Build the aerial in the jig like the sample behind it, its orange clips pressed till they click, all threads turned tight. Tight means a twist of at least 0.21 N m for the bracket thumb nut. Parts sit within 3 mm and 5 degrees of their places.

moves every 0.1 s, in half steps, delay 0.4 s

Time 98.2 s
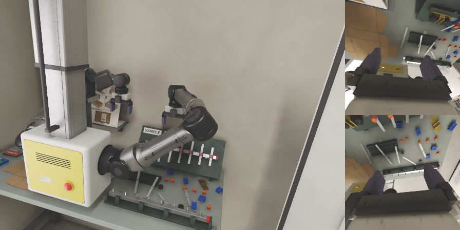C519 R512610509500600500597500476094e533572431 L436608539500600500597500476094e357577550

hold
R500498500 L500498500
R500492500e500492500 L500492500e500492500
R500484500e500484500 L500484500e500484500
R500476500e500476500 L500476500e500476500
R500470500e500468500 L500470500e500468500
R500464500e500462500 L500462500e500462500
R500456500e500458500 L500456500e500458500
R500450500e498456500 L500450500e502456498
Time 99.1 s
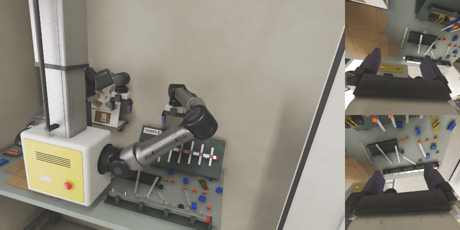C519 R512607509500600500597500476094e533569431 L436605539500600500597500476094e357574550

R500452500e498456500 L500452500e502456498
R500456500e498458500 L500456500e500458500
R500458500e500458500 L500460500e500460500
R500460500e500460500 L500460500e500460500
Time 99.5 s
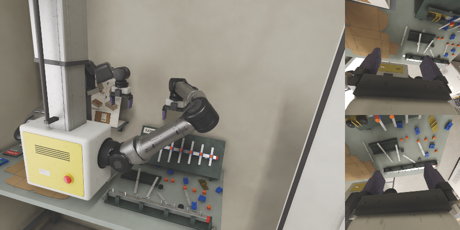C519 R512598509500600500597500476094e533560430 L436596539500600500597500476094e357565550

R500460500e500460500 L500460500e500460500
R500462500e500460500 L500460500e500460500
R500460500e500460500 L500460500e500460500
R500460500e500460500 L500460500e500460500
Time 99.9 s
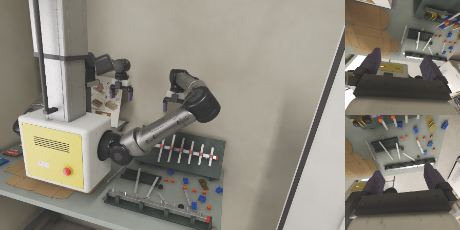C519 R512589509500600500597500476094e532551430 L436586539500600500597500476094e357556550

R500462500e502462500 L500462500e500460500
R500460500e500460500 L500460500e500460500
R500460500e500460500 L500460500e500460500
R500460500e500460500 L500460500e500460500
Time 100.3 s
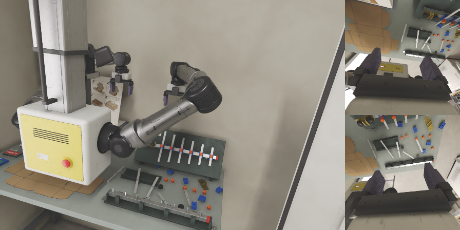C519 R512580509500600500597500476094e532542430 L436578539500600500597500476094e357547550

R500462500e500460500 L500462500e500460500
R500458500e500460500 L500458500e500460500
R500458500e500460500 L500458500e500460500
R500462500e500460500 L500462500e500460500
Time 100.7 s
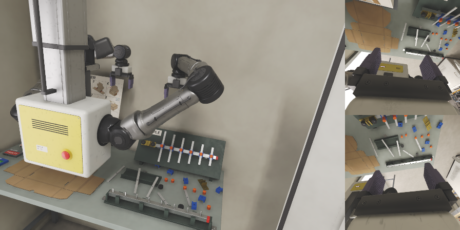C519 R512571509500600500597500476094e533533430 L436569539500600500597500476094e357538550

R500464500e502460500 L500464500e500460500
R500460500e500460500 L500460500e500460500
R500458500e500460500 L500458500e500460500
R500460500e500460500 L500460500e500460500
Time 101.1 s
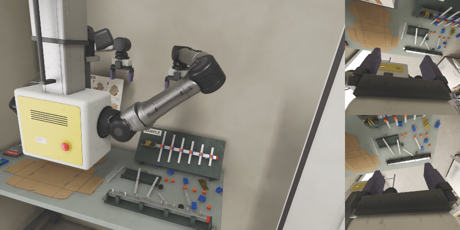C519 R512562509500600500597500476094e532524430 L436560539500600500597500476094e357530550

R500462500e500460500 L500462500e500460500
R500458500e500460500 L500460500e500460500
R500460500e500460500 L500460500e500460500
R500460500e500460500 L500460500e500460500
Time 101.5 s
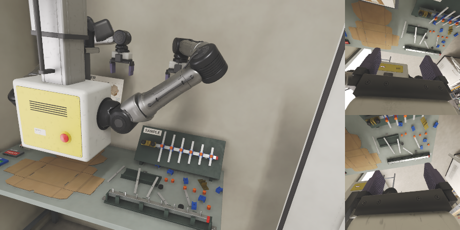C519 R512553509500600500597500476094e533516430 L436551539500600500597500476094e357521550

R500462500e500460500 L500460500e500460500
R500460500e500460500 L500460500e500460500
R500460500e500460500 L500460500e500460500
R500460500e500460500 L500462500e500460500
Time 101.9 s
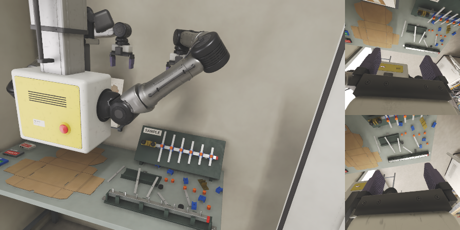C519 R512545509500600500597500476094e533507430 L436542539500600500597500476094e357512550

R500466500e502462500 L500466500e500462502
R500472500e504464500 L500472500e498464504
R500480500e504474500 L500480500e500474502
R500488500e502486500 L500488500e500486500
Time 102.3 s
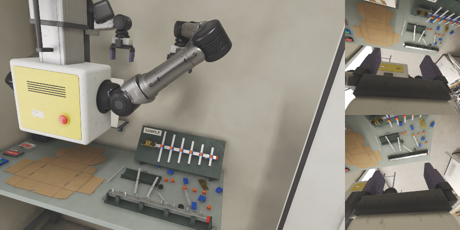C519 R512536509500600500597500476094e533498430 L436534539500600500597500476094e357503550

hold
hold
L500498500
B500500495
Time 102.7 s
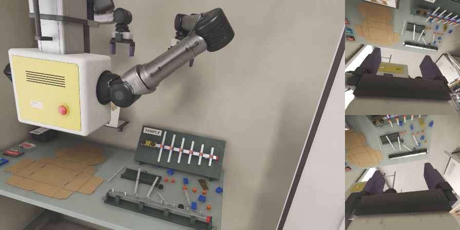C519 R512530509500600500597500476094e533492431 L437528539500600500597500476094e357497550

B500500482
B500500465
B500500450
B500500440
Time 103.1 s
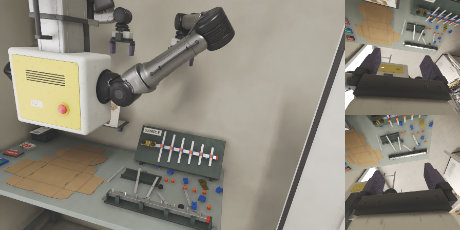C519 R512530508500600500597500476094e533492430 L437528539500600500597500476094e358497551

B500500435
B500500435
B500500443
B500500454
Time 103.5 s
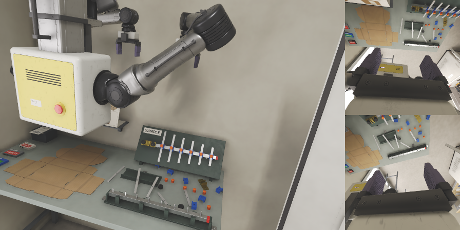C519 R519530493500600500593500462094e529492412 L449528534500600500593500463094e372497556

B500500469
B500500486
hold
hold
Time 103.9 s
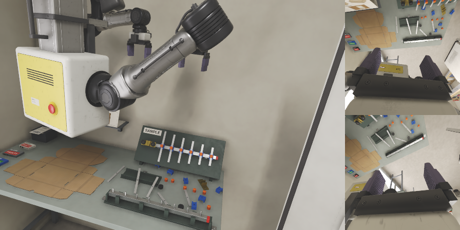C519 R525530472500600500585500447094e520492391 L463528524500600500585500447094e391497560

hold
hold
hold
R504502500
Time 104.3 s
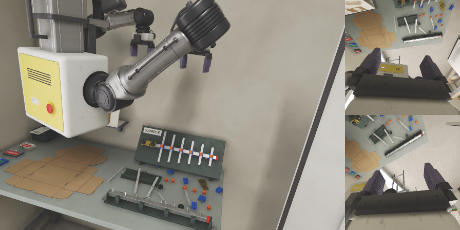C519 R525530469500600500583500445094e519492388 L464528523500600500583500445094e393497560

R514504497502500500500
R527510493504500502500
R541518488508500501500
R555528485510500501500e520542476
R569538481510498501500e522548476
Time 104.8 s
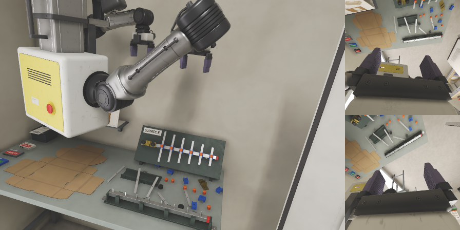C519 R526531469500600501583500445094e519493387 L464528523500600500583500445094e393497560

R578550478510498499500e528560475
R584564478510498499500e532576475
R586580478508496501500e534586479
R584598480508492501500e535596483
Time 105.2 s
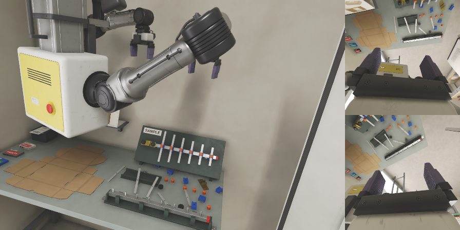C519 R538536466499600507584505446094e524502383 L464528523500600500583500445094e393497560

R581614484506490499500e535604489
R573630491504488500500e534610499
R562644500500484500500e531614507
R549654509498480500500e532620521
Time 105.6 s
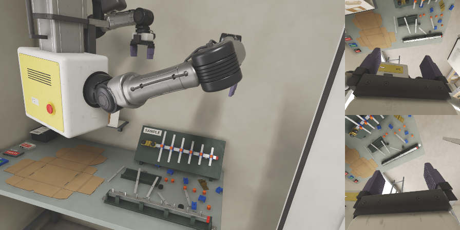C519 R557554461497599514586510449094e531521378 L464528523500600500583500445094e393497560

R532658523496476498500e527618532
R517656535496472496500e520608538
R502654544494468497500e517602551
R489644553494464497500e511600557
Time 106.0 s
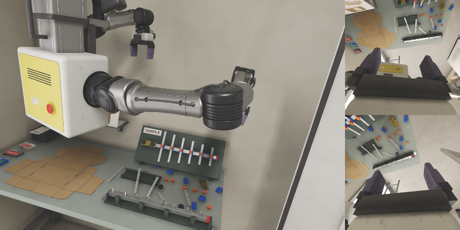C519 R570584460495599515591511460094e538546380 L464528523500600500583500445094e393497560

R480634560493462495500e508592564
R472620563493464495500e504578564
R468604561493464493500e500568564
R466588560495466492500e498558560
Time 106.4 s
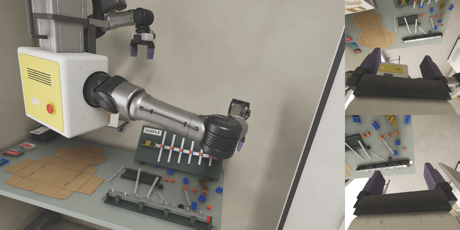C519 R572617470493599510598508482094e542569390 L464528523500600500583500445094e393497560

R465574554495468494500e497546555
R468558545495472494500e496536547
R474542539497478494500
R481530528498484496500
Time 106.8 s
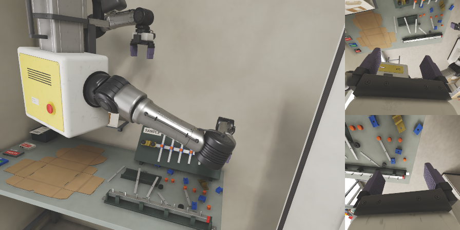C519 R565641483496600503600504509094e542584404 L464528523500600500583500445094e393497560

R488518517500490496500
R497506506500496498500
hold
R500500500
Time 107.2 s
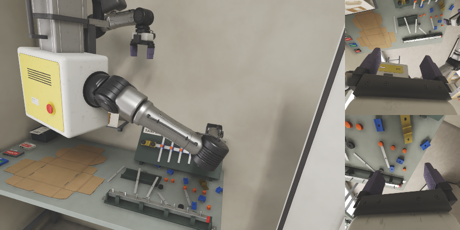C519 R559651492499600500597501526094e541591413 L464528523500600500583500445094e393497560

hold
R500502500500500500460
R503518506500500500460
R507542515500500500460
R510570525500500500463
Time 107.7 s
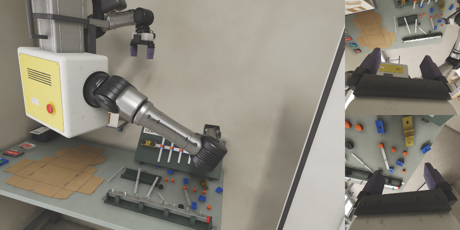C519 R558652492500600500596500528094e541592414 L464528523500600500583500445094e393497560

R515592531
R517600533
R517600533
R512584525
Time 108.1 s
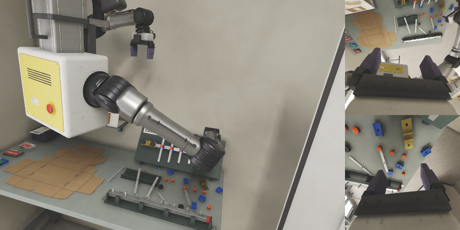C519 R560660496500600500596500528071e539597419 L464528523500600500583500445094e393497560

R507562515
R505534506
hold
R502500500
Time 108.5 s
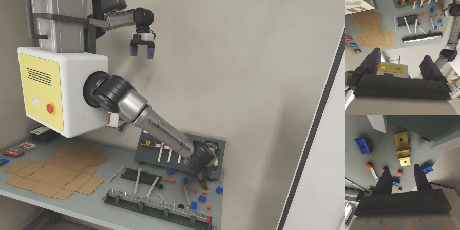C519 R563681502499600500596501528052e534606432 L464528523500600500583500445094e393497560

hold
hold
R500508500
R502520500
R500528500
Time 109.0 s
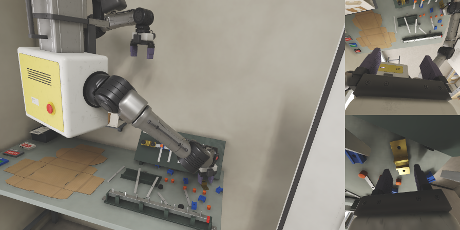C519 R564686503500600500596500528052e532608434 L464528523500600500583500445094e393497560

R500528500500500500467
R500518500
hold
hold
hold
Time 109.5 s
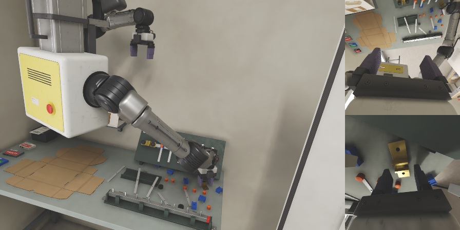C519 R564690503500600500596500528052e530610437 L464528523500600500583500445094e393497560

hold
hold
hold
hold
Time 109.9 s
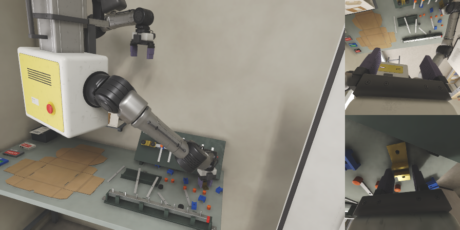C519 R564692503500600500596500528035e530610437 L464528523500600500583500445094e393497560

R496484496500498500500
R487462493500496500500
R464448483500490500500e523476446
R433448472500484500500e521474430
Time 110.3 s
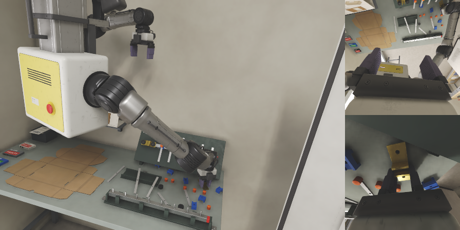C519 R564692503500600500596500528031e530610437 L464528523500600500583500445094e393497560

R410458460500480502500
R399466455500476502500
R397470456500472502500
R398474458500468502500
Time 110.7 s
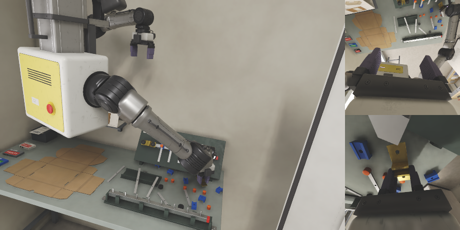C519 R556682499501600500594499535031e534606426 L464528523500600500583500445094e393497560

R397476456500466500500
R397478456500466500500
R395478456498464502500
R395480456498464502500
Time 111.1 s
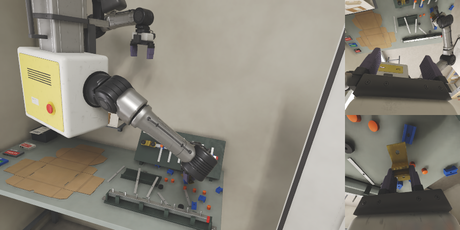C519 R534675490500600500585500553031e535602412 L464528523500600500583500445094e393497560

R395480456500464500500
R395482456500466500500
R395482456500466502500
R395484456500468502500
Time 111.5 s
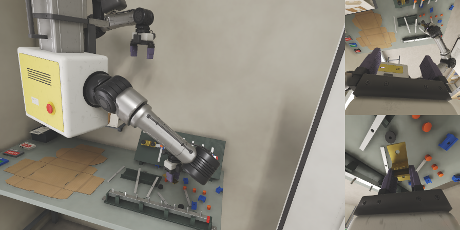C519 R511670480500600500568500574031e535600405 L464528523500600500583500445094e393497560

R397484456500470500500
R397486456498472500500
R398486458498474500500
R402488459500478500500
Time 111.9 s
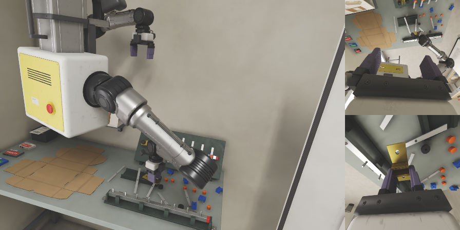C519 R489666470500600501547500588031e532603403 L464528523500600500583500445094e393497560

R420496465500484502500
R443502475500490502500
R471504487500494500500
R490502497
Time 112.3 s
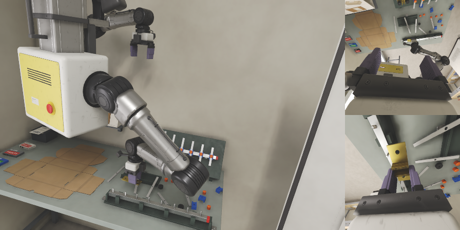C519 R466663461501600500529500596031e525613404 L464528523500600500583500445094e393497560

hold
R500500500
hold
hold
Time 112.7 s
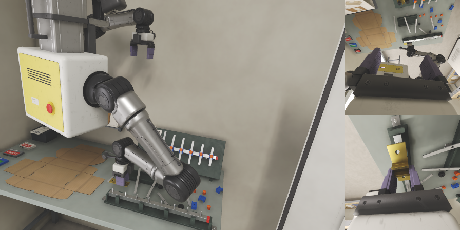C519 R458664457500600500524500597031e520617404 L464528523500600500583500445094e393497560

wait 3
R500506500
R502538500
R502566500
R500556500
R500532500
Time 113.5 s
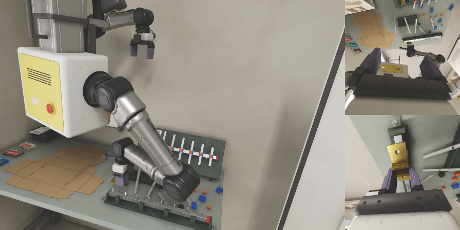C519 R458664457500600500524500597031e520617404 L464528523500600500583500445094e393497560

R500520500
R500518498
R500512500
R500508500
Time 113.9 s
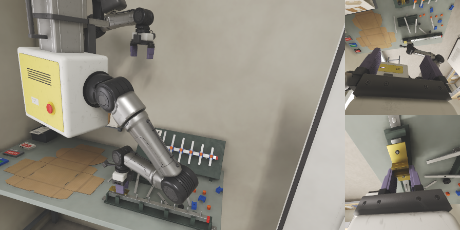C519 R459676457500600500524500597031e519619403 L464528523500600500583500445094e393497560

hold
hold
R500502500500500500510
hold
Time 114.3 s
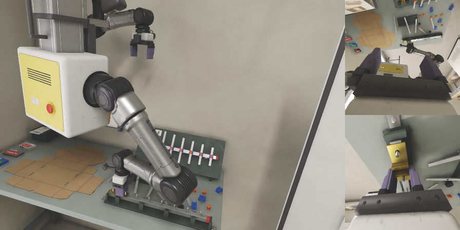C519 R459679457500600500524500597031e518619403 L464528523500600500583500445094e393497560

hold
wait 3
R500488500
R502466500
R513460509
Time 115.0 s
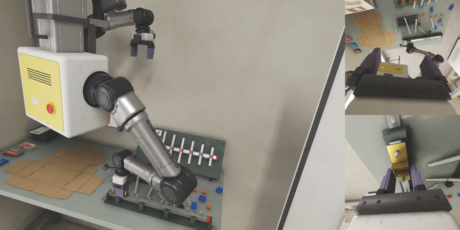C519 R459679457500600500524500597041e518619403 L464528523500600500583500445094e393497560

R532472521
R554490539500500500504e534472519
R577504553
R590514562
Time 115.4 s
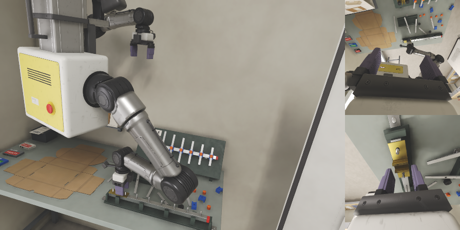C519 R460673458500600500524500597041e520618403 L464528523500600500583500445094e393497560

R592518562
R592520564
R592524564
R590528562
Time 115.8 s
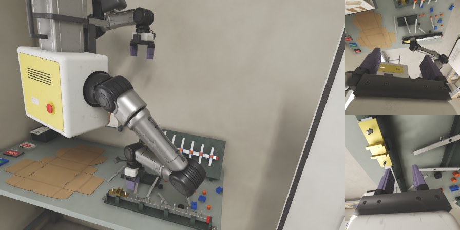C519 R475674468500600500524500597045e527611407 L464528523500600500583500445094e393497560

R584532556
R569534546
R543534530
R521526514
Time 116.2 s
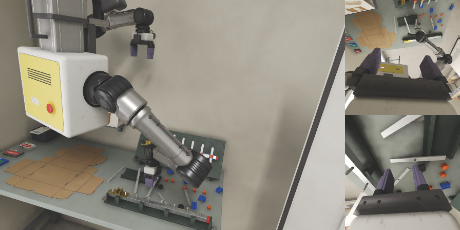C519 R495679482500600500524500597045e531608413 L464528523500600500583500445094e393497560

R507514505
hold
hold
hold
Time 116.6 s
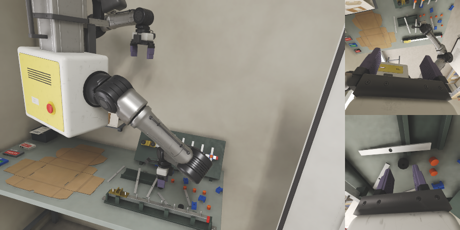C519 R506686489500600500524500597045e531609418 L464528523500600500583500445094e393497560

R500510500
R500522500
R498526500
R498522500500500500467
R500512500
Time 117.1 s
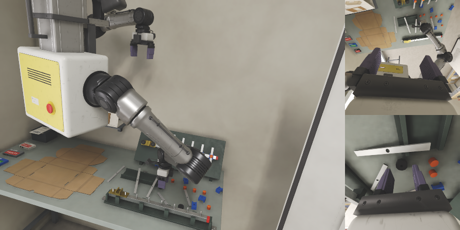C519 R506686490500600500524500597045e531609418 L464528523500600500583500445094e393497560

hold
hold
hold
hold
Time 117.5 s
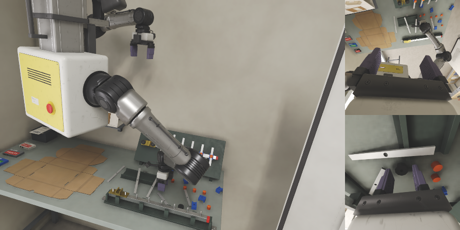C519 R506691490500600500524500597045e529611419 L464528523500600500583500445094e393497560

hold
hold
R500496500
R496474496500498500500
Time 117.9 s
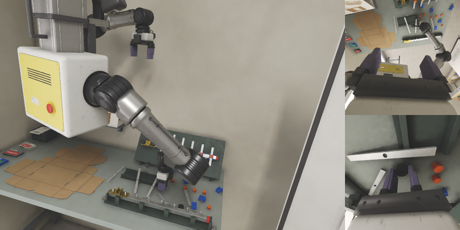C519 R506691490500600500524500597027e529611419 L464528523500600500583500445094e393497560

R487452491500494500500
R465442471500488500500
R441444451500484500500
R422452437498478500500
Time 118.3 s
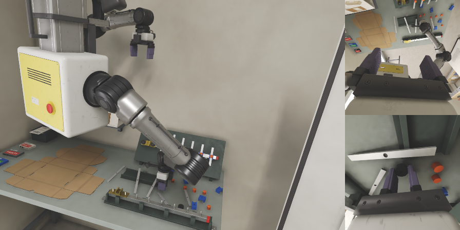C519 R505689489500600500523500597026e530610418 L464528523500600500583500445094e393497560

R415462432498474500500
R413470430500472502500
R413476428500474502500
R415482430500476500500
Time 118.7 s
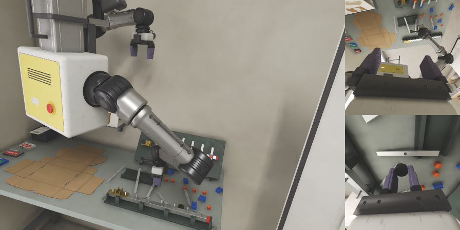C519 R494677480501600500512500599026e532606412 L464528523500600500583500445094e393497560

R419488435500480500500
R439496452498486500500
R459504468498492500500
R480506484
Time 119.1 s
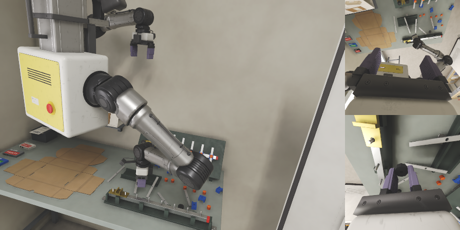C519 R475672465500600500492500600026e530608406 L464528523500600500583500445094e393497560

hold
hold
hold
R500508502
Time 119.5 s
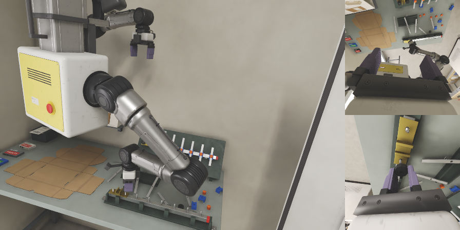C519 R465672457500600500485500599026e526611404 L464528523500600500583500445094e393497560

R502516500
R502520500
R500518500
R500514500
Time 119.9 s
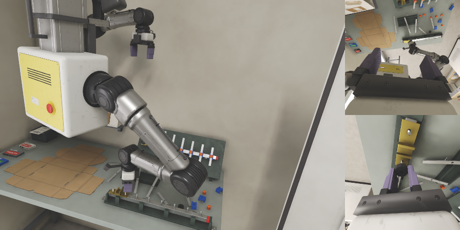C519 R466672457500600500485500599026e526611404 L464528523500600500583500445094e393497560

R500510500500502500500
R500504498500522500500
R500502496500542500500
R499502494500552500500
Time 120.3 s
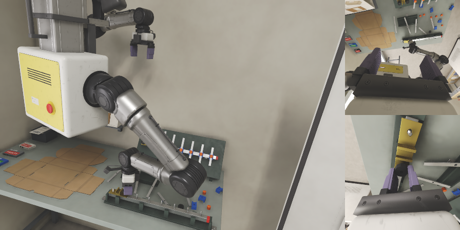C519 R466676457500600500485500599026e525612404 L464528523500600500583500445094e393497560

R499502494500554500500
R498502496500554500500
R498502496500554500500
R498502496500554502500
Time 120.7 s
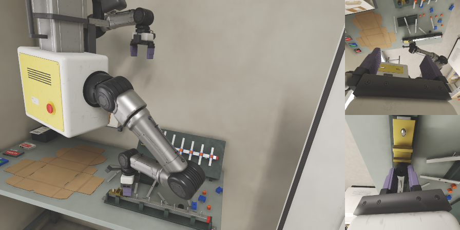C519 R466677456500600500510500599026e523613401 L464528523500600500583500445094e393497560

R498502496500550500500
R498502498500532500500
R500502500500512500510
R500502500500502500508
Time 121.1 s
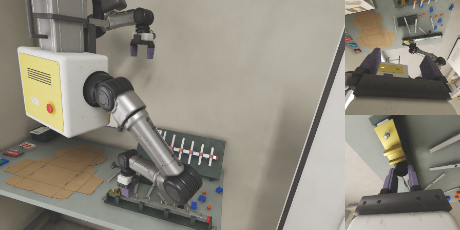C519 R465677455500600500548500588026e520614396 L464528523500600500583500445094e393497560

hold
hold
hold
hold
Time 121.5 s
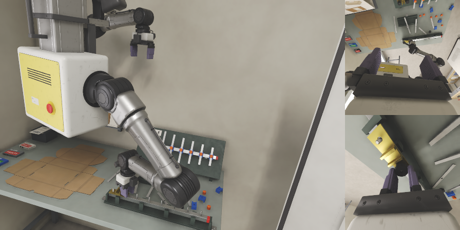C519 R465677454500600500560500580026e519615395 L464528523500600500583500445094e393497560

R500496500
R502478500
R510464501
R536464503500496500500
R564470502500492500511
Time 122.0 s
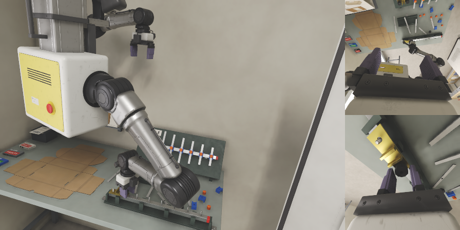C519 R465677454500600500560500580034e519615395 L464528523500600500583500445094e393497560

R591478503500488500500
R605486504500484500500
R609492506500482500500
R609496504500480500500
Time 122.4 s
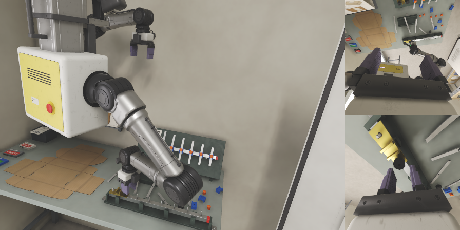C519 R470670455500600500558500581034e525608394 L464528523500600500583500445094e393497560

R611502503500478500500
R609508504500478500500
R607520506500480500500
R601534504500482500500
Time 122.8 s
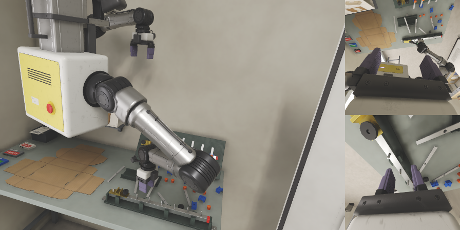C519 R493667456500600500548500588045e534591390 L464528523500600500583500445094e393497560

R579556503500484500500
R554572501500486498500
R524566502500490498500
R506550499500494500500
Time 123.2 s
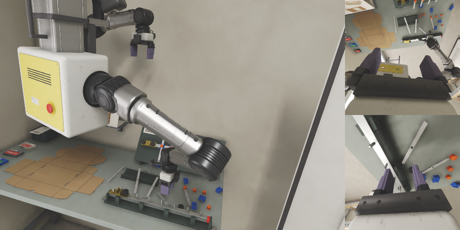C519 R517670457500600500533500594045e538583389 L464528523500600500583500445094e393497560

R500528498
hold
hold
hold
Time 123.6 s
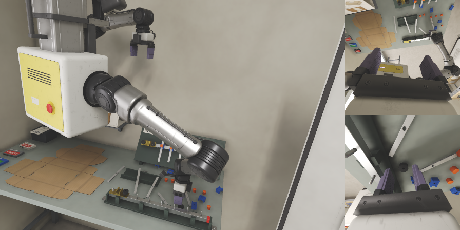C519 R527684457500600500525500597045e536589393 L464528523500600500583500445094e393497560

R500510500
R500522500
R498526500
R498522500
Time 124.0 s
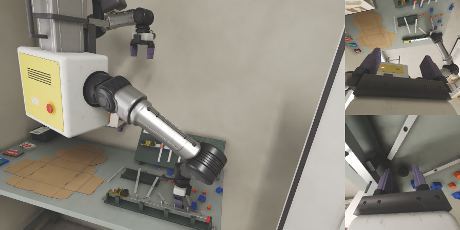C519 R527686457500600500524500597045e536590393 L464528523500600500583500445094e393497560

R500512500
hold
hold
R500500500500500500467
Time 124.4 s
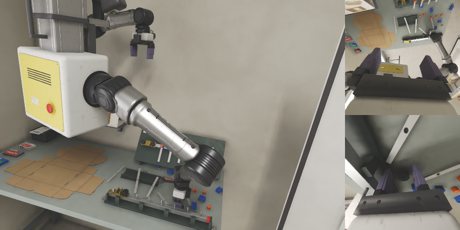C519 R526691457500600500524500597045e535593394 L464528523500600500583500445094e393497560

hold
hold
hold
hold
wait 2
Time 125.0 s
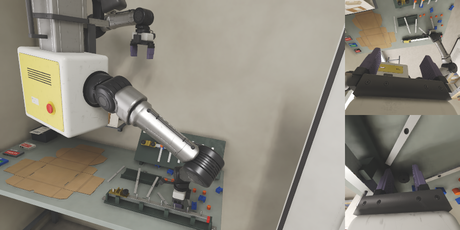C519 R526691457500600500524500597039e535593394 L464528523500600500583500445094e393497560

hold
R498488500500498500500
R492464501
R472448501500496500500
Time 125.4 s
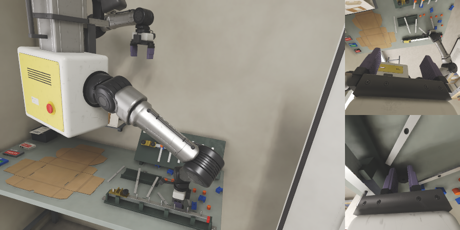C519 R526691457500600500524500597025e535593394 L464528523500600500583500445094e393497560

R440444502500492500500
R412450502500488500500
R398458504500486500500
R394464504500486500500
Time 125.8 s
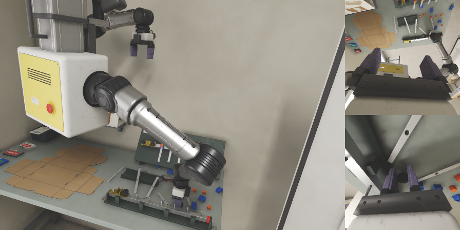C519 R524685457500600500523500597025e536590392 L464528523500600500583500445094e393497560

R392468504500484500500e492534517
R390472504500484500500
R392476504500484502500
R390480502500482502500
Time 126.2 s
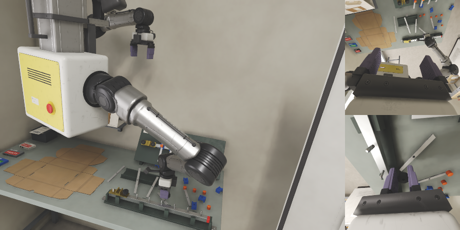C519 R503675458500600500513500599025e535592392 L464528523500600500583500445094e393497560

R392480502500482500500
R390482504500484500500
R390488504498486500500
R394496504498488500500
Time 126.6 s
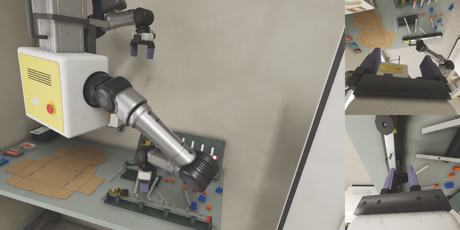C519 R479669458500600500500500600025e530603398 L464528523500600500583500445094e393497560

R402504503500488500500
R426516501500492500500
R458530500500494502500
R484528500
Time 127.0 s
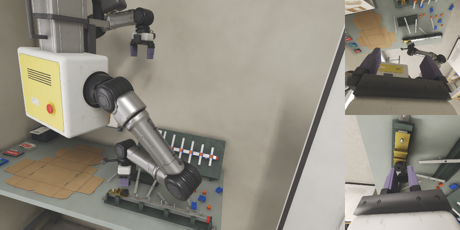C519 R455667459500600500489500599025e518621407 L464528523500600500583500445094e393497560

hold
R500502500500500500500
hold
hold
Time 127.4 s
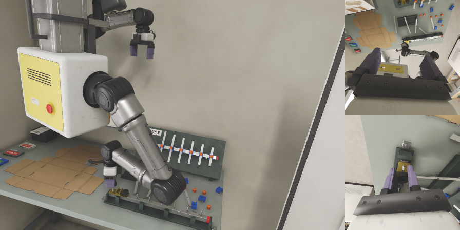C519 R444671459500600500484500599025e510628411 L464528523500600500583500445094e393497560

R500508500
R500514502
R500518500
R500520500
R500516500
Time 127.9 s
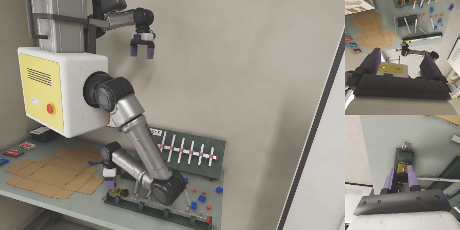C519 R444672459500600500484500599025e510628411 L464528523500600500583500445094e393497560

R500510500500504500500
R500504502500522500500
R500502504500542500500
R501502506500552500500
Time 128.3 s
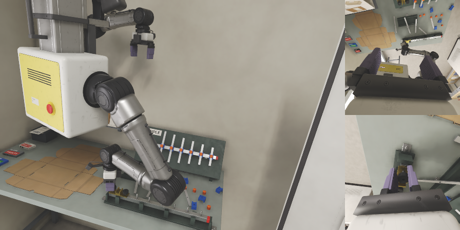C519 R444676460500600500484500599025e510628410 L464528523500600500583500445094e393497560

R503502506500554500500
R503502506500554500500
R503502506500554500500
R502502504500554500500
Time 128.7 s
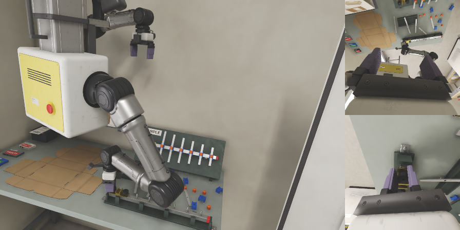C519 R444677460500600500505500600025e506630407 L464528523500600500583500445094e393497560

R502502504500550500500
R502502502500532500500
R502500500500512500510
hold
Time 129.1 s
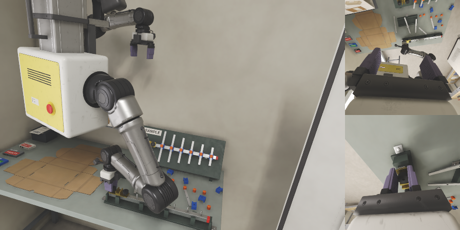C519 R445677461500600500544500590025e501631402 L464528523500600500583500445094e393497560

hold
hold
hold
hold
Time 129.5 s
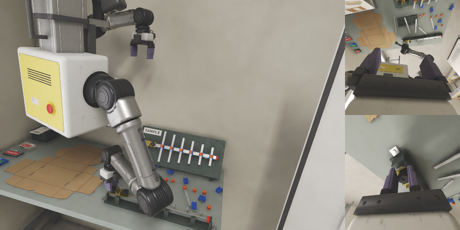C519 R445677462500600500560500580025e499632400 L464528523500600500583500445094e393497560

R500498500
R500484500500494500500
R500468502500484500500
R504468504500460500500
R510474503500434500540
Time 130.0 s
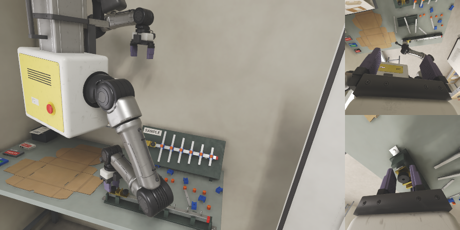C519 R445677462500600500560500580035e499632400 L464528523500600500583500445094e393497560

R518482504500416500540
R523490508500408500540
R523496508500406500540
R523498508500404500540
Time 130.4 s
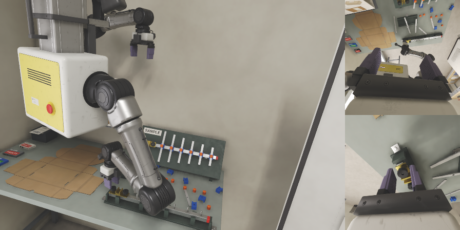C519 R445671462500600500541500591035e504630405 L464528523500600500583500445094e393497560

R523502506500404500540
R523506506500404500540
R523510506500406500540
R523512508500410500540
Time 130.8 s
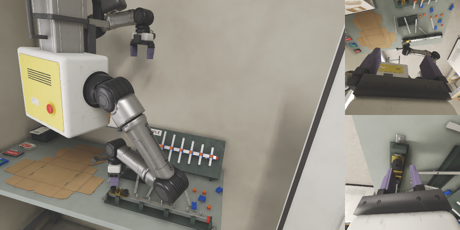C519 R450669463500600500473500596035e516624415 L464528523500600500583500445094e393497560

R515516505500424500538
R506518503500444500500
R502514500500470500500
R500506500
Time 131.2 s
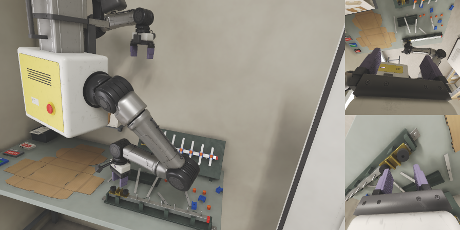C519 R455670465500600500416500555059e525616423 L464528523500600500583500445094e393497560

R500512498
R500520500
R500520500
R498514498
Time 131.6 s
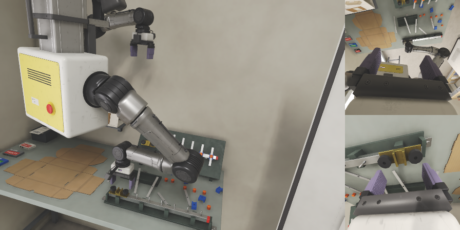C519 R457673465500600500403500523092e527614426 L464528523500600500583500445094e393497560

R486508483
R476502464
R479500444
R481500429
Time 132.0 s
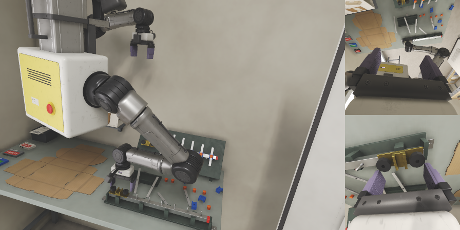C519 R457677465500600500403500523092e526615426 L464528523500600500583500445094e393497560

R493500448
R510498483
R521498528
R524500558
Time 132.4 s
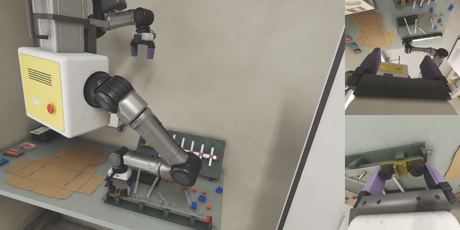C519 R454678457501600501403501523093e525616419 L465528523500600500583500445094e393497560

R519500571
R509498555
R494498517
R480500476
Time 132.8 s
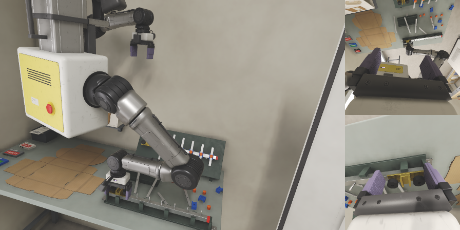C519 R455678455499600500402499522093e527614421 L464528523500600500583500445094e393497560

R479500444
R479500430
R493500448
R508498481
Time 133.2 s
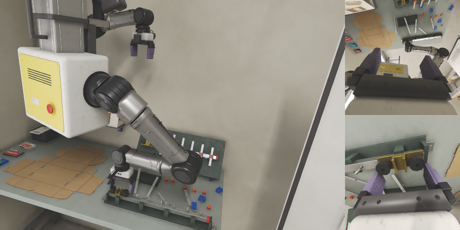C519 R455678463501600500403500523093e526616424 L464528523500600500583500445094e393497560

R523500526
R524500560
R521500572
R512500559500502498500
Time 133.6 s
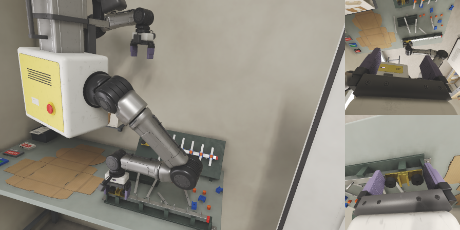C519 R454678452500600500403500523092e526615417 L464528523500600500583500445094e393497560

R503498534
hold
hold
hold
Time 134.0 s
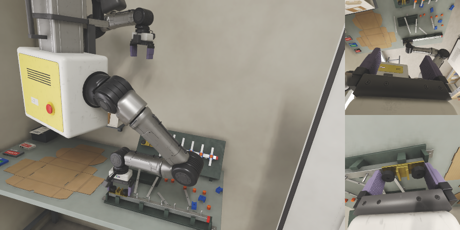C519 R456678463500600500403500523092e527615425 L464528523500600500583500445094e393497560

R490500481
R478500460
R478500438
R479500428
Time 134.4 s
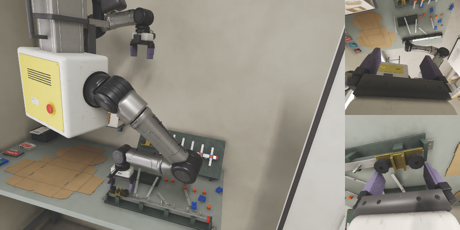C519 R456678465500600500403500523092e526615427 L464528523500600500583500445094e393497560

R493500450
R510500483
R523500526
R524500558
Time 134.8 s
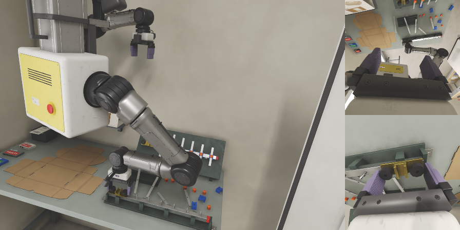C519 R454678456501600500403501522093e525616420 L465528523500600500583500445094e393497560

R519502573
R510498559
R492498517
R480500476
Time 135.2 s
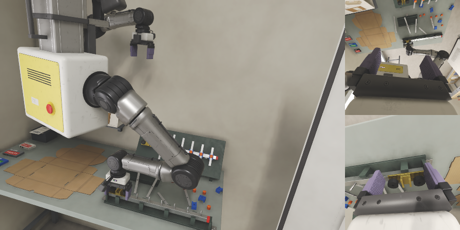C519 R455678455499600499402499522094e527614421 L464528523500600500583500445094e393497560

R478500442
R479500428
R493500448
R508498483
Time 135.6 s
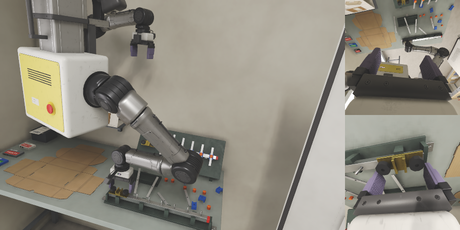C519 R455678463500600500403500523093e526616425 L464528523500600500583500445094e393497560

R523500528
R522500558
R519500571
R509500555
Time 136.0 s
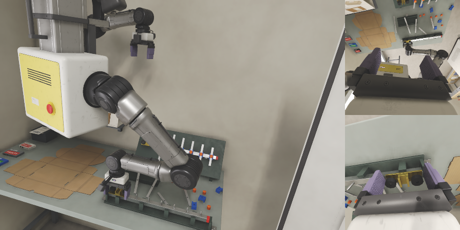C519 R454678452500600500403500523092e527615418 L464528523500600500583500445094e393497560

R493498515
R479498474
R476502442
R479502432
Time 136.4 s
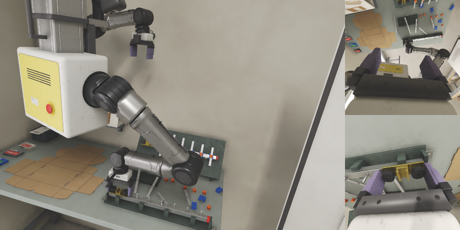C519 R456678462500600500402500522093e527615425 L464528523500600500583500445094e393497560

R493500450
R508500481
R523500526
R524500558
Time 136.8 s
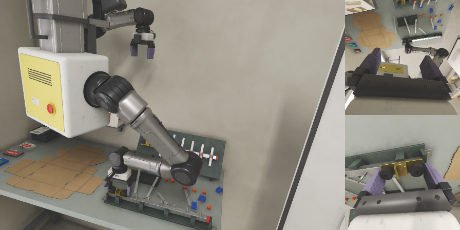C519 R454678456501600500403501523094e526616420 L465528523500600500583500445094e393497560

R519500573
R509498557
R494498517
R477500474
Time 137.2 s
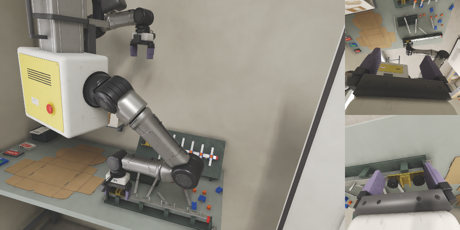C519 R455678455499600500402499522094e527614421 L464528523500600500583500445094e393497560

R476502442
R481500429
R493500448
R508500481
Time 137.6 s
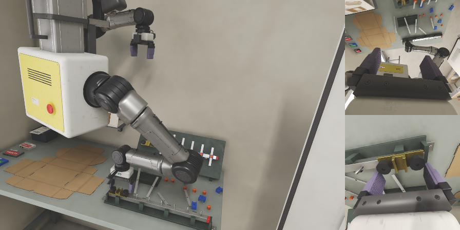C519 R456678463501600500403500523094e526616425 L464528523500600500583500445094e393497560

R523500528
R524500558
R519500571
R509498557
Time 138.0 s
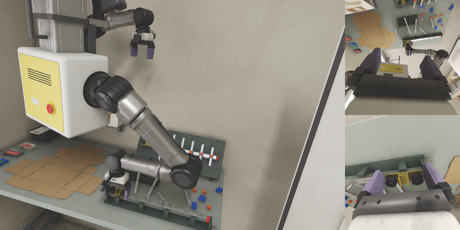C519 R453678452500600500403500523092e527615418 L464528523500600500583500445094e393497560

R494498517
R477500474
R476502442
R479500430
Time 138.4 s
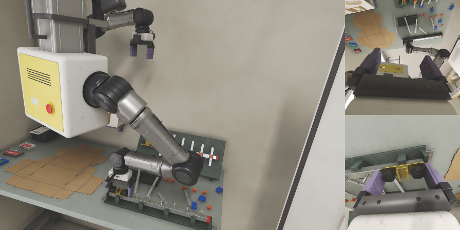C519 R456678462500600500403500522092e527615426 L464528523500600500583500445094e393497560

R493500448
R508500481
R523500528
R524500558
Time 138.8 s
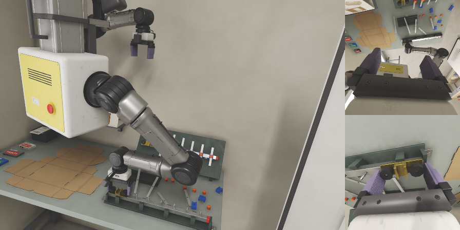C519 R454678456501600500403501522094e526616421 L465528523500600500583500445094e393497560

R519500571
R509498557
R492498517
R480498476
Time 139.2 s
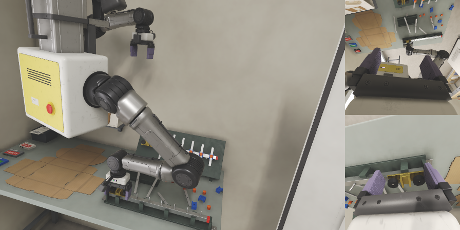C519 R455678455499600500402499522093e527614422 L464528523500600500583500445094e393497560

R478500442
R481500429
R493500448
R508500481
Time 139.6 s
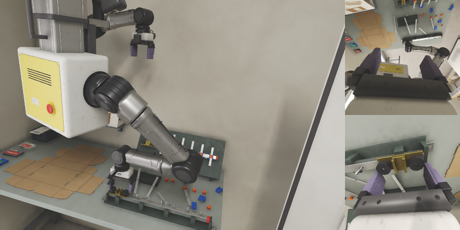C519 R455678463500600500403500523093e526616425 L464528523500600500583500445094e393497560

R521500526
R524500558
R519500573
R512498559
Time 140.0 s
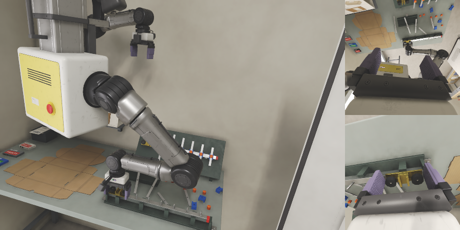C519 R454678452500600500403500523092e527614418 L464528523500600500583500445094e393497560

R505498534
hold
hold
hold
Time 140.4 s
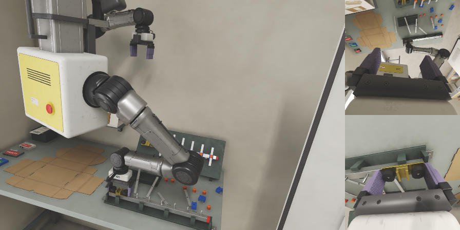C519 R456678462500600500403500522092e527614426 L464528523500600500583500445094e393497560

R489500485
R476500464
R476500442
R479500430
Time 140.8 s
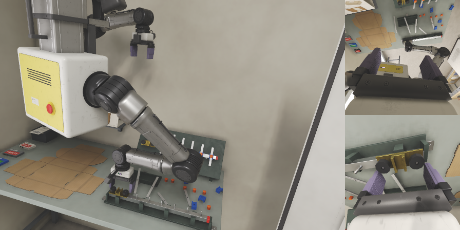C519 R457678465500600500403500523092e527615427 L464528523500600500583500445094e393497560

R491500449
R506498481
R519500526
R522500558
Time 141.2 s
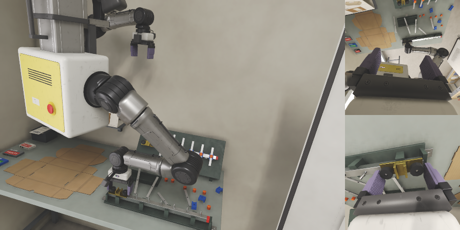C519 R454678457501600500403501523093e526616421 L465528523500600500583500445094e393497560

R519500571
R509500555
R493500515
R479500474
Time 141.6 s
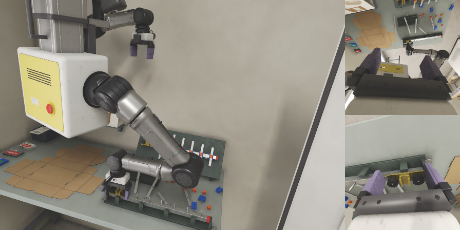C519 R455678455499600500403499522093e527614422 L464528523500600500583500445094e393497560

R478500440
R479502426
R487500447
R498500480
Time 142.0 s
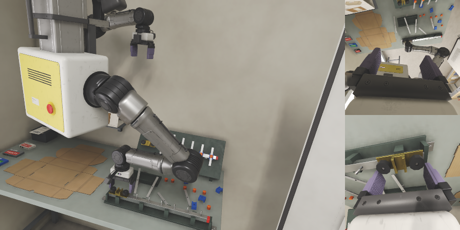C519 R456678463500600500403500523093e526615426 L464528523500600500583500445094e393497560

R511500527
R520500558
R514500565
R511498551
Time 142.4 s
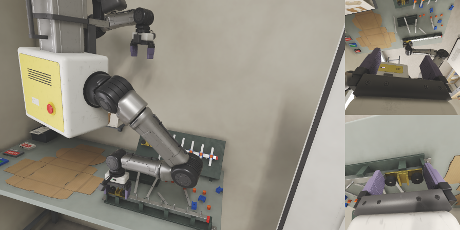C519 R453678452500600500403500522092e526615419 L464528523500600500583500445094e393497560

R505482528500502500500
R499466506500510500500
R487470493500532500500
R479484488500554500500
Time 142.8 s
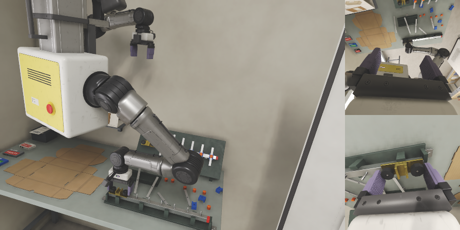C519 R456678463500600500403500523092e527615427 L464528523500600500583500445094e393497560

R471494487500574500500
R470498485500586500460
R470500483500590500460
R470502485500586500460
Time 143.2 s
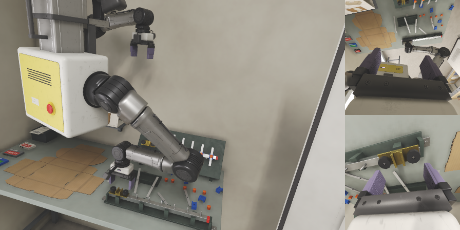C519 R455672464500600500408500539092e525616425 L464528523500600500583500445094e393497560

R475504488500570500500
R481510490500550500460
R489518493500526498461
R496524498
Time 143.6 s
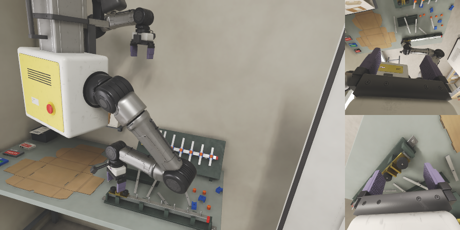C519 R448672461500600500449500586087e516624416 L464528523500600500583500445094e393497560

R500522502500500500500
R502516500500500500460
R500508498500500500467
hold
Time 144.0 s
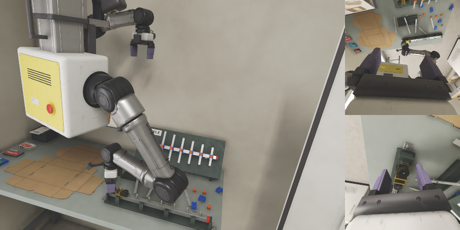C519 R445675459500600500479500598052e511627412 L464528523500600500583500445094e393497560

hold
R500500500500502500500
R500500500500518500500
R500500502500534500500
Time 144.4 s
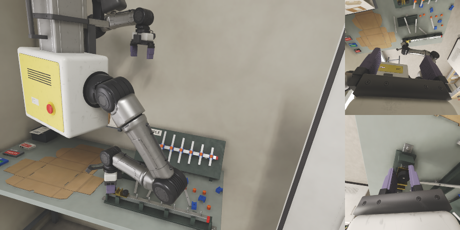C519 R445677459500600500479500598026e511627412 L464528523500600500583500445094e393497560

R500500502500542500500
R500500502500544500500
R500500502500542500500
R500500502500540500500
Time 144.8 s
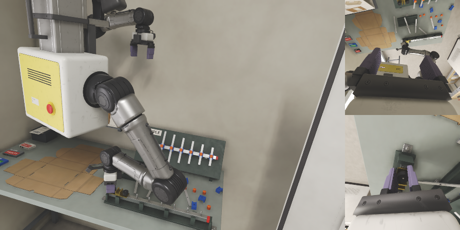C519 R445677460500600500488500599025e510628410 L464528523500600500583500445094e393497560

R500500502500524500500
R500500500500508500500
R500500500500502500500
hold
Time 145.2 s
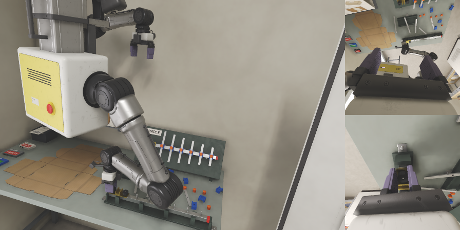C519 R445677460500600500520500598025e506630406 L464528523500600500583500445094e393497560

R500500500500502500500
R500500500500514500500
R500500502500530500500
R500500502500536500500
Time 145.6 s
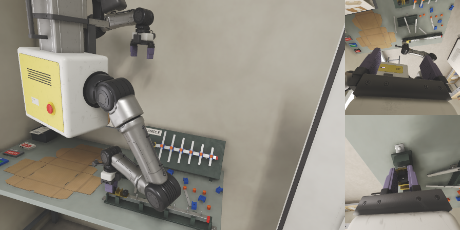C519 R445677461500600500527500596025e505630405 L464528523500600500583500445094e393497560

R502500502500536500500
R502500502500538500500
R502500502500536500500
R500500500500522500500
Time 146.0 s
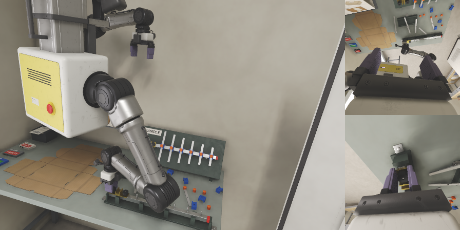C519 R445677461500600500541500591025e503631403 L464528523500600500583500445094e393497560

hold
hold
R500500500500502500510
hold
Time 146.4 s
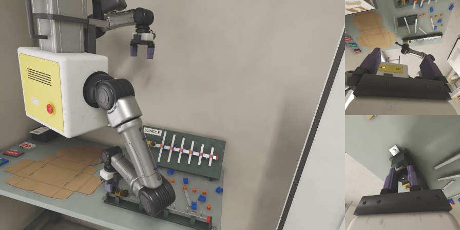C519 R445677461500600500563500578025e500631400 L464528523500600500583500445094e393497560

hold
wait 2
R500500500
R500500500500496500500
R498500498500472500500
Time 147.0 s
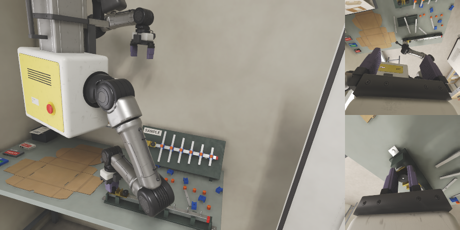C519 R445677461500600500564500577033e500631400 L464528523500600500583500445094e393497560

R498500496500446500500
R499500494500426500500
R499500492500416500500
R499500494500420500500
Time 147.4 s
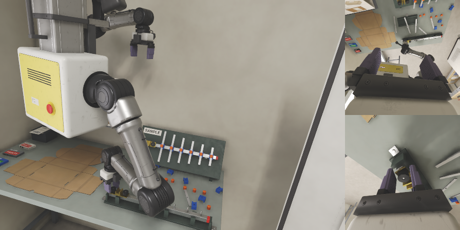C519 R445677461500600500557500582035e501631401 L464528523500600500583500445094e393497560

R499500494500430500500
R500500496500452500500
R500500498498476500475
R498500500498492500500
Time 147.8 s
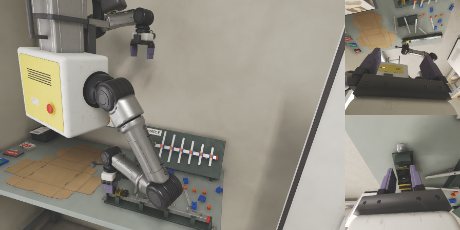C519 R445677460500600500502500600035e508629408 L464528523500600500583500445094e393497560

R500500500500498500500
hold
hold
hold
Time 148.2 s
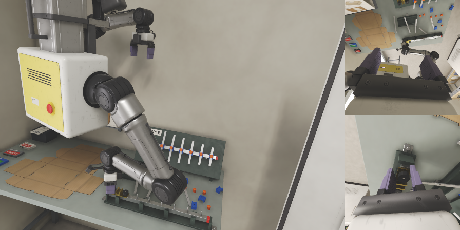C519 R445678459500600500479500598035e511627412 L464528523500600500583500445094e393497560

R500500500500504500500
R500500500500518500500
R500500502500534500500
R500500502500544500500
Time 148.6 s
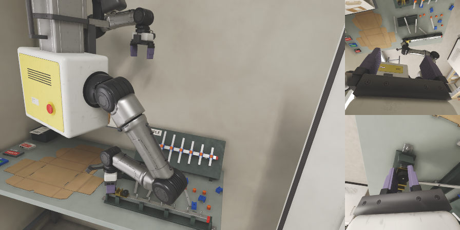C519 R445678459500600500478500598026e511627412 L464528523500600500583500445094e393497560

R500500502500544500500
R500500502500544500500
R500500502500542500500
R500500502500528500500
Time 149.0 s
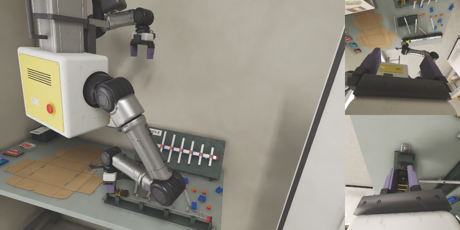C519 R445678460500600500499500600025e509628409 L464528523500600500583500445094e393497560

hold
hold
R500500498500504500510
hold
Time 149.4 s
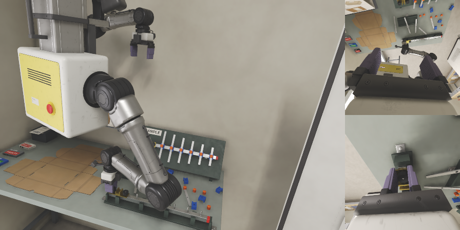C519 R445677461500600500525500597025e505630405 L464528523500600500583500445094e393497560

hold
hold
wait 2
R502496502
R502480502
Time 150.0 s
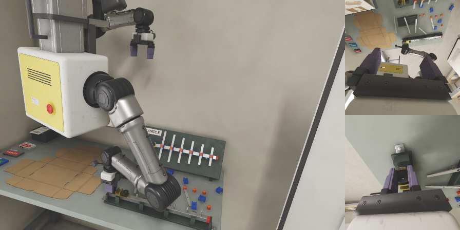C519 R445678460500600500526500597031e505630405 L464528523500600500583500445094e393497560

R506464499500496500500
R524466496500484500500
R545478492500470500500
R567492488500454498500
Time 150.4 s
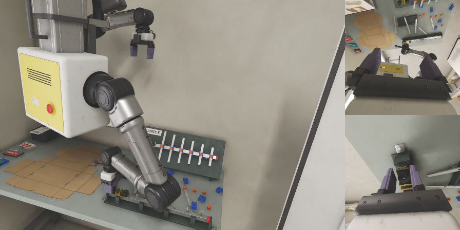C519 R445677460500600500527500596035e505630405 L464528523500600500583500445094e393497560

R577502485500444500500
R567508486498452500500
R549514489500468500500
R524524496500484500500
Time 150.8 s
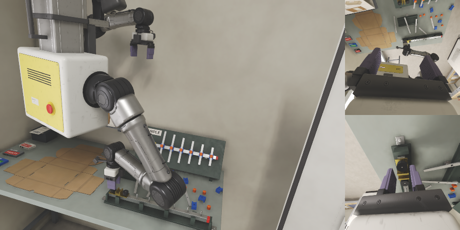C519 R452671459500600500511500599035e515622405 L464528523500600500583500445094e393497560

R508528499500494500500
R500522502
R498516500500500500475
hold
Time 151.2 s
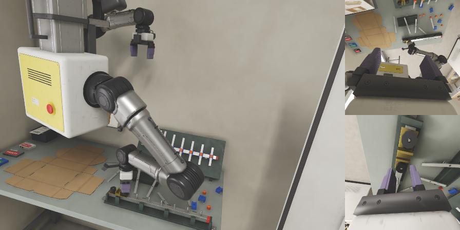C519 R465673456500600500480500598035e524613402 L464528523500600500583500445094e393497560

hold
hold
hold
hold
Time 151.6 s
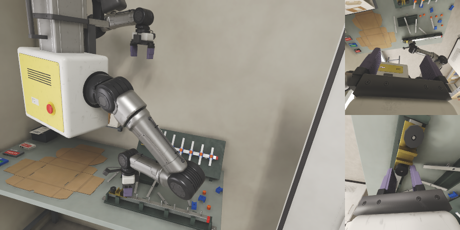C519 R465677457500600500478500598035e524614403 L464528523500600500583500445094e393497560

R502500500500504500500
R502500498500518500500
R502500496500536500500
R502500496500544500500
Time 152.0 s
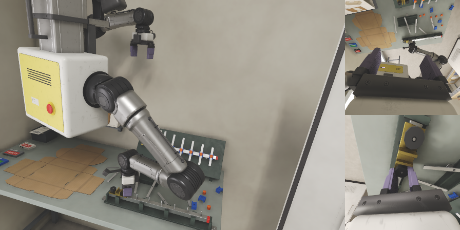C519 R465677457500600500478500598026e524614403 L464528523500600500583500445094e393497560

R502500496500546500500
R502500496500546500500
R500500496500542500500
R500500496500528500500
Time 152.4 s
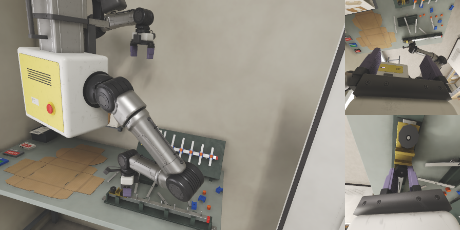C519 R465677456500600500499500600026e522614400 L464528523500600500583500445094e393497560

hold
R502500498498506500500
hold
hold
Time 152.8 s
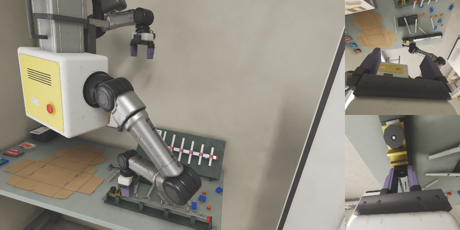C519 R465677456500600501525499597026e520615397 L464528523500600500583500445094e393497560

R502500498500504500510
hold
hold
hold
hold
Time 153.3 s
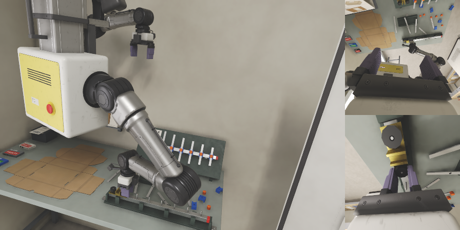C519 R465677456500600500526500597026e520615397 L464528523500600500583500445094e393497560

hold
R498496500
R500478502
R504462504500502500500
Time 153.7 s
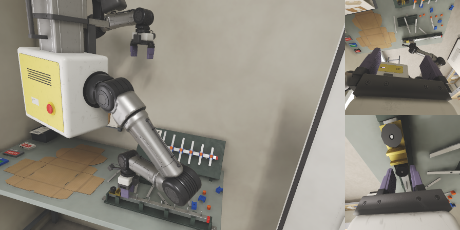C519 R465677455500600500527500596036e520615397 L464528523500600500583500445094e393497560

R524464518500508500500
R543478532500514500508
R565492548500522500500
R580502557500530500500
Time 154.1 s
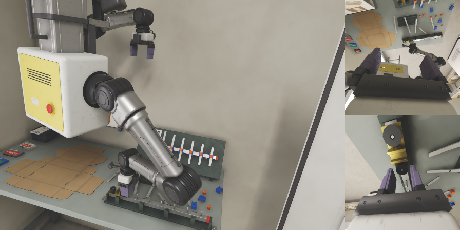C519 R465673456500600500528500596036e521614397 L464528523500600500583500445094e393497560

R584508562500536500500
R584514564500542500500
R584516562500544500500
R584516562500544500500
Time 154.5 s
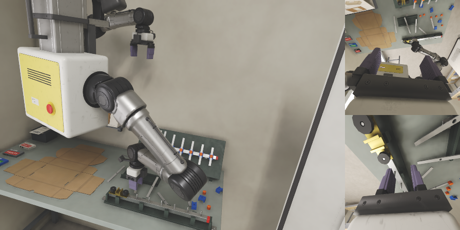C519 R478671465500600500543500590044e526610400 L464528523500600500583500445094e393497560

R584518562500546500500
R582518562500548498500
R582520560500546498500
R582520560500544500500
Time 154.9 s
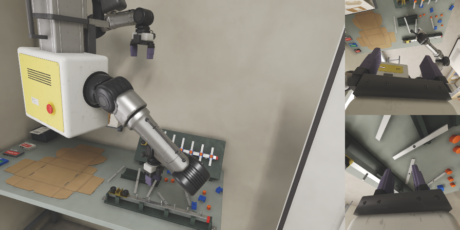C519 R497674479499600500570501572044e528610405 L464528523500600500583500445094e393497560

R584522562502542500500
R584522562502540498500
R580524559500534498500
R574524555500528498500
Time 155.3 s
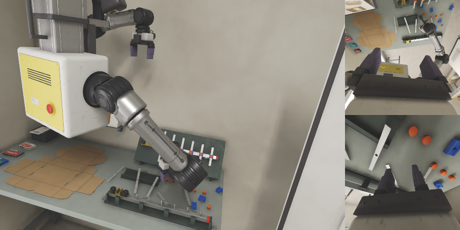C519 R515678492499600499590501543044e527613414 L464528523500600500583500445094e393497560

R556522543500520498500
R537518527500512500500
R515512511
R504504502
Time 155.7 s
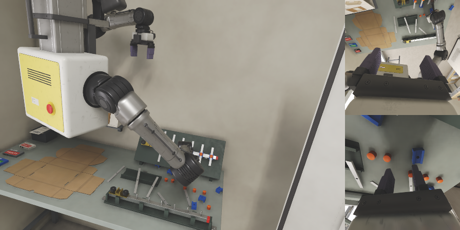C519 R533683505500600500598500518044e526616427 L464528523500600500583500445094e393497560

hold
hold
R500520500
R502536500500500498467
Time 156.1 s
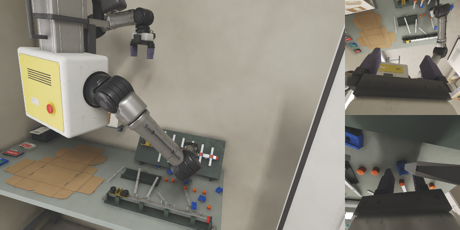C519 R538686509499600500599501512044e525617432 L464528523500600500583500445094e393497560

R500526498
hold
hold
R500500500
hold
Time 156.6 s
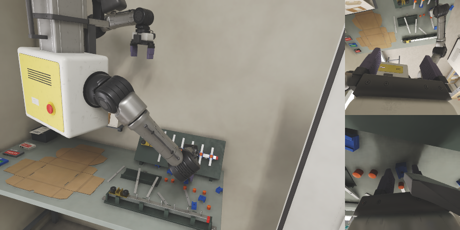C519 R538691509500600500599500512044e523619433 L464528523500600500583500445094e393497560

hold
hold
R498498500
R496478496500502500500
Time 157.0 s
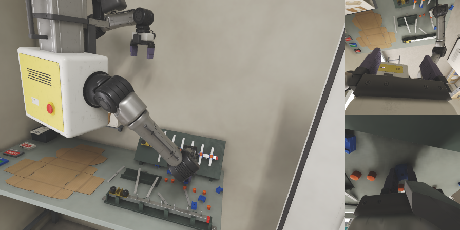C519 R538691509500600500599500512023e523618433 L464528523500600500583500445094e393497560

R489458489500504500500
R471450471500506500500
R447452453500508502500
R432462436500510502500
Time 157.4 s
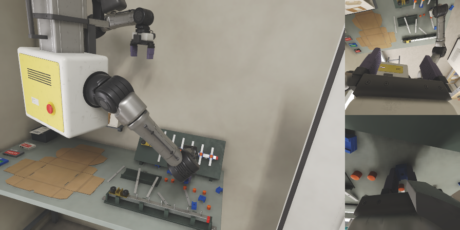C519 R537689508500600500599500512023e524618432 L464528523500600500583500445094e393497560

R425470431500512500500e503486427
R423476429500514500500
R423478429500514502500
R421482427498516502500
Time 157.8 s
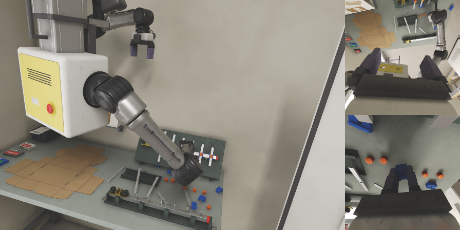C519 R527679499500600500600500506024e526616419 L464528523500600500583500445094e393497560

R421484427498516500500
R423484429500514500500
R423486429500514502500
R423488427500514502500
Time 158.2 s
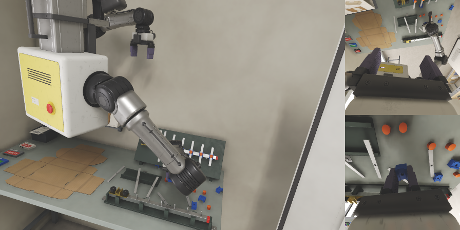C519 R511674484500600500600500495023e525613404 L464528523500600500583500445094e393497560

R423490429500514500500
R425492433500512500500
R430494436498508500500
R447500451498506500500
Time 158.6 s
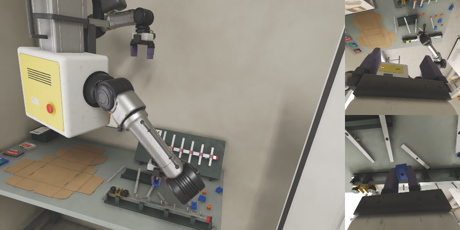C519 R493670468500600500599500484023e521611392 L464528523500600500583500445094e393497560

R467508469
R483506486
hold
R500500500
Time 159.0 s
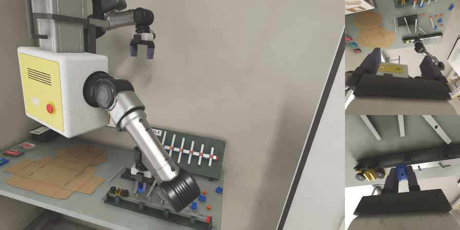C519 R479669454500600500597500477023e516610383 L464528523500600500583500445094e393497560

hold
R502502500
R502514500500502500500
R502524500
R500528500
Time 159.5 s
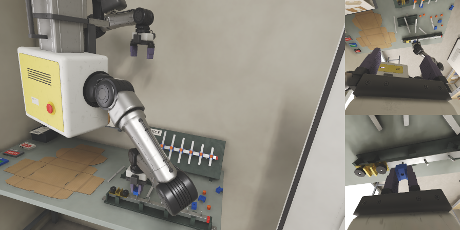C519 R477670453500600500597500477023e515610382 L464528523500600500583500445094e393497560

R500528500
R500528500
R498524500
R498516500
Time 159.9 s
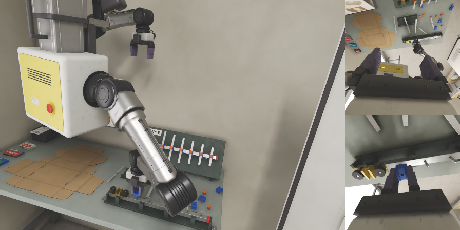C519 R477674452500600500597500476023e514611382 L464528523500600500583500445094e393497560

R498510500502500500510
hold
hold
hold
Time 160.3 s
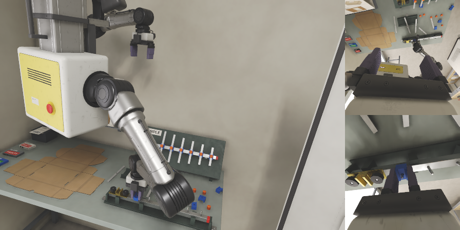C519 R477679453500600500597500476023e513613382 L464528523500600500583500445094e393497560

R500496500
R502480502
R505466508
R517468533504502500500
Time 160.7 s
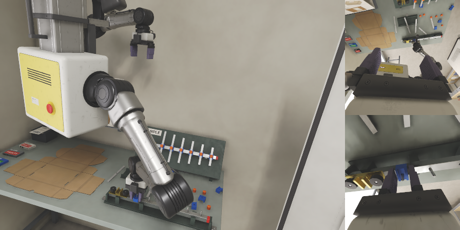C519 R477680453500600501597500476033e512613382 L464528523500600500583500445094e393497560

R530480559510504497521
R542492586518508494500
R550500598522510494500
R554504605526512494500
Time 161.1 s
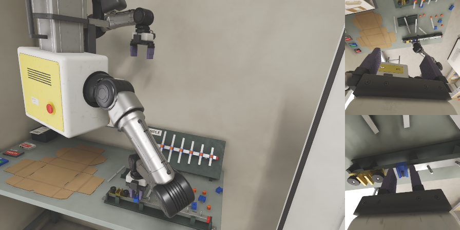C519 R477675454500600501597500476033e514613383 L464528523500600500583500445094e393497560

R554506605527514491500
R554508605529514489500e493528549
R554510605529514487500e491528551
R556512605527514487500
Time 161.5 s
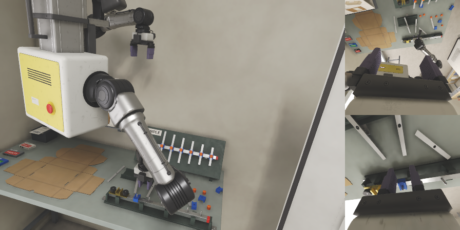C519 R487674473505599514595500470035e514618392 L464528523500600500583500445094e393497560

R554516603527514487500
R552520600523512488500
R547524590519508490500
R535526567513506493500
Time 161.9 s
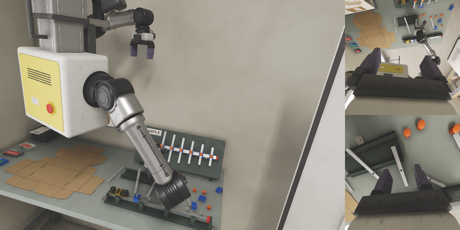C519 R499676496515593533592500460054e512625404 L464528523500600500583500445094e393497560

R522526540510504495500
R510518517
hold
hold
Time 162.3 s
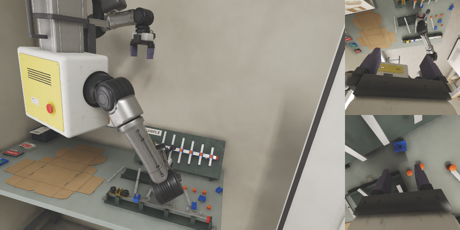C519 R510681517525586546588500453054e507630416 L464528523500600500583500445094e393497560

hold
R505516508
R509528515
R508530519
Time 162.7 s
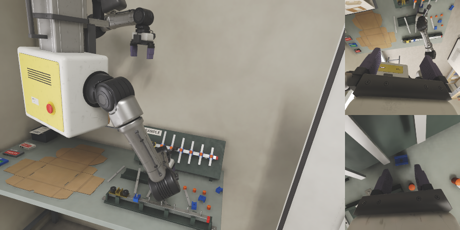C519 R512683520526584548587500452054e506631418 L464528523500600500583500445094e393497560

R508526517500500500467
R505518510
hold
hold
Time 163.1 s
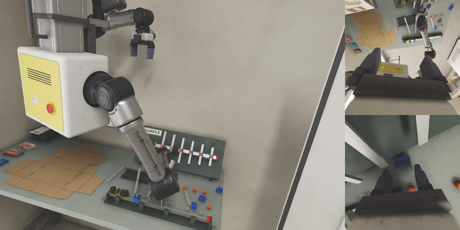C519 R513687522526584548588500452054e505632421 L464528523500600500583500445094e393497560

hold
hold
hold
hold
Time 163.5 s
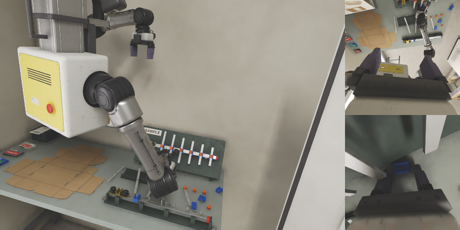C519 R514690524526584548588500452047e504633423 L464528523500600500583500445094e393497560

R498496498
R493478489500498500500
R488460475500494500500
R483446453500476500500e545466445
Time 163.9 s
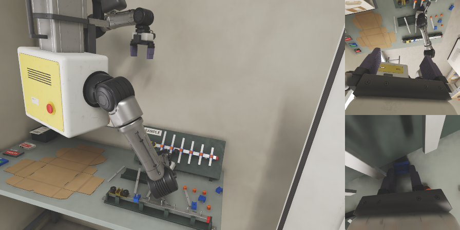C519 R514690524526584548587500452033e504633423 L464528523500600500583500445094e393497560

R480444434500458500500e569442427
R480450420500444500500
R478462414500434502500
R476472412500430502500
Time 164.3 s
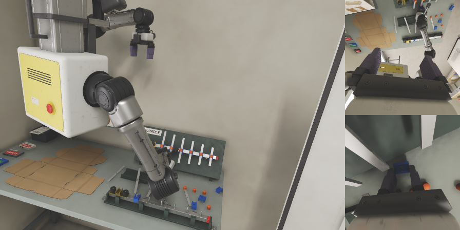C519 R512684520524584549589500455033e509629416 L464528523500600500583500445094e393497560

R476476412500426500500
R475480410500424500500
R477484410500424502500
R479486408498424502500
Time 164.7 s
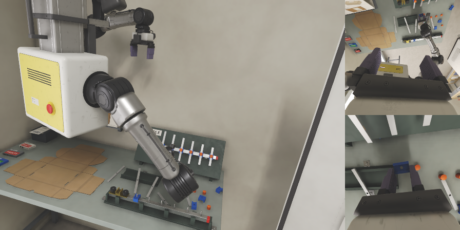C519 R507674503502584555600500497033e525611399 L464528523500600500583500445094e393497560

R479488406500424500500
R479490404500426500500
R479492402500430500500
R481496403500438502500
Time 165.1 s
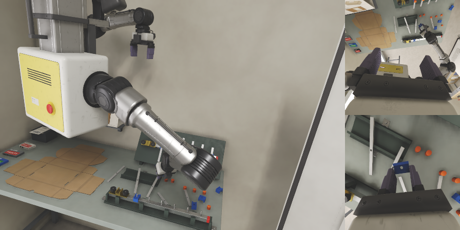C519 R502670483472584547586500551033e537589393 L464528523500600500583500445094e393497560

R483500407500446502500
R487506427500462500500
R491512453500476500500
R496510476498488500500
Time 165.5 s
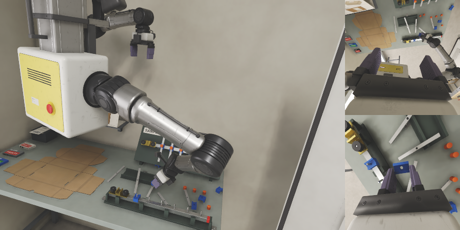C519 R497668462453584527548499588033e539578388 L464528523500600500583500445094e393497560

hold
hold
hold
R500512502
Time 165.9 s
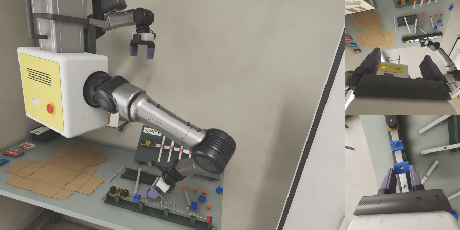C519 R495669448447584514524500597033e538575385 L464528523500600500583500445094e393497560

R500526502
R498530502
R500528500
R500526500
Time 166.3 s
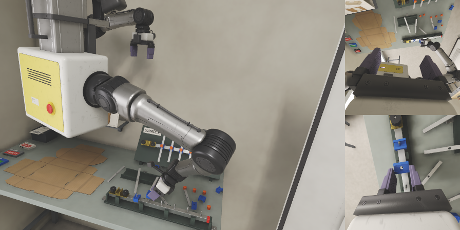C519 R495671448447584513524500597033e538576386 L464528523500600500583500445094e393497560

R498526500
R498518500
R500510500500502500510
hold
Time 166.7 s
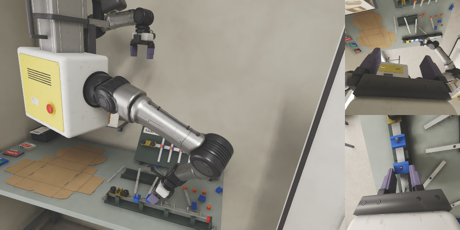C519 R495677449447584513524500597033e538581387 L464528523500600500583500445094e393497560

hold
hold
R500496500
R500474500
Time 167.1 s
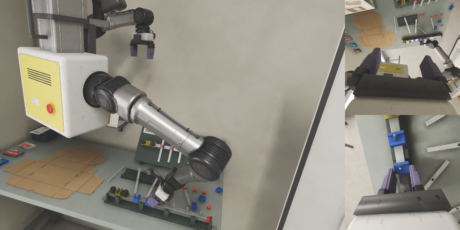C519 R494679449447584513525500597036e537582388 L464528523500600500583500445094e393497560

R504452502500500498500
R521446506499500494500
R538456516497502492500
R565478528497504486500
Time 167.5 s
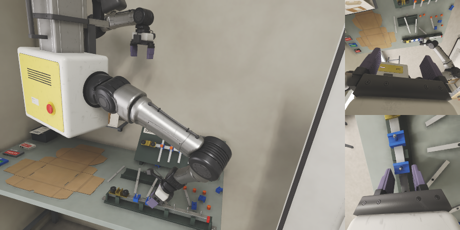C519 R494677449447584513525500597043e537581387 L464528523500600500583500445094e393497560

R590500538494506480500
R601516543492508475500
R603524544491510473500
R602528542491510471500
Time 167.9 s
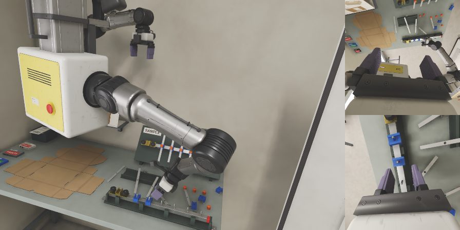C519 R503668452453587513526500596043e539574386 L464528523500600500583500445094e393497560

R604532542491510469500
R604534542489508471500
R602536540489508473500
R598536539492508475500
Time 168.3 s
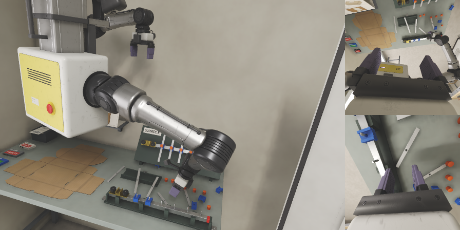C519 R525673461472596509533500594043e540579392 L464528523500600500583500445094e393497560

R588538536492506479500e501534556
R567534528494504484500
R544528518497502490500
R519516506
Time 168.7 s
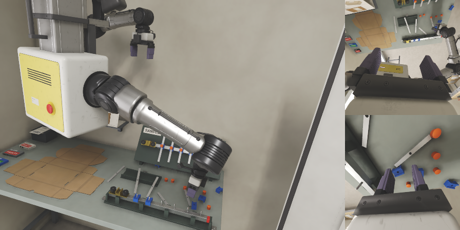C519 R547680470492600503539500592043e541588402 L464528523500600500583500445094e393497560

R506506501
R500500502500500498500
hold
R498500500
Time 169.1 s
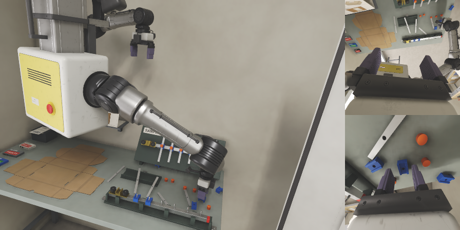C519 R558686474499600500541500591043e540592410 L464528523500600500583500445094e393497560

R500502498
R498506500
R494512503
R496520502
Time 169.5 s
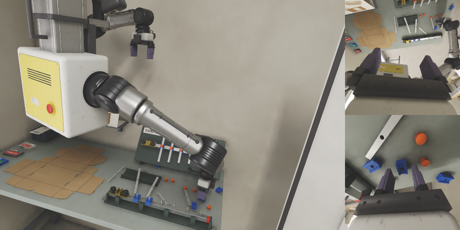C519 R558686474500600500541500591043e540592410 L464528523500600500583500445094e393497560

R500526500500500500468
R500518500
hold
hold
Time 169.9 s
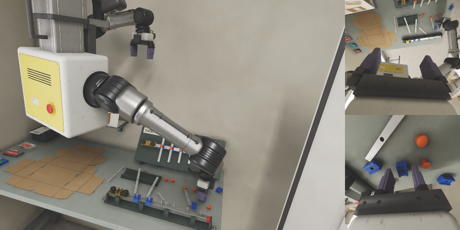C519 R557689475500600500541500591043e540594411 L464528523500600500583500445094e393497560

hold
R500500500
hold
hold
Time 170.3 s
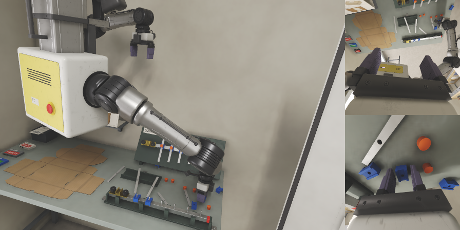C519 R557691475500600500541500591028e539595412 L464528523500600500583500445094e393497560

R500496500500502500500
R496476498500508500500
R487452493500516500500
R464442477500532500500
R438446462500548500500
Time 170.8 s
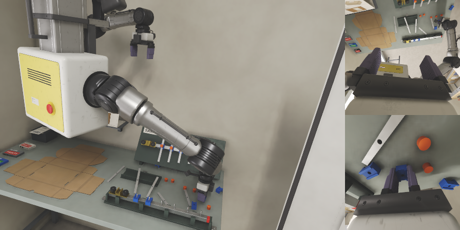C519 R557691475500600500541500591023e539595412 L464528523500600500583500445094e393497560

R419458451500562502500
R415466452500570502500
R415472452498574502500
R415476452498576502500
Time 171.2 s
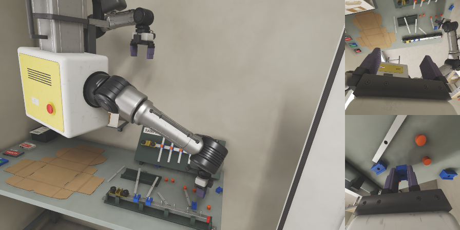C519 R551681472501600500557499582023e541588403 L464528523500600500583500445094e393497560

R415480450500576500500
R413482450500572500500
R411486450500566502500
R417490454500558502500
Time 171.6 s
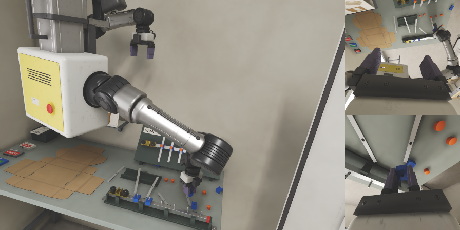C519 R533673461500600500591500542023e539581392 L464528523500600500583500445094e393497560

R436498462500542500500
R457504474500524500500
R479506488500512500500
hold
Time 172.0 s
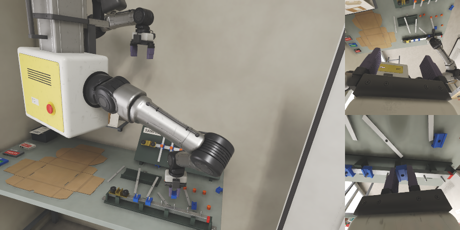C519 R514670450500600500600500492023e537578385 L464528523500600500583500445094e393497560

R498500500
hold
R500502500
R502514502
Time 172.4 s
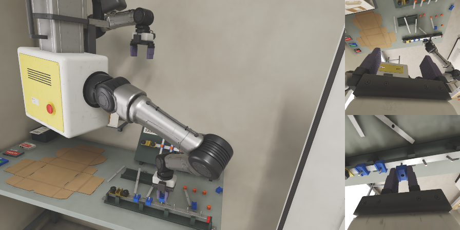C519 R506670445500600500597500476023e536579384 L464528523500600500583500445094e393497560

R500524504
R500528502
R500528500
R500528500
R498524500
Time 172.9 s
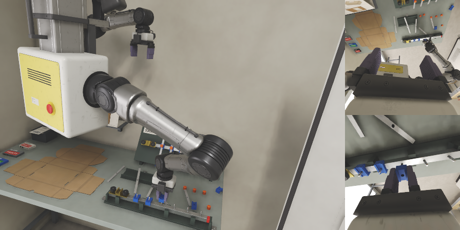C519 R506672446500600500597500476023e536581385 L464528523500600500583500445094e393497560

R498518500e501508510
R500508500498498500510e503502508
R502502502
R500502500500500502500
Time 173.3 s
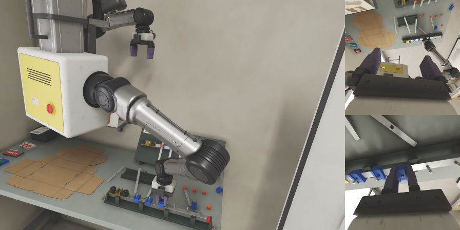C519 R506678446500600500597500476023e535585386 L464528523500600500583500445094e393497560

hold
hold
hold
R500494500
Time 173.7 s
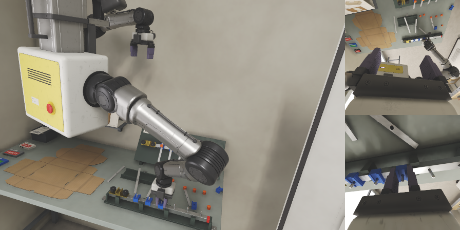C519 R506680446500600499597500476023e535586387 L464528523500600500583500445094e393497560

R500472500
R506452501500500498511
R525450510500498498500
R548464520500496500500
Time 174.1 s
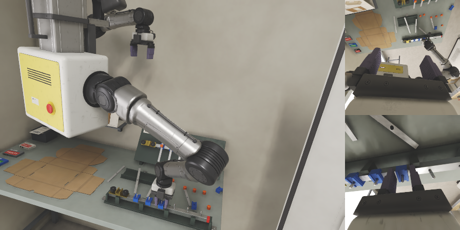C519 R506680446499600500597500476033e535585387 L464528523500600500583500445094e393497560

R575488529500494502500
R594512535500492500500
R600528537500490500500
R598538537500490500500
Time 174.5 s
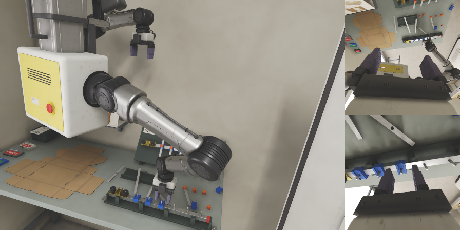C519 R510671447500600500597500477044e537579386 L464528523500600500583500445094e393497560

R594544535502490500500
R583548532502492498500
R558546523500494498500
R531540511
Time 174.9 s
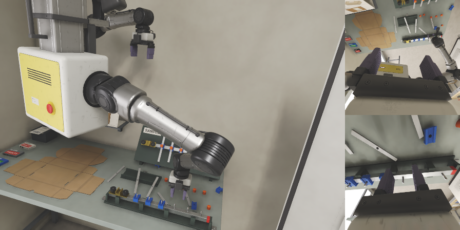C519 R530674455500600500599500484044e539581390 L464528523500600500583500445094e393497560

R512524503
R502508500
hold
hold
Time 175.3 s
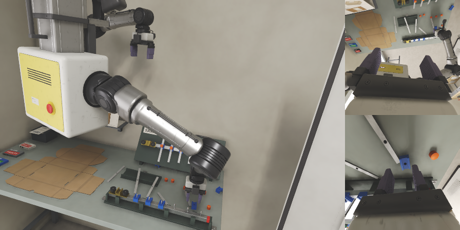C519 R545684461500600500599500489044e538589397 L464528523500600500583500445094e393497560

R498518500
R498534500500500500467
R496528500
hold
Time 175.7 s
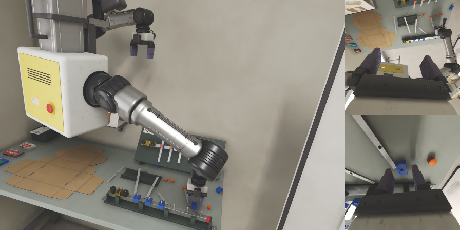C519 R546686461500600500599500489044e538589397 L464528523500600500583500445094e393497560

hold
hold
hold
hold
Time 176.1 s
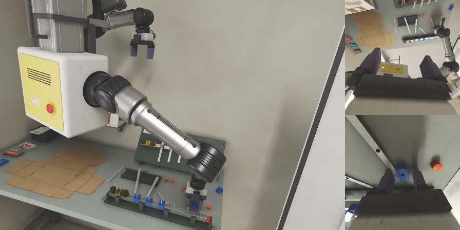C519 R546691461500600500599500489044e537593399 L464528523500600500583500445094e393497560

hold
R500496500
R498476498500502500500
R493454495
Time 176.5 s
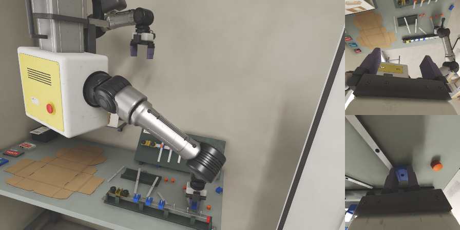C519 R546691461500600500599500489023e537593399 L464528523500600500583500445094e393497560

R478438480500504500500
R457434466500508500500
R439442452500512500500
R429452447500512502500
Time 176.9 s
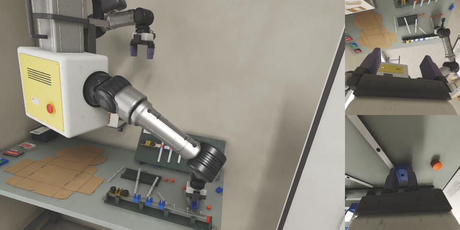C519 R545687461500600500599500488023e538589397 L464528523500600500583500445094e393497560

R426462445500510502500
R431474448500508502500
R446490461500506500500
R468502477
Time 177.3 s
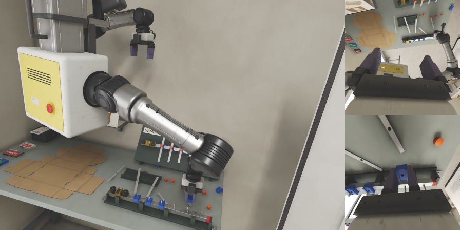C519 R535674453501600500598499481023e538577387 L464528523500600500583500445094e393497560

R485506489
hold
hold
R500500500
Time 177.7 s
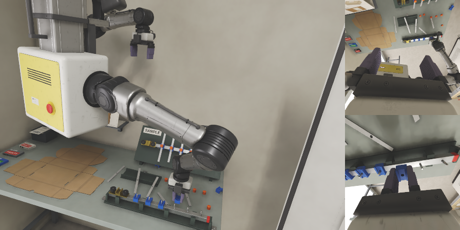C519 R522670443501600500597500476023e538571382 L464528523500600500583500445094e393497560

R500502500
R500512500
R500524500498500502500
R498530500
R500528500
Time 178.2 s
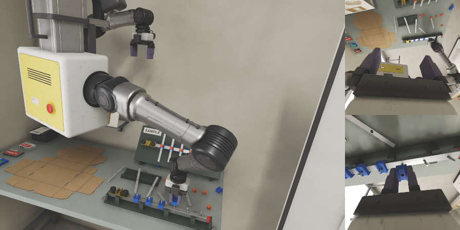C519 R521670442500600500597500476023e538571382 L464528523500600500583500445094e393497560

R500526500
R498526500
R498518500
R500508500500500498510
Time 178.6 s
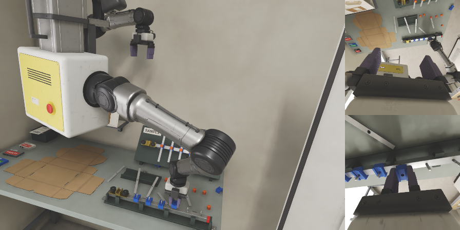C519 R521676442499600499597500476023e537576383 L464528523500600500583500445094e393497560

hold
hold
hold
R500498500
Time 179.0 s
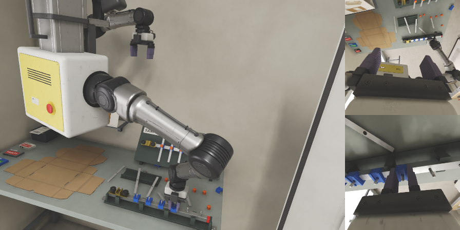C519 R520680442500600499597500476023e536579384 L464528523500600500583500445094e393497560

R500476500
R504454504500502500511
R524452518500506500500
R544464536500510500500
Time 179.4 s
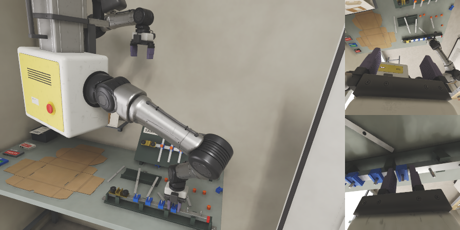C519 R520680442500600499597500476033e536579384 L464528523500600500583500445094e393497560

R561484552500514500500
R576498563500518500500e509526533
R583508570500520500500e510536543
R585514570500522500500
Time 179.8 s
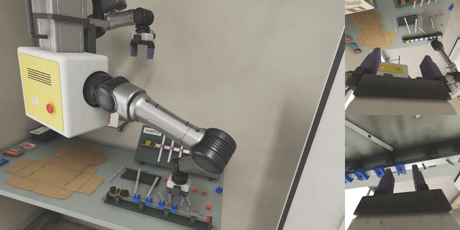C519 R525671446500600499596500472044e538573384 L464528523500600500583500445094e393497560

R581518569502524500500
R581522569502524500500
R583524568500524498500
R583524568500524498500
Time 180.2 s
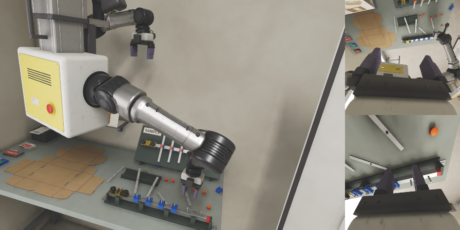C519 R543672460500600499591500458044e540581392 L464528523500600500583500445094e393497560

R581526567500524498500
R581528565500522498500
R579528565500520498500
R574528561500516498500
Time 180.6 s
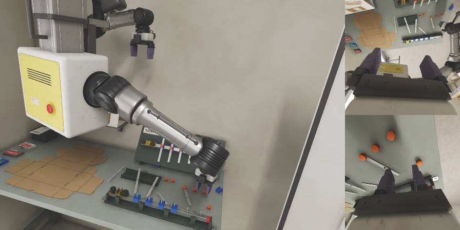C519 R561677475499600500582500442044e540592407 L464528523500600500583500445094e393497560

R555528545500510498500
R535524527500506498500
R517514510
R506506503
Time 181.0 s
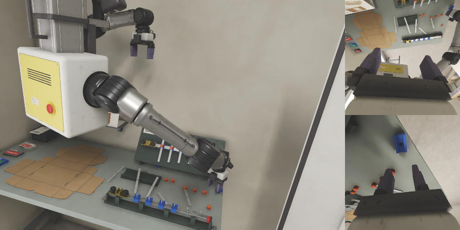C519 R578683489499600500572500431044e537601428 L464528523500600500583500445094e393497560

hold
hold
R498520500
R498534498
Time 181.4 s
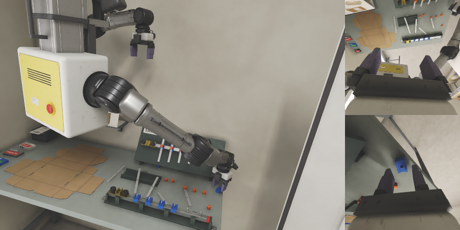C519 R582686493500600500570500429044e535603438 L464528523500600500583500445094e393497560

R496526498500500500467
R500508500
hold
R500500500
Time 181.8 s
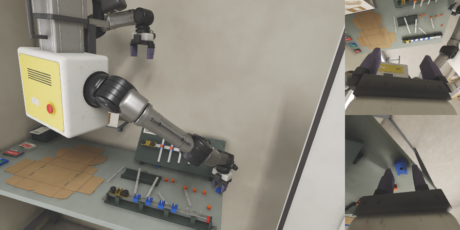C519 R582690493500600500570500429044e534605440 L464528523500600500583500445094e393497560

hold
hold
hold
hold
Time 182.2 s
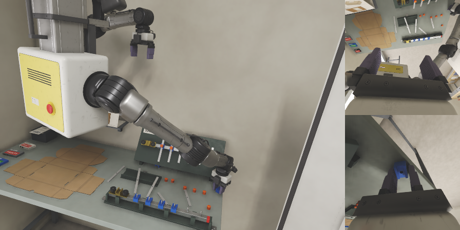C519 R582691493500600500570500429024e533605441 L464528523500600500583500445094e393497560

R498488498
R495466494500498500500
R484450477500492500500e527468429
R463448451500488500500
R443454429500482502500
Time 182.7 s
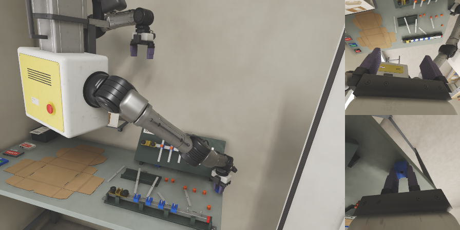C519 R581690493500600500570500429023e534605440 L464528523500600500583500445094e393497560

R432462420500478502500
R432470418500476502500
R432476418500476502500
R430480416500474502500
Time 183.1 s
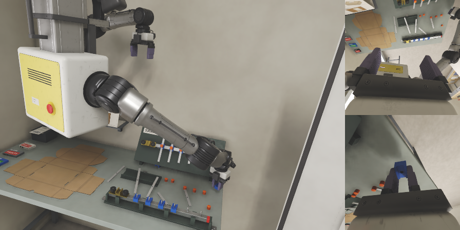C519 R574679484501600500576499435023e539597419 L464528523500600500583500445094e393497560

R430480416500472502500
R430482414500474502500
R430484414500474502500
R430488416500476502500
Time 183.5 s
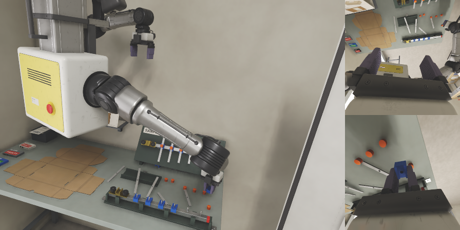C519 R559673466501600500587499451023e540586398 L464528523500600500583500445094e393497560

R432492420500480500500
R443496431500486500500
R459504452500492502500
R477508474498496502500
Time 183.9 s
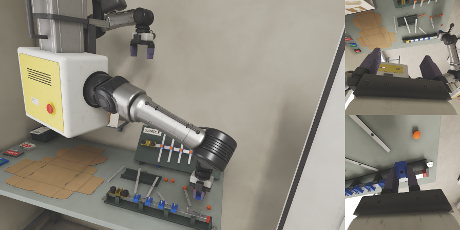C519 R544670448500600500595500468023e539572385 L464528523500600500583500445094e393497560

R491504491
R498500498500498500500
hold
hold
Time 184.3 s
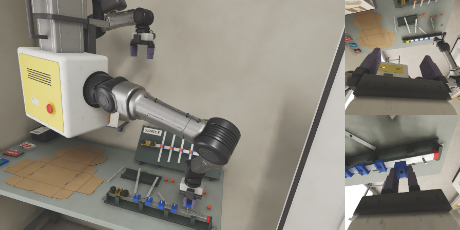C519 R535670437500600500597500475023e538565380 L464528523500600500583500445094e393497560

R502514500
R502526500
R498530500
R498528500
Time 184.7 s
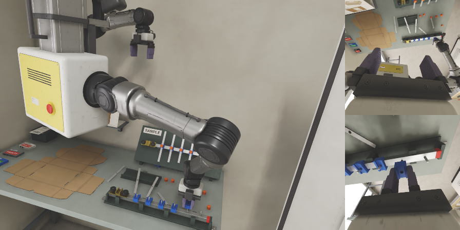C519 R534670436500600500597500476023e538564380 L464528523500600500583500445094e393497560

R498526500
R500524502
R500518502
R500510500498500500510
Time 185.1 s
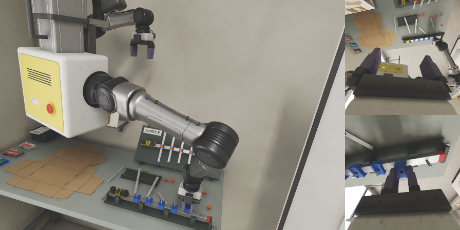C519 R534676436500600500597500476023e538569381 L464528523500600500583500445094e393497560

hold
hold
hold
hold
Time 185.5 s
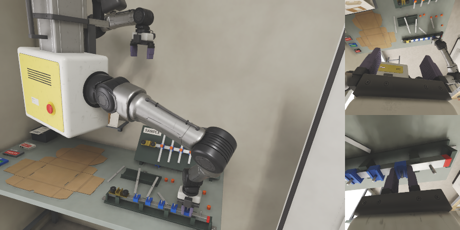C519 R534680436500600500597500476023e537573382 L464528523500600500583500445094e393497560

hold
R500496502
R500480504
R501466510
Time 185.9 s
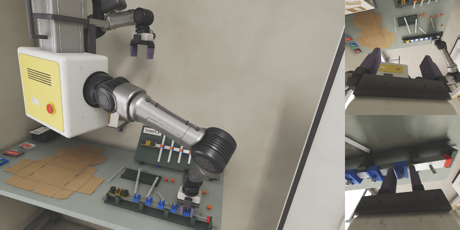C519 R534680436500600499597500476033e537573382 L464528523500600500583500445094e393497560

R503472534500494500500
R504490564500488500500
R505508592500480500500e506556544
R506518608500474500500
R507522614502470500500
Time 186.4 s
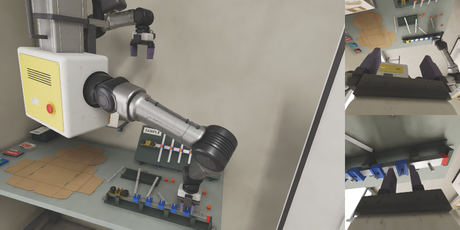C519 R535675438500600499597500477033e538571382 L464528523500600500583500445094e393497560

R505526612502468500500
R506528608500470498500
R506530602500474498500
R503528578500482500500
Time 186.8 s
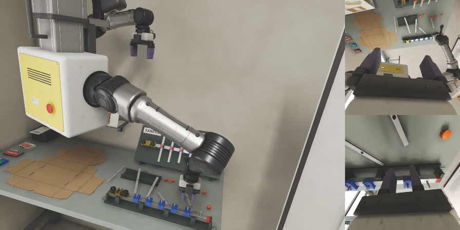C519 R536677459500600500600500493033e539586395 L464528523500600500583500445094e393497560

R503524548500490500500
R502514520
R501506506
hold
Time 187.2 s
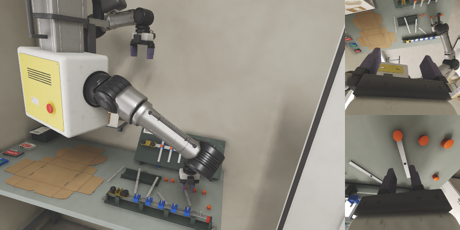C519 R537684482500600500599500514033e537599411 L464528523500600500583500445094e393497560

hold
R500514498
R500528498
R498532498
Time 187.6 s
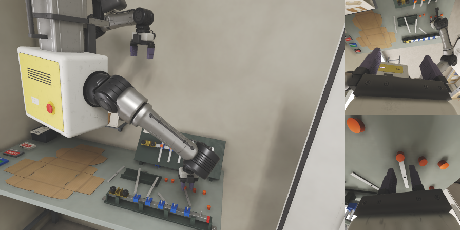C519 R537686486500600499599500517033e536601414 L464528523500600500583500445094e393497560

R498528500
R500518500
R500506500
hold
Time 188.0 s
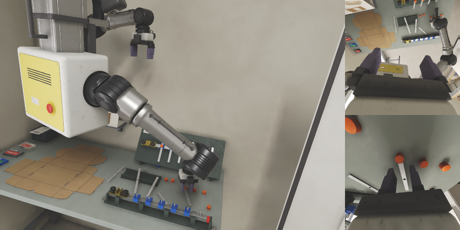C519 R537690486500600500599500517033e535603416 L464528523500600500583500445094e393497560

R500498500502500500467
hold
R500500500500500500500
hold
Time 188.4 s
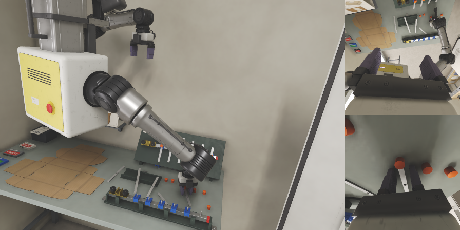C519 R537693486500600500599500517033e534604416 L464528523500600500583500445094e393497560

hold
hold
hold
hold
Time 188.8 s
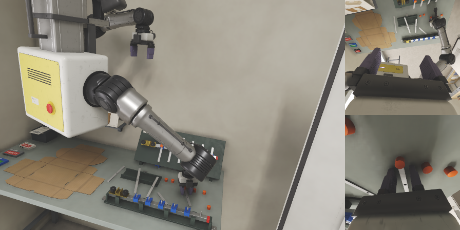C519 R537693486500600500599500517027e534604416 L464528523500600500583500445094e393497560

R500496500
R500478500500502500500
R502454496500506500500
R502434482500512500500
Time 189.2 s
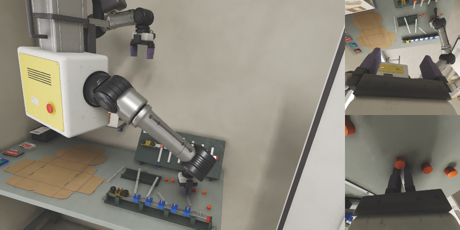C519 R537693486500600500599500517011e534604416 L464528523500600500583500445094e393497560

R501424466500518500500
R500434440498524500500
R500448420500528500500
R501466405500528502500
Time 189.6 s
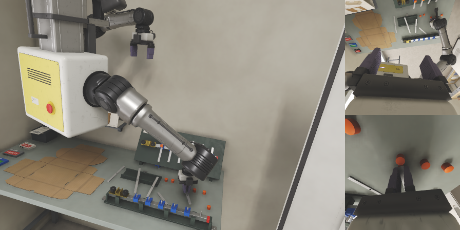C519 R537686485500600500599500513011e537599412 L464528523500600500583500445094e393497560

R501478403500528502500
R501488407500524500500
R500496416500520500500
R500506436498514502500
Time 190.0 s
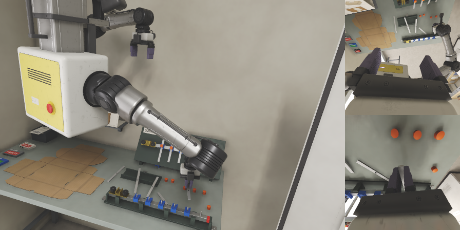C519 R537673471501600500600499495011e539586396 L464528523500600500583500445094e393497560

R500512462498508502500
R500510482
hold
hold
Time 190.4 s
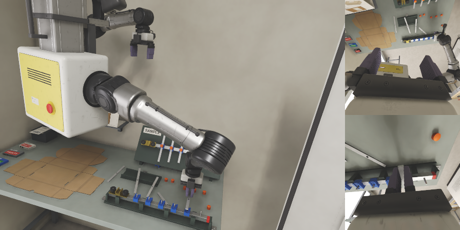C519 R537671451500600500598500478011e539575386 L464528523500600500583500445094e393497560

hold
R500506502
R500512500502500498500
R498514500
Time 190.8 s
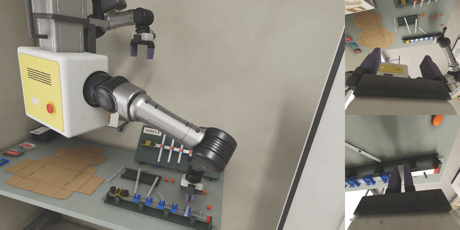C519 R538672448500600500597500476011e538574385 L464528523500600500583500445094e393497560

R498516500
R500518500
R500516500
R500512500
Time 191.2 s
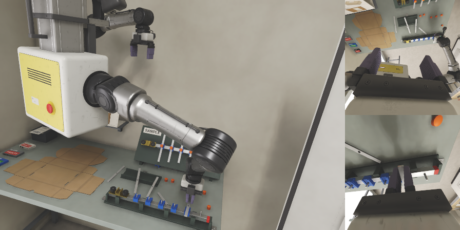C519 R537674448500600501597500476011e538575385 L464528523500600500583500445094e393497560

R500508500500500500510
hold
hold
hold
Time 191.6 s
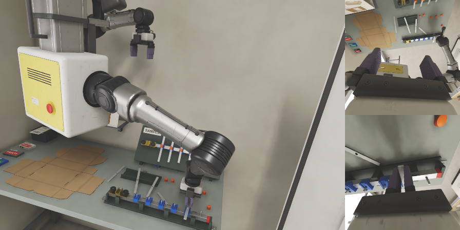C519 R537678448500600501597500476011e538578386 L464528523500600500583500445094e393497560

hold
hold
hold
hold
R500498500
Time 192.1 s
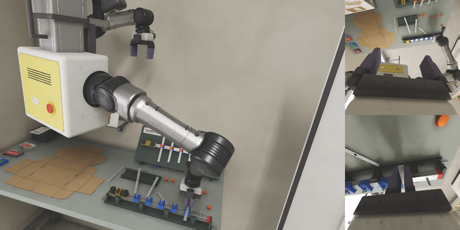C519 R537678448500600500597500476011e538578386 L464528523500600500583500445094e393497560

R496486502
R491474509500496500500
R474480523500484500500
R451496539500472500511e504522522
R434512550500458500500
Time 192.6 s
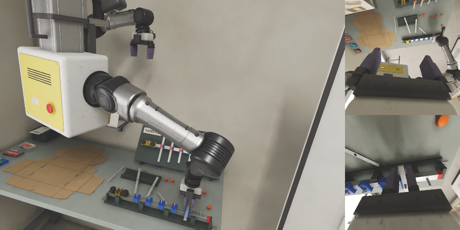C519 R537678448500600501597500476021e538577386 L464528523500600500583500445094e393497560

R429518557500446500500
R425524559498440500500
R427528559498440500500
R431528557500446500500
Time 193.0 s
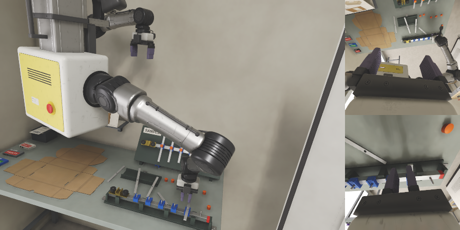C519 R530675454501600501600500491021e538581390 L464528523500600500583500445094e393497560

R436528550500454500500
R451528539500468500500
R470524525500482500500
R487514509500490500500
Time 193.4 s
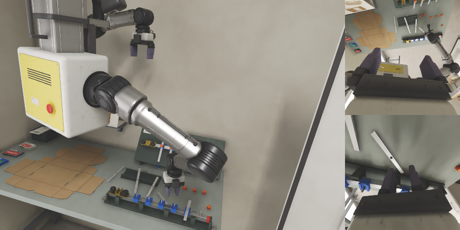C519 R514680467500600500594500534032e536596401 L464528523500600500583500445094e393497560

hold
R500500500
hold
R500502500
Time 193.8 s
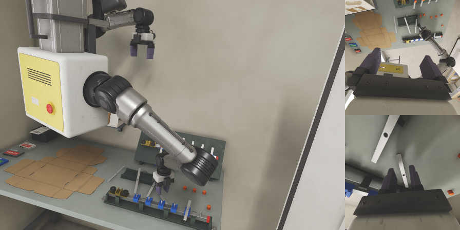C519 R504686474500600500584500554032e533603408 L464528523500600500583500445094e393497560

R500514500
R500528500500502500500
R498532500
R498528498500500500468
R500518498500500500500
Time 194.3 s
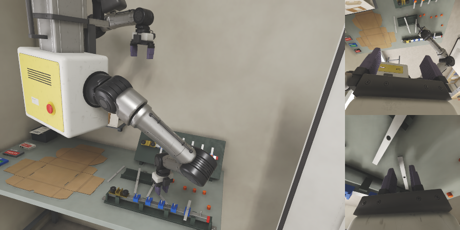C519 R504687474500600500584500554032e533604408 L464528523500600500583500445094e393497560

hold
R500500500
hold
hold
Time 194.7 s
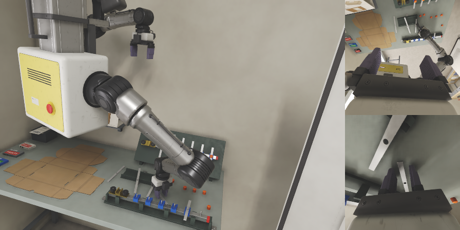C519 R504693474500600500584500554032e531606409 L464528523500600500583500445094e393497560

R500494500
R500472500
R500444500
R502414500
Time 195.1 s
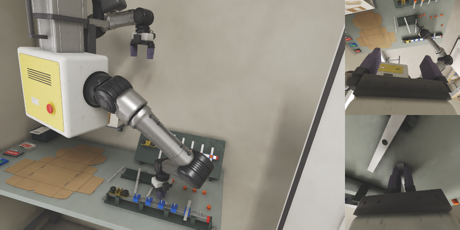C519 R504693474500600500584500554011e531607409 L464528523500600500583500445094e393497560

R504400500500504500500
R511414487500518500500
R523436472500536500500
R541464448500556502500
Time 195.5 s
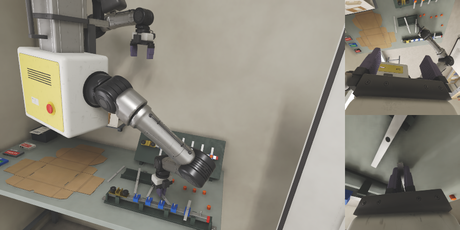C519 R504685474500600500584500554011e534601406 L464528523500600500583500445094e393497560

R556490432500570502500
R561508426500574500500
R558518430500568500500
R545524445500550500500
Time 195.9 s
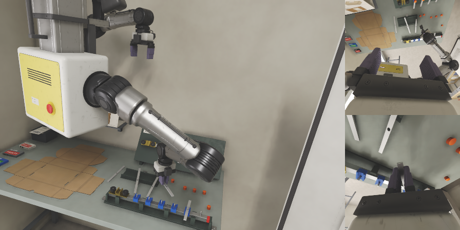C519 R508668470500600500593500537011e538590398 L464528523500600500583500445094e393497560

R529524465500530500500
R513516485498514500500
hold
hold
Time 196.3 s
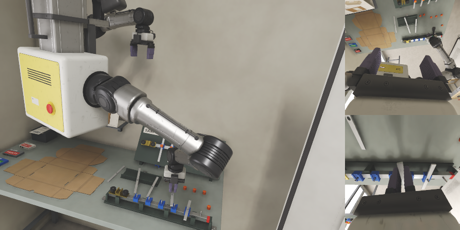C519 R520670455500600500599500485011e538579387 L464528523500600500583500445094e393497560

hold
R500504500502500500500
R500510500
R498514500
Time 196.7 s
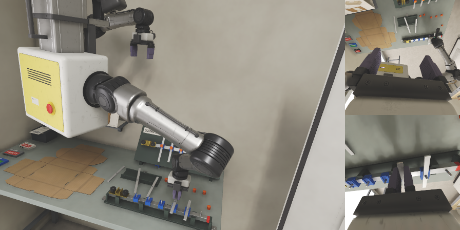C519 R523672452500600500597500476011e538579387 L464528523500600500583500445094e393497560

R498516500
R500518500
R500518500
R500512500
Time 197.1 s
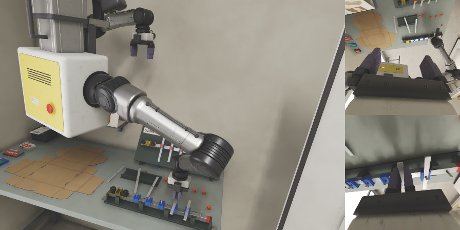C519 R523674452500600501597500476011e537580387 L464528523500600500583500445094e393497560

R500508500500502500510e503500506
hold
hold
hold
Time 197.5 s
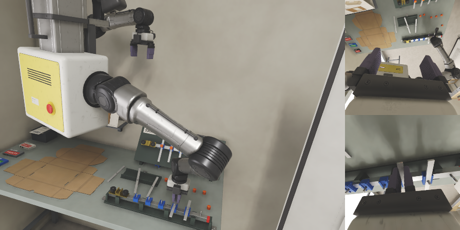C519 R523678452500600500597500476011e537582387 L464528523500600500583500445094e393497560

hold
hold
R500498500
R497484506
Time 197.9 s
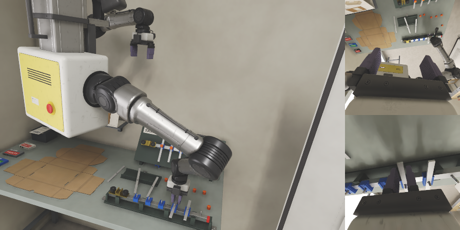C519 R523678452500600500597500475021e537582388 L464528523500600500583500445094e393497560

R490472517502500498511
R476480542504500498500
R460496568506500499500
R446510590508502499500
R441516596508502497500
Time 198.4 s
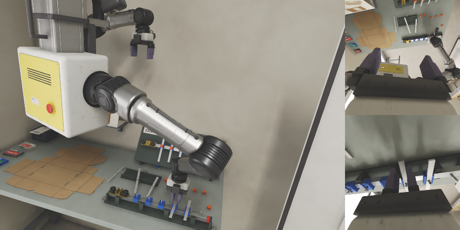C519 R522675453500600501597500475021e538581388 L464528523500600500583500445094e393497560

R439520600510502497500
R441522598510502497500
R445524594510502497500
R448526589508502497500e469562573
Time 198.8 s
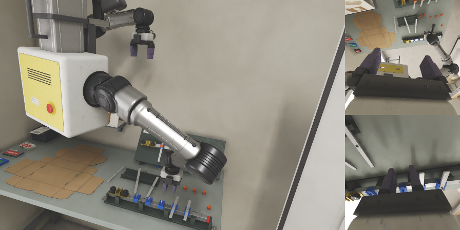C519 R511676471502600506597500474032e535596398 L464528523500600500583500445094e393497560

R460526566506502499500
R474522543
R488514517502500500500
R497504506
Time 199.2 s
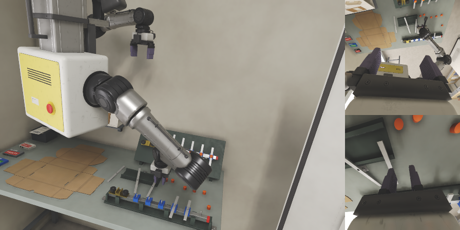C519 R499682492504599513596500473032e528612414 L464528523500600500583500445094e393497560

hold
hold
R500516498
R498530498500500500468
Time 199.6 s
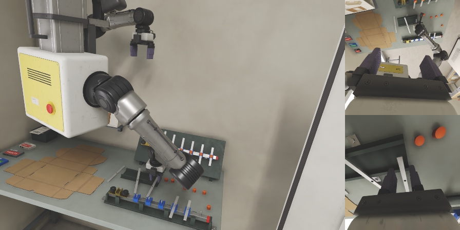C519 R495685498504599514596500472032e525616419 L464528523500600500583500445094e393497560

R498524498
hold
hold
hold
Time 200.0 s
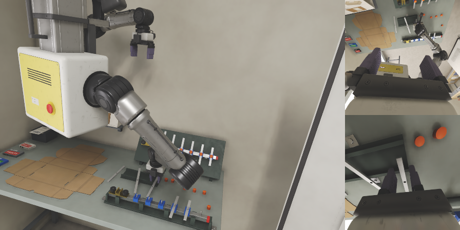C519 R495688497504599514596500472032e524617419 L464528523500600500583500445094e393497560

hold
hold
hold
R500496500
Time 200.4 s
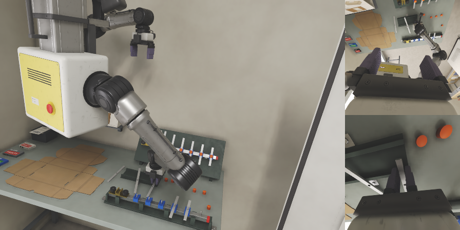C519 R495689497504599515596500472012e524617419 L464528523500600500583500445094e393497560

R500474500
R502446496498500500500
R506424483494498501500
R511414465492498501500
R520430434492498503500
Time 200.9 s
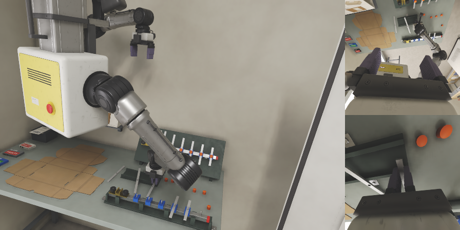C519 R495688497504599515596500472011e525617419 L464528523500600500583500445094e393497560

R527454409490498503500
R532480394488498503500
R532496392490498503500
R532508396490498503500
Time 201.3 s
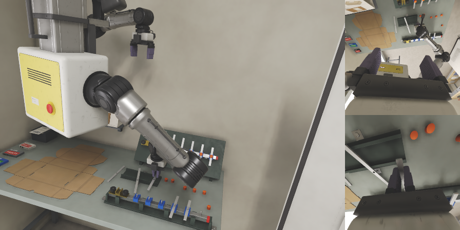C519 R497671492503599511596500473011e531608412 L464528523500600500583500445094e393497560

R531518403492498503500
R523522427494498501500
R514522454
R506514481
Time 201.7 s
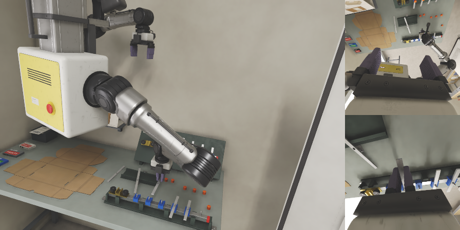C519 R504668469501600504597500475011e536593395 L464528523500600500583500445094e393497560

hold
hold
hold
hold
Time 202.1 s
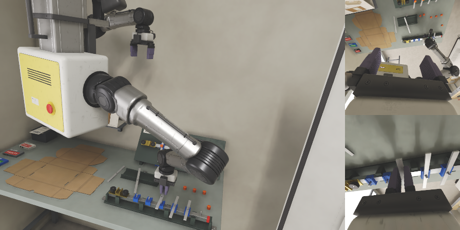C519 R508672455501600500597499476011e536587389 L464528523500600500583500445094e393497560

hold
R500506500
R500512500
R498516500
R498516500
R498516500e501506508
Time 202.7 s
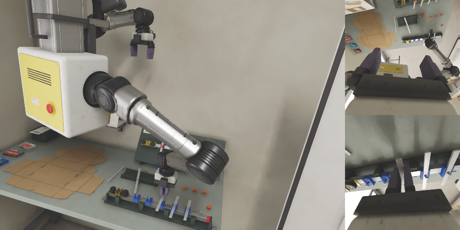C519 R508672455501600500597499476011e536587389 L464528523500600500583500445094e393497560

R500516500
R500512500
R498508500500500500510
R500504500
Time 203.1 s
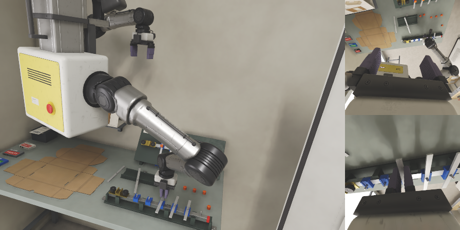C519 R508676455501600500597499476011e535589390 L464528523500600500583500445094e393497560

hold
hold
hold
hold
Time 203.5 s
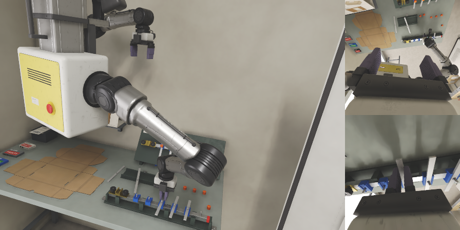C519 R508678455501600500597499476011e535590391 L464528523500600500583500445094e393497560

R500496500
R496482502
R491468511500500500505
R471470531500502500500
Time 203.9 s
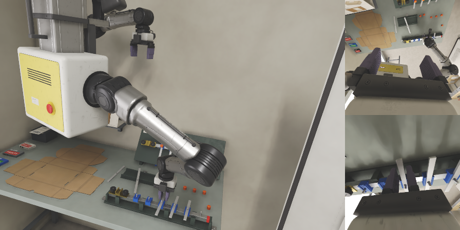C519 R508678455501600500597499476021e535590391 L464528523500600500583500445094e393497560

R451482551
R432496567
R427504575500502500500
R425508577
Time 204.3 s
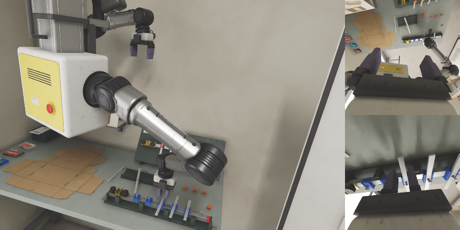C519 R507674457501600500597499476026e535590392 L464528523500600500583500445094e393497560

R423510578500502502500
R423512578500504502500e458572584
R425514575500504500500e454564587
R425516577e448558585
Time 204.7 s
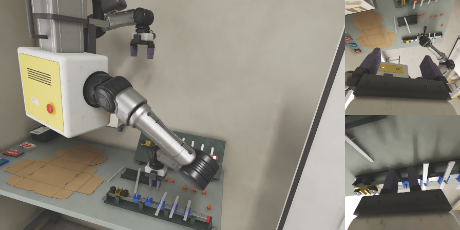C519 R492673472501600500597499474026e530607405 L464528523500600500583500445094e393497560

R425516577500502500500e442552584
R425516575500504500500e440546584
R425518575
R425518575500502500500
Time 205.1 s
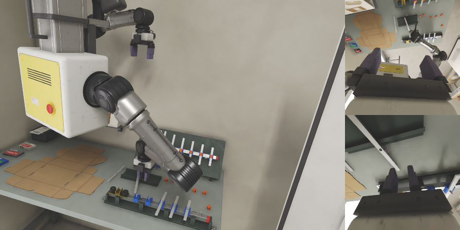C519 R475676489500600500596500472026e520622424 L464528523500600500583500445094e393497560

R425518575
R428520571500502502500
R434522567
R451520551502502500500
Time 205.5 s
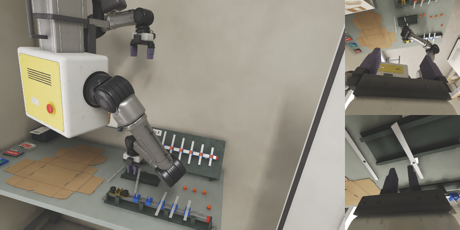C519 R459680505500600500595499470026e505631442 L464528523500600500583500445094e393497560

R469516533
R485510513
R496504504
hold
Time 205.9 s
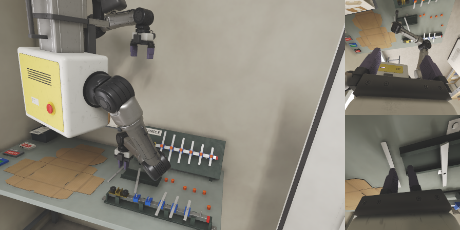C519 R444684521500600499595500469026e491634456 L464528523500600500583500445094e393497560

hold
R500514500e502498502
R500528500
R500532500
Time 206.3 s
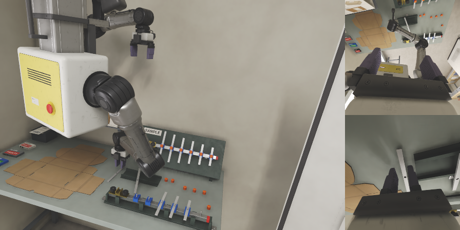C519 R441686524500600500595500468026e489634458 L464528523500600500583500445094e393497560

R500528498
R500516498
R500506500
hold
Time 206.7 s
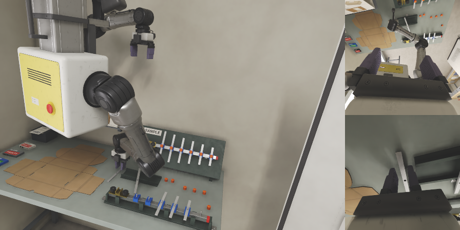C519 R441691524500600500595500468026e488635458 L464528523500600500583500445094e393497560

R500500500500500500474
hold
hold
hold
hold
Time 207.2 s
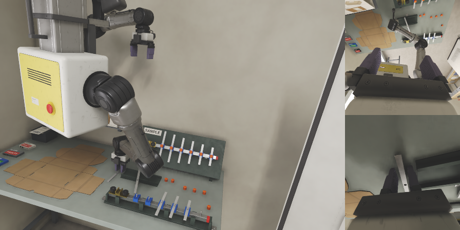C519 R441693523500600500595500468026e488635458 L464528523500600500583500445094e393497560

hold
hold
hold
R500496500
R502472498
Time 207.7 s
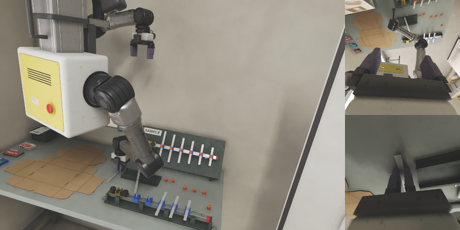C519 R441693523500600500595500468011e488635458 L464528523500600500583500445094e393497560

R507448493
R524434476
R540432452498498500500
R554442431498496500500e569484445
R563458422e574480433
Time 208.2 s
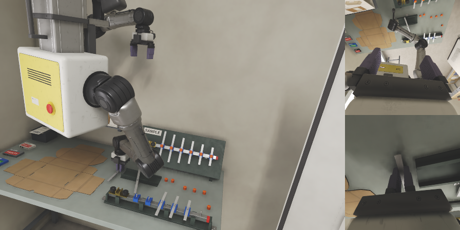C519 R441689523500600500595500468011e490634457 L464528523500600500583500445094e393497560

R568468415500498500500
R570476413500496500500
R570482413498496500500
R570486413498496500500
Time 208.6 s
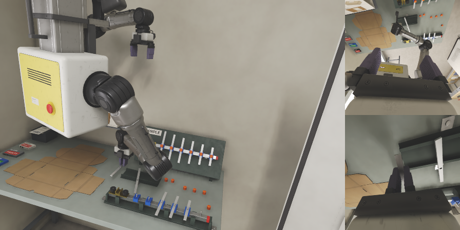C519 R450676512500600500595500470011e504631446 L464528523500600500583500445094e393497560

R570488413
R572490413500496500500
R572494413
R570498415500498500500e548418413
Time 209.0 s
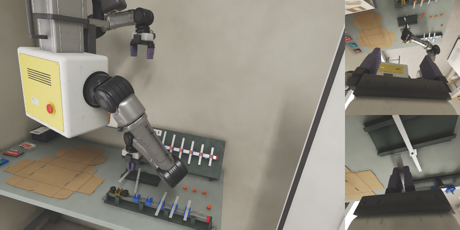C519 R466670493500600500596500472011e518624426 L464528523500600500583500445094e393497560

R566502417498498500500
R563508426
R543516446500498500500
R525522467
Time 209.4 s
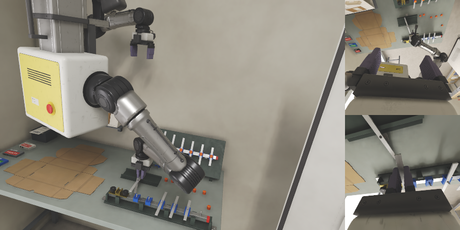C519 R481669474500600500597500474011e529608405 L464528523500600500583500445094e393497560

R509516487
R504506498
hold
hold
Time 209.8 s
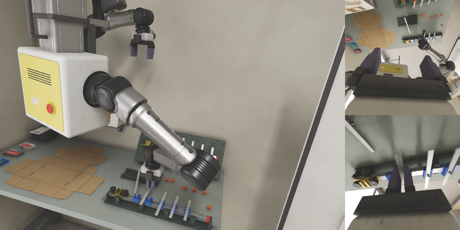C519 R493671460500600500597500476011e533596394 L464528523500600500583500445094e393497560

hold
hold
R500504500
R500510500502502500500
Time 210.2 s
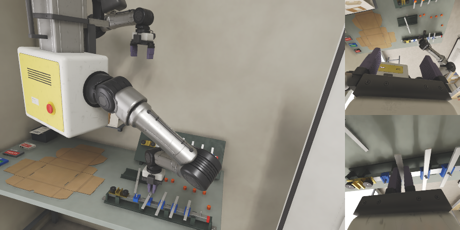C519 R494672459500600500597500476011e533596394 L464528523500600500583500445094e393497560

R498514498
R498516498
R500518500
R500518502
R500512500
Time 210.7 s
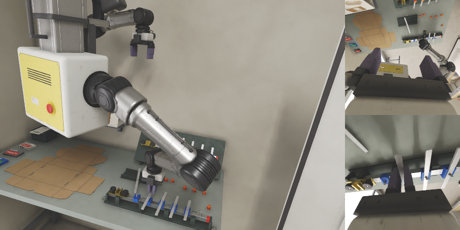C519 R493674459500600501597500475011e532597393 L464528523500600500583500445094e393497560

R500508500500500500510
hold
hold
hold
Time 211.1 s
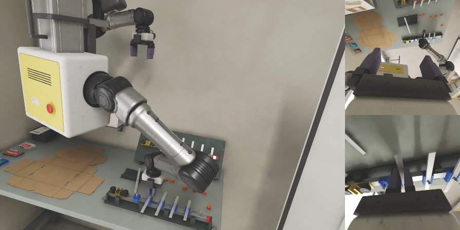C519 R493678459500600501597500475011e532599394 L464528523500600500583500445094e393497560

hold
hold
R500496502
R501484506
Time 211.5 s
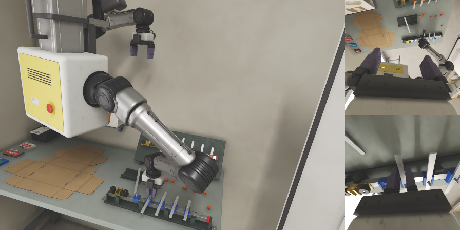C519 R493678459500600501597500475021e531599394 L464528523500600500583500445094e393497560

R506472518500500500506
R517478547
R526494578
R532506599
R536514607
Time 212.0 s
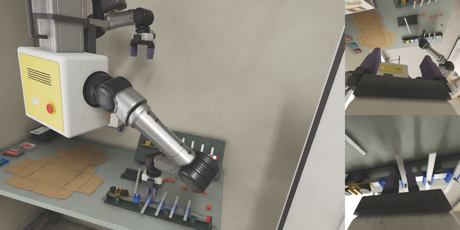C519 R493676460500600501597500475021e532598395 L464528523500600500583500445094e393497560

R537520609
R534522607
R534526605500498500500e489528591
R531530595
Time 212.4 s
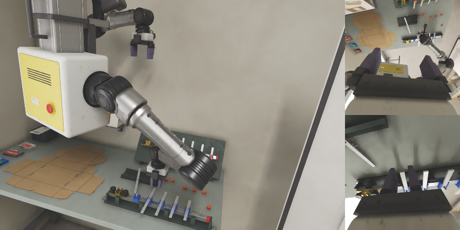C519 R500675477500600501597500475027e532606408 L464528523500600500583500445094e393497560

R523534568500500498500
R512534537
R505522514
hold
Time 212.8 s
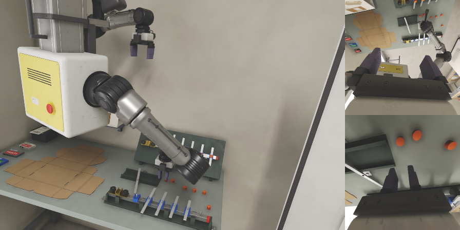C519 R507681500499600500597501476027e529612427 L464528523500600500583500445094e393497560

hold
hold
R500514500
R502526500
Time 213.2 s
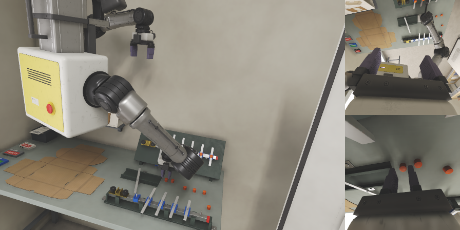C519 R510686508500600500597500476027e527615432 L464528523500600500583500445094e393497560

R500530500
R500526500
R500514500
R500504498
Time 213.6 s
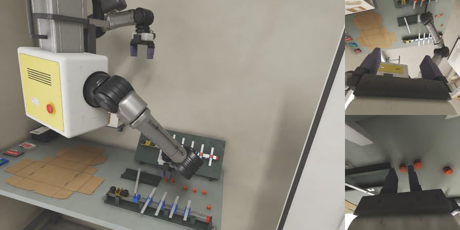C519 R510688508500600500597500476027e526616433 L464528523500600500583500445094e393497560

hold
R500500498500500500481
R500500500
hold
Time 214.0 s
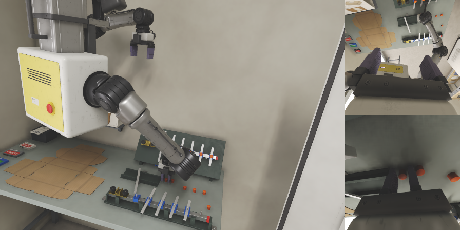C519 R510692508500600500597500476027e524617433 L464528523500600500583500445094e393497560

hold
hold
hold
hold
hold
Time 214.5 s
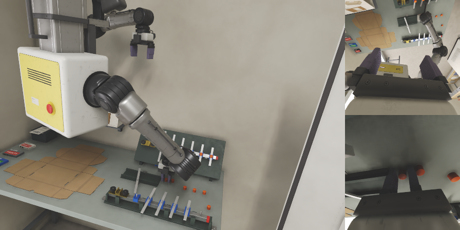C519 R510692508500600500597500476019e524617433 L464528523500600500583500445094e393497560

R500486498500498500500
R498462496500496500500
R494442476500492500500
R485436449500486500500
R476444422500480500500
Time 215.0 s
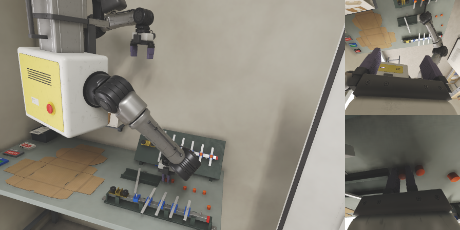C519 R510692508500600500597500476017e525617433 L464528523500600500583500445094e393497560

R469458405498476500500
R466468397498472502500
R466474395498470502500e521452426
R468480395500470500500
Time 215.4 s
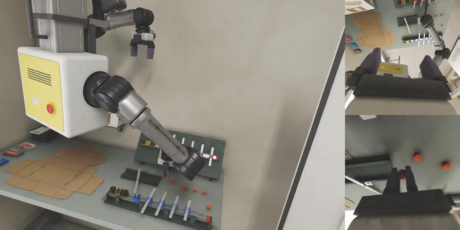C519 R507680500501600501599500484017e530610423 L464528523500600500583500445094e393497560

R468484395500472500500
R466488395500474500500
R468492399498478500500
R472498414498482502500
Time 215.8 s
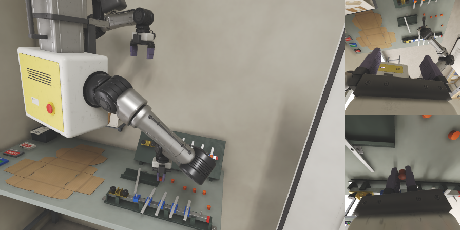C519 R500673478500600500600500505017e535601406 L464528523500600500583500445094e393497560

R480506440500488502500
R489508465500494500500
R495506486
hold
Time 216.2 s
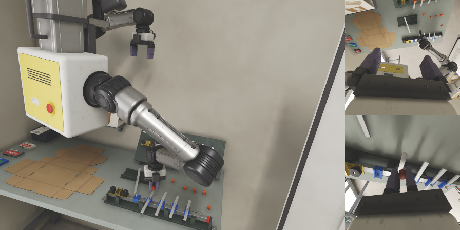C519 R493670456500600500597500523017e535591392 L464528523500600500583500445094e393497560

hold
hold
R502504500
R502510500
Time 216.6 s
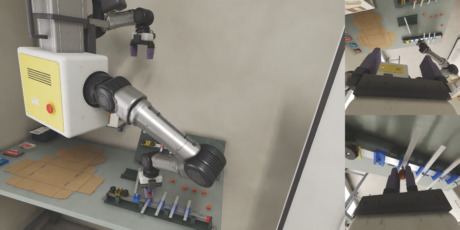C519 R491672449500600500596500528017e535590390 L464528523500600500583500445094e393497560

R500516500
R500520500
R500516500
R500508500500500500510
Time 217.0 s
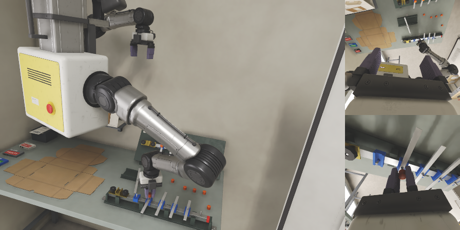C519 R491673449500600500596500528017e535590390 L464528523500600500583500445094e393497560

hold
hold
hold
hold
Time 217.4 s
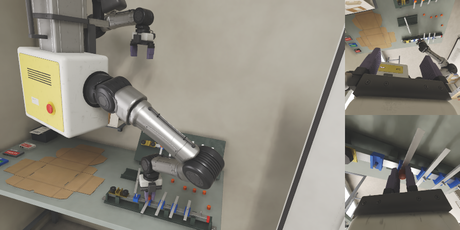C519 R491676449500600500596500528017e534592391 L464528523500600500583500445094e393497560

hold
R500496500
R500480502
R503462506
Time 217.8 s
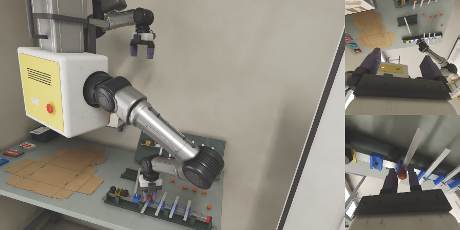C519 R491676449500600500596500528027e534592391 L464528523500600500583500445094e393497560

R512464523500498500500
R520478544500496500511
R531496569500492500500
R538510587500490500500
R543520594500488500500e506532566
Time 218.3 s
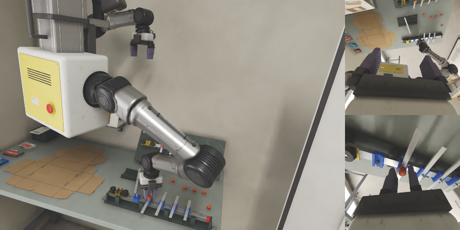C519 R492671450500600500596500528027e535590391 L464528523500600500583500445094e393497560

R543524594500486500500
R543526594500486500500
R541528593500486500500
R541530593502486498500
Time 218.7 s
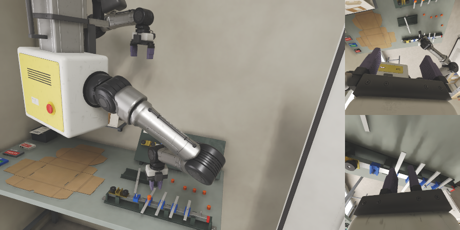C519 R499671466500600500594500534029e536596402 L464528523500600500583500445094e393497560

R543532592502488498500
R541532589500490500500
R536530579500490500500
R528528560
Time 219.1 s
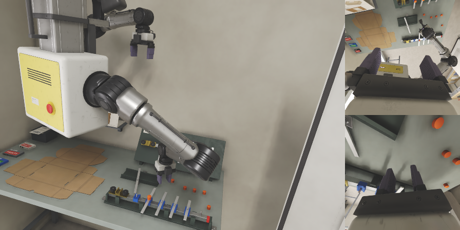C519 R508677487500600499590501544038e536603417 L464528523500600500583500445094e393497560

R518524538502496500500
R507514515
R502504504
hold
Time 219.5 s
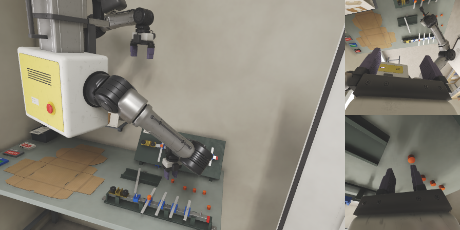C519 R517684505500600499586501551038e532608432 L464528523500600500583500445094e393497560

hold
R500514498
R500526498
R498530498
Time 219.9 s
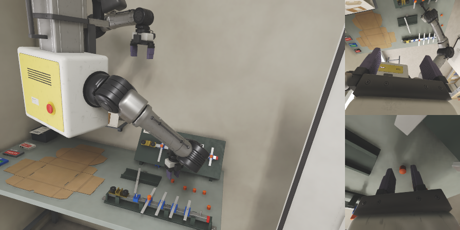C519 R518686508500600500586500552038e532608434 L464528523500600500583500445094e393497560

R498526498
R500516500
R500504500
hold
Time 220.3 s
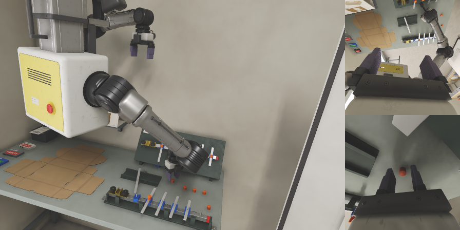C519 R518690508500600500586500552038e530610435 L464528523500600500583500445094e393497560

R502500500500500498470
R500500500
hold
hold
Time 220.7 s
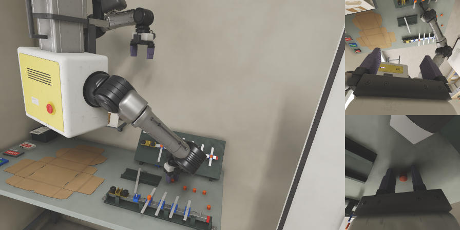C519 R518692508500600500586500552038e529611435 L464528523500600500583500445094e393497560

hold
hold
R500496498
R499476494
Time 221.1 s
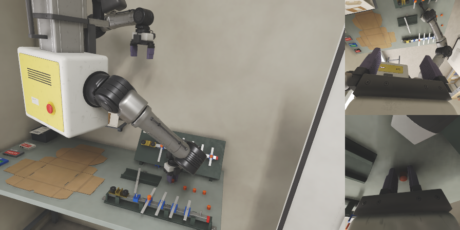C519 R518692508500600500586499552018e529611435 L464528523500600500583500445094e393497560

R499454486
R492444459
R485446427e530460433
R479456404e528456419
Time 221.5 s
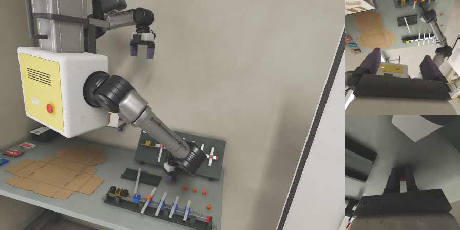C519 R518690508500600500586499552017e530610434 L464528523500600500583500445094e393497560

R478464396498500502500
R476472392
R476476392
R476480392
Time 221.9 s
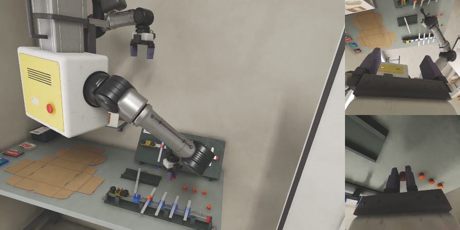C519 R515679494501600501586499552017e536602421 L464528523500600500583500445094e393497560

R476482394
R476484396
R479490402
R485498425
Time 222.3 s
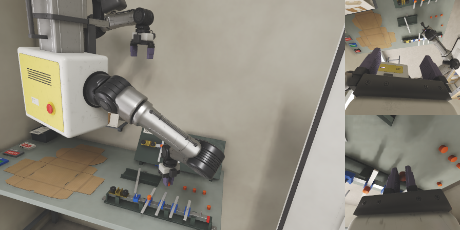C519 R510673471500600500586500552017e538592402 L464528523500600500583500445094e393497560

R489506451
R494506478
hold
hold
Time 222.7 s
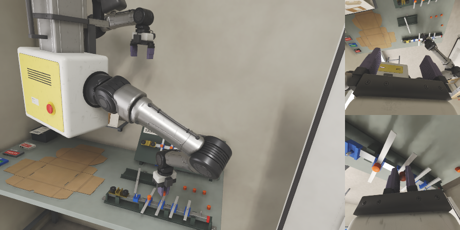C519 R506671450500600500586500552017e538581389 L464528523500600500583500445094e393497560

hold
hold
R500506500
R502512500
R500516500
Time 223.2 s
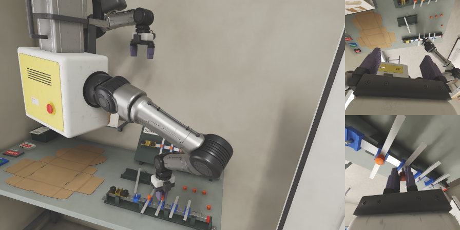C519 R505672447500600500586500552017e538580387 L464528523500600500583500445094e393497560

R500518500
R500514500
R500508500500500500510
R500504500
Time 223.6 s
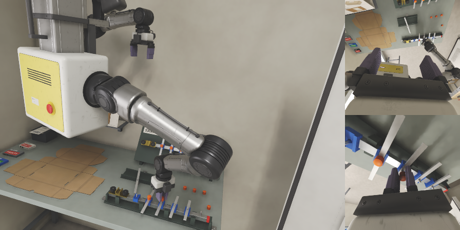C519 R505674447500600500586500552017e537582388 L464528523500600500583500445094e393497560

hold
hold
R500496500
R500478500
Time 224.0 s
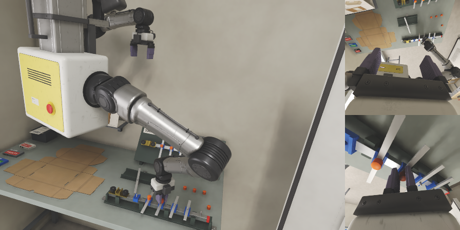C519 R505676447500600500586500552023e537583388 L464528523500600500583500445094e393497560

R505460506
R516464523
R530480543500500500511
R543502568
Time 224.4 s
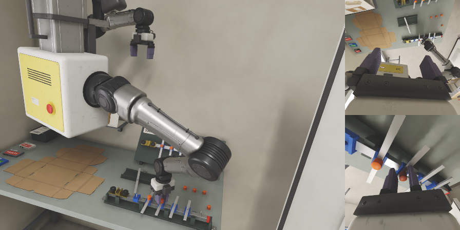C519 R505674447500600500586500552027e537582388 L464528523500600500583500445094e393497560

R554518583
R559526589e506540560
R561530589
R559534589
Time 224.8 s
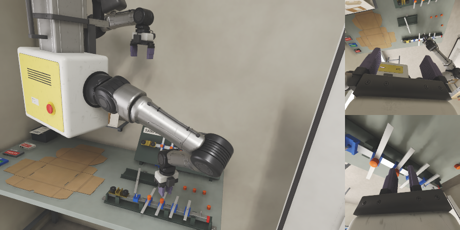C519 R511670456500600500586500552027e539582391 L464528523500600500583500445094e393497560

R557536587
R554538583
R551536575
R537534555
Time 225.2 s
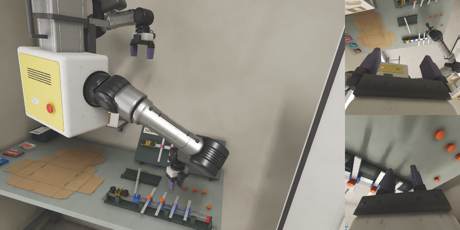C519 R524676476500600500586501552038e539592405 L464528523500600500583500445094e393497560

R523528534
R511516515
hold
hold
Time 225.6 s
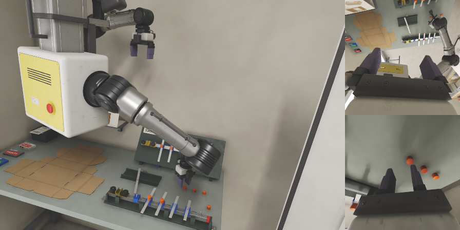C519 R535684492499600500586501552038e537600419 L464528523500600500583500445094e393497560

hold
R500514500
R500526500
R498530498
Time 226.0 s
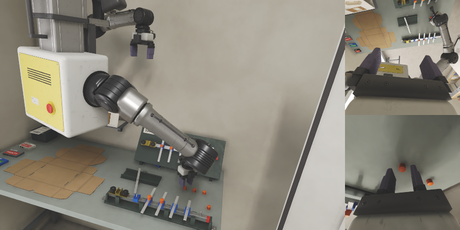C519 R536686494500600500586500552038e537601422 L464528523500600500583500445094e393497560

R500526498
R500516500
hold
hold
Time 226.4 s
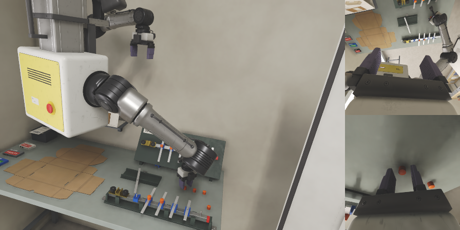C519 R536690494500600500586500552038e535603423 L464528523500600500583500445094e393497560

R502500498500500500470
hold
R500500500
hold
hold
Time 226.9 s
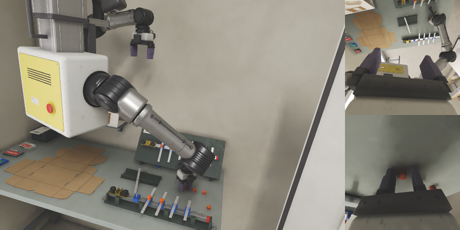C519 R536693494500600500586500552038e535604423 L464528523500600500583500445094e393497560

hold
hold
hold
R500496500
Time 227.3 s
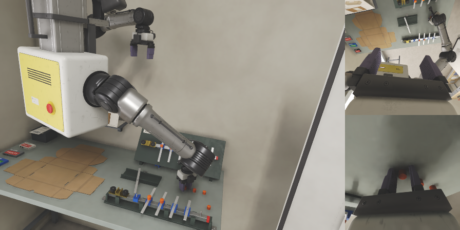C519 R536693493500600500586500552023e535604423 L464528523500600500583500445094e393497560

R500476498
R499454492
R493440473
R485438449
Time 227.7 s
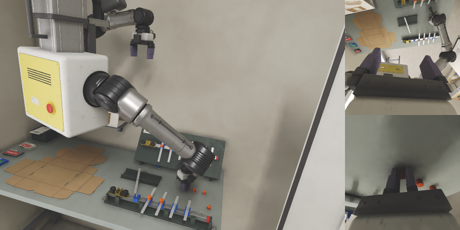C519 R536692493500600500586500552017e535604423 L464528523500600500583500445094e393497560

R477448426e519448430
R474460412e515444424
R471470406
R469476405
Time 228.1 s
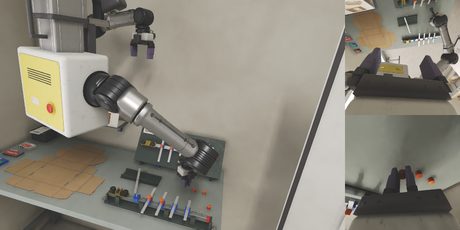C519 R535682489500600500586500552017e538597415 L464528523500600500583500445094e393497560

R469482403
R471486404
R473488408
R474494414
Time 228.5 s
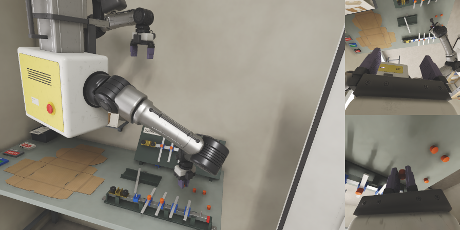C519 R529674470500600500586500552017e540585398 L464528523500600500583500445094e393497560

R480502436
R488508459
R494508482
hold
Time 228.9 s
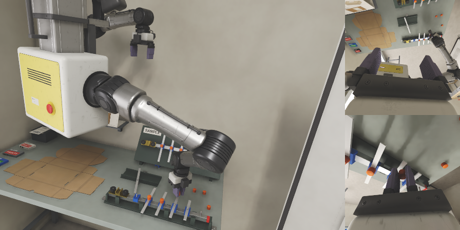C519 R523670450500600500586500552017e539573386 L464528523500600500583500445094e393497560

R500500500
hold
R500500500
R500506500
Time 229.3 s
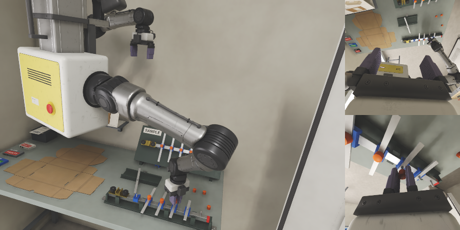C519 R520672442500600500586500552017e538571384 L464528523500600500583500445094e393497560

R500512500
R500516500
R500518500
R500514500
R500508500500500500510
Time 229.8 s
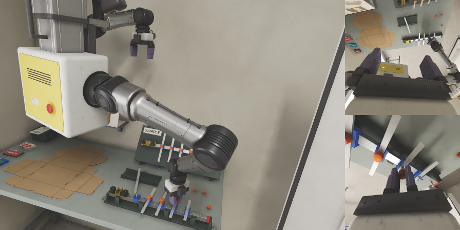C519 R520673442500600500586500552017e538572384 L464528523500600500583500445094e393497560

R500504500
hold
hold
R500496500
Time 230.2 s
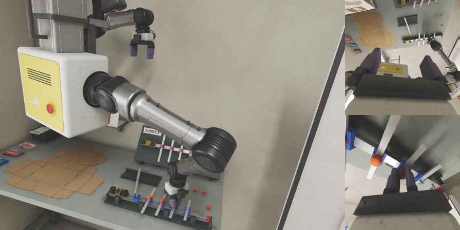C519 R520676442500600500586500552017e538574385 L464528523500600500583500445094e393497560

R502478502
R505460506
R514464523
R526480546500500500511
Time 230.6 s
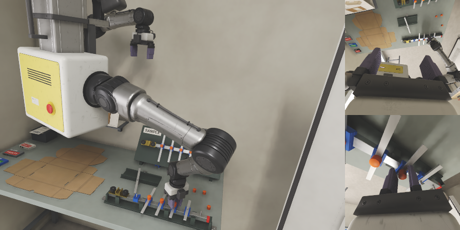C519 R520676442500600500586500552027e538574385 L464528523500600500583500445094e393497560

R539502571
R551518588
R553526593
R555530591e506554568
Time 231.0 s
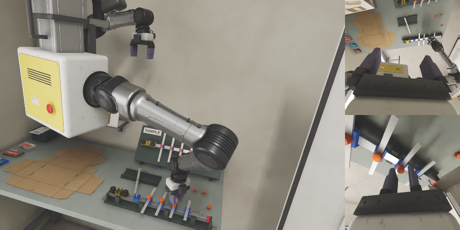C519 R522669445500600500586500552027e539572385 L464528523500600500583500445094e393497560

R555534591
R553536589
R548538586
R546538580
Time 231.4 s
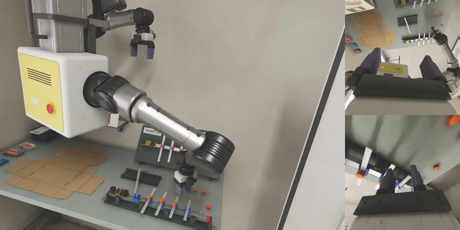C519 R533673464499600500586501552038e540584398 L464528523500600500583500445094e393497560

R536534561
R524528538
R511516515
hold
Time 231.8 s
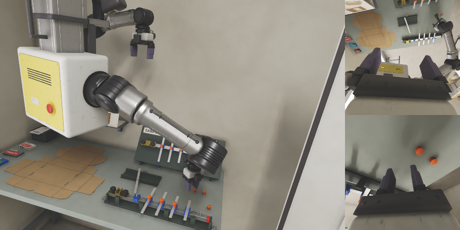C519 R545681483499600500586501552038e539596415 L464528523500600500583500445094e393497560

hold
hold
R500514500
R500526498
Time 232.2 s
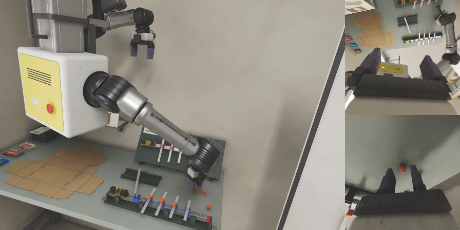C519 R549686491499600500586501552038e538599421 L464528523500600500583500445094e393497560

R498530498
R500526500500500500470
R500514500
hold
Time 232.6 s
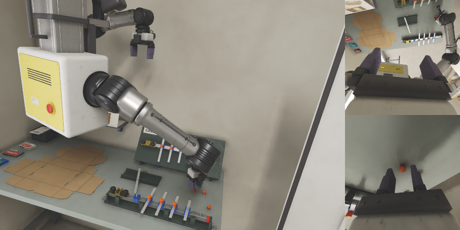C519 R549688490500600500586500552038e537600422 L464528523500600500583500445094e393497560

hold
hold
hold
hold
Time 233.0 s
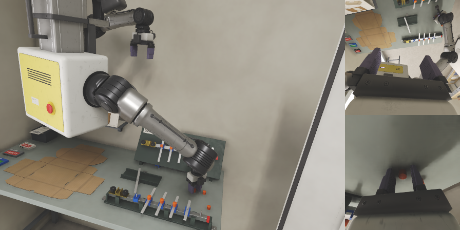C519 R549692490500600500586501552033e536602423 L464528523500600500583500445094e393497560

hold
R500496500
R500474496
R496450484
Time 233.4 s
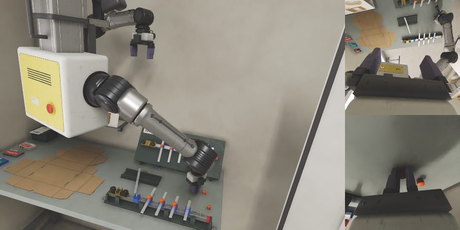C519 R549692490500600500586501552017e536602423 L464528523500600500583500445094e393497560

R489440453
R480442422500500500500
R472452400
R470462392
R469470390
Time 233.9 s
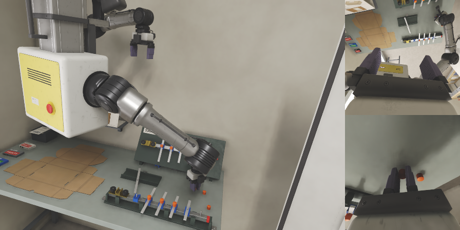C519 R548685488500600500586500552017e539596415 L464528523500600500583500445094e393497560

R469474388
R469478390
R472484396
R478496422
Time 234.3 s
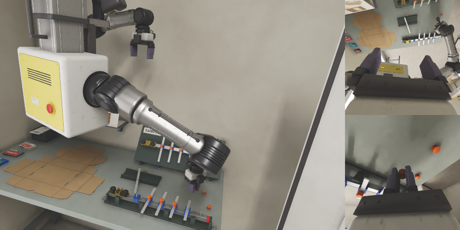C519 R542675466500600500586500552017e540582395 L464528523500600500583500445094e393497560

R485506449
R492506475
hold
hold
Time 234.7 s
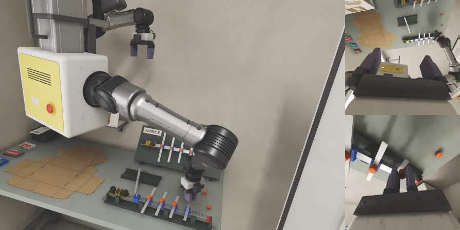C519 R536671443500600500586500552017e539568383 L464528523500600500583500445094e393497560

hold
hold
hold
R502506500
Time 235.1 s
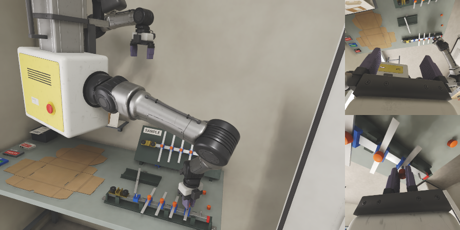C519 R535672438500600500586500552017e538566382 L464528523500600500583500445094e393497560

R502512500
R500518498
R500518498
R500514500
R500508500500500500510
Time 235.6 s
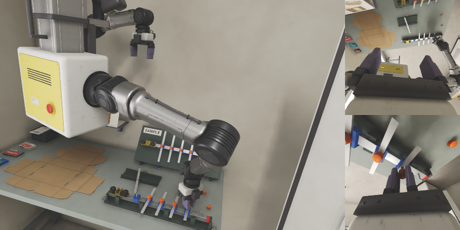C519 R535673439500600500586500552017e539567382 L464528523500600500583500445094e393497560

R500504500
hold
hold
hold
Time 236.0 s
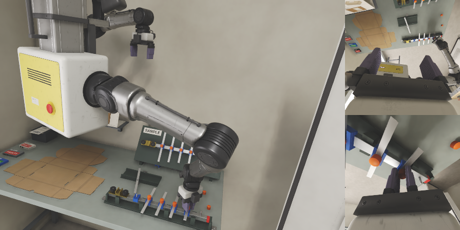C519 R535676438500600500586500552017e538570383 L464528523500600500583500445094e393497560

hold
R500496500
R500480500
R494466505500502500500
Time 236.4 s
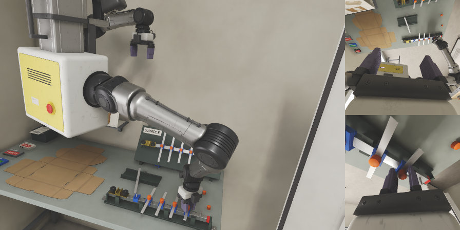C519 R535676438500600500586500552027e538570383 L464528523500600500583500445094e393497560

R475466514500504500500
R453476529502508500505
R430486543502512502500
R415492552502516502500
R407496555504518502500e503552532
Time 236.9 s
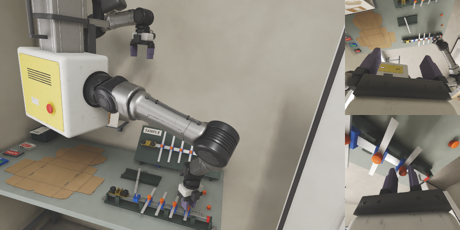C519 R534671439500600500586500551027e539567382 L464528523500600500583500445094e393497560

R405500557504520502500
R409502557504522502500
R407506555504524504500
R407510555506524501500
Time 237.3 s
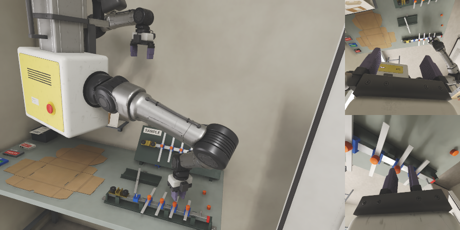C519 R518668449499600502591500542032e539575386 L464528523500600500583500445094e393497560

R409512557506524501500
R409518555504522502500
R413526553504520502500
R422540546504518502500
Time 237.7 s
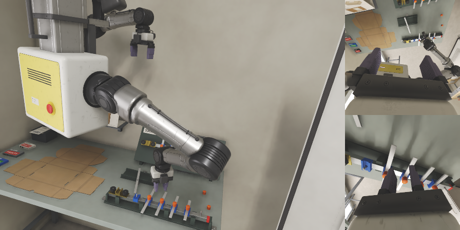C519 R497669461499600505597500526032e536592396 L464528523500600500583500445094e393497560

R437550536502514500500
R462550522502510500500
R487542509502506500500
R500524500
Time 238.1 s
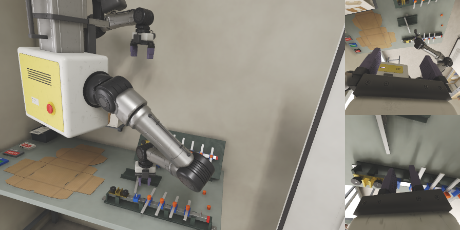C519 R478674473499600509600500510032e526612407 L464528523500600500583500445094e393497560

R500508500
hold
hold
hold
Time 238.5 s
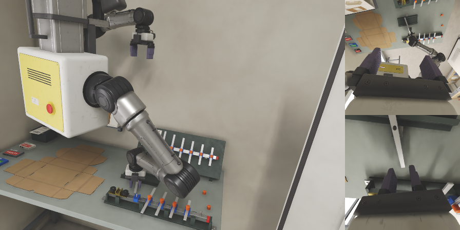C519 R471684477500599510600500503032e521619410 L464528523500600500583500445094e393497560

hold
R500518500
R500534500
R498540498500502500500
R500536498e492506505
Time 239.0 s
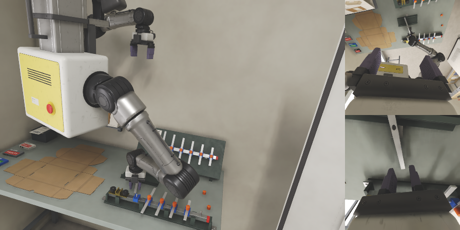C519 R471684477500599510600500503032e521619410 L464528523500600500583500445094e393497560

R500522500
hold
R500500500
R500500500500500500468
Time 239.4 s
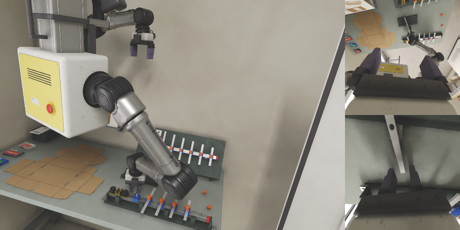C519 R471691477500599510600500502032e518621410 L464528523500600500583500445094e393497560

R500500500
hold
hold
hold
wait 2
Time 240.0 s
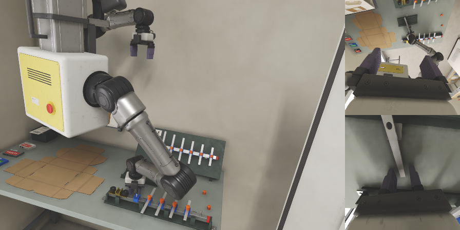C519 R471693477500599510600500502032e518621411 L464528523500600500583500445094e393497560

hold
R500496500
R502474500
R506448499
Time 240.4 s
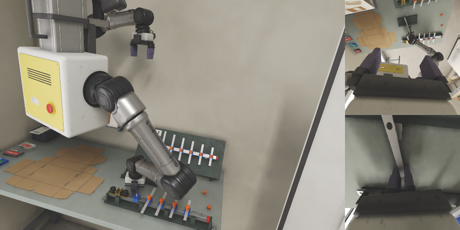C519 R471693477500599510600500502011e518621411 L464528523500600500583500445094e393497560

R524428500498500500500
R544424500496498500500
R574438499494498501500
R596460499494498501500
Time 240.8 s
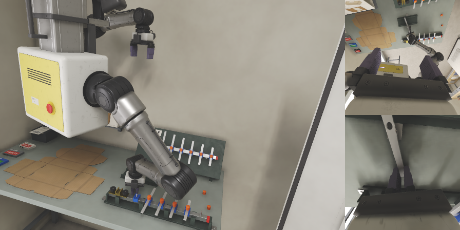C519 R471689477500599510600500502011e520619410 L464528523500600500583500445094e393497560

R606478498494498499500
R608492498494498499500
R610502500494498501500
R612506499496498500500
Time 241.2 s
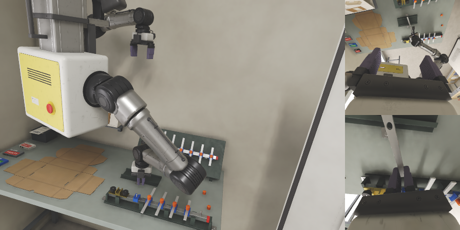C519 R483675477500600507600500503011e530608407 L464528523500600500583500445094e393497560

R610510498496498498500
R610514498494500499500
R608518500494500499500
R606522500496498498500e511486513
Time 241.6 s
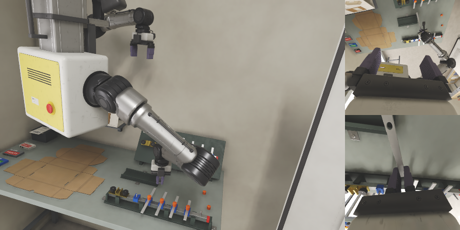C519 R508673476499600503600501505011e536597404 L464528523500600500583500445094e393497560

R604528498496498498500
R598532499496498498500
R574540499
R546546500498500498500
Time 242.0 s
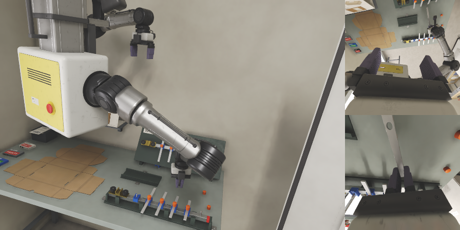C519 R532677476500600498600500506011e539593405 L464528523500600500583500445094e393497560

R520548500
R504544500
R500526500
hold
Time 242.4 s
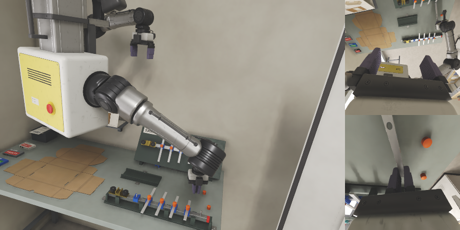C519 R550684476500600496600500507011e538596410 L464528523500600500583500445094e393497560

R500500500
hold
R498500504500500502500
R498502526500500504500
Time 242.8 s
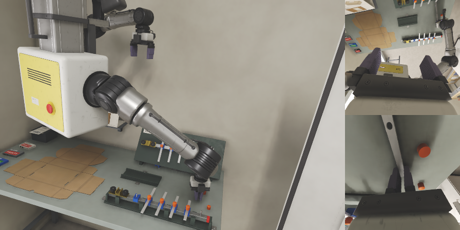C519 R552692476501600495600500507011e537599412 L464528523500600500583500445094e393497560

R497504553500500504500
R495502571500500504500
R493500577
R495500579
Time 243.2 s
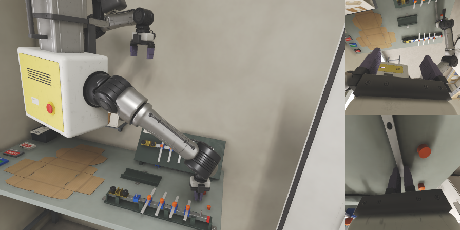C519 R552692476500600495600501507011e537600414 L464528523500600500583500445094e393497560

R493500577
R494500567
R497500553500498498500
R499500532500488498500
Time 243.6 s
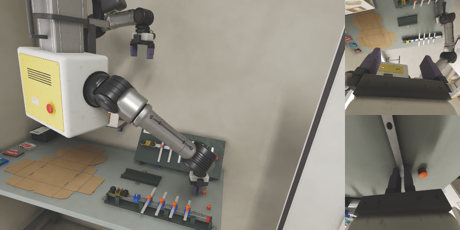C519 R551693492497600495600503507011e534605428 L464528523500600500583500445094e393497560

R500500516500476500500
R501500506500470500500
R502498504502468500500
R504500500502466500500
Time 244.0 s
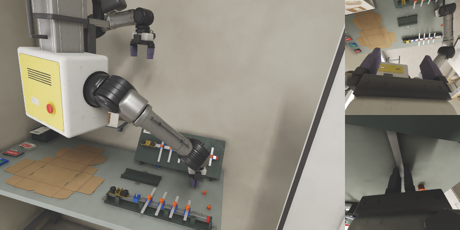C519 R550693505498600495600502509011e532607438 L464528523500600500583500445094e393497560

R505500493500466500500
R503500492500466500500
R501500490500466500500e509488493
R492500481500468500500
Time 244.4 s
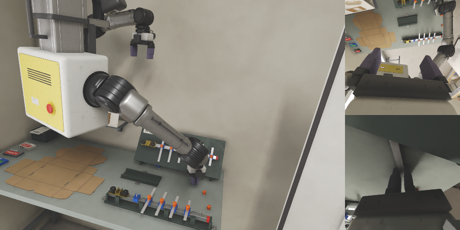C519 R550692507499600495595502531011e532607439 L464528523500600500583500445094e393497560

R485500471500472500500
R478500462500482500500
R474500458500490502500
R472500456
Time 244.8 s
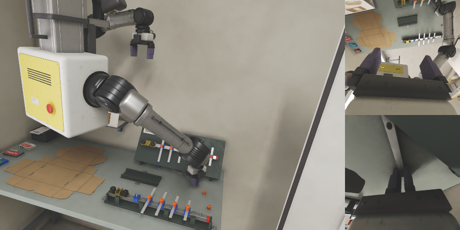C519 R550693504501600495584502555011e534605437 L464528523500600500583500445094e393497560

R472500456500498500500
R474500458500498500500
R479500466
R488500479
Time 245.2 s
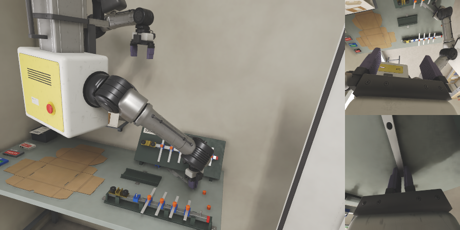C519 R546692496501600495576502565011e536603428 L464528523500600500583500445094e393497560

hold
hold
hold
hold
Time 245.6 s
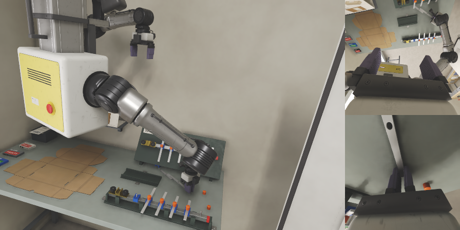C519 R540693488501600495576502565011e536602421 L464528523500600500583500445094e393497560

R492484499498504498500
R482468496496512496500
R457466492496522496500
R433474488496528496500
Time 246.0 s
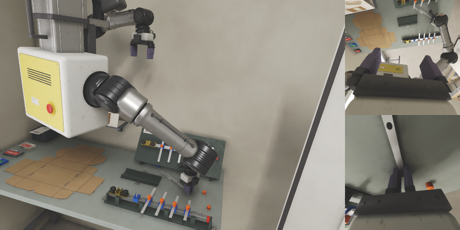C519 R540693488501600495576503565011e536602421 L464528523500600500583500445094e393497560

R416484488494532499500
R413488492496532498500
R411492498496532498500
R414494500496532500500
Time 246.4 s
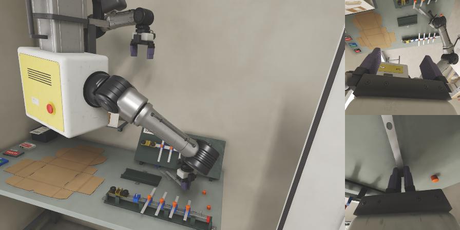C519 R531686486503600492585502553011e537601418 L464528523500600500583500445094e393497560

R418498506496528500500e482526520
R429502513496524498500
R448508527496516500500
R467512537498508500500
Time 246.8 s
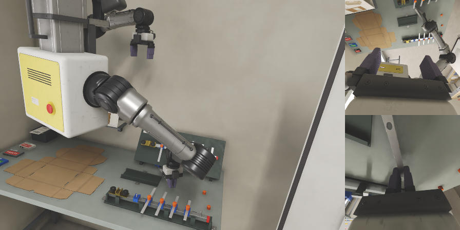C519 R512684485501599488595503531011e534606419 L464528523500600500583500445094e393497560

R484508540500504500500
R493506537
R501504536502498500500
R507504535502494500500
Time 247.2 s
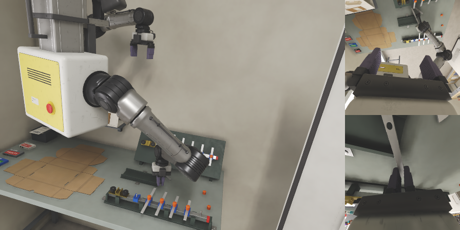C519 R500686490500599485598503519011e529612426 L464528523500600500583500445094e393497560

R515504533502492500500
R519504530502492500500
R521504530502494500500
R519504530502496502500
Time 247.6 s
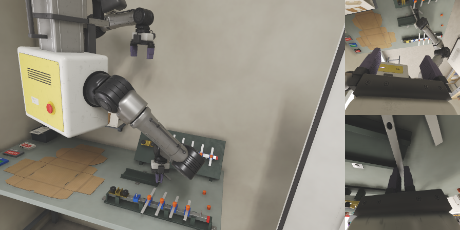C519 R500687498500599486598503520011e527614433 L464528523500600500583500445094e393497560

R519502530
R521502530502502500500
R515504531502506500500
R507504527502510500500
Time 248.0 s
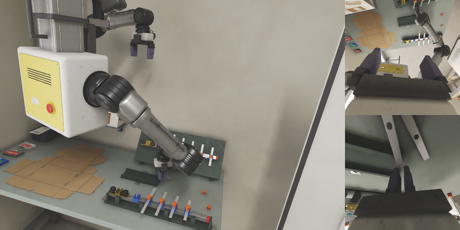C519 R504688505500599487597503525011e526614437 L464528523500600500583500445094e393497560

R496502522502516500500
R485500515502520500500
R477500510500522500500
R473502509500524500500
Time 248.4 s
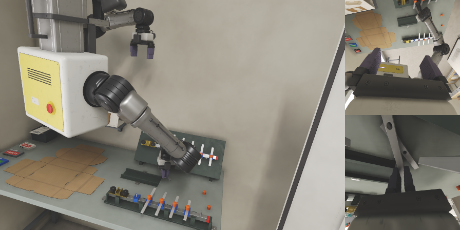C519 R507688511500599488598503521011e525614442 L464528523500600500583500445094e393497560

R473502509500524500500
R473500509500522500500
R471500511502522500500
R471500513502520500500
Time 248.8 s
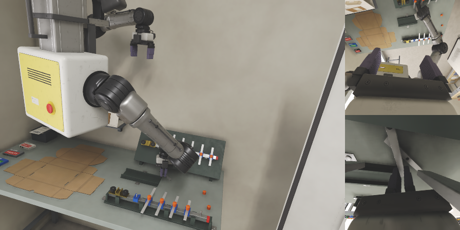C519 R503689514498599489600503504011e522617444 L464528523500600500583500445094e393497560

R473500511500520500500
R477500510500518500500
R487500507500510500500e497502508
R496500502
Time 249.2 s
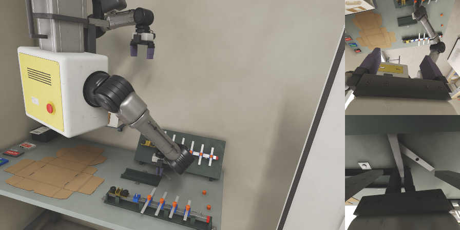C519 R497689516496599490599503487011e519620445 L464528523500600500583500445094e393497560

hold
hold
R491500489
R481498474498500500500
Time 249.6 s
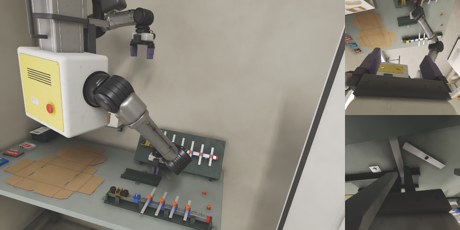C519 R494689518495599490598502479011e518621447 L464528523500600500583500445094e393497560

R481494452
R484492437496500500500
R485492427494500503500
R485492429
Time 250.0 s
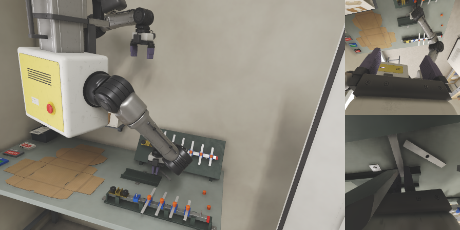C519 R492689515495599489598502479011e518621445 L464528523500600500583500445094e393497560

R485490429496500500500
R485490429496500500500
R486492439500504500500
R487492453504508500500
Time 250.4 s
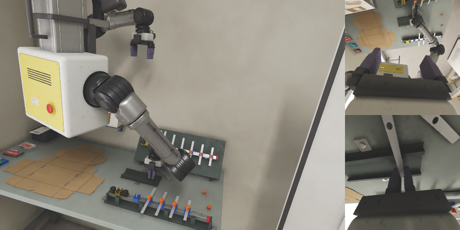C519 R488687501494599487598503479011e521620433 L464528523500600500583500445094e393497560

R487492473510518497500
R487490491518530494500
R488490503521538492500
R493490509521540490500e490506477
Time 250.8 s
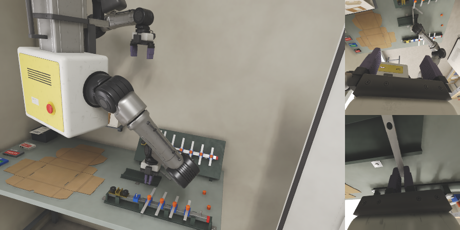C519 R485685487494599487597502476011e523619422 L464528523500600500583500445094e393497560

R493492515523538486500
R496494516525536484500
R496496518526534479500
R496498518526532475500
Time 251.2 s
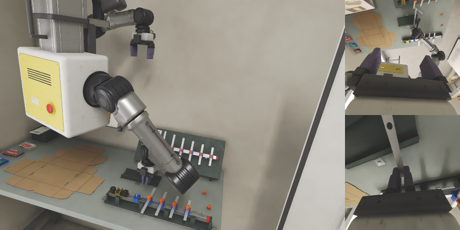C519 R483683487499600502588502452011e521620415 L464528523500600500583500445094e393497560

R498502520527528471500
R498504520527526469500
R500510518525522467500
R499516514525516467500e462526504
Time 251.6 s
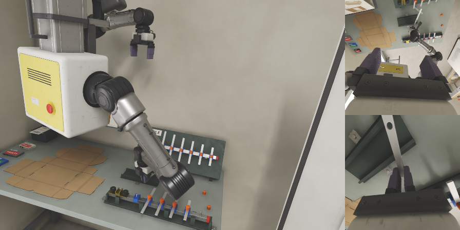C519 R482682491517597519573501431011e515624412 L464528523500600500583500445094e393497560

R497520508521508472500e470518501
R498520502516502478500e478514498
R500512500511500487500e488508497
Re496502498
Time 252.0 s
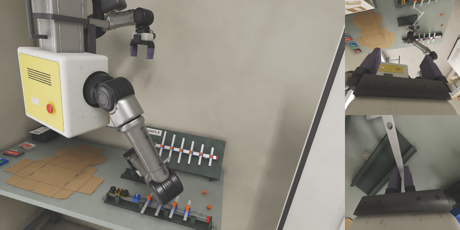C519 R482684495543585532560500420011e506631412 L464528523500600500583500445094e393497560

R500500500
hold
R500498500498500502500
R506488499491498509500
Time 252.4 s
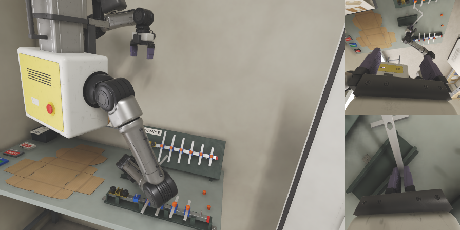C519 R482687495552576539559501420011e503633412 L464528523500600500583500445094e393497560

R510478499484496520500
R513476493479490528500
R515478487475484531500
R516486482475478531500
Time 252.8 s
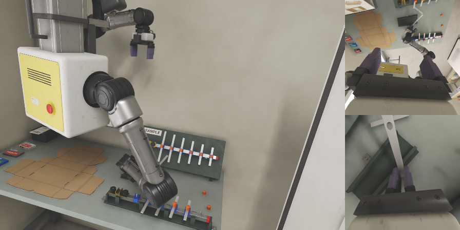C519 R482686495549579537560500420011e504632412 L464528523500600500583500445094e393497560

R516492480475476529500e552460501
R516496478474474527500e549460505
R516498478474470525500
R516502478474468523500
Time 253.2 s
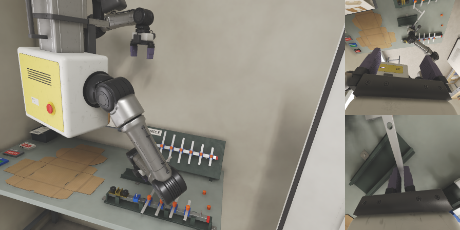C519 R485681493526593525569500427011e513626411 L464528523500600500583500445094e393497560

R516504478474468519500
R514508481475464514500
R513512485477462512500
R513514491481462510500
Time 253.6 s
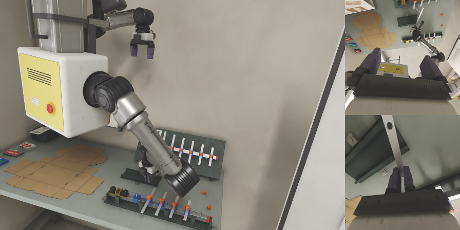C519 R488681488504599510583502444011e523618412 L464528523500600500583500445094e393497560

R514514499482464506500
R513512515486476503500
R511510535492488503500
R513508551498494500500
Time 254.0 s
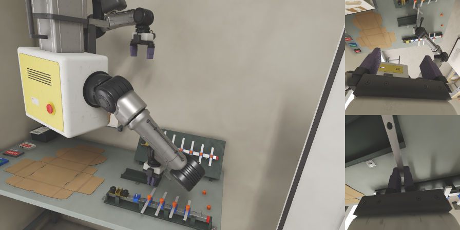C519 R492683484495600492595503469011e526614416 L464528523500600500583500445094e393497560

R514508563504498498500
R512508559
R509506549
R507504535502500500500
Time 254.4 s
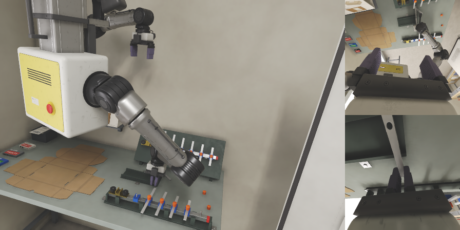C519 R495686491494599485598503481011e526616425 L464528523500600500583500445094e393497560

R504502526
R504502518502500500500
R504502518
R504502518502500500500
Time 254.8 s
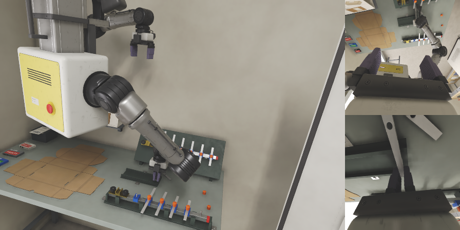C519 R497687502495599486598503481011e524618434 L464528523500600500583500445094e393497560

R504502520
R504502518502500500500
R504502518
hold
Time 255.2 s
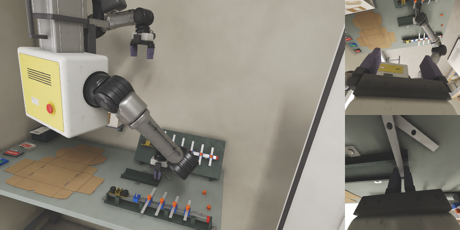C519 R497688506495599487598503481011e523618437 L464528523500600500583500445094e393497560

hold
hold
R496496476
R489494451498500500500
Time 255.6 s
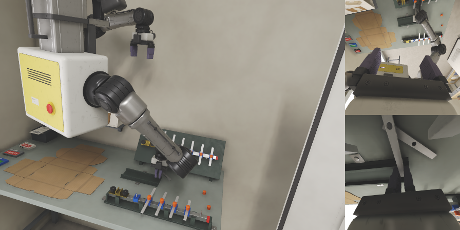C519 R498688509495599488598503481011e522619439 L464528523500600500583500445094e393497560

R487492429496500500500e517488450
R484490421496500500500e519484442
R485490423496500500500e517486442
R483492431
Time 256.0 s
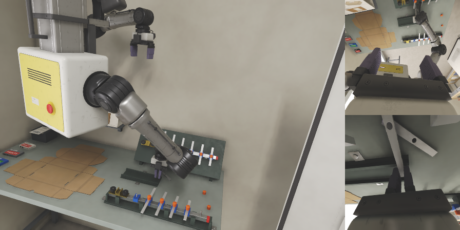C519 R497687504495599488598503481011e523618435 L464528523500600500583500445094e393497560

R478488454500508500500
R466484477502516500500
R445482497496522500500
R429482511490526501500
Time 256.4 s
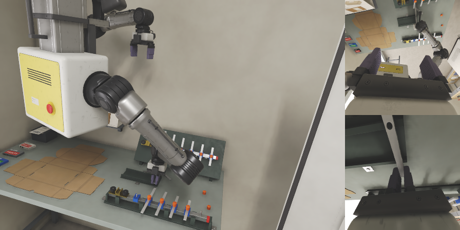C519 R494685488495599485598502481011e526615423 L464528523500600500583500445094e393497560

R422484524490528501500
R420486526490530501500
R420492530492530501500
R423494533494528499500
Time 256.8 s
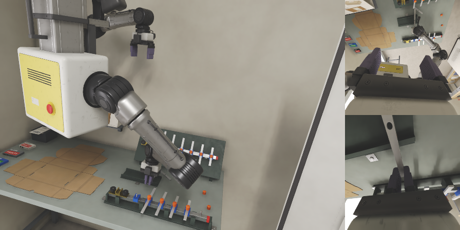C519 R483682486492598484594501466011e523619423 L464528523500600500583500445094e393497560

R425496537496528498500
R425498537496528498500
R425500539498528496500e442528546
R426502541497526494500e440524548
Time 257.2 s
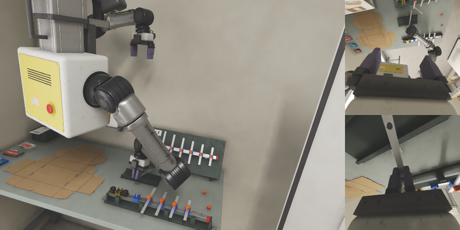C519 R465679492488597479584498446011e512628432 L464528523500600500583500445094e393497560

R432504545499524494500e440522546
R438508546499524494500e440518544
R454514547501520492500
R472520547503514490500
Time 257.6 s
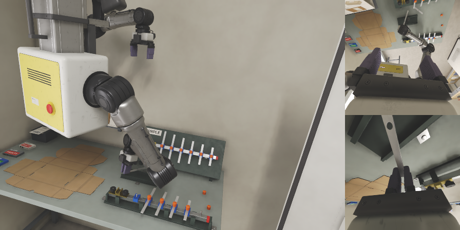C519 R449679501487597479571495429011e499634442 L464528523500600500583500445094e393497560

R491524537501508494500
R504526524502504496500
R509520511502502498500
R504510504500500500515
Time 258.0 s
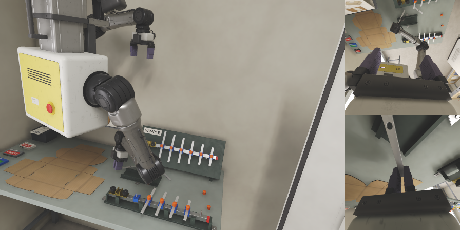C519 R439682511490598482559491420011e488637451 L464528523500600500583500445094e393497560

hold
hold
R500500500
hold
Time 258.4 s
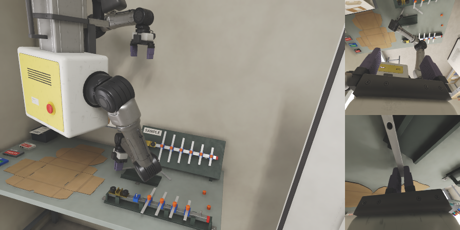C519 R440687514491598482557490418011e486637453 L464528523500600500583500445094e393497560

hold
hold
hold
R502480502
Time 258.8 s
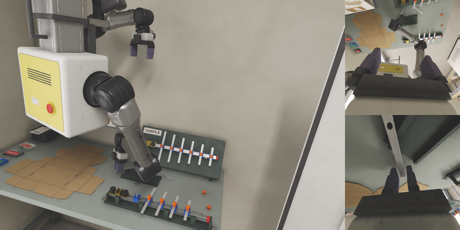C519 R440687514491598482557490419026e486637453 L464528523500600500583500445094e393497560

R504458504
R506442497
R505434487e520494500
R502438480e530488503
R504450482e533484509
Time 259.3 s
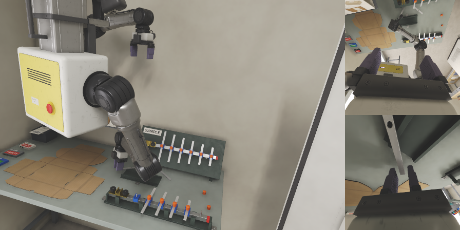C519 R440682515491598482557490419026e487637454 L464528523500600500583500445094e393497560

R503472490e521488506
R500490496e506496503
hold
hold
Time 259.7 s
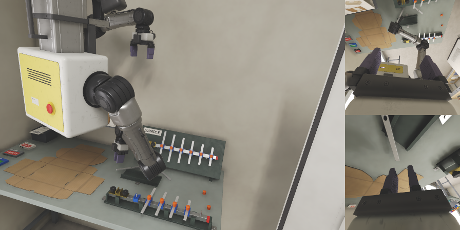C519 R441669511491598482557490419026e493634454 L464528523500600500583500445094e393497560

hold
B499500505
B498499514
B497498524
B495499533
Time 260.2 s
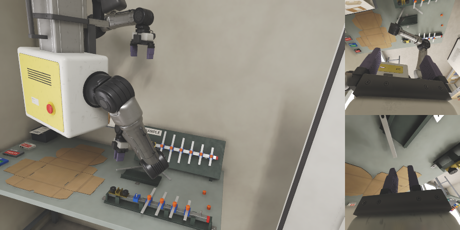C519 R441668511491598482557490419026e494634455 L464528523500600500583500445094e393497560

B493499541
B492497549
B491497557
B490498564
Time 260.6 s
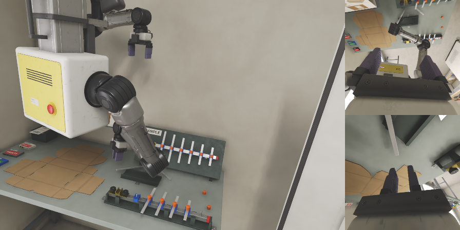C519 R437668512492598481562490423026e493634459 L459528525500600500587500451094e386497558

B488498569
R500500500 B487499574
B487500578
B486500579
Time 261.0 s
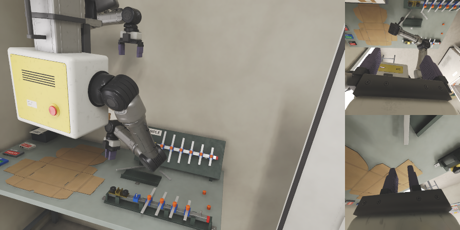C519 R424668513496598480575490434026e489634470 L445528530500600500594500466094e367497549

B486500580
B486502579
B486503579
B487503577
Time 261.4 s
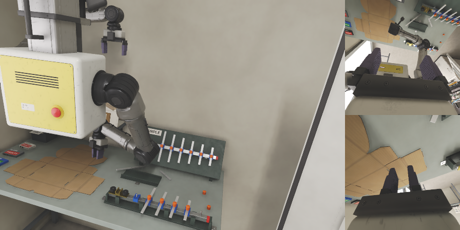C519 R406668511500598480588490453026e479634484 L422528532500600500599500489094e342497533

B488504573
B489504568
B491504562
B492504555
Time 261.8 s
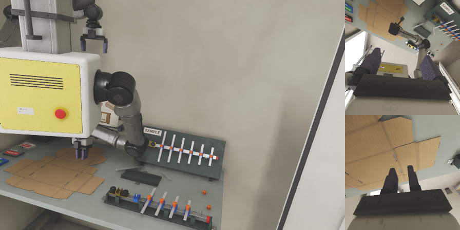C519 R388668504505598480596490476026e465634496 L398528529500600500599500513094e320497510

B493504548
B495504540
B496503531
B497502521
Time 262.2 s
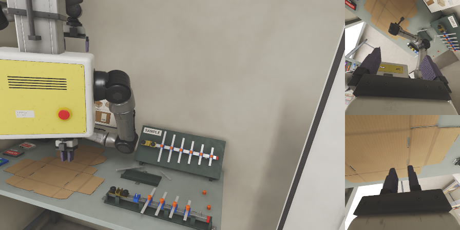C519 R374668497509598482599490494026e451634503 L379528522500600500595500531094e306497489

B499501511
hold
hold
hold
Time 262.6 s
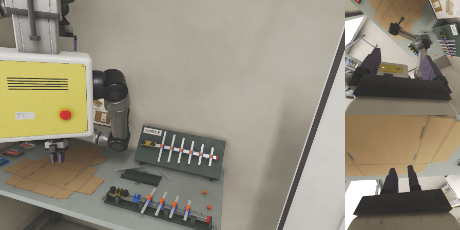C519 R366668491511598483599490504026e442634506 L369528518500600500591500541094e299497478

hold
hold
hold
hold
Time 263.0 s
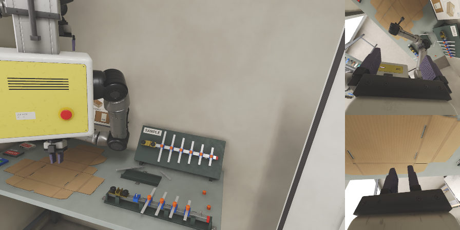C519 R366668491511598483599490505026e442634506 L369528518500600500591500541094e299497477

R498500502500498500500
R498502504502496502500e500502496
R497504506505492506500e503506490
R495506507505490506500e503508486
R493508511507486507500e500510482
R491508515509482507500e502512480
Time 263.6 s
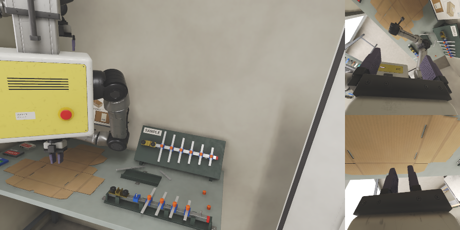C519 R366668492511598483599490506026e442634506 L369528518500600500591500541094e299497477

R494510519511480507500e502512476
R494510521513478509500e503512472
R496512524515474507500e505514467
R500512526518472504500e505516463
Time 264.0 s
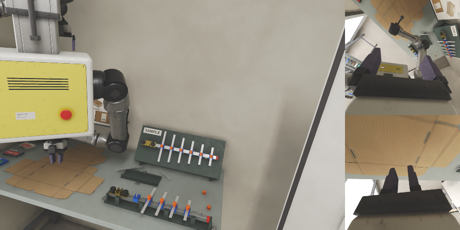C519 R365669494507599488599495515026e442636502 L368528518500600500591500541094e299497477

R503514530520470502500e506516461
R507514531520468500500e506516459
R513514535522466496500e506516455
R520514536523464490500e505514451
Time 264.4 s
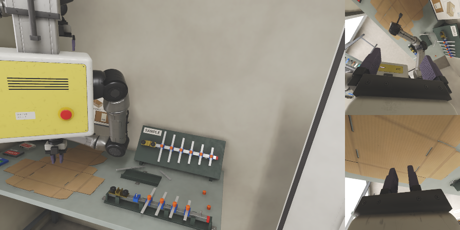C519 R364672499503600499595497532026e443639495 L369528518500600500591500541094e299497477

R528514536523464484500e507514449
R533514535522464480500e507514447
R541512532522462474500e509512445
R549512531519462468500e511510445
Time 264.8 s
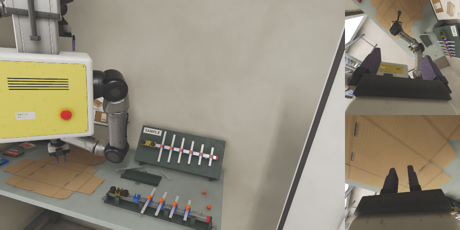C519 R366675506503599515584489553026e444642486 L369528518500600500591500541094e299497477

R557512529517462464500e511508443
R563510524514464458500e511506443
R568506520512464453500e509504443
R572504515507466449500e509502443
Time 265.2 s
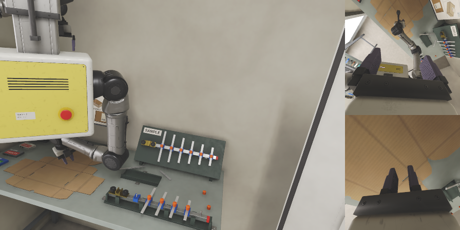C519 R374678513513594533562467571026e446645474 L369528518500600500591500541094e299497477

R577502511503468445500e509500443
R579500505499470444500e509500445
R576498499494474442500e509498447
R574494495490476441500e507496451
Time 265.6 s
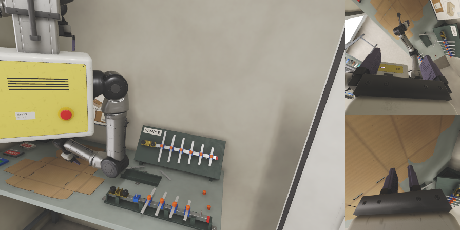C519 R388680519530583547527446580026e448646462 L369528518500600500591500541094e299497477

R572492493488478441500e507494451
R569490489485480443500e508492453
R565488486483484445500e508492457
R559486484483486449500e506492461
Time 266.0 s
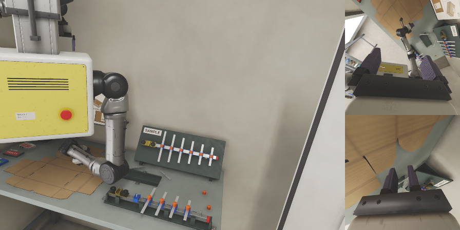C519 R405679519552567553485446583026e450645450 L369528518500600500591500541094e299497477

R553486485483488453500e507492463
R547486483482492456500e505492467
R541488484482494460500e504494474
R533488487485494465500e504494476
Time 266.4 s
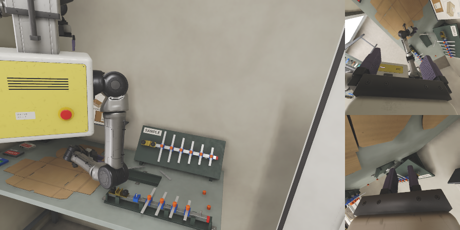C519 R420677517568548555454469583026e452644441 L369528518500600500591500541094e299497477

R529490487487496473500e504494480
R521492490490498479500e502494484
R515494493492498483500e501496488
R510496495495498488500
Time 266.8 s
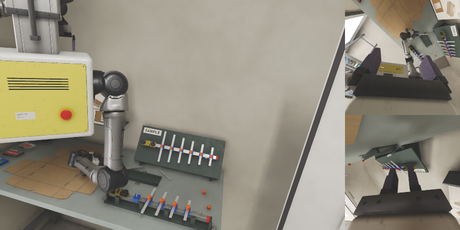C519 R429674513577532555443497582026e453642434 L368528518500600500591500541094e299497477

hold
hold
R500502502
R506520503
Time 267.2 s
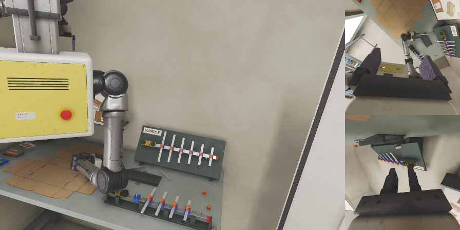C519 R434673511581524554442512581026e454641431 L369528518500600500591500541094e299497477

R513538507502502500500
R519544510
R521542514
R524528516
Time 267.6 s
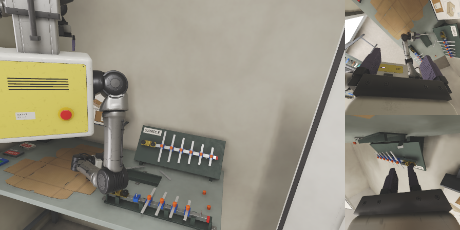C519 R435674511581523554442512581026e454641432 L369528518500600500591500541094e299497477

R524514516
R519506512500500500500
R513504507
R504502504
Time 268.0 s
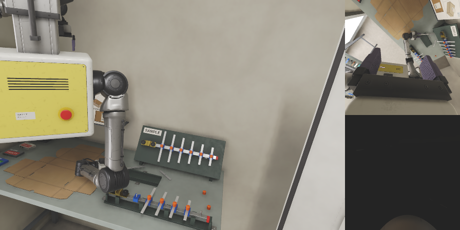C519 R439683514581522554443512581026e455642435 L369528518500600500591500541094e299497477

hold
R500500500500500500474
hold
hold
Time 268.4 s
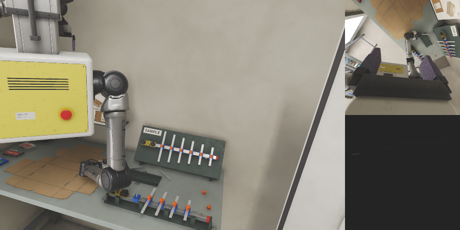C519 R442684516581522554443512581026e457642436 L369528518500600500591500541094e299497477

hold
hold
hold
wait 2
R498498500
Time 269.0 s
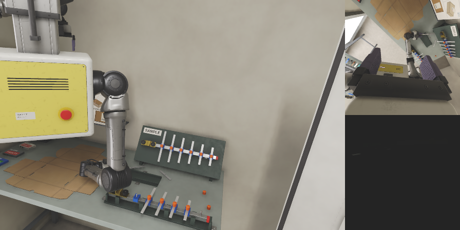C519 R442684516581522554443512581014e457642436 L369528518500600500591500541094e299497477

R494492497502500500500
R489486493506500499500
R487486491512500499500
R485488491518502498500
R485490491518502496500
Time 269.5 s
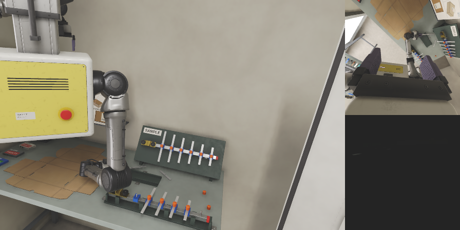C519 R442683516581522554443512581011e456642436 L369528518500600500591500541094e299497477

R485492491516500496500
R491496493510500499500
hold
hold
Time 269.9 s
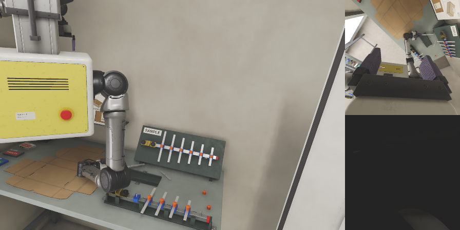C519 R439680514582516555444504583011e455642436 L369528518500600500591500541094e299497477

hold
R480500506
R457500512502500498500
R435500518e433504512
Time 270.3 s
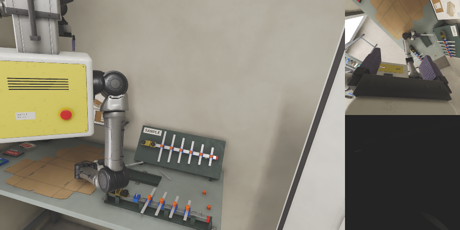C519 R437680513582512556444500583011e454642435 L369528518500600500591500541094e299497477

R426500521502500498500e419502516
R426500529
R438498546502500498500
R462498564
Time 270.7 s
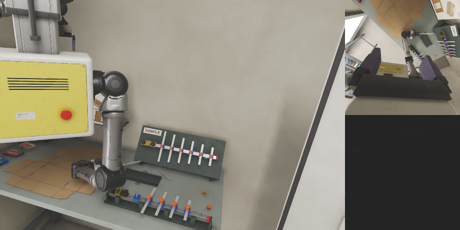C519 R429680516582511556444500583011e446643438 L369528518500600500591500541094e299497477

R485500576500500498500
R507500578500502500500
R523500576500504500500
R540502566498510500500
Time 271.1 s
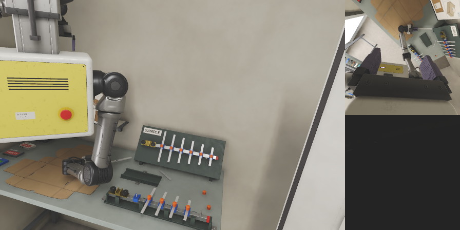C519 R416679525583509556444500583011e433644447 L368528518500600500591500541094e299497477

R552502557498516500500
R553500549496522500500
R548500544492528499500
R542502540490530499500
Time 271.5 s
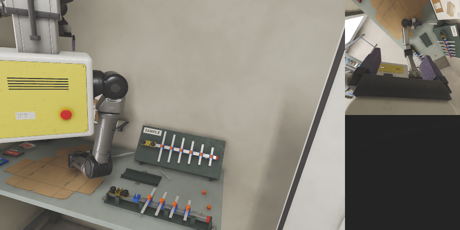C519 R421680541585509552448500585011e431645460 L369528518500600500591500541094e299497477

R540502538488532497500
R542502536486532497500
R544502536486530499500
R547502534484528502500
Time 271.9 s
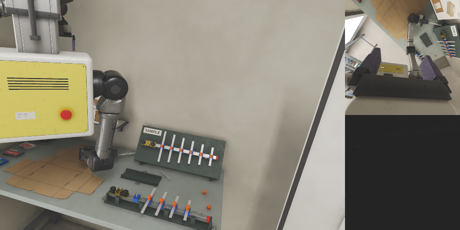C519 R432680551593510534465505594011e429643472 L369528518500600500591500541094e299497477

R551502531484528502500
R553502531484526504500
R551502529484524504500
R542502522488520503500
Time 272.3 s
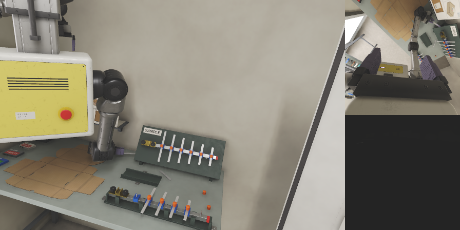C519 R441681559599512510488516598011e427639488 L368528518500600500591500541094e299497477

R532500515492514503500
R517500506
R504502502498502500500
hold
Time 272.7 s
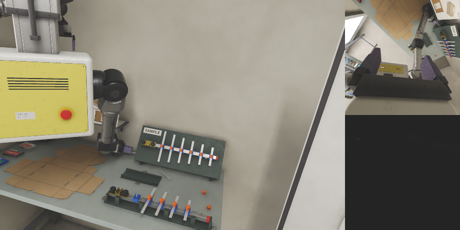C519 R452681565599514491505527596011e429634502 L369528518500600500591500541094e299497477

hold
R508498499510502501500
R514500499518506502500
R516500498522508502500
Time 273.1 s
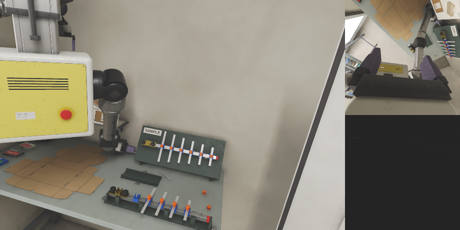C519 R454681566598515487508529595011e429633505 L368528518500600500591500541094e299497477

R514500501524508504500
R514500501525508506500
R516500500523508508500
R516496498519506512500
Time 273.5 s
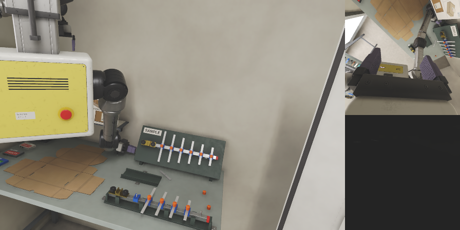C519 R456681566597517485511518598011e430633504 L369528518500600500591500541094e299497477

R514494497513502513500
R516498494
R518504496502500498500
R520506498
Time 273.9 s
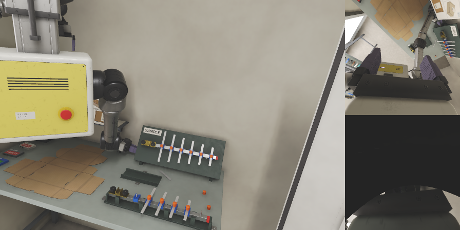C519 R460681566595526484516502599011e432635501 L369528518500600500591500541094e299497477

R522506498500500496500
R522506496497500494500
R522506496
R520504496500500496500
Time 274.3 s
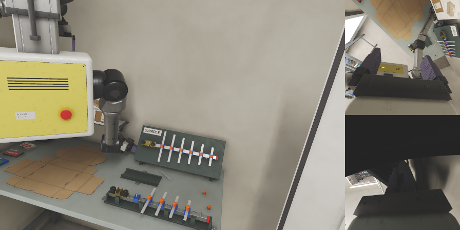C519 R464681565595529484517500599011e435637498 L369528518500600500591500541094e299497477

R518504496
R510504499
hold
hold
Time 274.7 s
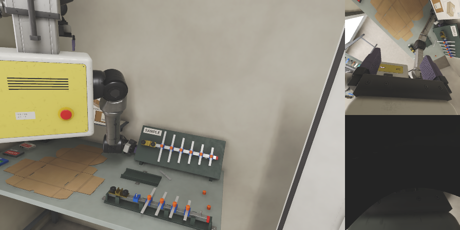C519 R468682564595525484517500599011e437637498 L369528518500600500591500541094e299497477

R500498500
hold
hold
R498500500500500496500
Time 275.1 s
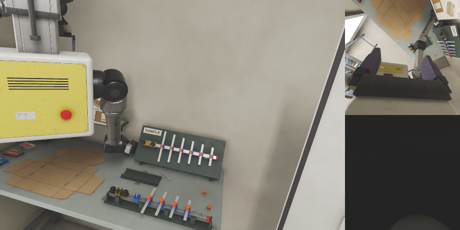C519 R470683564596525484517500599011e438637498 L369528518500600500591500541094e299497477

R498500500499500494500
R498500500499500494500
R498500500499500492500
R498496500497500490500
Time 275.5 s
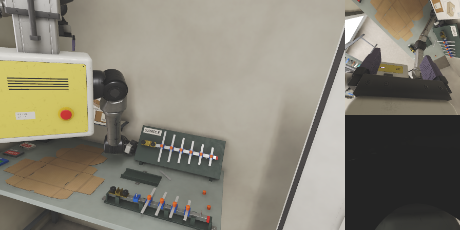C519 R470683564596524484517500599011e438637498 L369528518500600500591500541094e299497477

R498494500497500492500
R496492502499500492500
R494494501499500492500
R488494501499500494500
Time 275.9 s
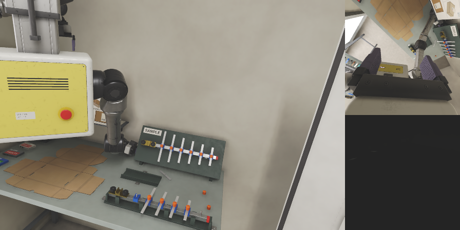C519 R469683564597518484516500599011e438636500 L369528518500600500591500541094e299497477

R484496500500498496500
R480498500
R474500498500496498500
R466500497500494498500
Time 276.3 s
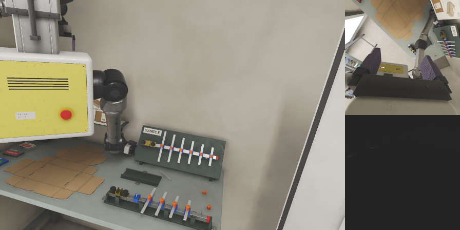C519 R468681564598513484516500599011e437635502 L369528518500600500591500541094e299497477

R455500496500494500500
R449498493500490500500
R443498491500486498500
R442500485500484498500
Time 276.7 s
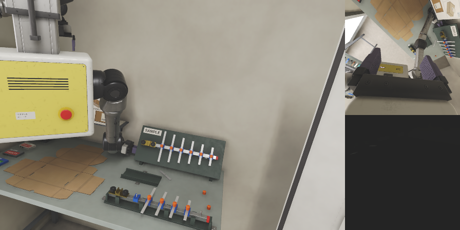C519 R462681564598512487513500599011e434635501 L369528518500600500591500541094e299497477

R444500481500482498500
R450498479500480498500
R454498476500480498500
R458498476500478498500
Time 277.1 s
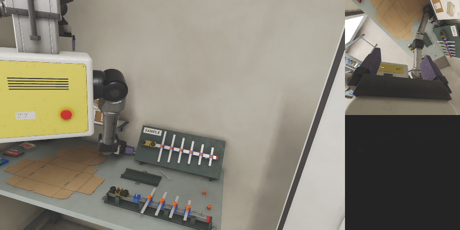C519 R450681562599511496504500600011e429637496 L369528518500600500591500541094e299497477

R460498476500478498500
R463498473500478498500
R467498475500476498500e501512446
R471498475500476498500e505512445
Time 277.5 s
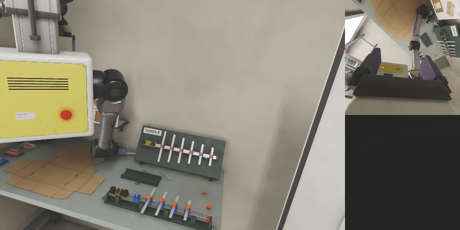C519 R439680557599510512488500599011e427640486 L369528518500600500591500541094e299497477

R473498472502476498500
R471498475502476498500
R469498475500478498500
R461498474500478498500
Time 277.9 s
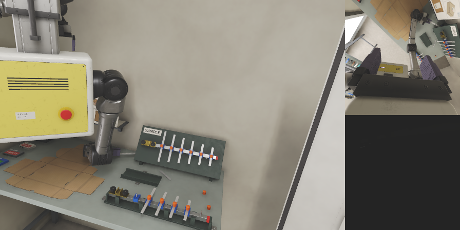C519 R432680551595509529471500596011e427643474 L368528518500600500591500541094e299497477

R455498470500480498500
R451498469502484500500
R447500467502486500500
R454500458500490500500
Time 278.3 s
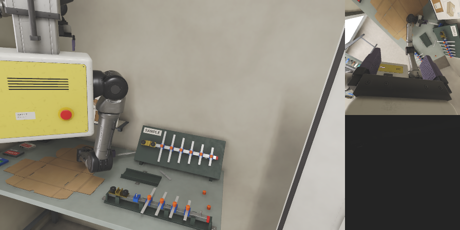C519 R424679546589508546454500589011e430644465 L369528518500600500591500541094e299497477

R465502447500494500500
R476500440e505500465
R484500437e513500467
R490500439e515500468
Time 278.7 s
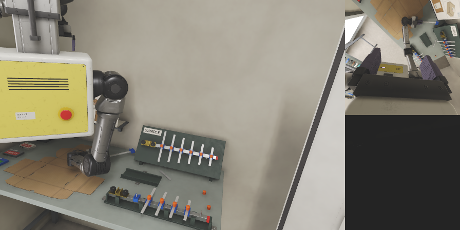C519 R414679538583508555445500584011e428644458 L368528518500600500591500541094e299497477

R494502442
R501502452
R506502459498500500500
R509502471
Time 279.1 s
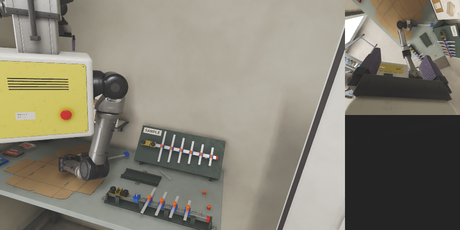C519 R409679524583508556444500583011e429644451 L369528518500600500591500541094e299497477

R510502481
hold
hold
R500500500
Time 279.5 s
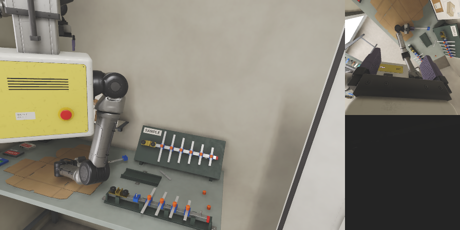C519 R410680515582509556444500583011e432643444 L369528518500600500591500541094e299497477

hold
hold
R500502500498500502500
R502504502497500506500
R502504502497500508500
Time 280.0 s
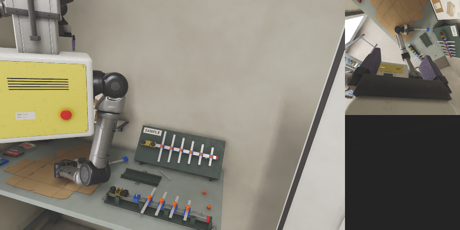C519 R411680514583509556444500583011e433643443 L369528518500600500591500541094e299497477

R502504502495500509500
R502506502495500509500
R502506502495500509500
R502506502495500507500
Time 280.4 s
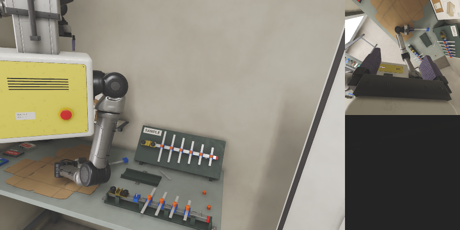C519 R411681514582513556444500583011e433643442 L369528518500600500591500541094e299497477

R502506500495500507500
R502506500
R500504500498500504500
R494502497498500502500e502500504
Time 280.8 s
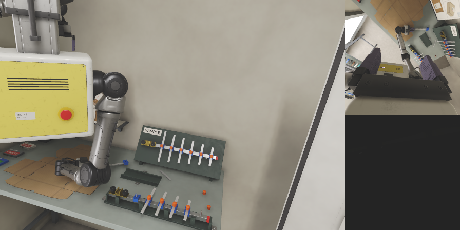C519 R412682515581520555444500583011e433643441 L369528518500600500591500541094e299497477

R487500491e501500508
R483500488e497500506
R479500486e495502509
R477500486e495502511
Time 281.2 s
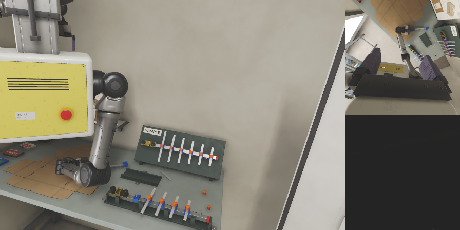C519 R411683514580524554444500583011e434643441 L369528518500600500591500541094e299497477

R479500488e495502511
R487500491
hold
hold
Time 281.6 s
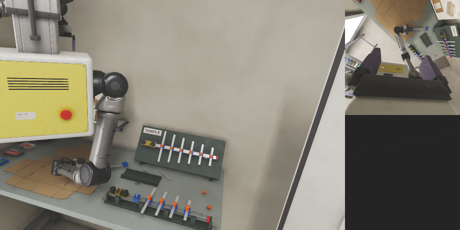C519 R407683511580524554444500583011e433643443 L369528518500600500591500541094e299497477

hold
R497488490502500496500
R498476482503500494500
R522472476503500492500e519496468
R550476477501500490500e529492451
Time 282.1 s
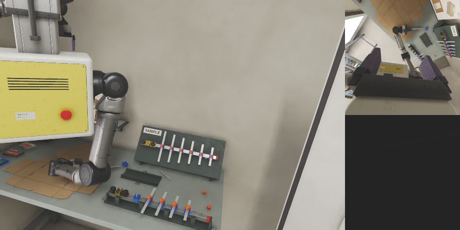C519 R406683510580524554444500583011e432643443 L369528518500600500591500541094e299497477

R567486488497498492500e529488445
R570496501495498494500e534490459
R569500511496500496500
R570504519494500497500
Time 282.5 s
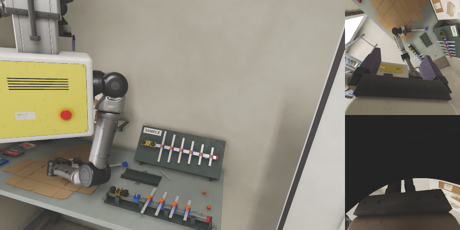C519 R408678506581520555444501583011e436642436 L368528518500600500591500541094e299497477

R567506526492500499500
R563508532492500501500
R560510534492500501500
R555514531494498501500
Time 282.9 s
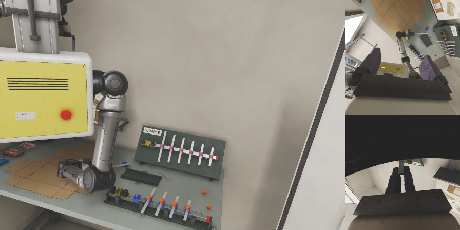C519 R424677507582519555444506582011e445641431 L369528518500600500591500541094e299497477

R538520522496498500500
R523522514
R509516507
R504508504
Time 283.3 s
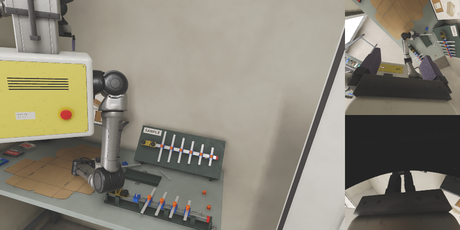C519 R437679514582522554443511582011e453642433 L369528518500600500591500541094e299497477

hold
hold
hold
R498500500500500500521
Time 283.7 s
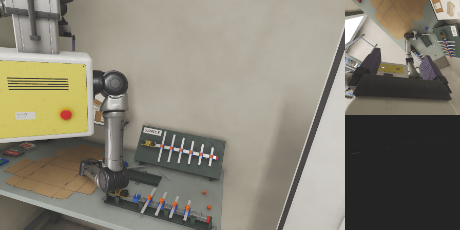C519 R442683517581523554443512581011e454642435 L369528518500600500591500541094e299497477

hold
hold
hold
hold
hold
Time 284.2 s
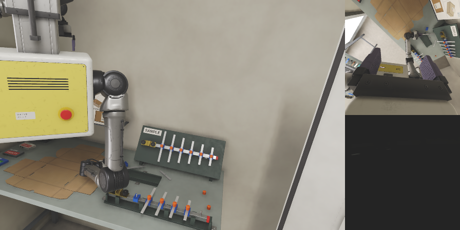C519 R442684517581523554443512581016e454642435 L369528518500600500591500541094e299497477

R502492500498500504500
R504480502493502513500
R506476501484502524500
R506480503478502538500
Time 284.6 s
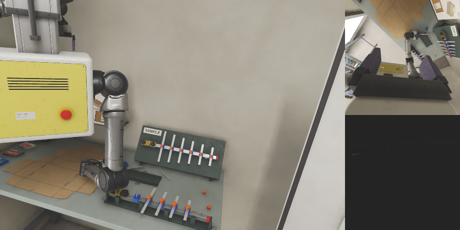C519 R442684517581523554443512581032e454642435 L369528518500600500591500541094e299497477

R509486505472504547500
R511490507471504549500
R511494507471504549500
R511496505471504551500
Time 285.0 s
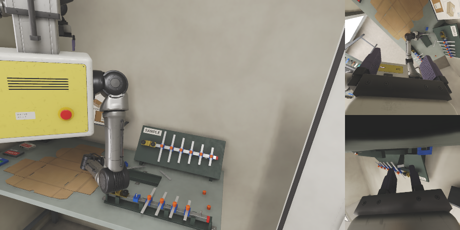C519 R443679517576542549442511581032e456641431 L369528518500600500591500541094e299497477

R509500505471504551500
R509502507471504549500
R509504507469504549500
R511506507469504551500
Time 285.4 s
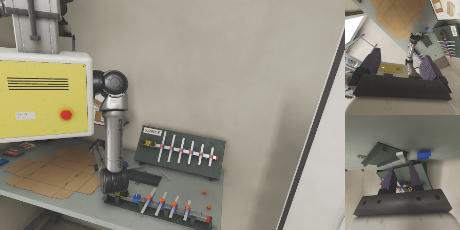C519 R446678519554577533441506581032e456640430 L369528518500600500591500541094e299497477

R511510507471504549500
R509516505471504549500
R504520504476504542500
R502522502483504530500
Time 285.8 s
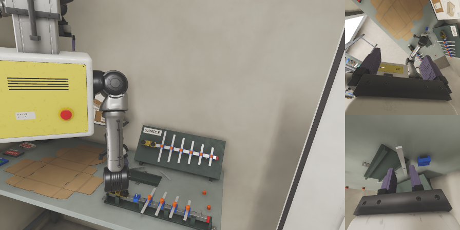C519 R448679520521597512442503581032e457642436 L369528518500600500591500541094e299497477

R500520500490502517500
hold
hold
hold
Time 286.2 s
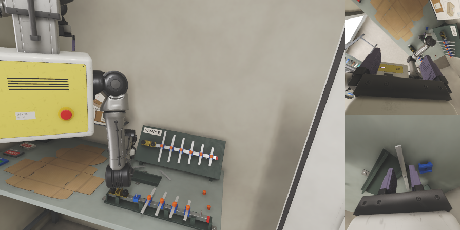C519 R449683521491599494444500583032e458643442 L369528518500600500591500541094e299497477

Re514498501
R500500502e551492505
Re583486510
Re594480515
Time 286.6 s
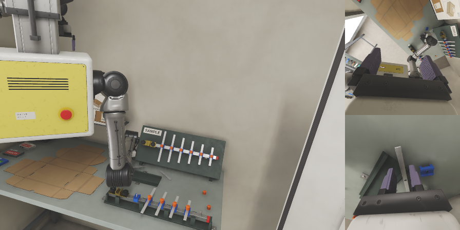C519 R449684521488599492444500583032e458643443 L369528518500600500591500541094e299497477

Re592474521
Re589470528
Re587466532
Re584462538
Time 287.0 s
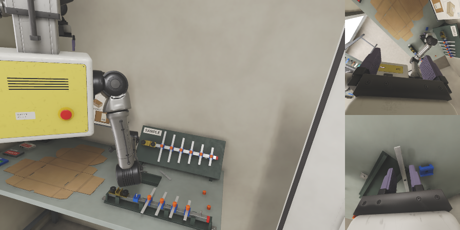C519 R449684521489599492444500583032e473641445 L369528518500600500591500541094e299497477

Re579458545
R500500500e573456549
Re569454554
Re564450558
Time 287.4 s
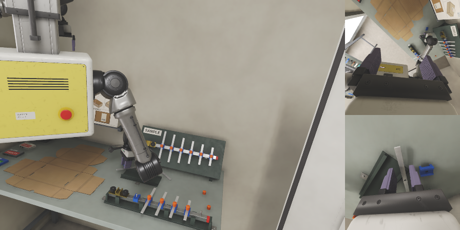C519 R449684521489599492444500583032e492633452 L369528518500600500591500541094e299497477

Re556446563
Re548446566
Re540446566
Re532446565
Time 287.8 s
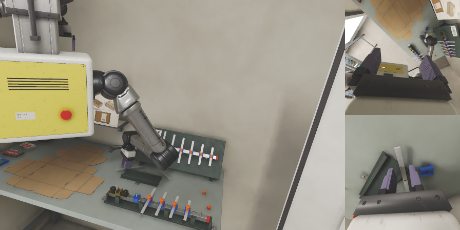C519 R449684521489599492444500583032e507623464 L369528518500600500591500541094e299497477

Re526448566
R500500500e520450564
Re514454561
Re507456556
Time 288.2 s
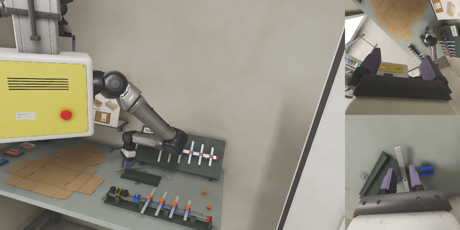C519 R449684521489599493444500583032e516611478 L369528518500600500591500541094e299497477

Re503460552
Re501464548
hold
hold
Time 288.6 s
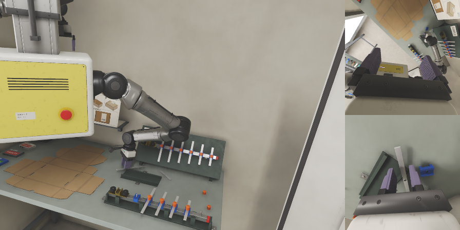C519 R449684521489599492444500583032e520601492 L369528518500600500591500541094e299497477

hold
hold
hold
R500518498
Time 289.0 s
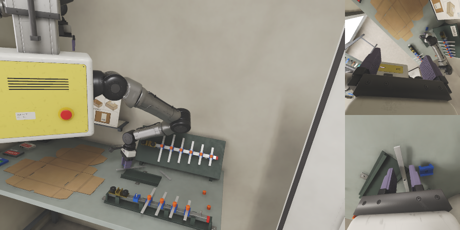C519 R449684521488599493444500583032e520597498 L369528518500600500591500541094e299497477

R502534498500500500468
R500526498
hold
hold
hold
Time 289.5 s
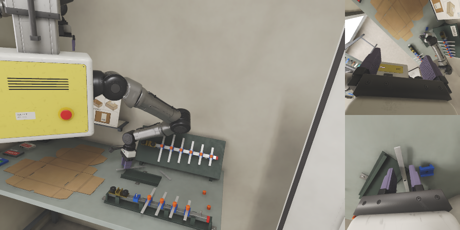C519 R449686521488599492444500583032e519599497 L369528518500600500591500541094e299497477

hold
hold
hold
R500496500
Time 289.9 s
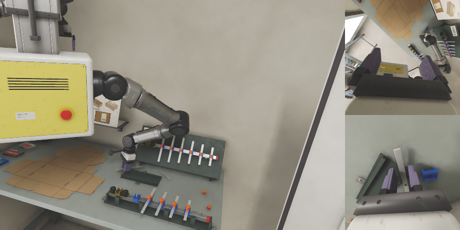C519 R449689521488599492444500583020e518600497 L369528518500600500591500541094e299497477

R502474498500510500500
R505452491502524500500
R517444470502544498500
R527448447502564498500
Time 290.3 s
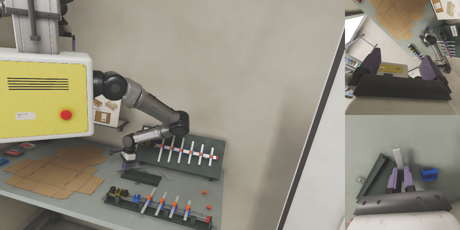C519 R449688521488599492444500583011e518599497 L369528518500600500591500541094e299497477

R532460435504578496500
R536472432504584496500
R536482432502588496500
R536488434501588494500
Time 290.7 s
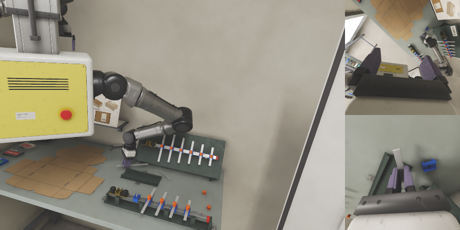C519 R452679516488599497466499594011e525589494 L369528518500600500591500541094e299497477

R534490434501590494500
R534492434499592494500
R536494432497590494500
R536496430497588494500e512490461
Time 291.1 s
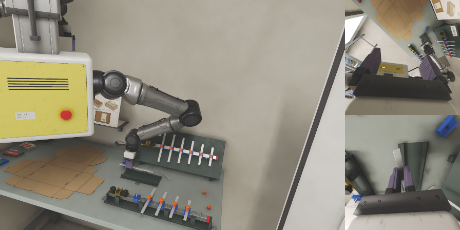C519 R459673502492600506529497596011e531581488 L369528518500600500591500541094e299497477

R537496426497588494500e511486467
R537498424495588494500e509480489
R539500424496582496500e505476508
R539502424496572496500e503478512
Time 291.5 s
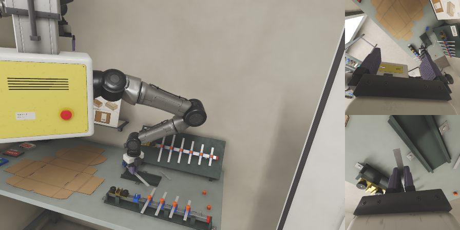C519 R467671487501600507582495557011e534578479 L369528518500600500591500541094e299497477

R530508437496552498500e503488506
R520512458496534498500e500498504
R510508479498518498500e498502504
Re500500502
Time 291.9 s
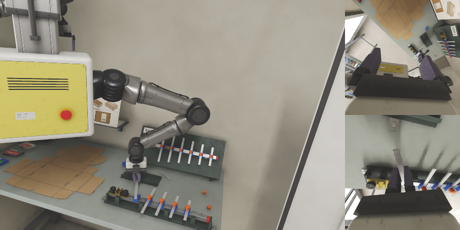C519 R475671470508600502600492498011e536574479 L368528518500600500591500541094e299497477

hold
hold
R500506502500498496500
R500512502499498492500
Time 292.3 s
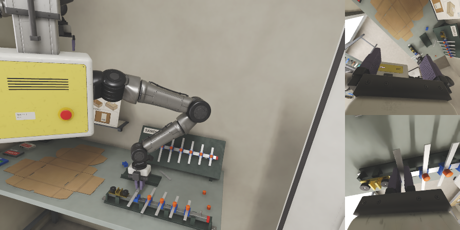C519 R479672462509600498597491476011e535574479 L369528518500600500591500541094e299497477

R498514502
R498516500
R500516500
R498516500
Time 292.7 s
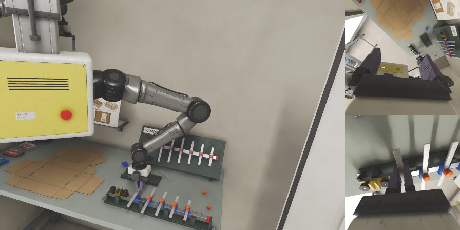C519 R479673463511599498597489477011e535576477 L369528518500600500591500541094e299497477

R498512500
R498508500500500500510
hold
hold
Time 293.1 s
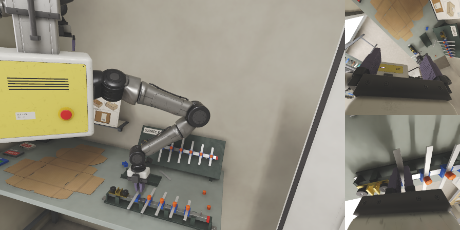C519 R479677463512599498596487477011e535579475 L369528518500600500591500541094e299497477

hold
R500500502
hold
R500498502
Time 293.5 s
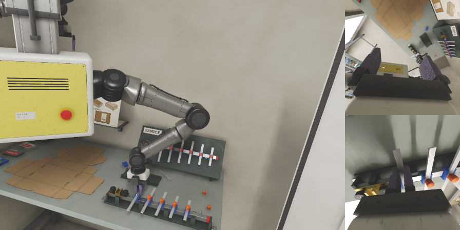C519 R479678463513599498596487477012e535580474 L369528518500600500591500541094e299497477

R498486504500502500500
R493474513
R484480538500506502500
R472492563500512502533
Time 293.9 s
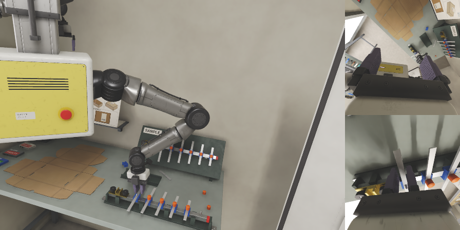C519 R479678463513599498596487477021e535580474 L369528518500600500591500541094e299497477

R462502582500518504500
R458506590500522504500
R457510595502526504500
R455512595503530506500
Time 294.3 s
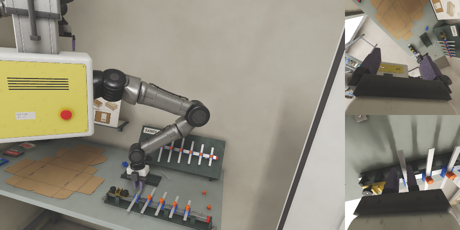C519 R476675469512599497596488473021e534579479 L369528518500600500591500541094e299497477

R455514595503530506500
R457514595503530506500
R455514595505532506500
R455516595504532504500
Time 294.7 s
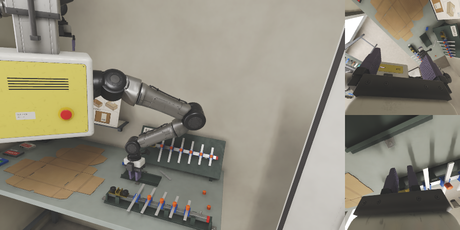C519 R467676488508600496590491456033e531587480 L369528518500600500591500541094e299497477

R457518595504528504500e454564520
R457518595504526504500e450558527
R461518592504524504500
R462518584502520502500
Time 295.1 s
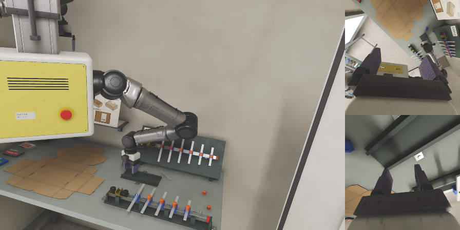C519 R457679509503600497577496436054e523601482 L369528518500600500591500541094e299497477

R470518561502512502500
R482518540502506502500
R494512519502504500500
hold
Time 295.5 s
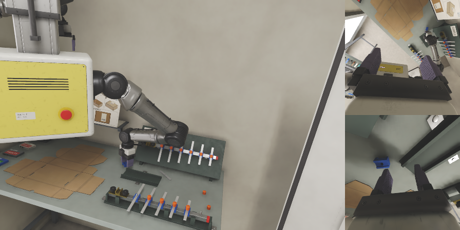C519 R448683530501600499563499423054e511614488 L369528518500600500591500541094e299497477

hold
hold
R500510500
R502522500
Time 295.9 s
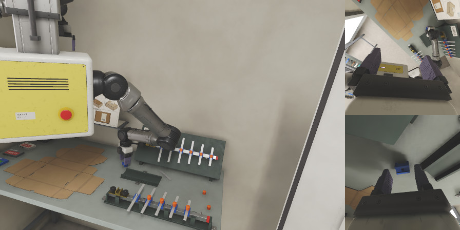C519 R445686537500600500559500419054e507617489 L369528518500600500591500541094e299497477

R502524498
R502522500500502500467
hold
R500504500
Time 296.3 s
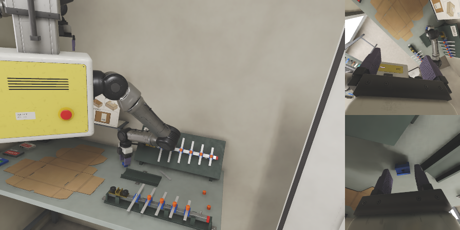C519 R445689537500600500559500419054e506618489 L369528518500600500591500541094e299497477

hold
hold
hold
R500496500
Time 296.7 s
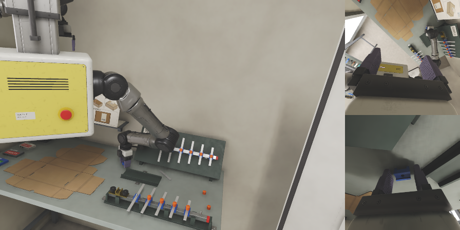C519 R445691537500600500559500419042e505619488 L369528518500600500591500541094e299497477

R504476496500496500500
R511454489500490500500
R535446469500480500500
R557452446500472500500
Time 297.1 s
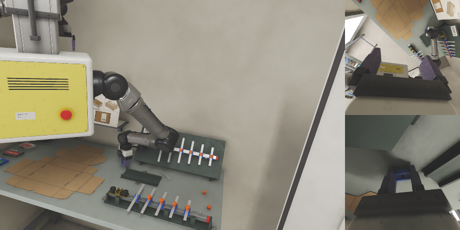C519 R445691537500600500559500419034e505619488 L369528518500600500591500541094e299497477

R574462429498466500500
R577472426498460500500e576386497
R577478426500456500500e563376510
R577480424500452500500
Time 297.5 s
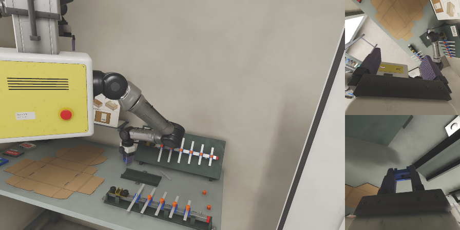C519 R452681530500600501569500428034e516608487 L368528518500600500591500541094e299497477

R579482422500450500500
R577484426500448500500
R577486426498446498500
R575488425498444498500
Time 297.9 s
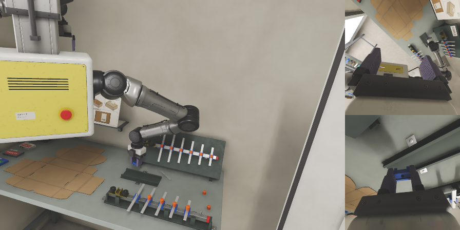C519 R469675514500600501589500454033e531581488 L369528518500600500591500541094e299497477

R577488424498444500500e479434554
R577488424500444500500e485454532 Le498496498
R577490426500442500500
R577490424500442500500
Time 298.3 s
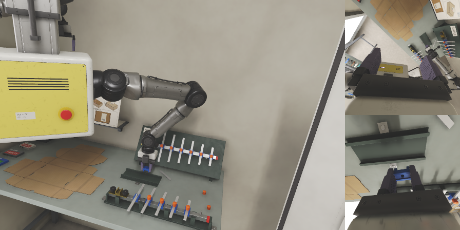C519 R486672497500600500600500494033e530557502 L369528518500600500591500541094e299497477

R579490424500442500500
R577492424500444500500
R577494424500446500500
R577494424500446500500
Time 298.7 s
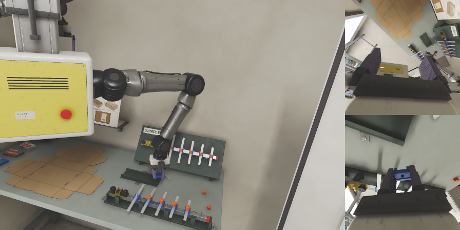C519 R503670481500600500593500537033e528550507 L368528518500600500591500541094e299497477

R579494424500448500500
R579496424500450500500
R579496424500454500500
R579498422500458498500
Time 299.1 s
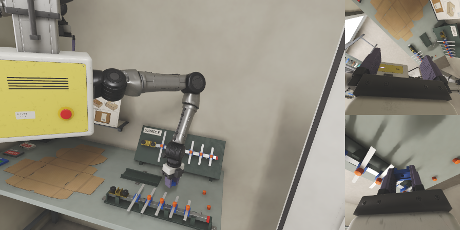C519 R520668464500600500570500571033e529551504 L369528518500600500591500541094e299497477

R575502425502464498500
R570506431500470500500e514532454
R552514451500478500500e507530467
R532520473500486500500
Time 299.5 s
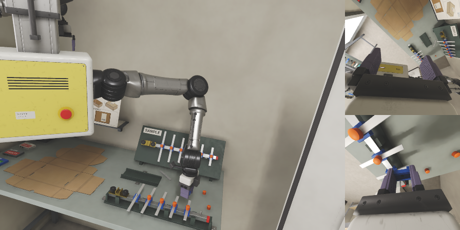C519 R538667447500600500541500591033e533556496 L369528518500600500591500541094e299497477

R511514489
hold
hold
R500500502
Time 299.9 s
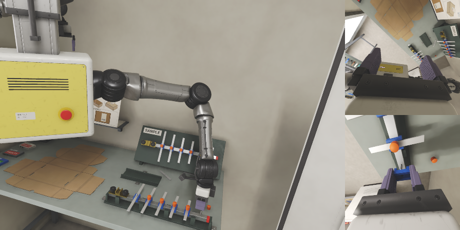C519 R549670436499600500524500597033e535563488 L369528518500600500591500541094e299497477

hold
hold
hold
hold
hold
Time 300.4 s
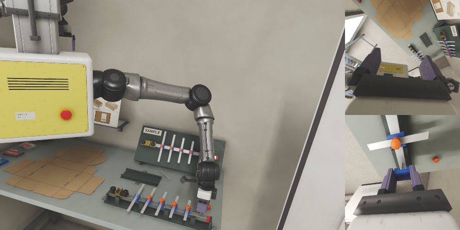C519 R549671435500600500524500597033e535563488 L369528518500600500591500541094e299497477

R500514498
R500526496
R498530496
R500528500
R498526502
R498524500
R498518500
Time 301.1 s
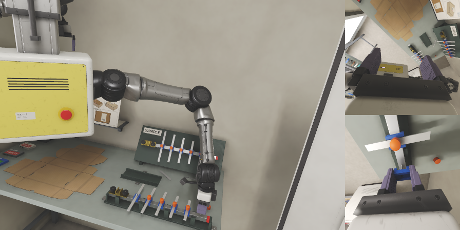C519 R549674435500600500524500597033e535566485 L369528518500600500591500541094e299497477

R500510500500500500510
hold
hold
hold
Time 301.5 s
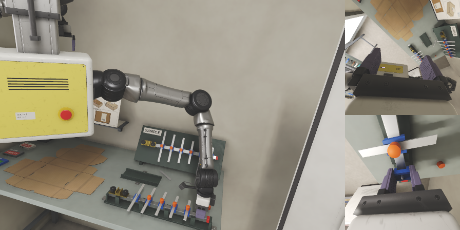C519 R549680435500600500524500597033e536569483 L369528518500600500591500541094e299497477

hold
hold
R500496500
R500472500500502500500
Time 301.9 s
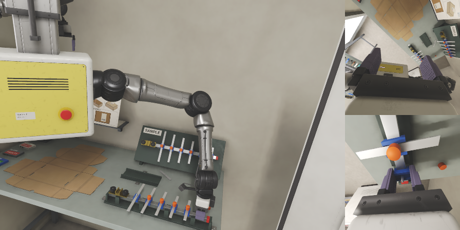C519 R549680435500600500524500597039e536569483 L369528518500600500591500541094e299497477

R498446504500504500500
R490440525500508500500
R479448550500512500488
R465470578502516500500
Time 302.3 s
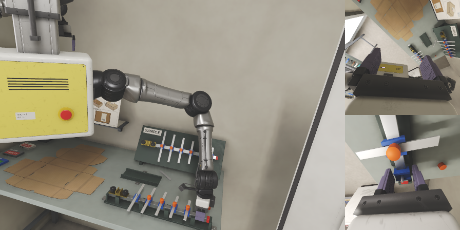C519 R549680435500600500524500597043e536568484 L368528518500600500591500541094e299497477

R455492599500520500500
R452508605500524500500
R452516607500526502500
R454522603500528502500
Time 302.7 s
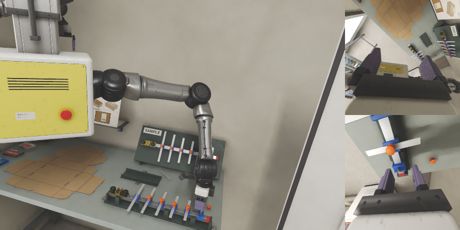C519 R546668442500600500531500595043e533557495 L369528518500600500591500541094e299497477

R452526605500530500500
R452528605500528500500
R454528603500526500500
R459528592500524500500
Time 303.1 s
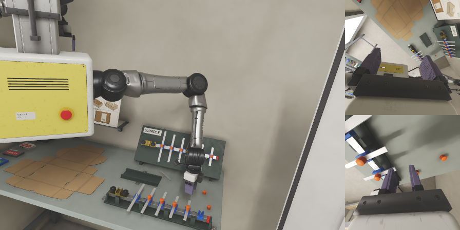C519 R536670465500600500548500588031e530550502 L369528518500600500591500541094e299497477

R462528584500522500500
R467526573500520500500
R474522561500514500500
R479520552502510500500
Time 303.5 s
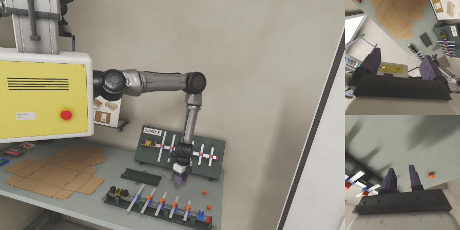C519 R526676488500600500565500576031e529550505 L369528518500600500591500541094e299497477

R478518548502510500500e498520496
R480520546502508500500
R484520540502506500500
R489518529500504500500e531540427
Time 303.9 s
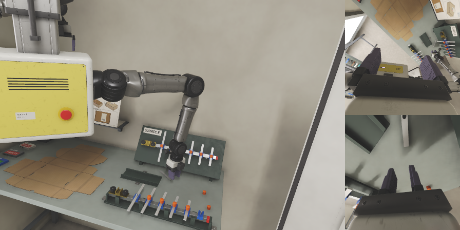C519 R519681503500600499574500567031e527554507 L369528518500600500591500541094e299497477

R491512515498502500500e521530446
R493506507
hold
R500500500
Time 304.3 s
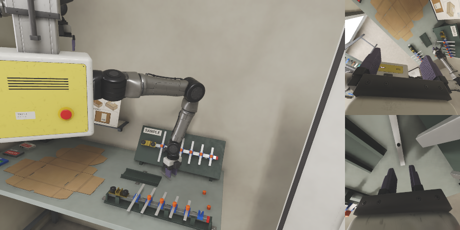C519 R515685512500600501578499563031e532561497 L369528518500600500591500541094e299497477

hold
R500510500
R500524500
R498532498
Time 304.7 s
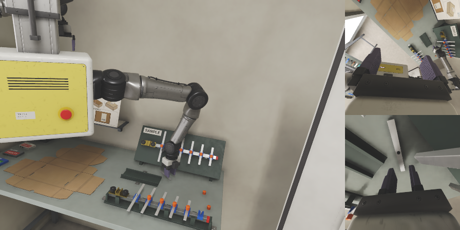C519 R514686513500600500578500562031e533563494 L369528518500600500591500541094e299497477

R498532498500500500468
R498520500
R500508500
hold
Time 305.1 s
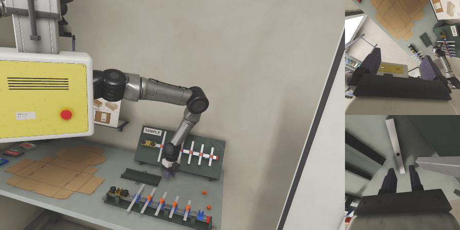C519 R514691513500600500578500562031e534569488 L369528518500600500591500541094e299497477

hold
hold
R500498500500498500500
R502480498500494500500
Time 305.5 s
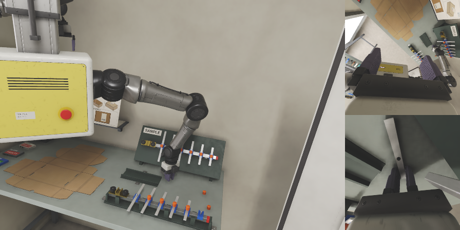C519 R514693513500600500578500562012e534573485 L369528518500600500591500541094e299497477

R505458493502488500500e492432565
R512456483500480500500
R515464470498472502500e470436589
R516470460498470502500e474452563 Le500498500
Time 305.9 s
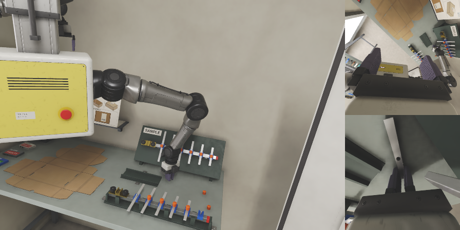C519 R514692513500600500577500564011e534570487 L368528517500600500591500541094e299497477

R520470458500468500500e487462533
R527470451500458500500
R532470439500448500500
R538472434500440500500
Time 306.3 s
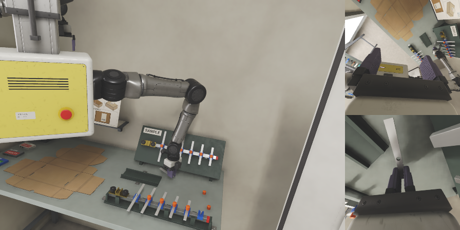C519 R517683507500600500564500577011e529556504 L368528518500600500591500541094e299497477

R540474430500432500500
R541476426500426500500
R541478424500424500500
R541478424500422500500
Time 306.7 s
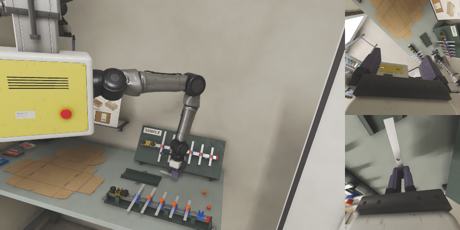C519 R524677495500600500531500595011e529550504 L369528518500600500591500541094e299497477

R543480424500420498500
R543482426500422498500
R541484424498424500500
R543486422498428500500
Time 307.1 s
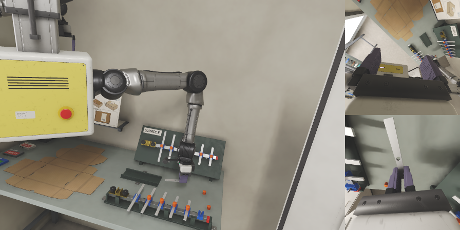C519 R533672479500600500475500597011e530547503 L369528518500600500591500541094e299497477

R544488417500430500500
R544494417500436500500
R541504424500446500500
R533516443500458500500
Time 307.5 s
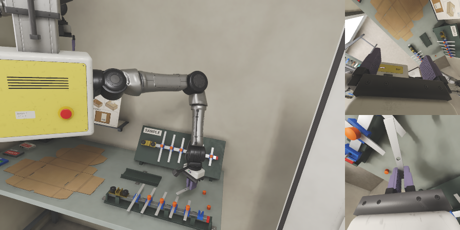C519 R542668462500600500426500567011e531550500 L369528518500600500591500541094e299497477

R519528468500472500500
R507526487500486498500
R502514498
hold
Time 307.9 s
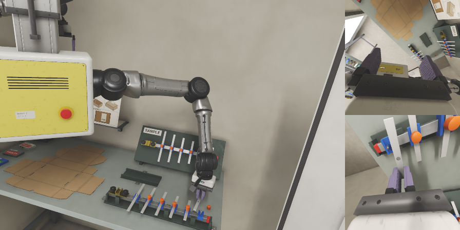C519 R551669446500600500405500531011e534558493 L369528518500600500591500541094e299497477

R500500500500500500500
hold
R500500500
R500502502
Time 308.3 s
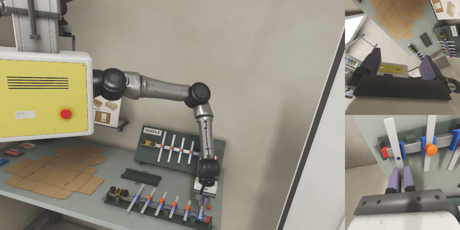C519 R552672444500600500403500525011e534561491 L369528518500600500591500541094e299497477

R502508502500498500500
R500512500
R498516500
R498518500
R500518500
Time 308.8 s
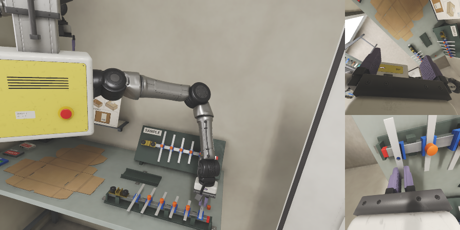C519 R552673445500600500403500524011e534562490 L369528518500600500591500541094e299497477

R500514500
R500510500
R500504500500500500510
hold
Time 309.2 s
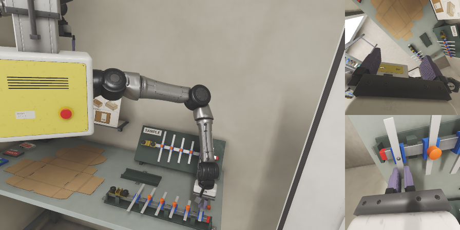C519 R552677444500600500403500524011e535564489 L369528518500600500591500541094e299497477

R500500500
hold
hold
hold
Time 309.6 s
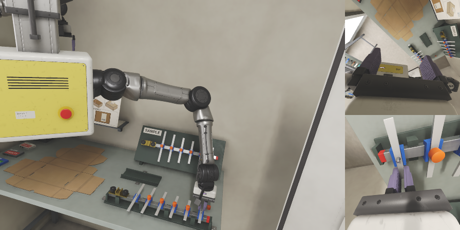C519 R552678444500600500403500524011e535565488 L369528518500600500591500541094e299497477

R502492504
R505476508
R518476522
R536492545
R546516562500500500517
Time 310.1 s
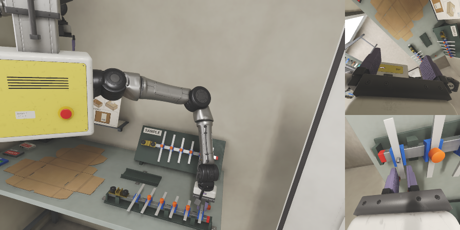C519 R552678445500600500403500524021e535565488 L369528518500600500591500541094e299497477

R548538566
R537550551
R519548526
R507536509
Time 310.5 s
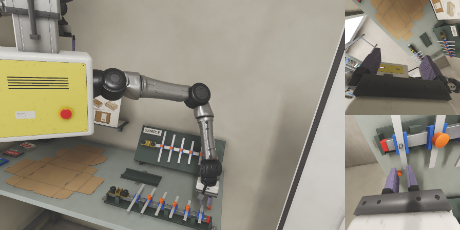C519 R557675452500600500403500524021e534562491 L369528518500600500591500541094e299497477

hold
hold
hold
hold
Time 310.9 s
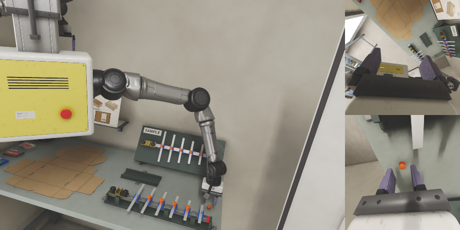C519 R564685460500600500403500524038e534568488 L369528518500600500591500541094e299497477

R500514498
R502526500
R500530500
R500526500
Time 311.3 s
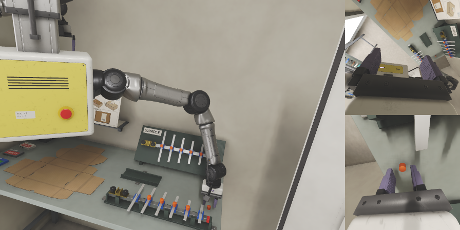C519 R564686461500600500403500524038e534569488 L369528518500600500591500541094e299497477

R500514500
hold
hold
R502500500500500500470
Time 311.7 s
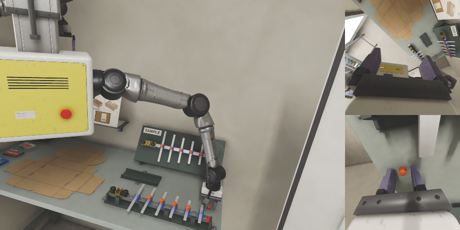C519 R564691461500600500403500524038e534574485 L368528518500600500591500541094e299497477

hold
hold
hold
hold
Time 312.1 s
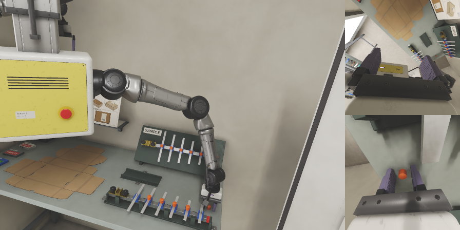C519 R564692461500600500403500524038e534574485 L369528518500600500591500541094e299497477

hold
hold
hold
R500496500
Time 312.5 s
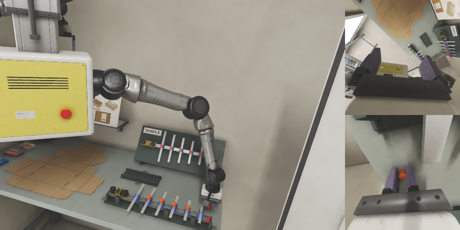C519 R564692460500600500403500524017e534574485 L369528518500600500591500541094e299497477

R500472500
R500446500
R495424490
R485416473
R469428447
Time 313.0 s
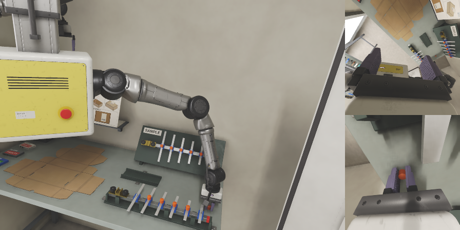C519 R564690460500600500403500524017e534572486 L368528518500600500591500541094e299497477

R457450424
R449472410
R449488412
R461506433
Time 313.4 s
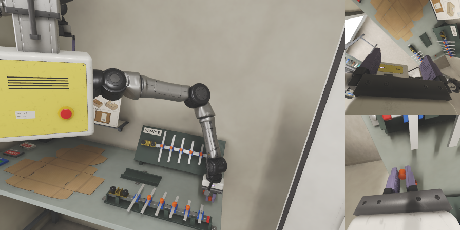C519 R561673455501600500403501524017e534560492 L369528518500600500591500541094e299497477

R476514458
R488510481
R497504494
hold
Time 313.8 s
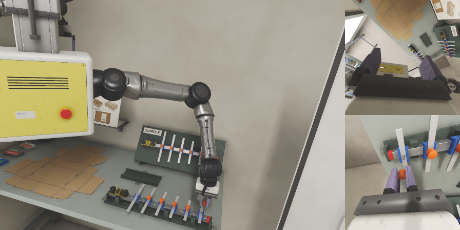C519 R551670437500600500403500524017e535562489 L369528518500600500591500541094e299497477

hold
R500506500
R502510502
R502516500
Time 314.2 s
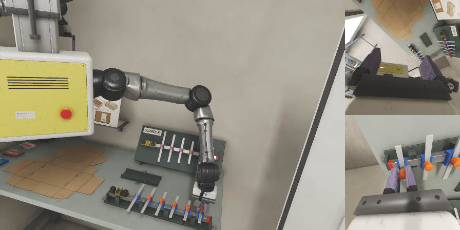C519 R549672435500600500403500524017e535564487 L369528518500600500591500541094e299497477

R502518500
R500516500
R500510500500500500510
hold
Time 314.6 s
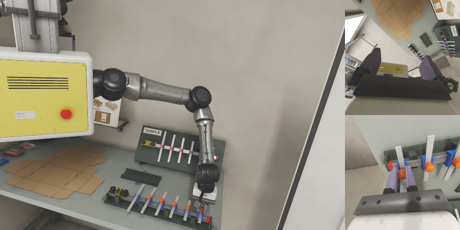C519 R550674435500600500403500524017e535565486 L369528518500600500591500541094e299497477

hold
hold
R500496500
R500480502
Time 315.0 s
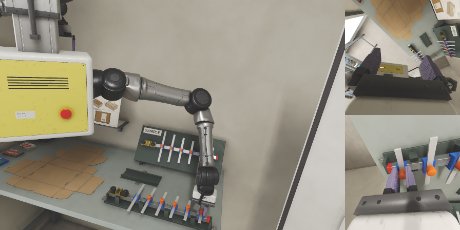C519 R550676435500600500403500524019e535567485 L369528518500600500591500541094e299497477

R503466506
R506474526500498500500
R513490549500494500511
R517508577500490500500
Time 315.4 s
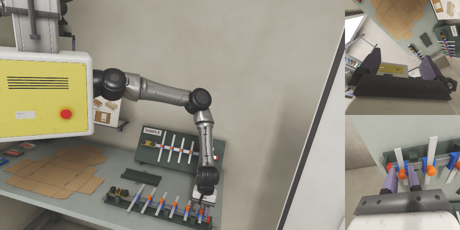C519 R550674435500600500403500524027e535566486 L368528518500600500591500541094e299497477

R521518592500488500500
R522524600500486500500
R524528600500484500500
R526530602500482500500
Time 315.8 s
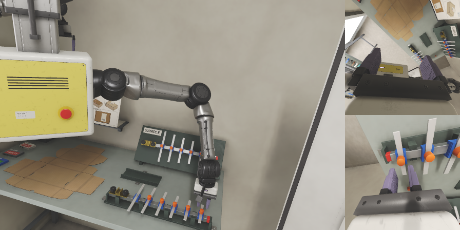C519 R552672445500600500402500520027e534560491 L369528518500600500591500541094e299497477

R524530600500484500500
R521532596500486500500
R520534584500488500500
R516530563500492500500
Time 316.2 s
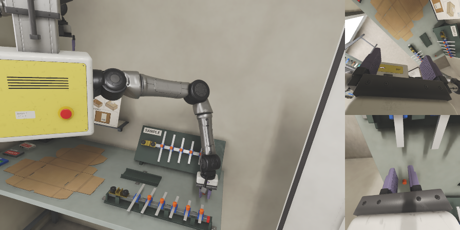C519 R557677467500600500400500508028e533558495 L369528518500600500591500541094e299497477

R510524541500494500500
R504514520
hold
hold
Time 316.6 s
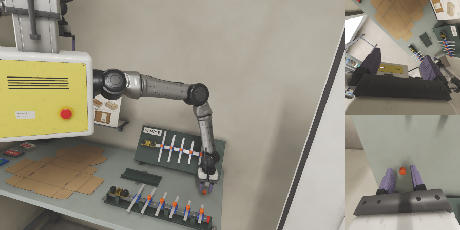C519 R562684485500600500400500499038e533562495 L369528518500600500591500541094e299497477

R500514500
R498526502
R498530500
R500526500
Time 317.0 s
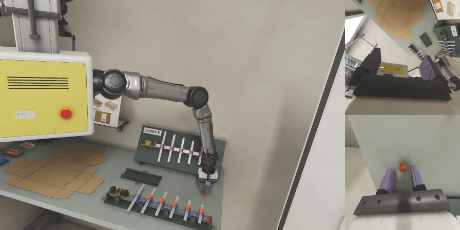C519 R562686488500600500400500498038e533564494 L369528518500600500591500541094e299497477

R500516500
hold
hold
R500498500500500500470
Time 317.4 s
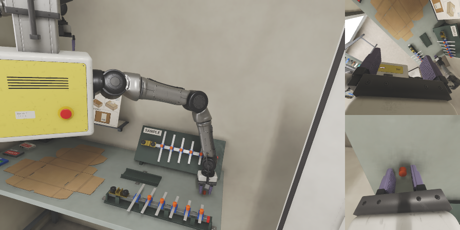C519 R562692488500600500400500498038e533570492 L369528518500600500591500541094e299497477

R500500500
hold
hold
hold
hold
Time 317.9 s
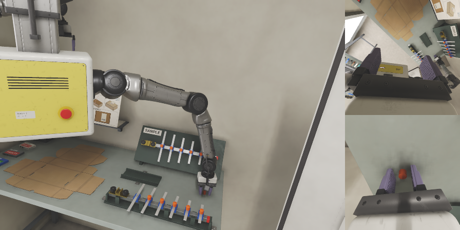C519 R562692488500600500400500498037e533570492 L369528518500600500591500541094e299497477

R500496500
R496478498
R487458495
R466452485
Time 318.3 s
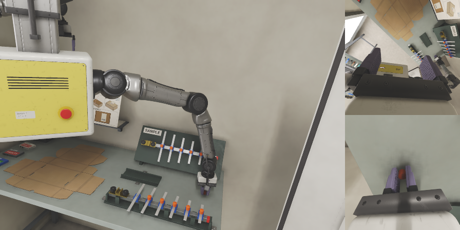C519 R562693488500600500400500498017e533570492 L369528518500600500591500541094e299497477

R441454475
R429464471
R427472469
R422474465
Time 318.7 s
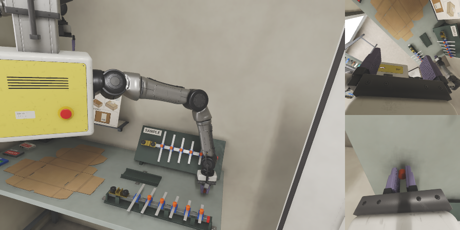C519 R560686487500600500400500498017e533562495 L369528518500600500591500541094e299497477

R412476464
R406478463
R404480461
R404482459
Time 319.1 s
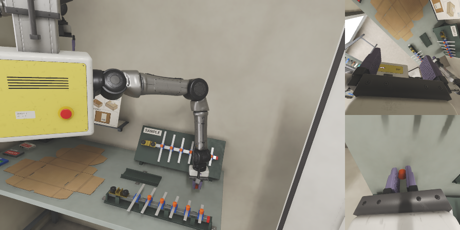C519 R545679481500600500400500498017e531553500 L369528518500600500591500541094e299497477

R404484459
R402484461
R402486461
R404488461
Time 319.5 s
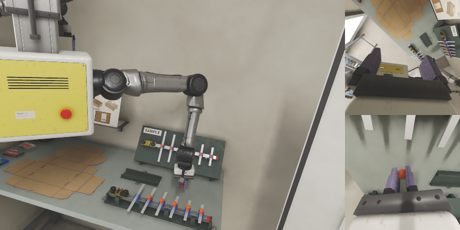C519 R524674472500600500400500498017e531552501 L369528518500600500591500541094e299497477

R402488459
R404492459
R408498463
R423504469
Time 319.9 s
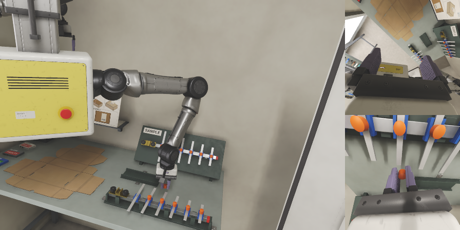C519 R503670464500600500400500498017e532557498 L369528518500600500591500541094e299497477

R446512479
R471518489
R489512495
hold
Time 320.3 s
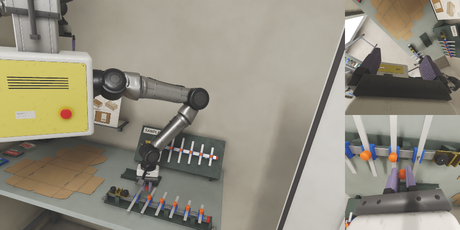C519 R483669455500600499400500498017e534570488 L369528518500600500591500541094e299497477

hold
R500500500
R500502500
R500506500
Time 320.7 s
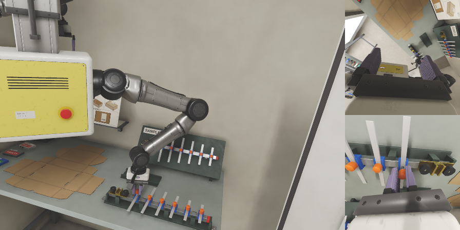C519 R477672453500600500400500498017e533576485 L368528518500600500591500541094e299497477

R502512500
R500518500
R500518502
R502514500
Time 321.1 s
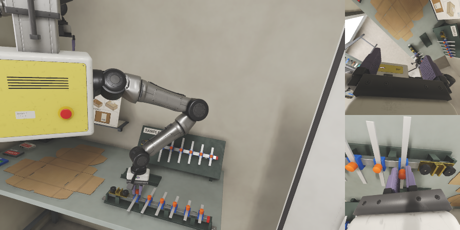C519 R477672453500600500400500498017e533576484 L369528518500600500591500541094e299497477

R502508500500500500510
hold
hold
hold
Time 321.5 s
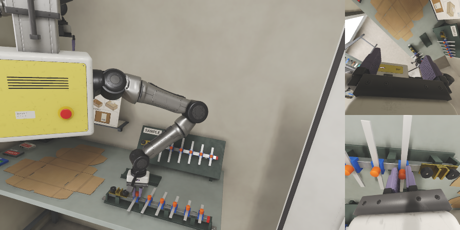C519 R477676453500600500400500498017e533578483 L368528518500600500591500541094e299497477

hold
hold
R498494500
R500474500
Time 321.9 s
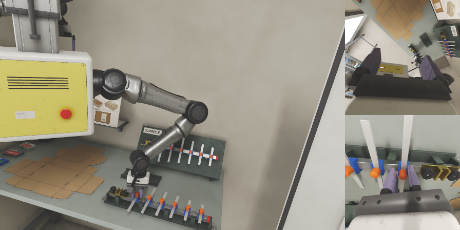C519 R477676453500600500400500498027e533578483 L369528518500600500591500541094e299497477

R500464500
R502478500
hold
hold
R500502500502500500473
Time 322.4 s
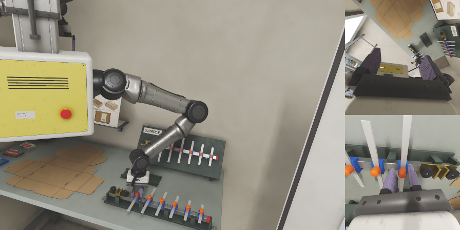C519 R477672453500600500400500498027e533575485 L368528518500600500591500541094e299497477

hold
hold
hold
hold
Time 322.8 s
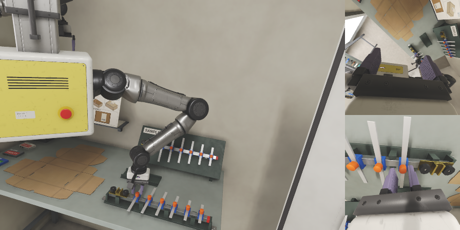C519 R477671453500600500400500498027e533575485 L369528518500600500591500541094e299497477

hold
hold
hold
R500504500
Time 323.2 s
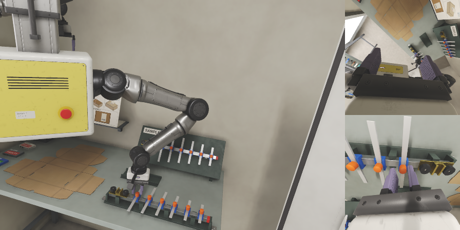C519 R477671453500600500400500498016e533575485 L369528518500600500591500541094e299497477

R500516500
R500526500
R500520500
R500520500
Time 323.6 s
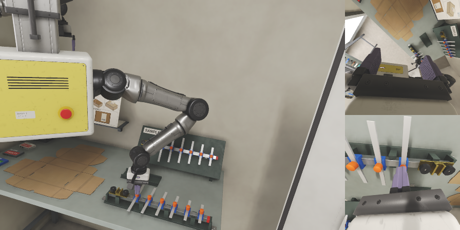C519 R477671453500600500400500498000e533575485 L369528518500600500591500541094e299497477

hold
R500516500
R500502500
R508490499
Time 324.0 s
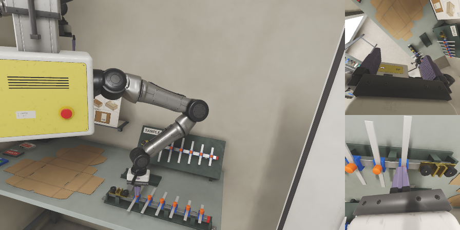C519 R477673453500600500400500498000e533576484 L369528518500600500591500541094e299496477

R533486493
R559488486
R569496483
R559506484
R531520491
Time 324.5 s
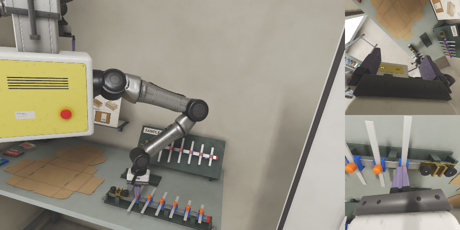C519 R478672452500600501400500498000e534573486 L368528518500600500591500541094e299497477

R508526497
R498520500
R500520502
hold
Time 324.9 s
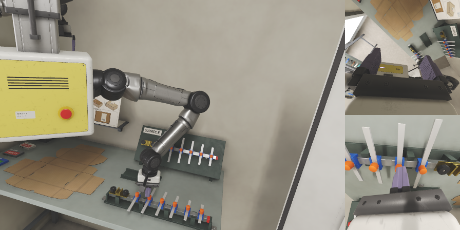C519 R492672449500600500400500498000e534568488 L369528518500600500591500541094e299497477

R500516502
R500502502
R500490502
R500486500
R500488500
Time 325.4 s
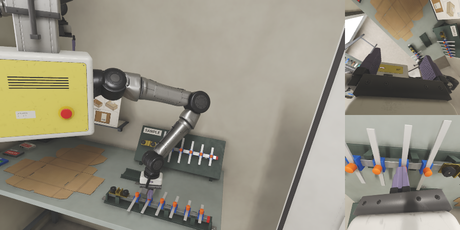C519 R492673449500600500400500498000e534568488 L369528518500600500591500541094e299497477

hold
hold
R527500493
R555500487
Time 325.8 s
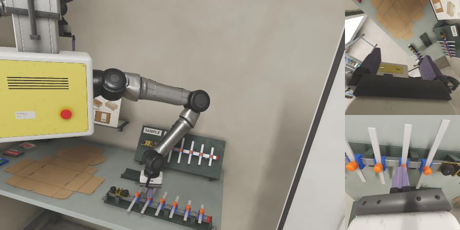C519 R492671449500600500400500498000e534567489 L369528518500600500591500541094e299497477

R569502483
R563506484
R537518490
R514526499
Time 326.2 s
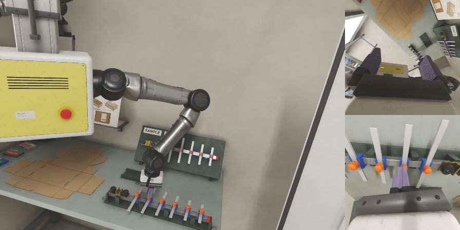C519 R496671448500600501400500498000e534565490 L368528518500600500591500541094e299497477

R500522500
R500520500
hold
hold
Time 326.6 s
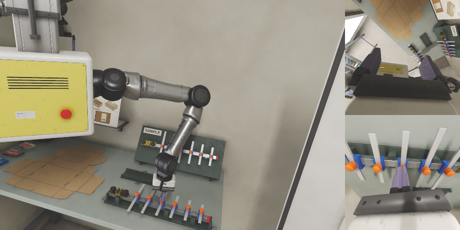C519 R506673446500600500400500498000e534564490 L369528518500600500591500541094e299496477

R500506502
R504492500
R527486493
R555486487
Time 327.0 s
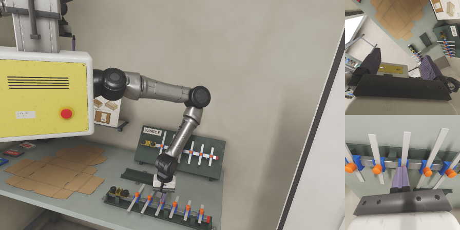C519 R506673446499600500400499498000e534564490 L369528518500600500591500541094e299497477

R567496484
R563506484
R537518492
R512526497
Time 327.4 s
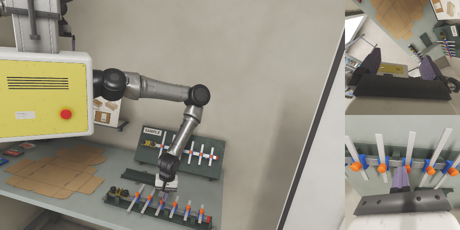C519 R512671444500600501400500498000e534562491 L369528518500600500591500541094e299497477

R498520500
R498520500
R498522500
R498518500
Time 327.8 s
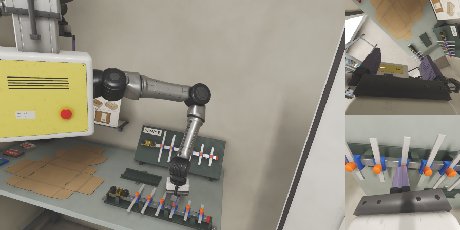C519 R521673442500600500400500498000e534562490 L369528518500600500591500541094e299496477

R498506500
R502492500
R526486494
R555488487
R569496483
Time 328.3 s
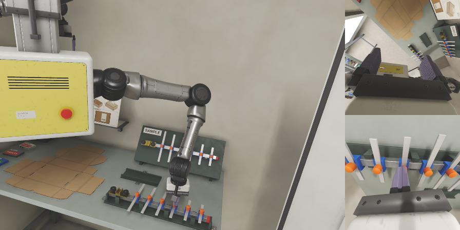C519 R521673442500600500400500498000e534562490 L369528518500600500591500541094e299497477

R561504484
R537516490
R514526497e501520490
R500522502
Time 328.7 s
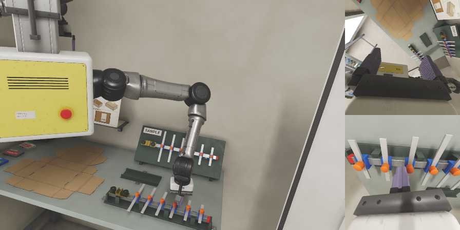C519 R529671440500600500400500498000e534561490 L369528518500600500591500541094e299497477

R498520502
R498522502
R498518502
R498506502
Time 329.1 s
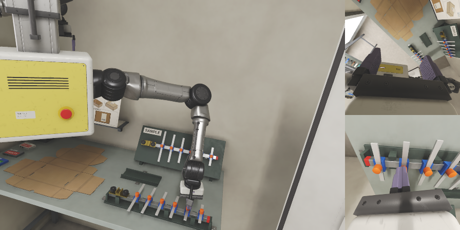C519 R536673438499600500400499498000e535563489 L369528518500600500591500541094e299497477

R502492502
R528486495
R555486487
R567496484
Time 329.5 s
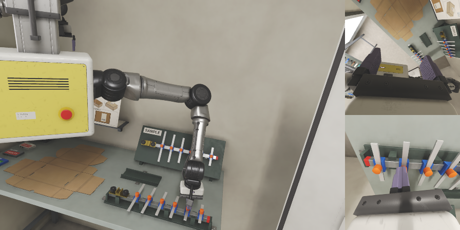C519 R536673438499600500400499498000e535563489 L369528518500600500591500541094e299497477

R561506484
R537518490
R514526497
R500522500
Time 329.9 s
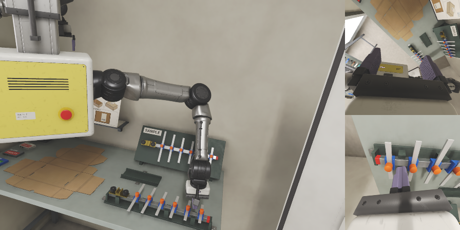C519 R545671436500600501400500498000e535563488 L369528518500600500591500541094e299497477

R500520500
hold
hold
R500506500
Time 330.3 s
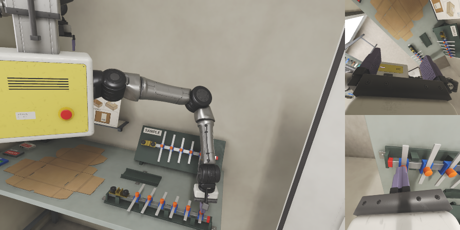C519 R550673435499600500400499498000e536565486 L369528518500600500591500541094e299497477

R500492500
R500486500
R500486502
hold
hold
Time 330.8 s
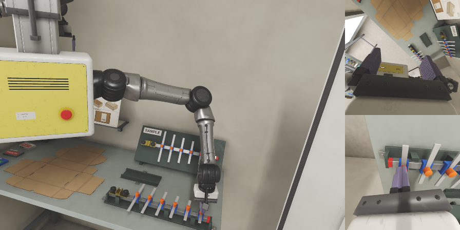C519 R550673435499600501400499498000e535564486 L368528518500600500591500541094e299497477

hold
R497474492498500500540
R493446485498500500540
R489420473500500500540
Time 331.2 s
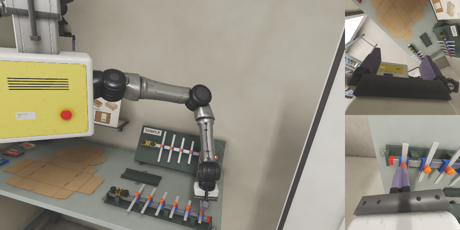C519 R550671435500600500400500498000e535563487 L369528518500600500591500541094e299497477

R484408459500500500540
R482404454500500500540
R482410456500500500540
R485430465500500500540
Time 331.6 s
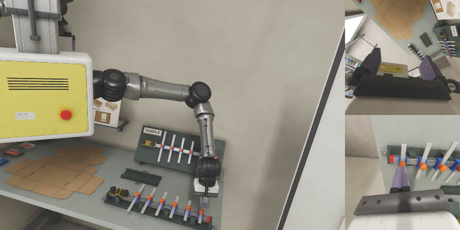C519 R549660432500600500400500498001e535559491 L369528518500600500591500541094e299497477

R490452477500500502540
R495474488500500502540
R498492496502500500534
hold
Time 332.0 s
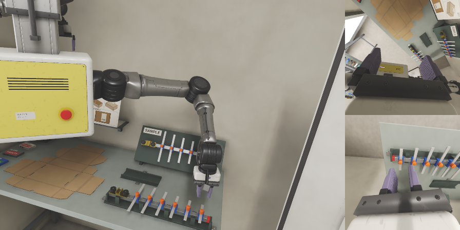C519 R545641423500600500400500498037e534555493 L369528518500600500591500541094e299497477

hold
hold
hold
hold
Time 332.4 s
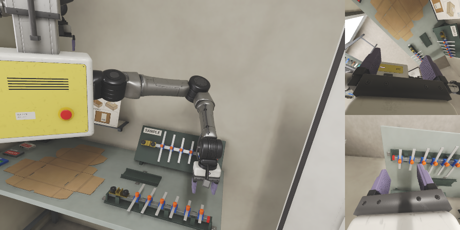C519 R544638421500600500400500498073e534555493 L369528518500600500591500541094e299497477

hold
hold
hold
hold
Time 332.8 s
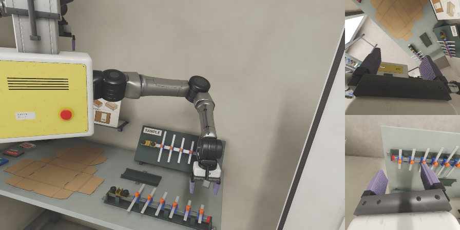C519 R544638421500600500400500498080e534555493 L369528518500600500591500541094e299497477

hold
hold
hold
hold
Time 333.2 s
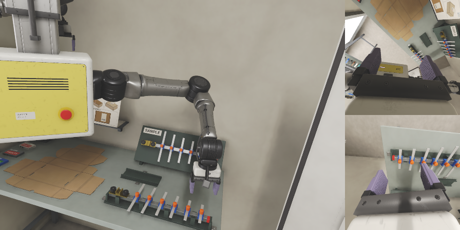C519 R544638421500600500400500498080e534555493 L369528518500600500591500541094e299497477

hold
hold
hold
hold
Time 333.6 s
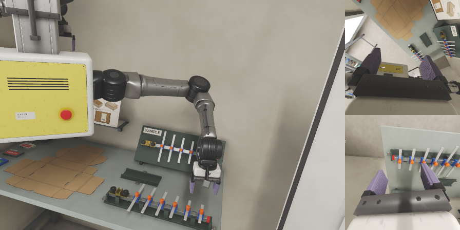C519 R544638421500600500400500498080e534555493 L369528518500600500591500541094e299497477

done
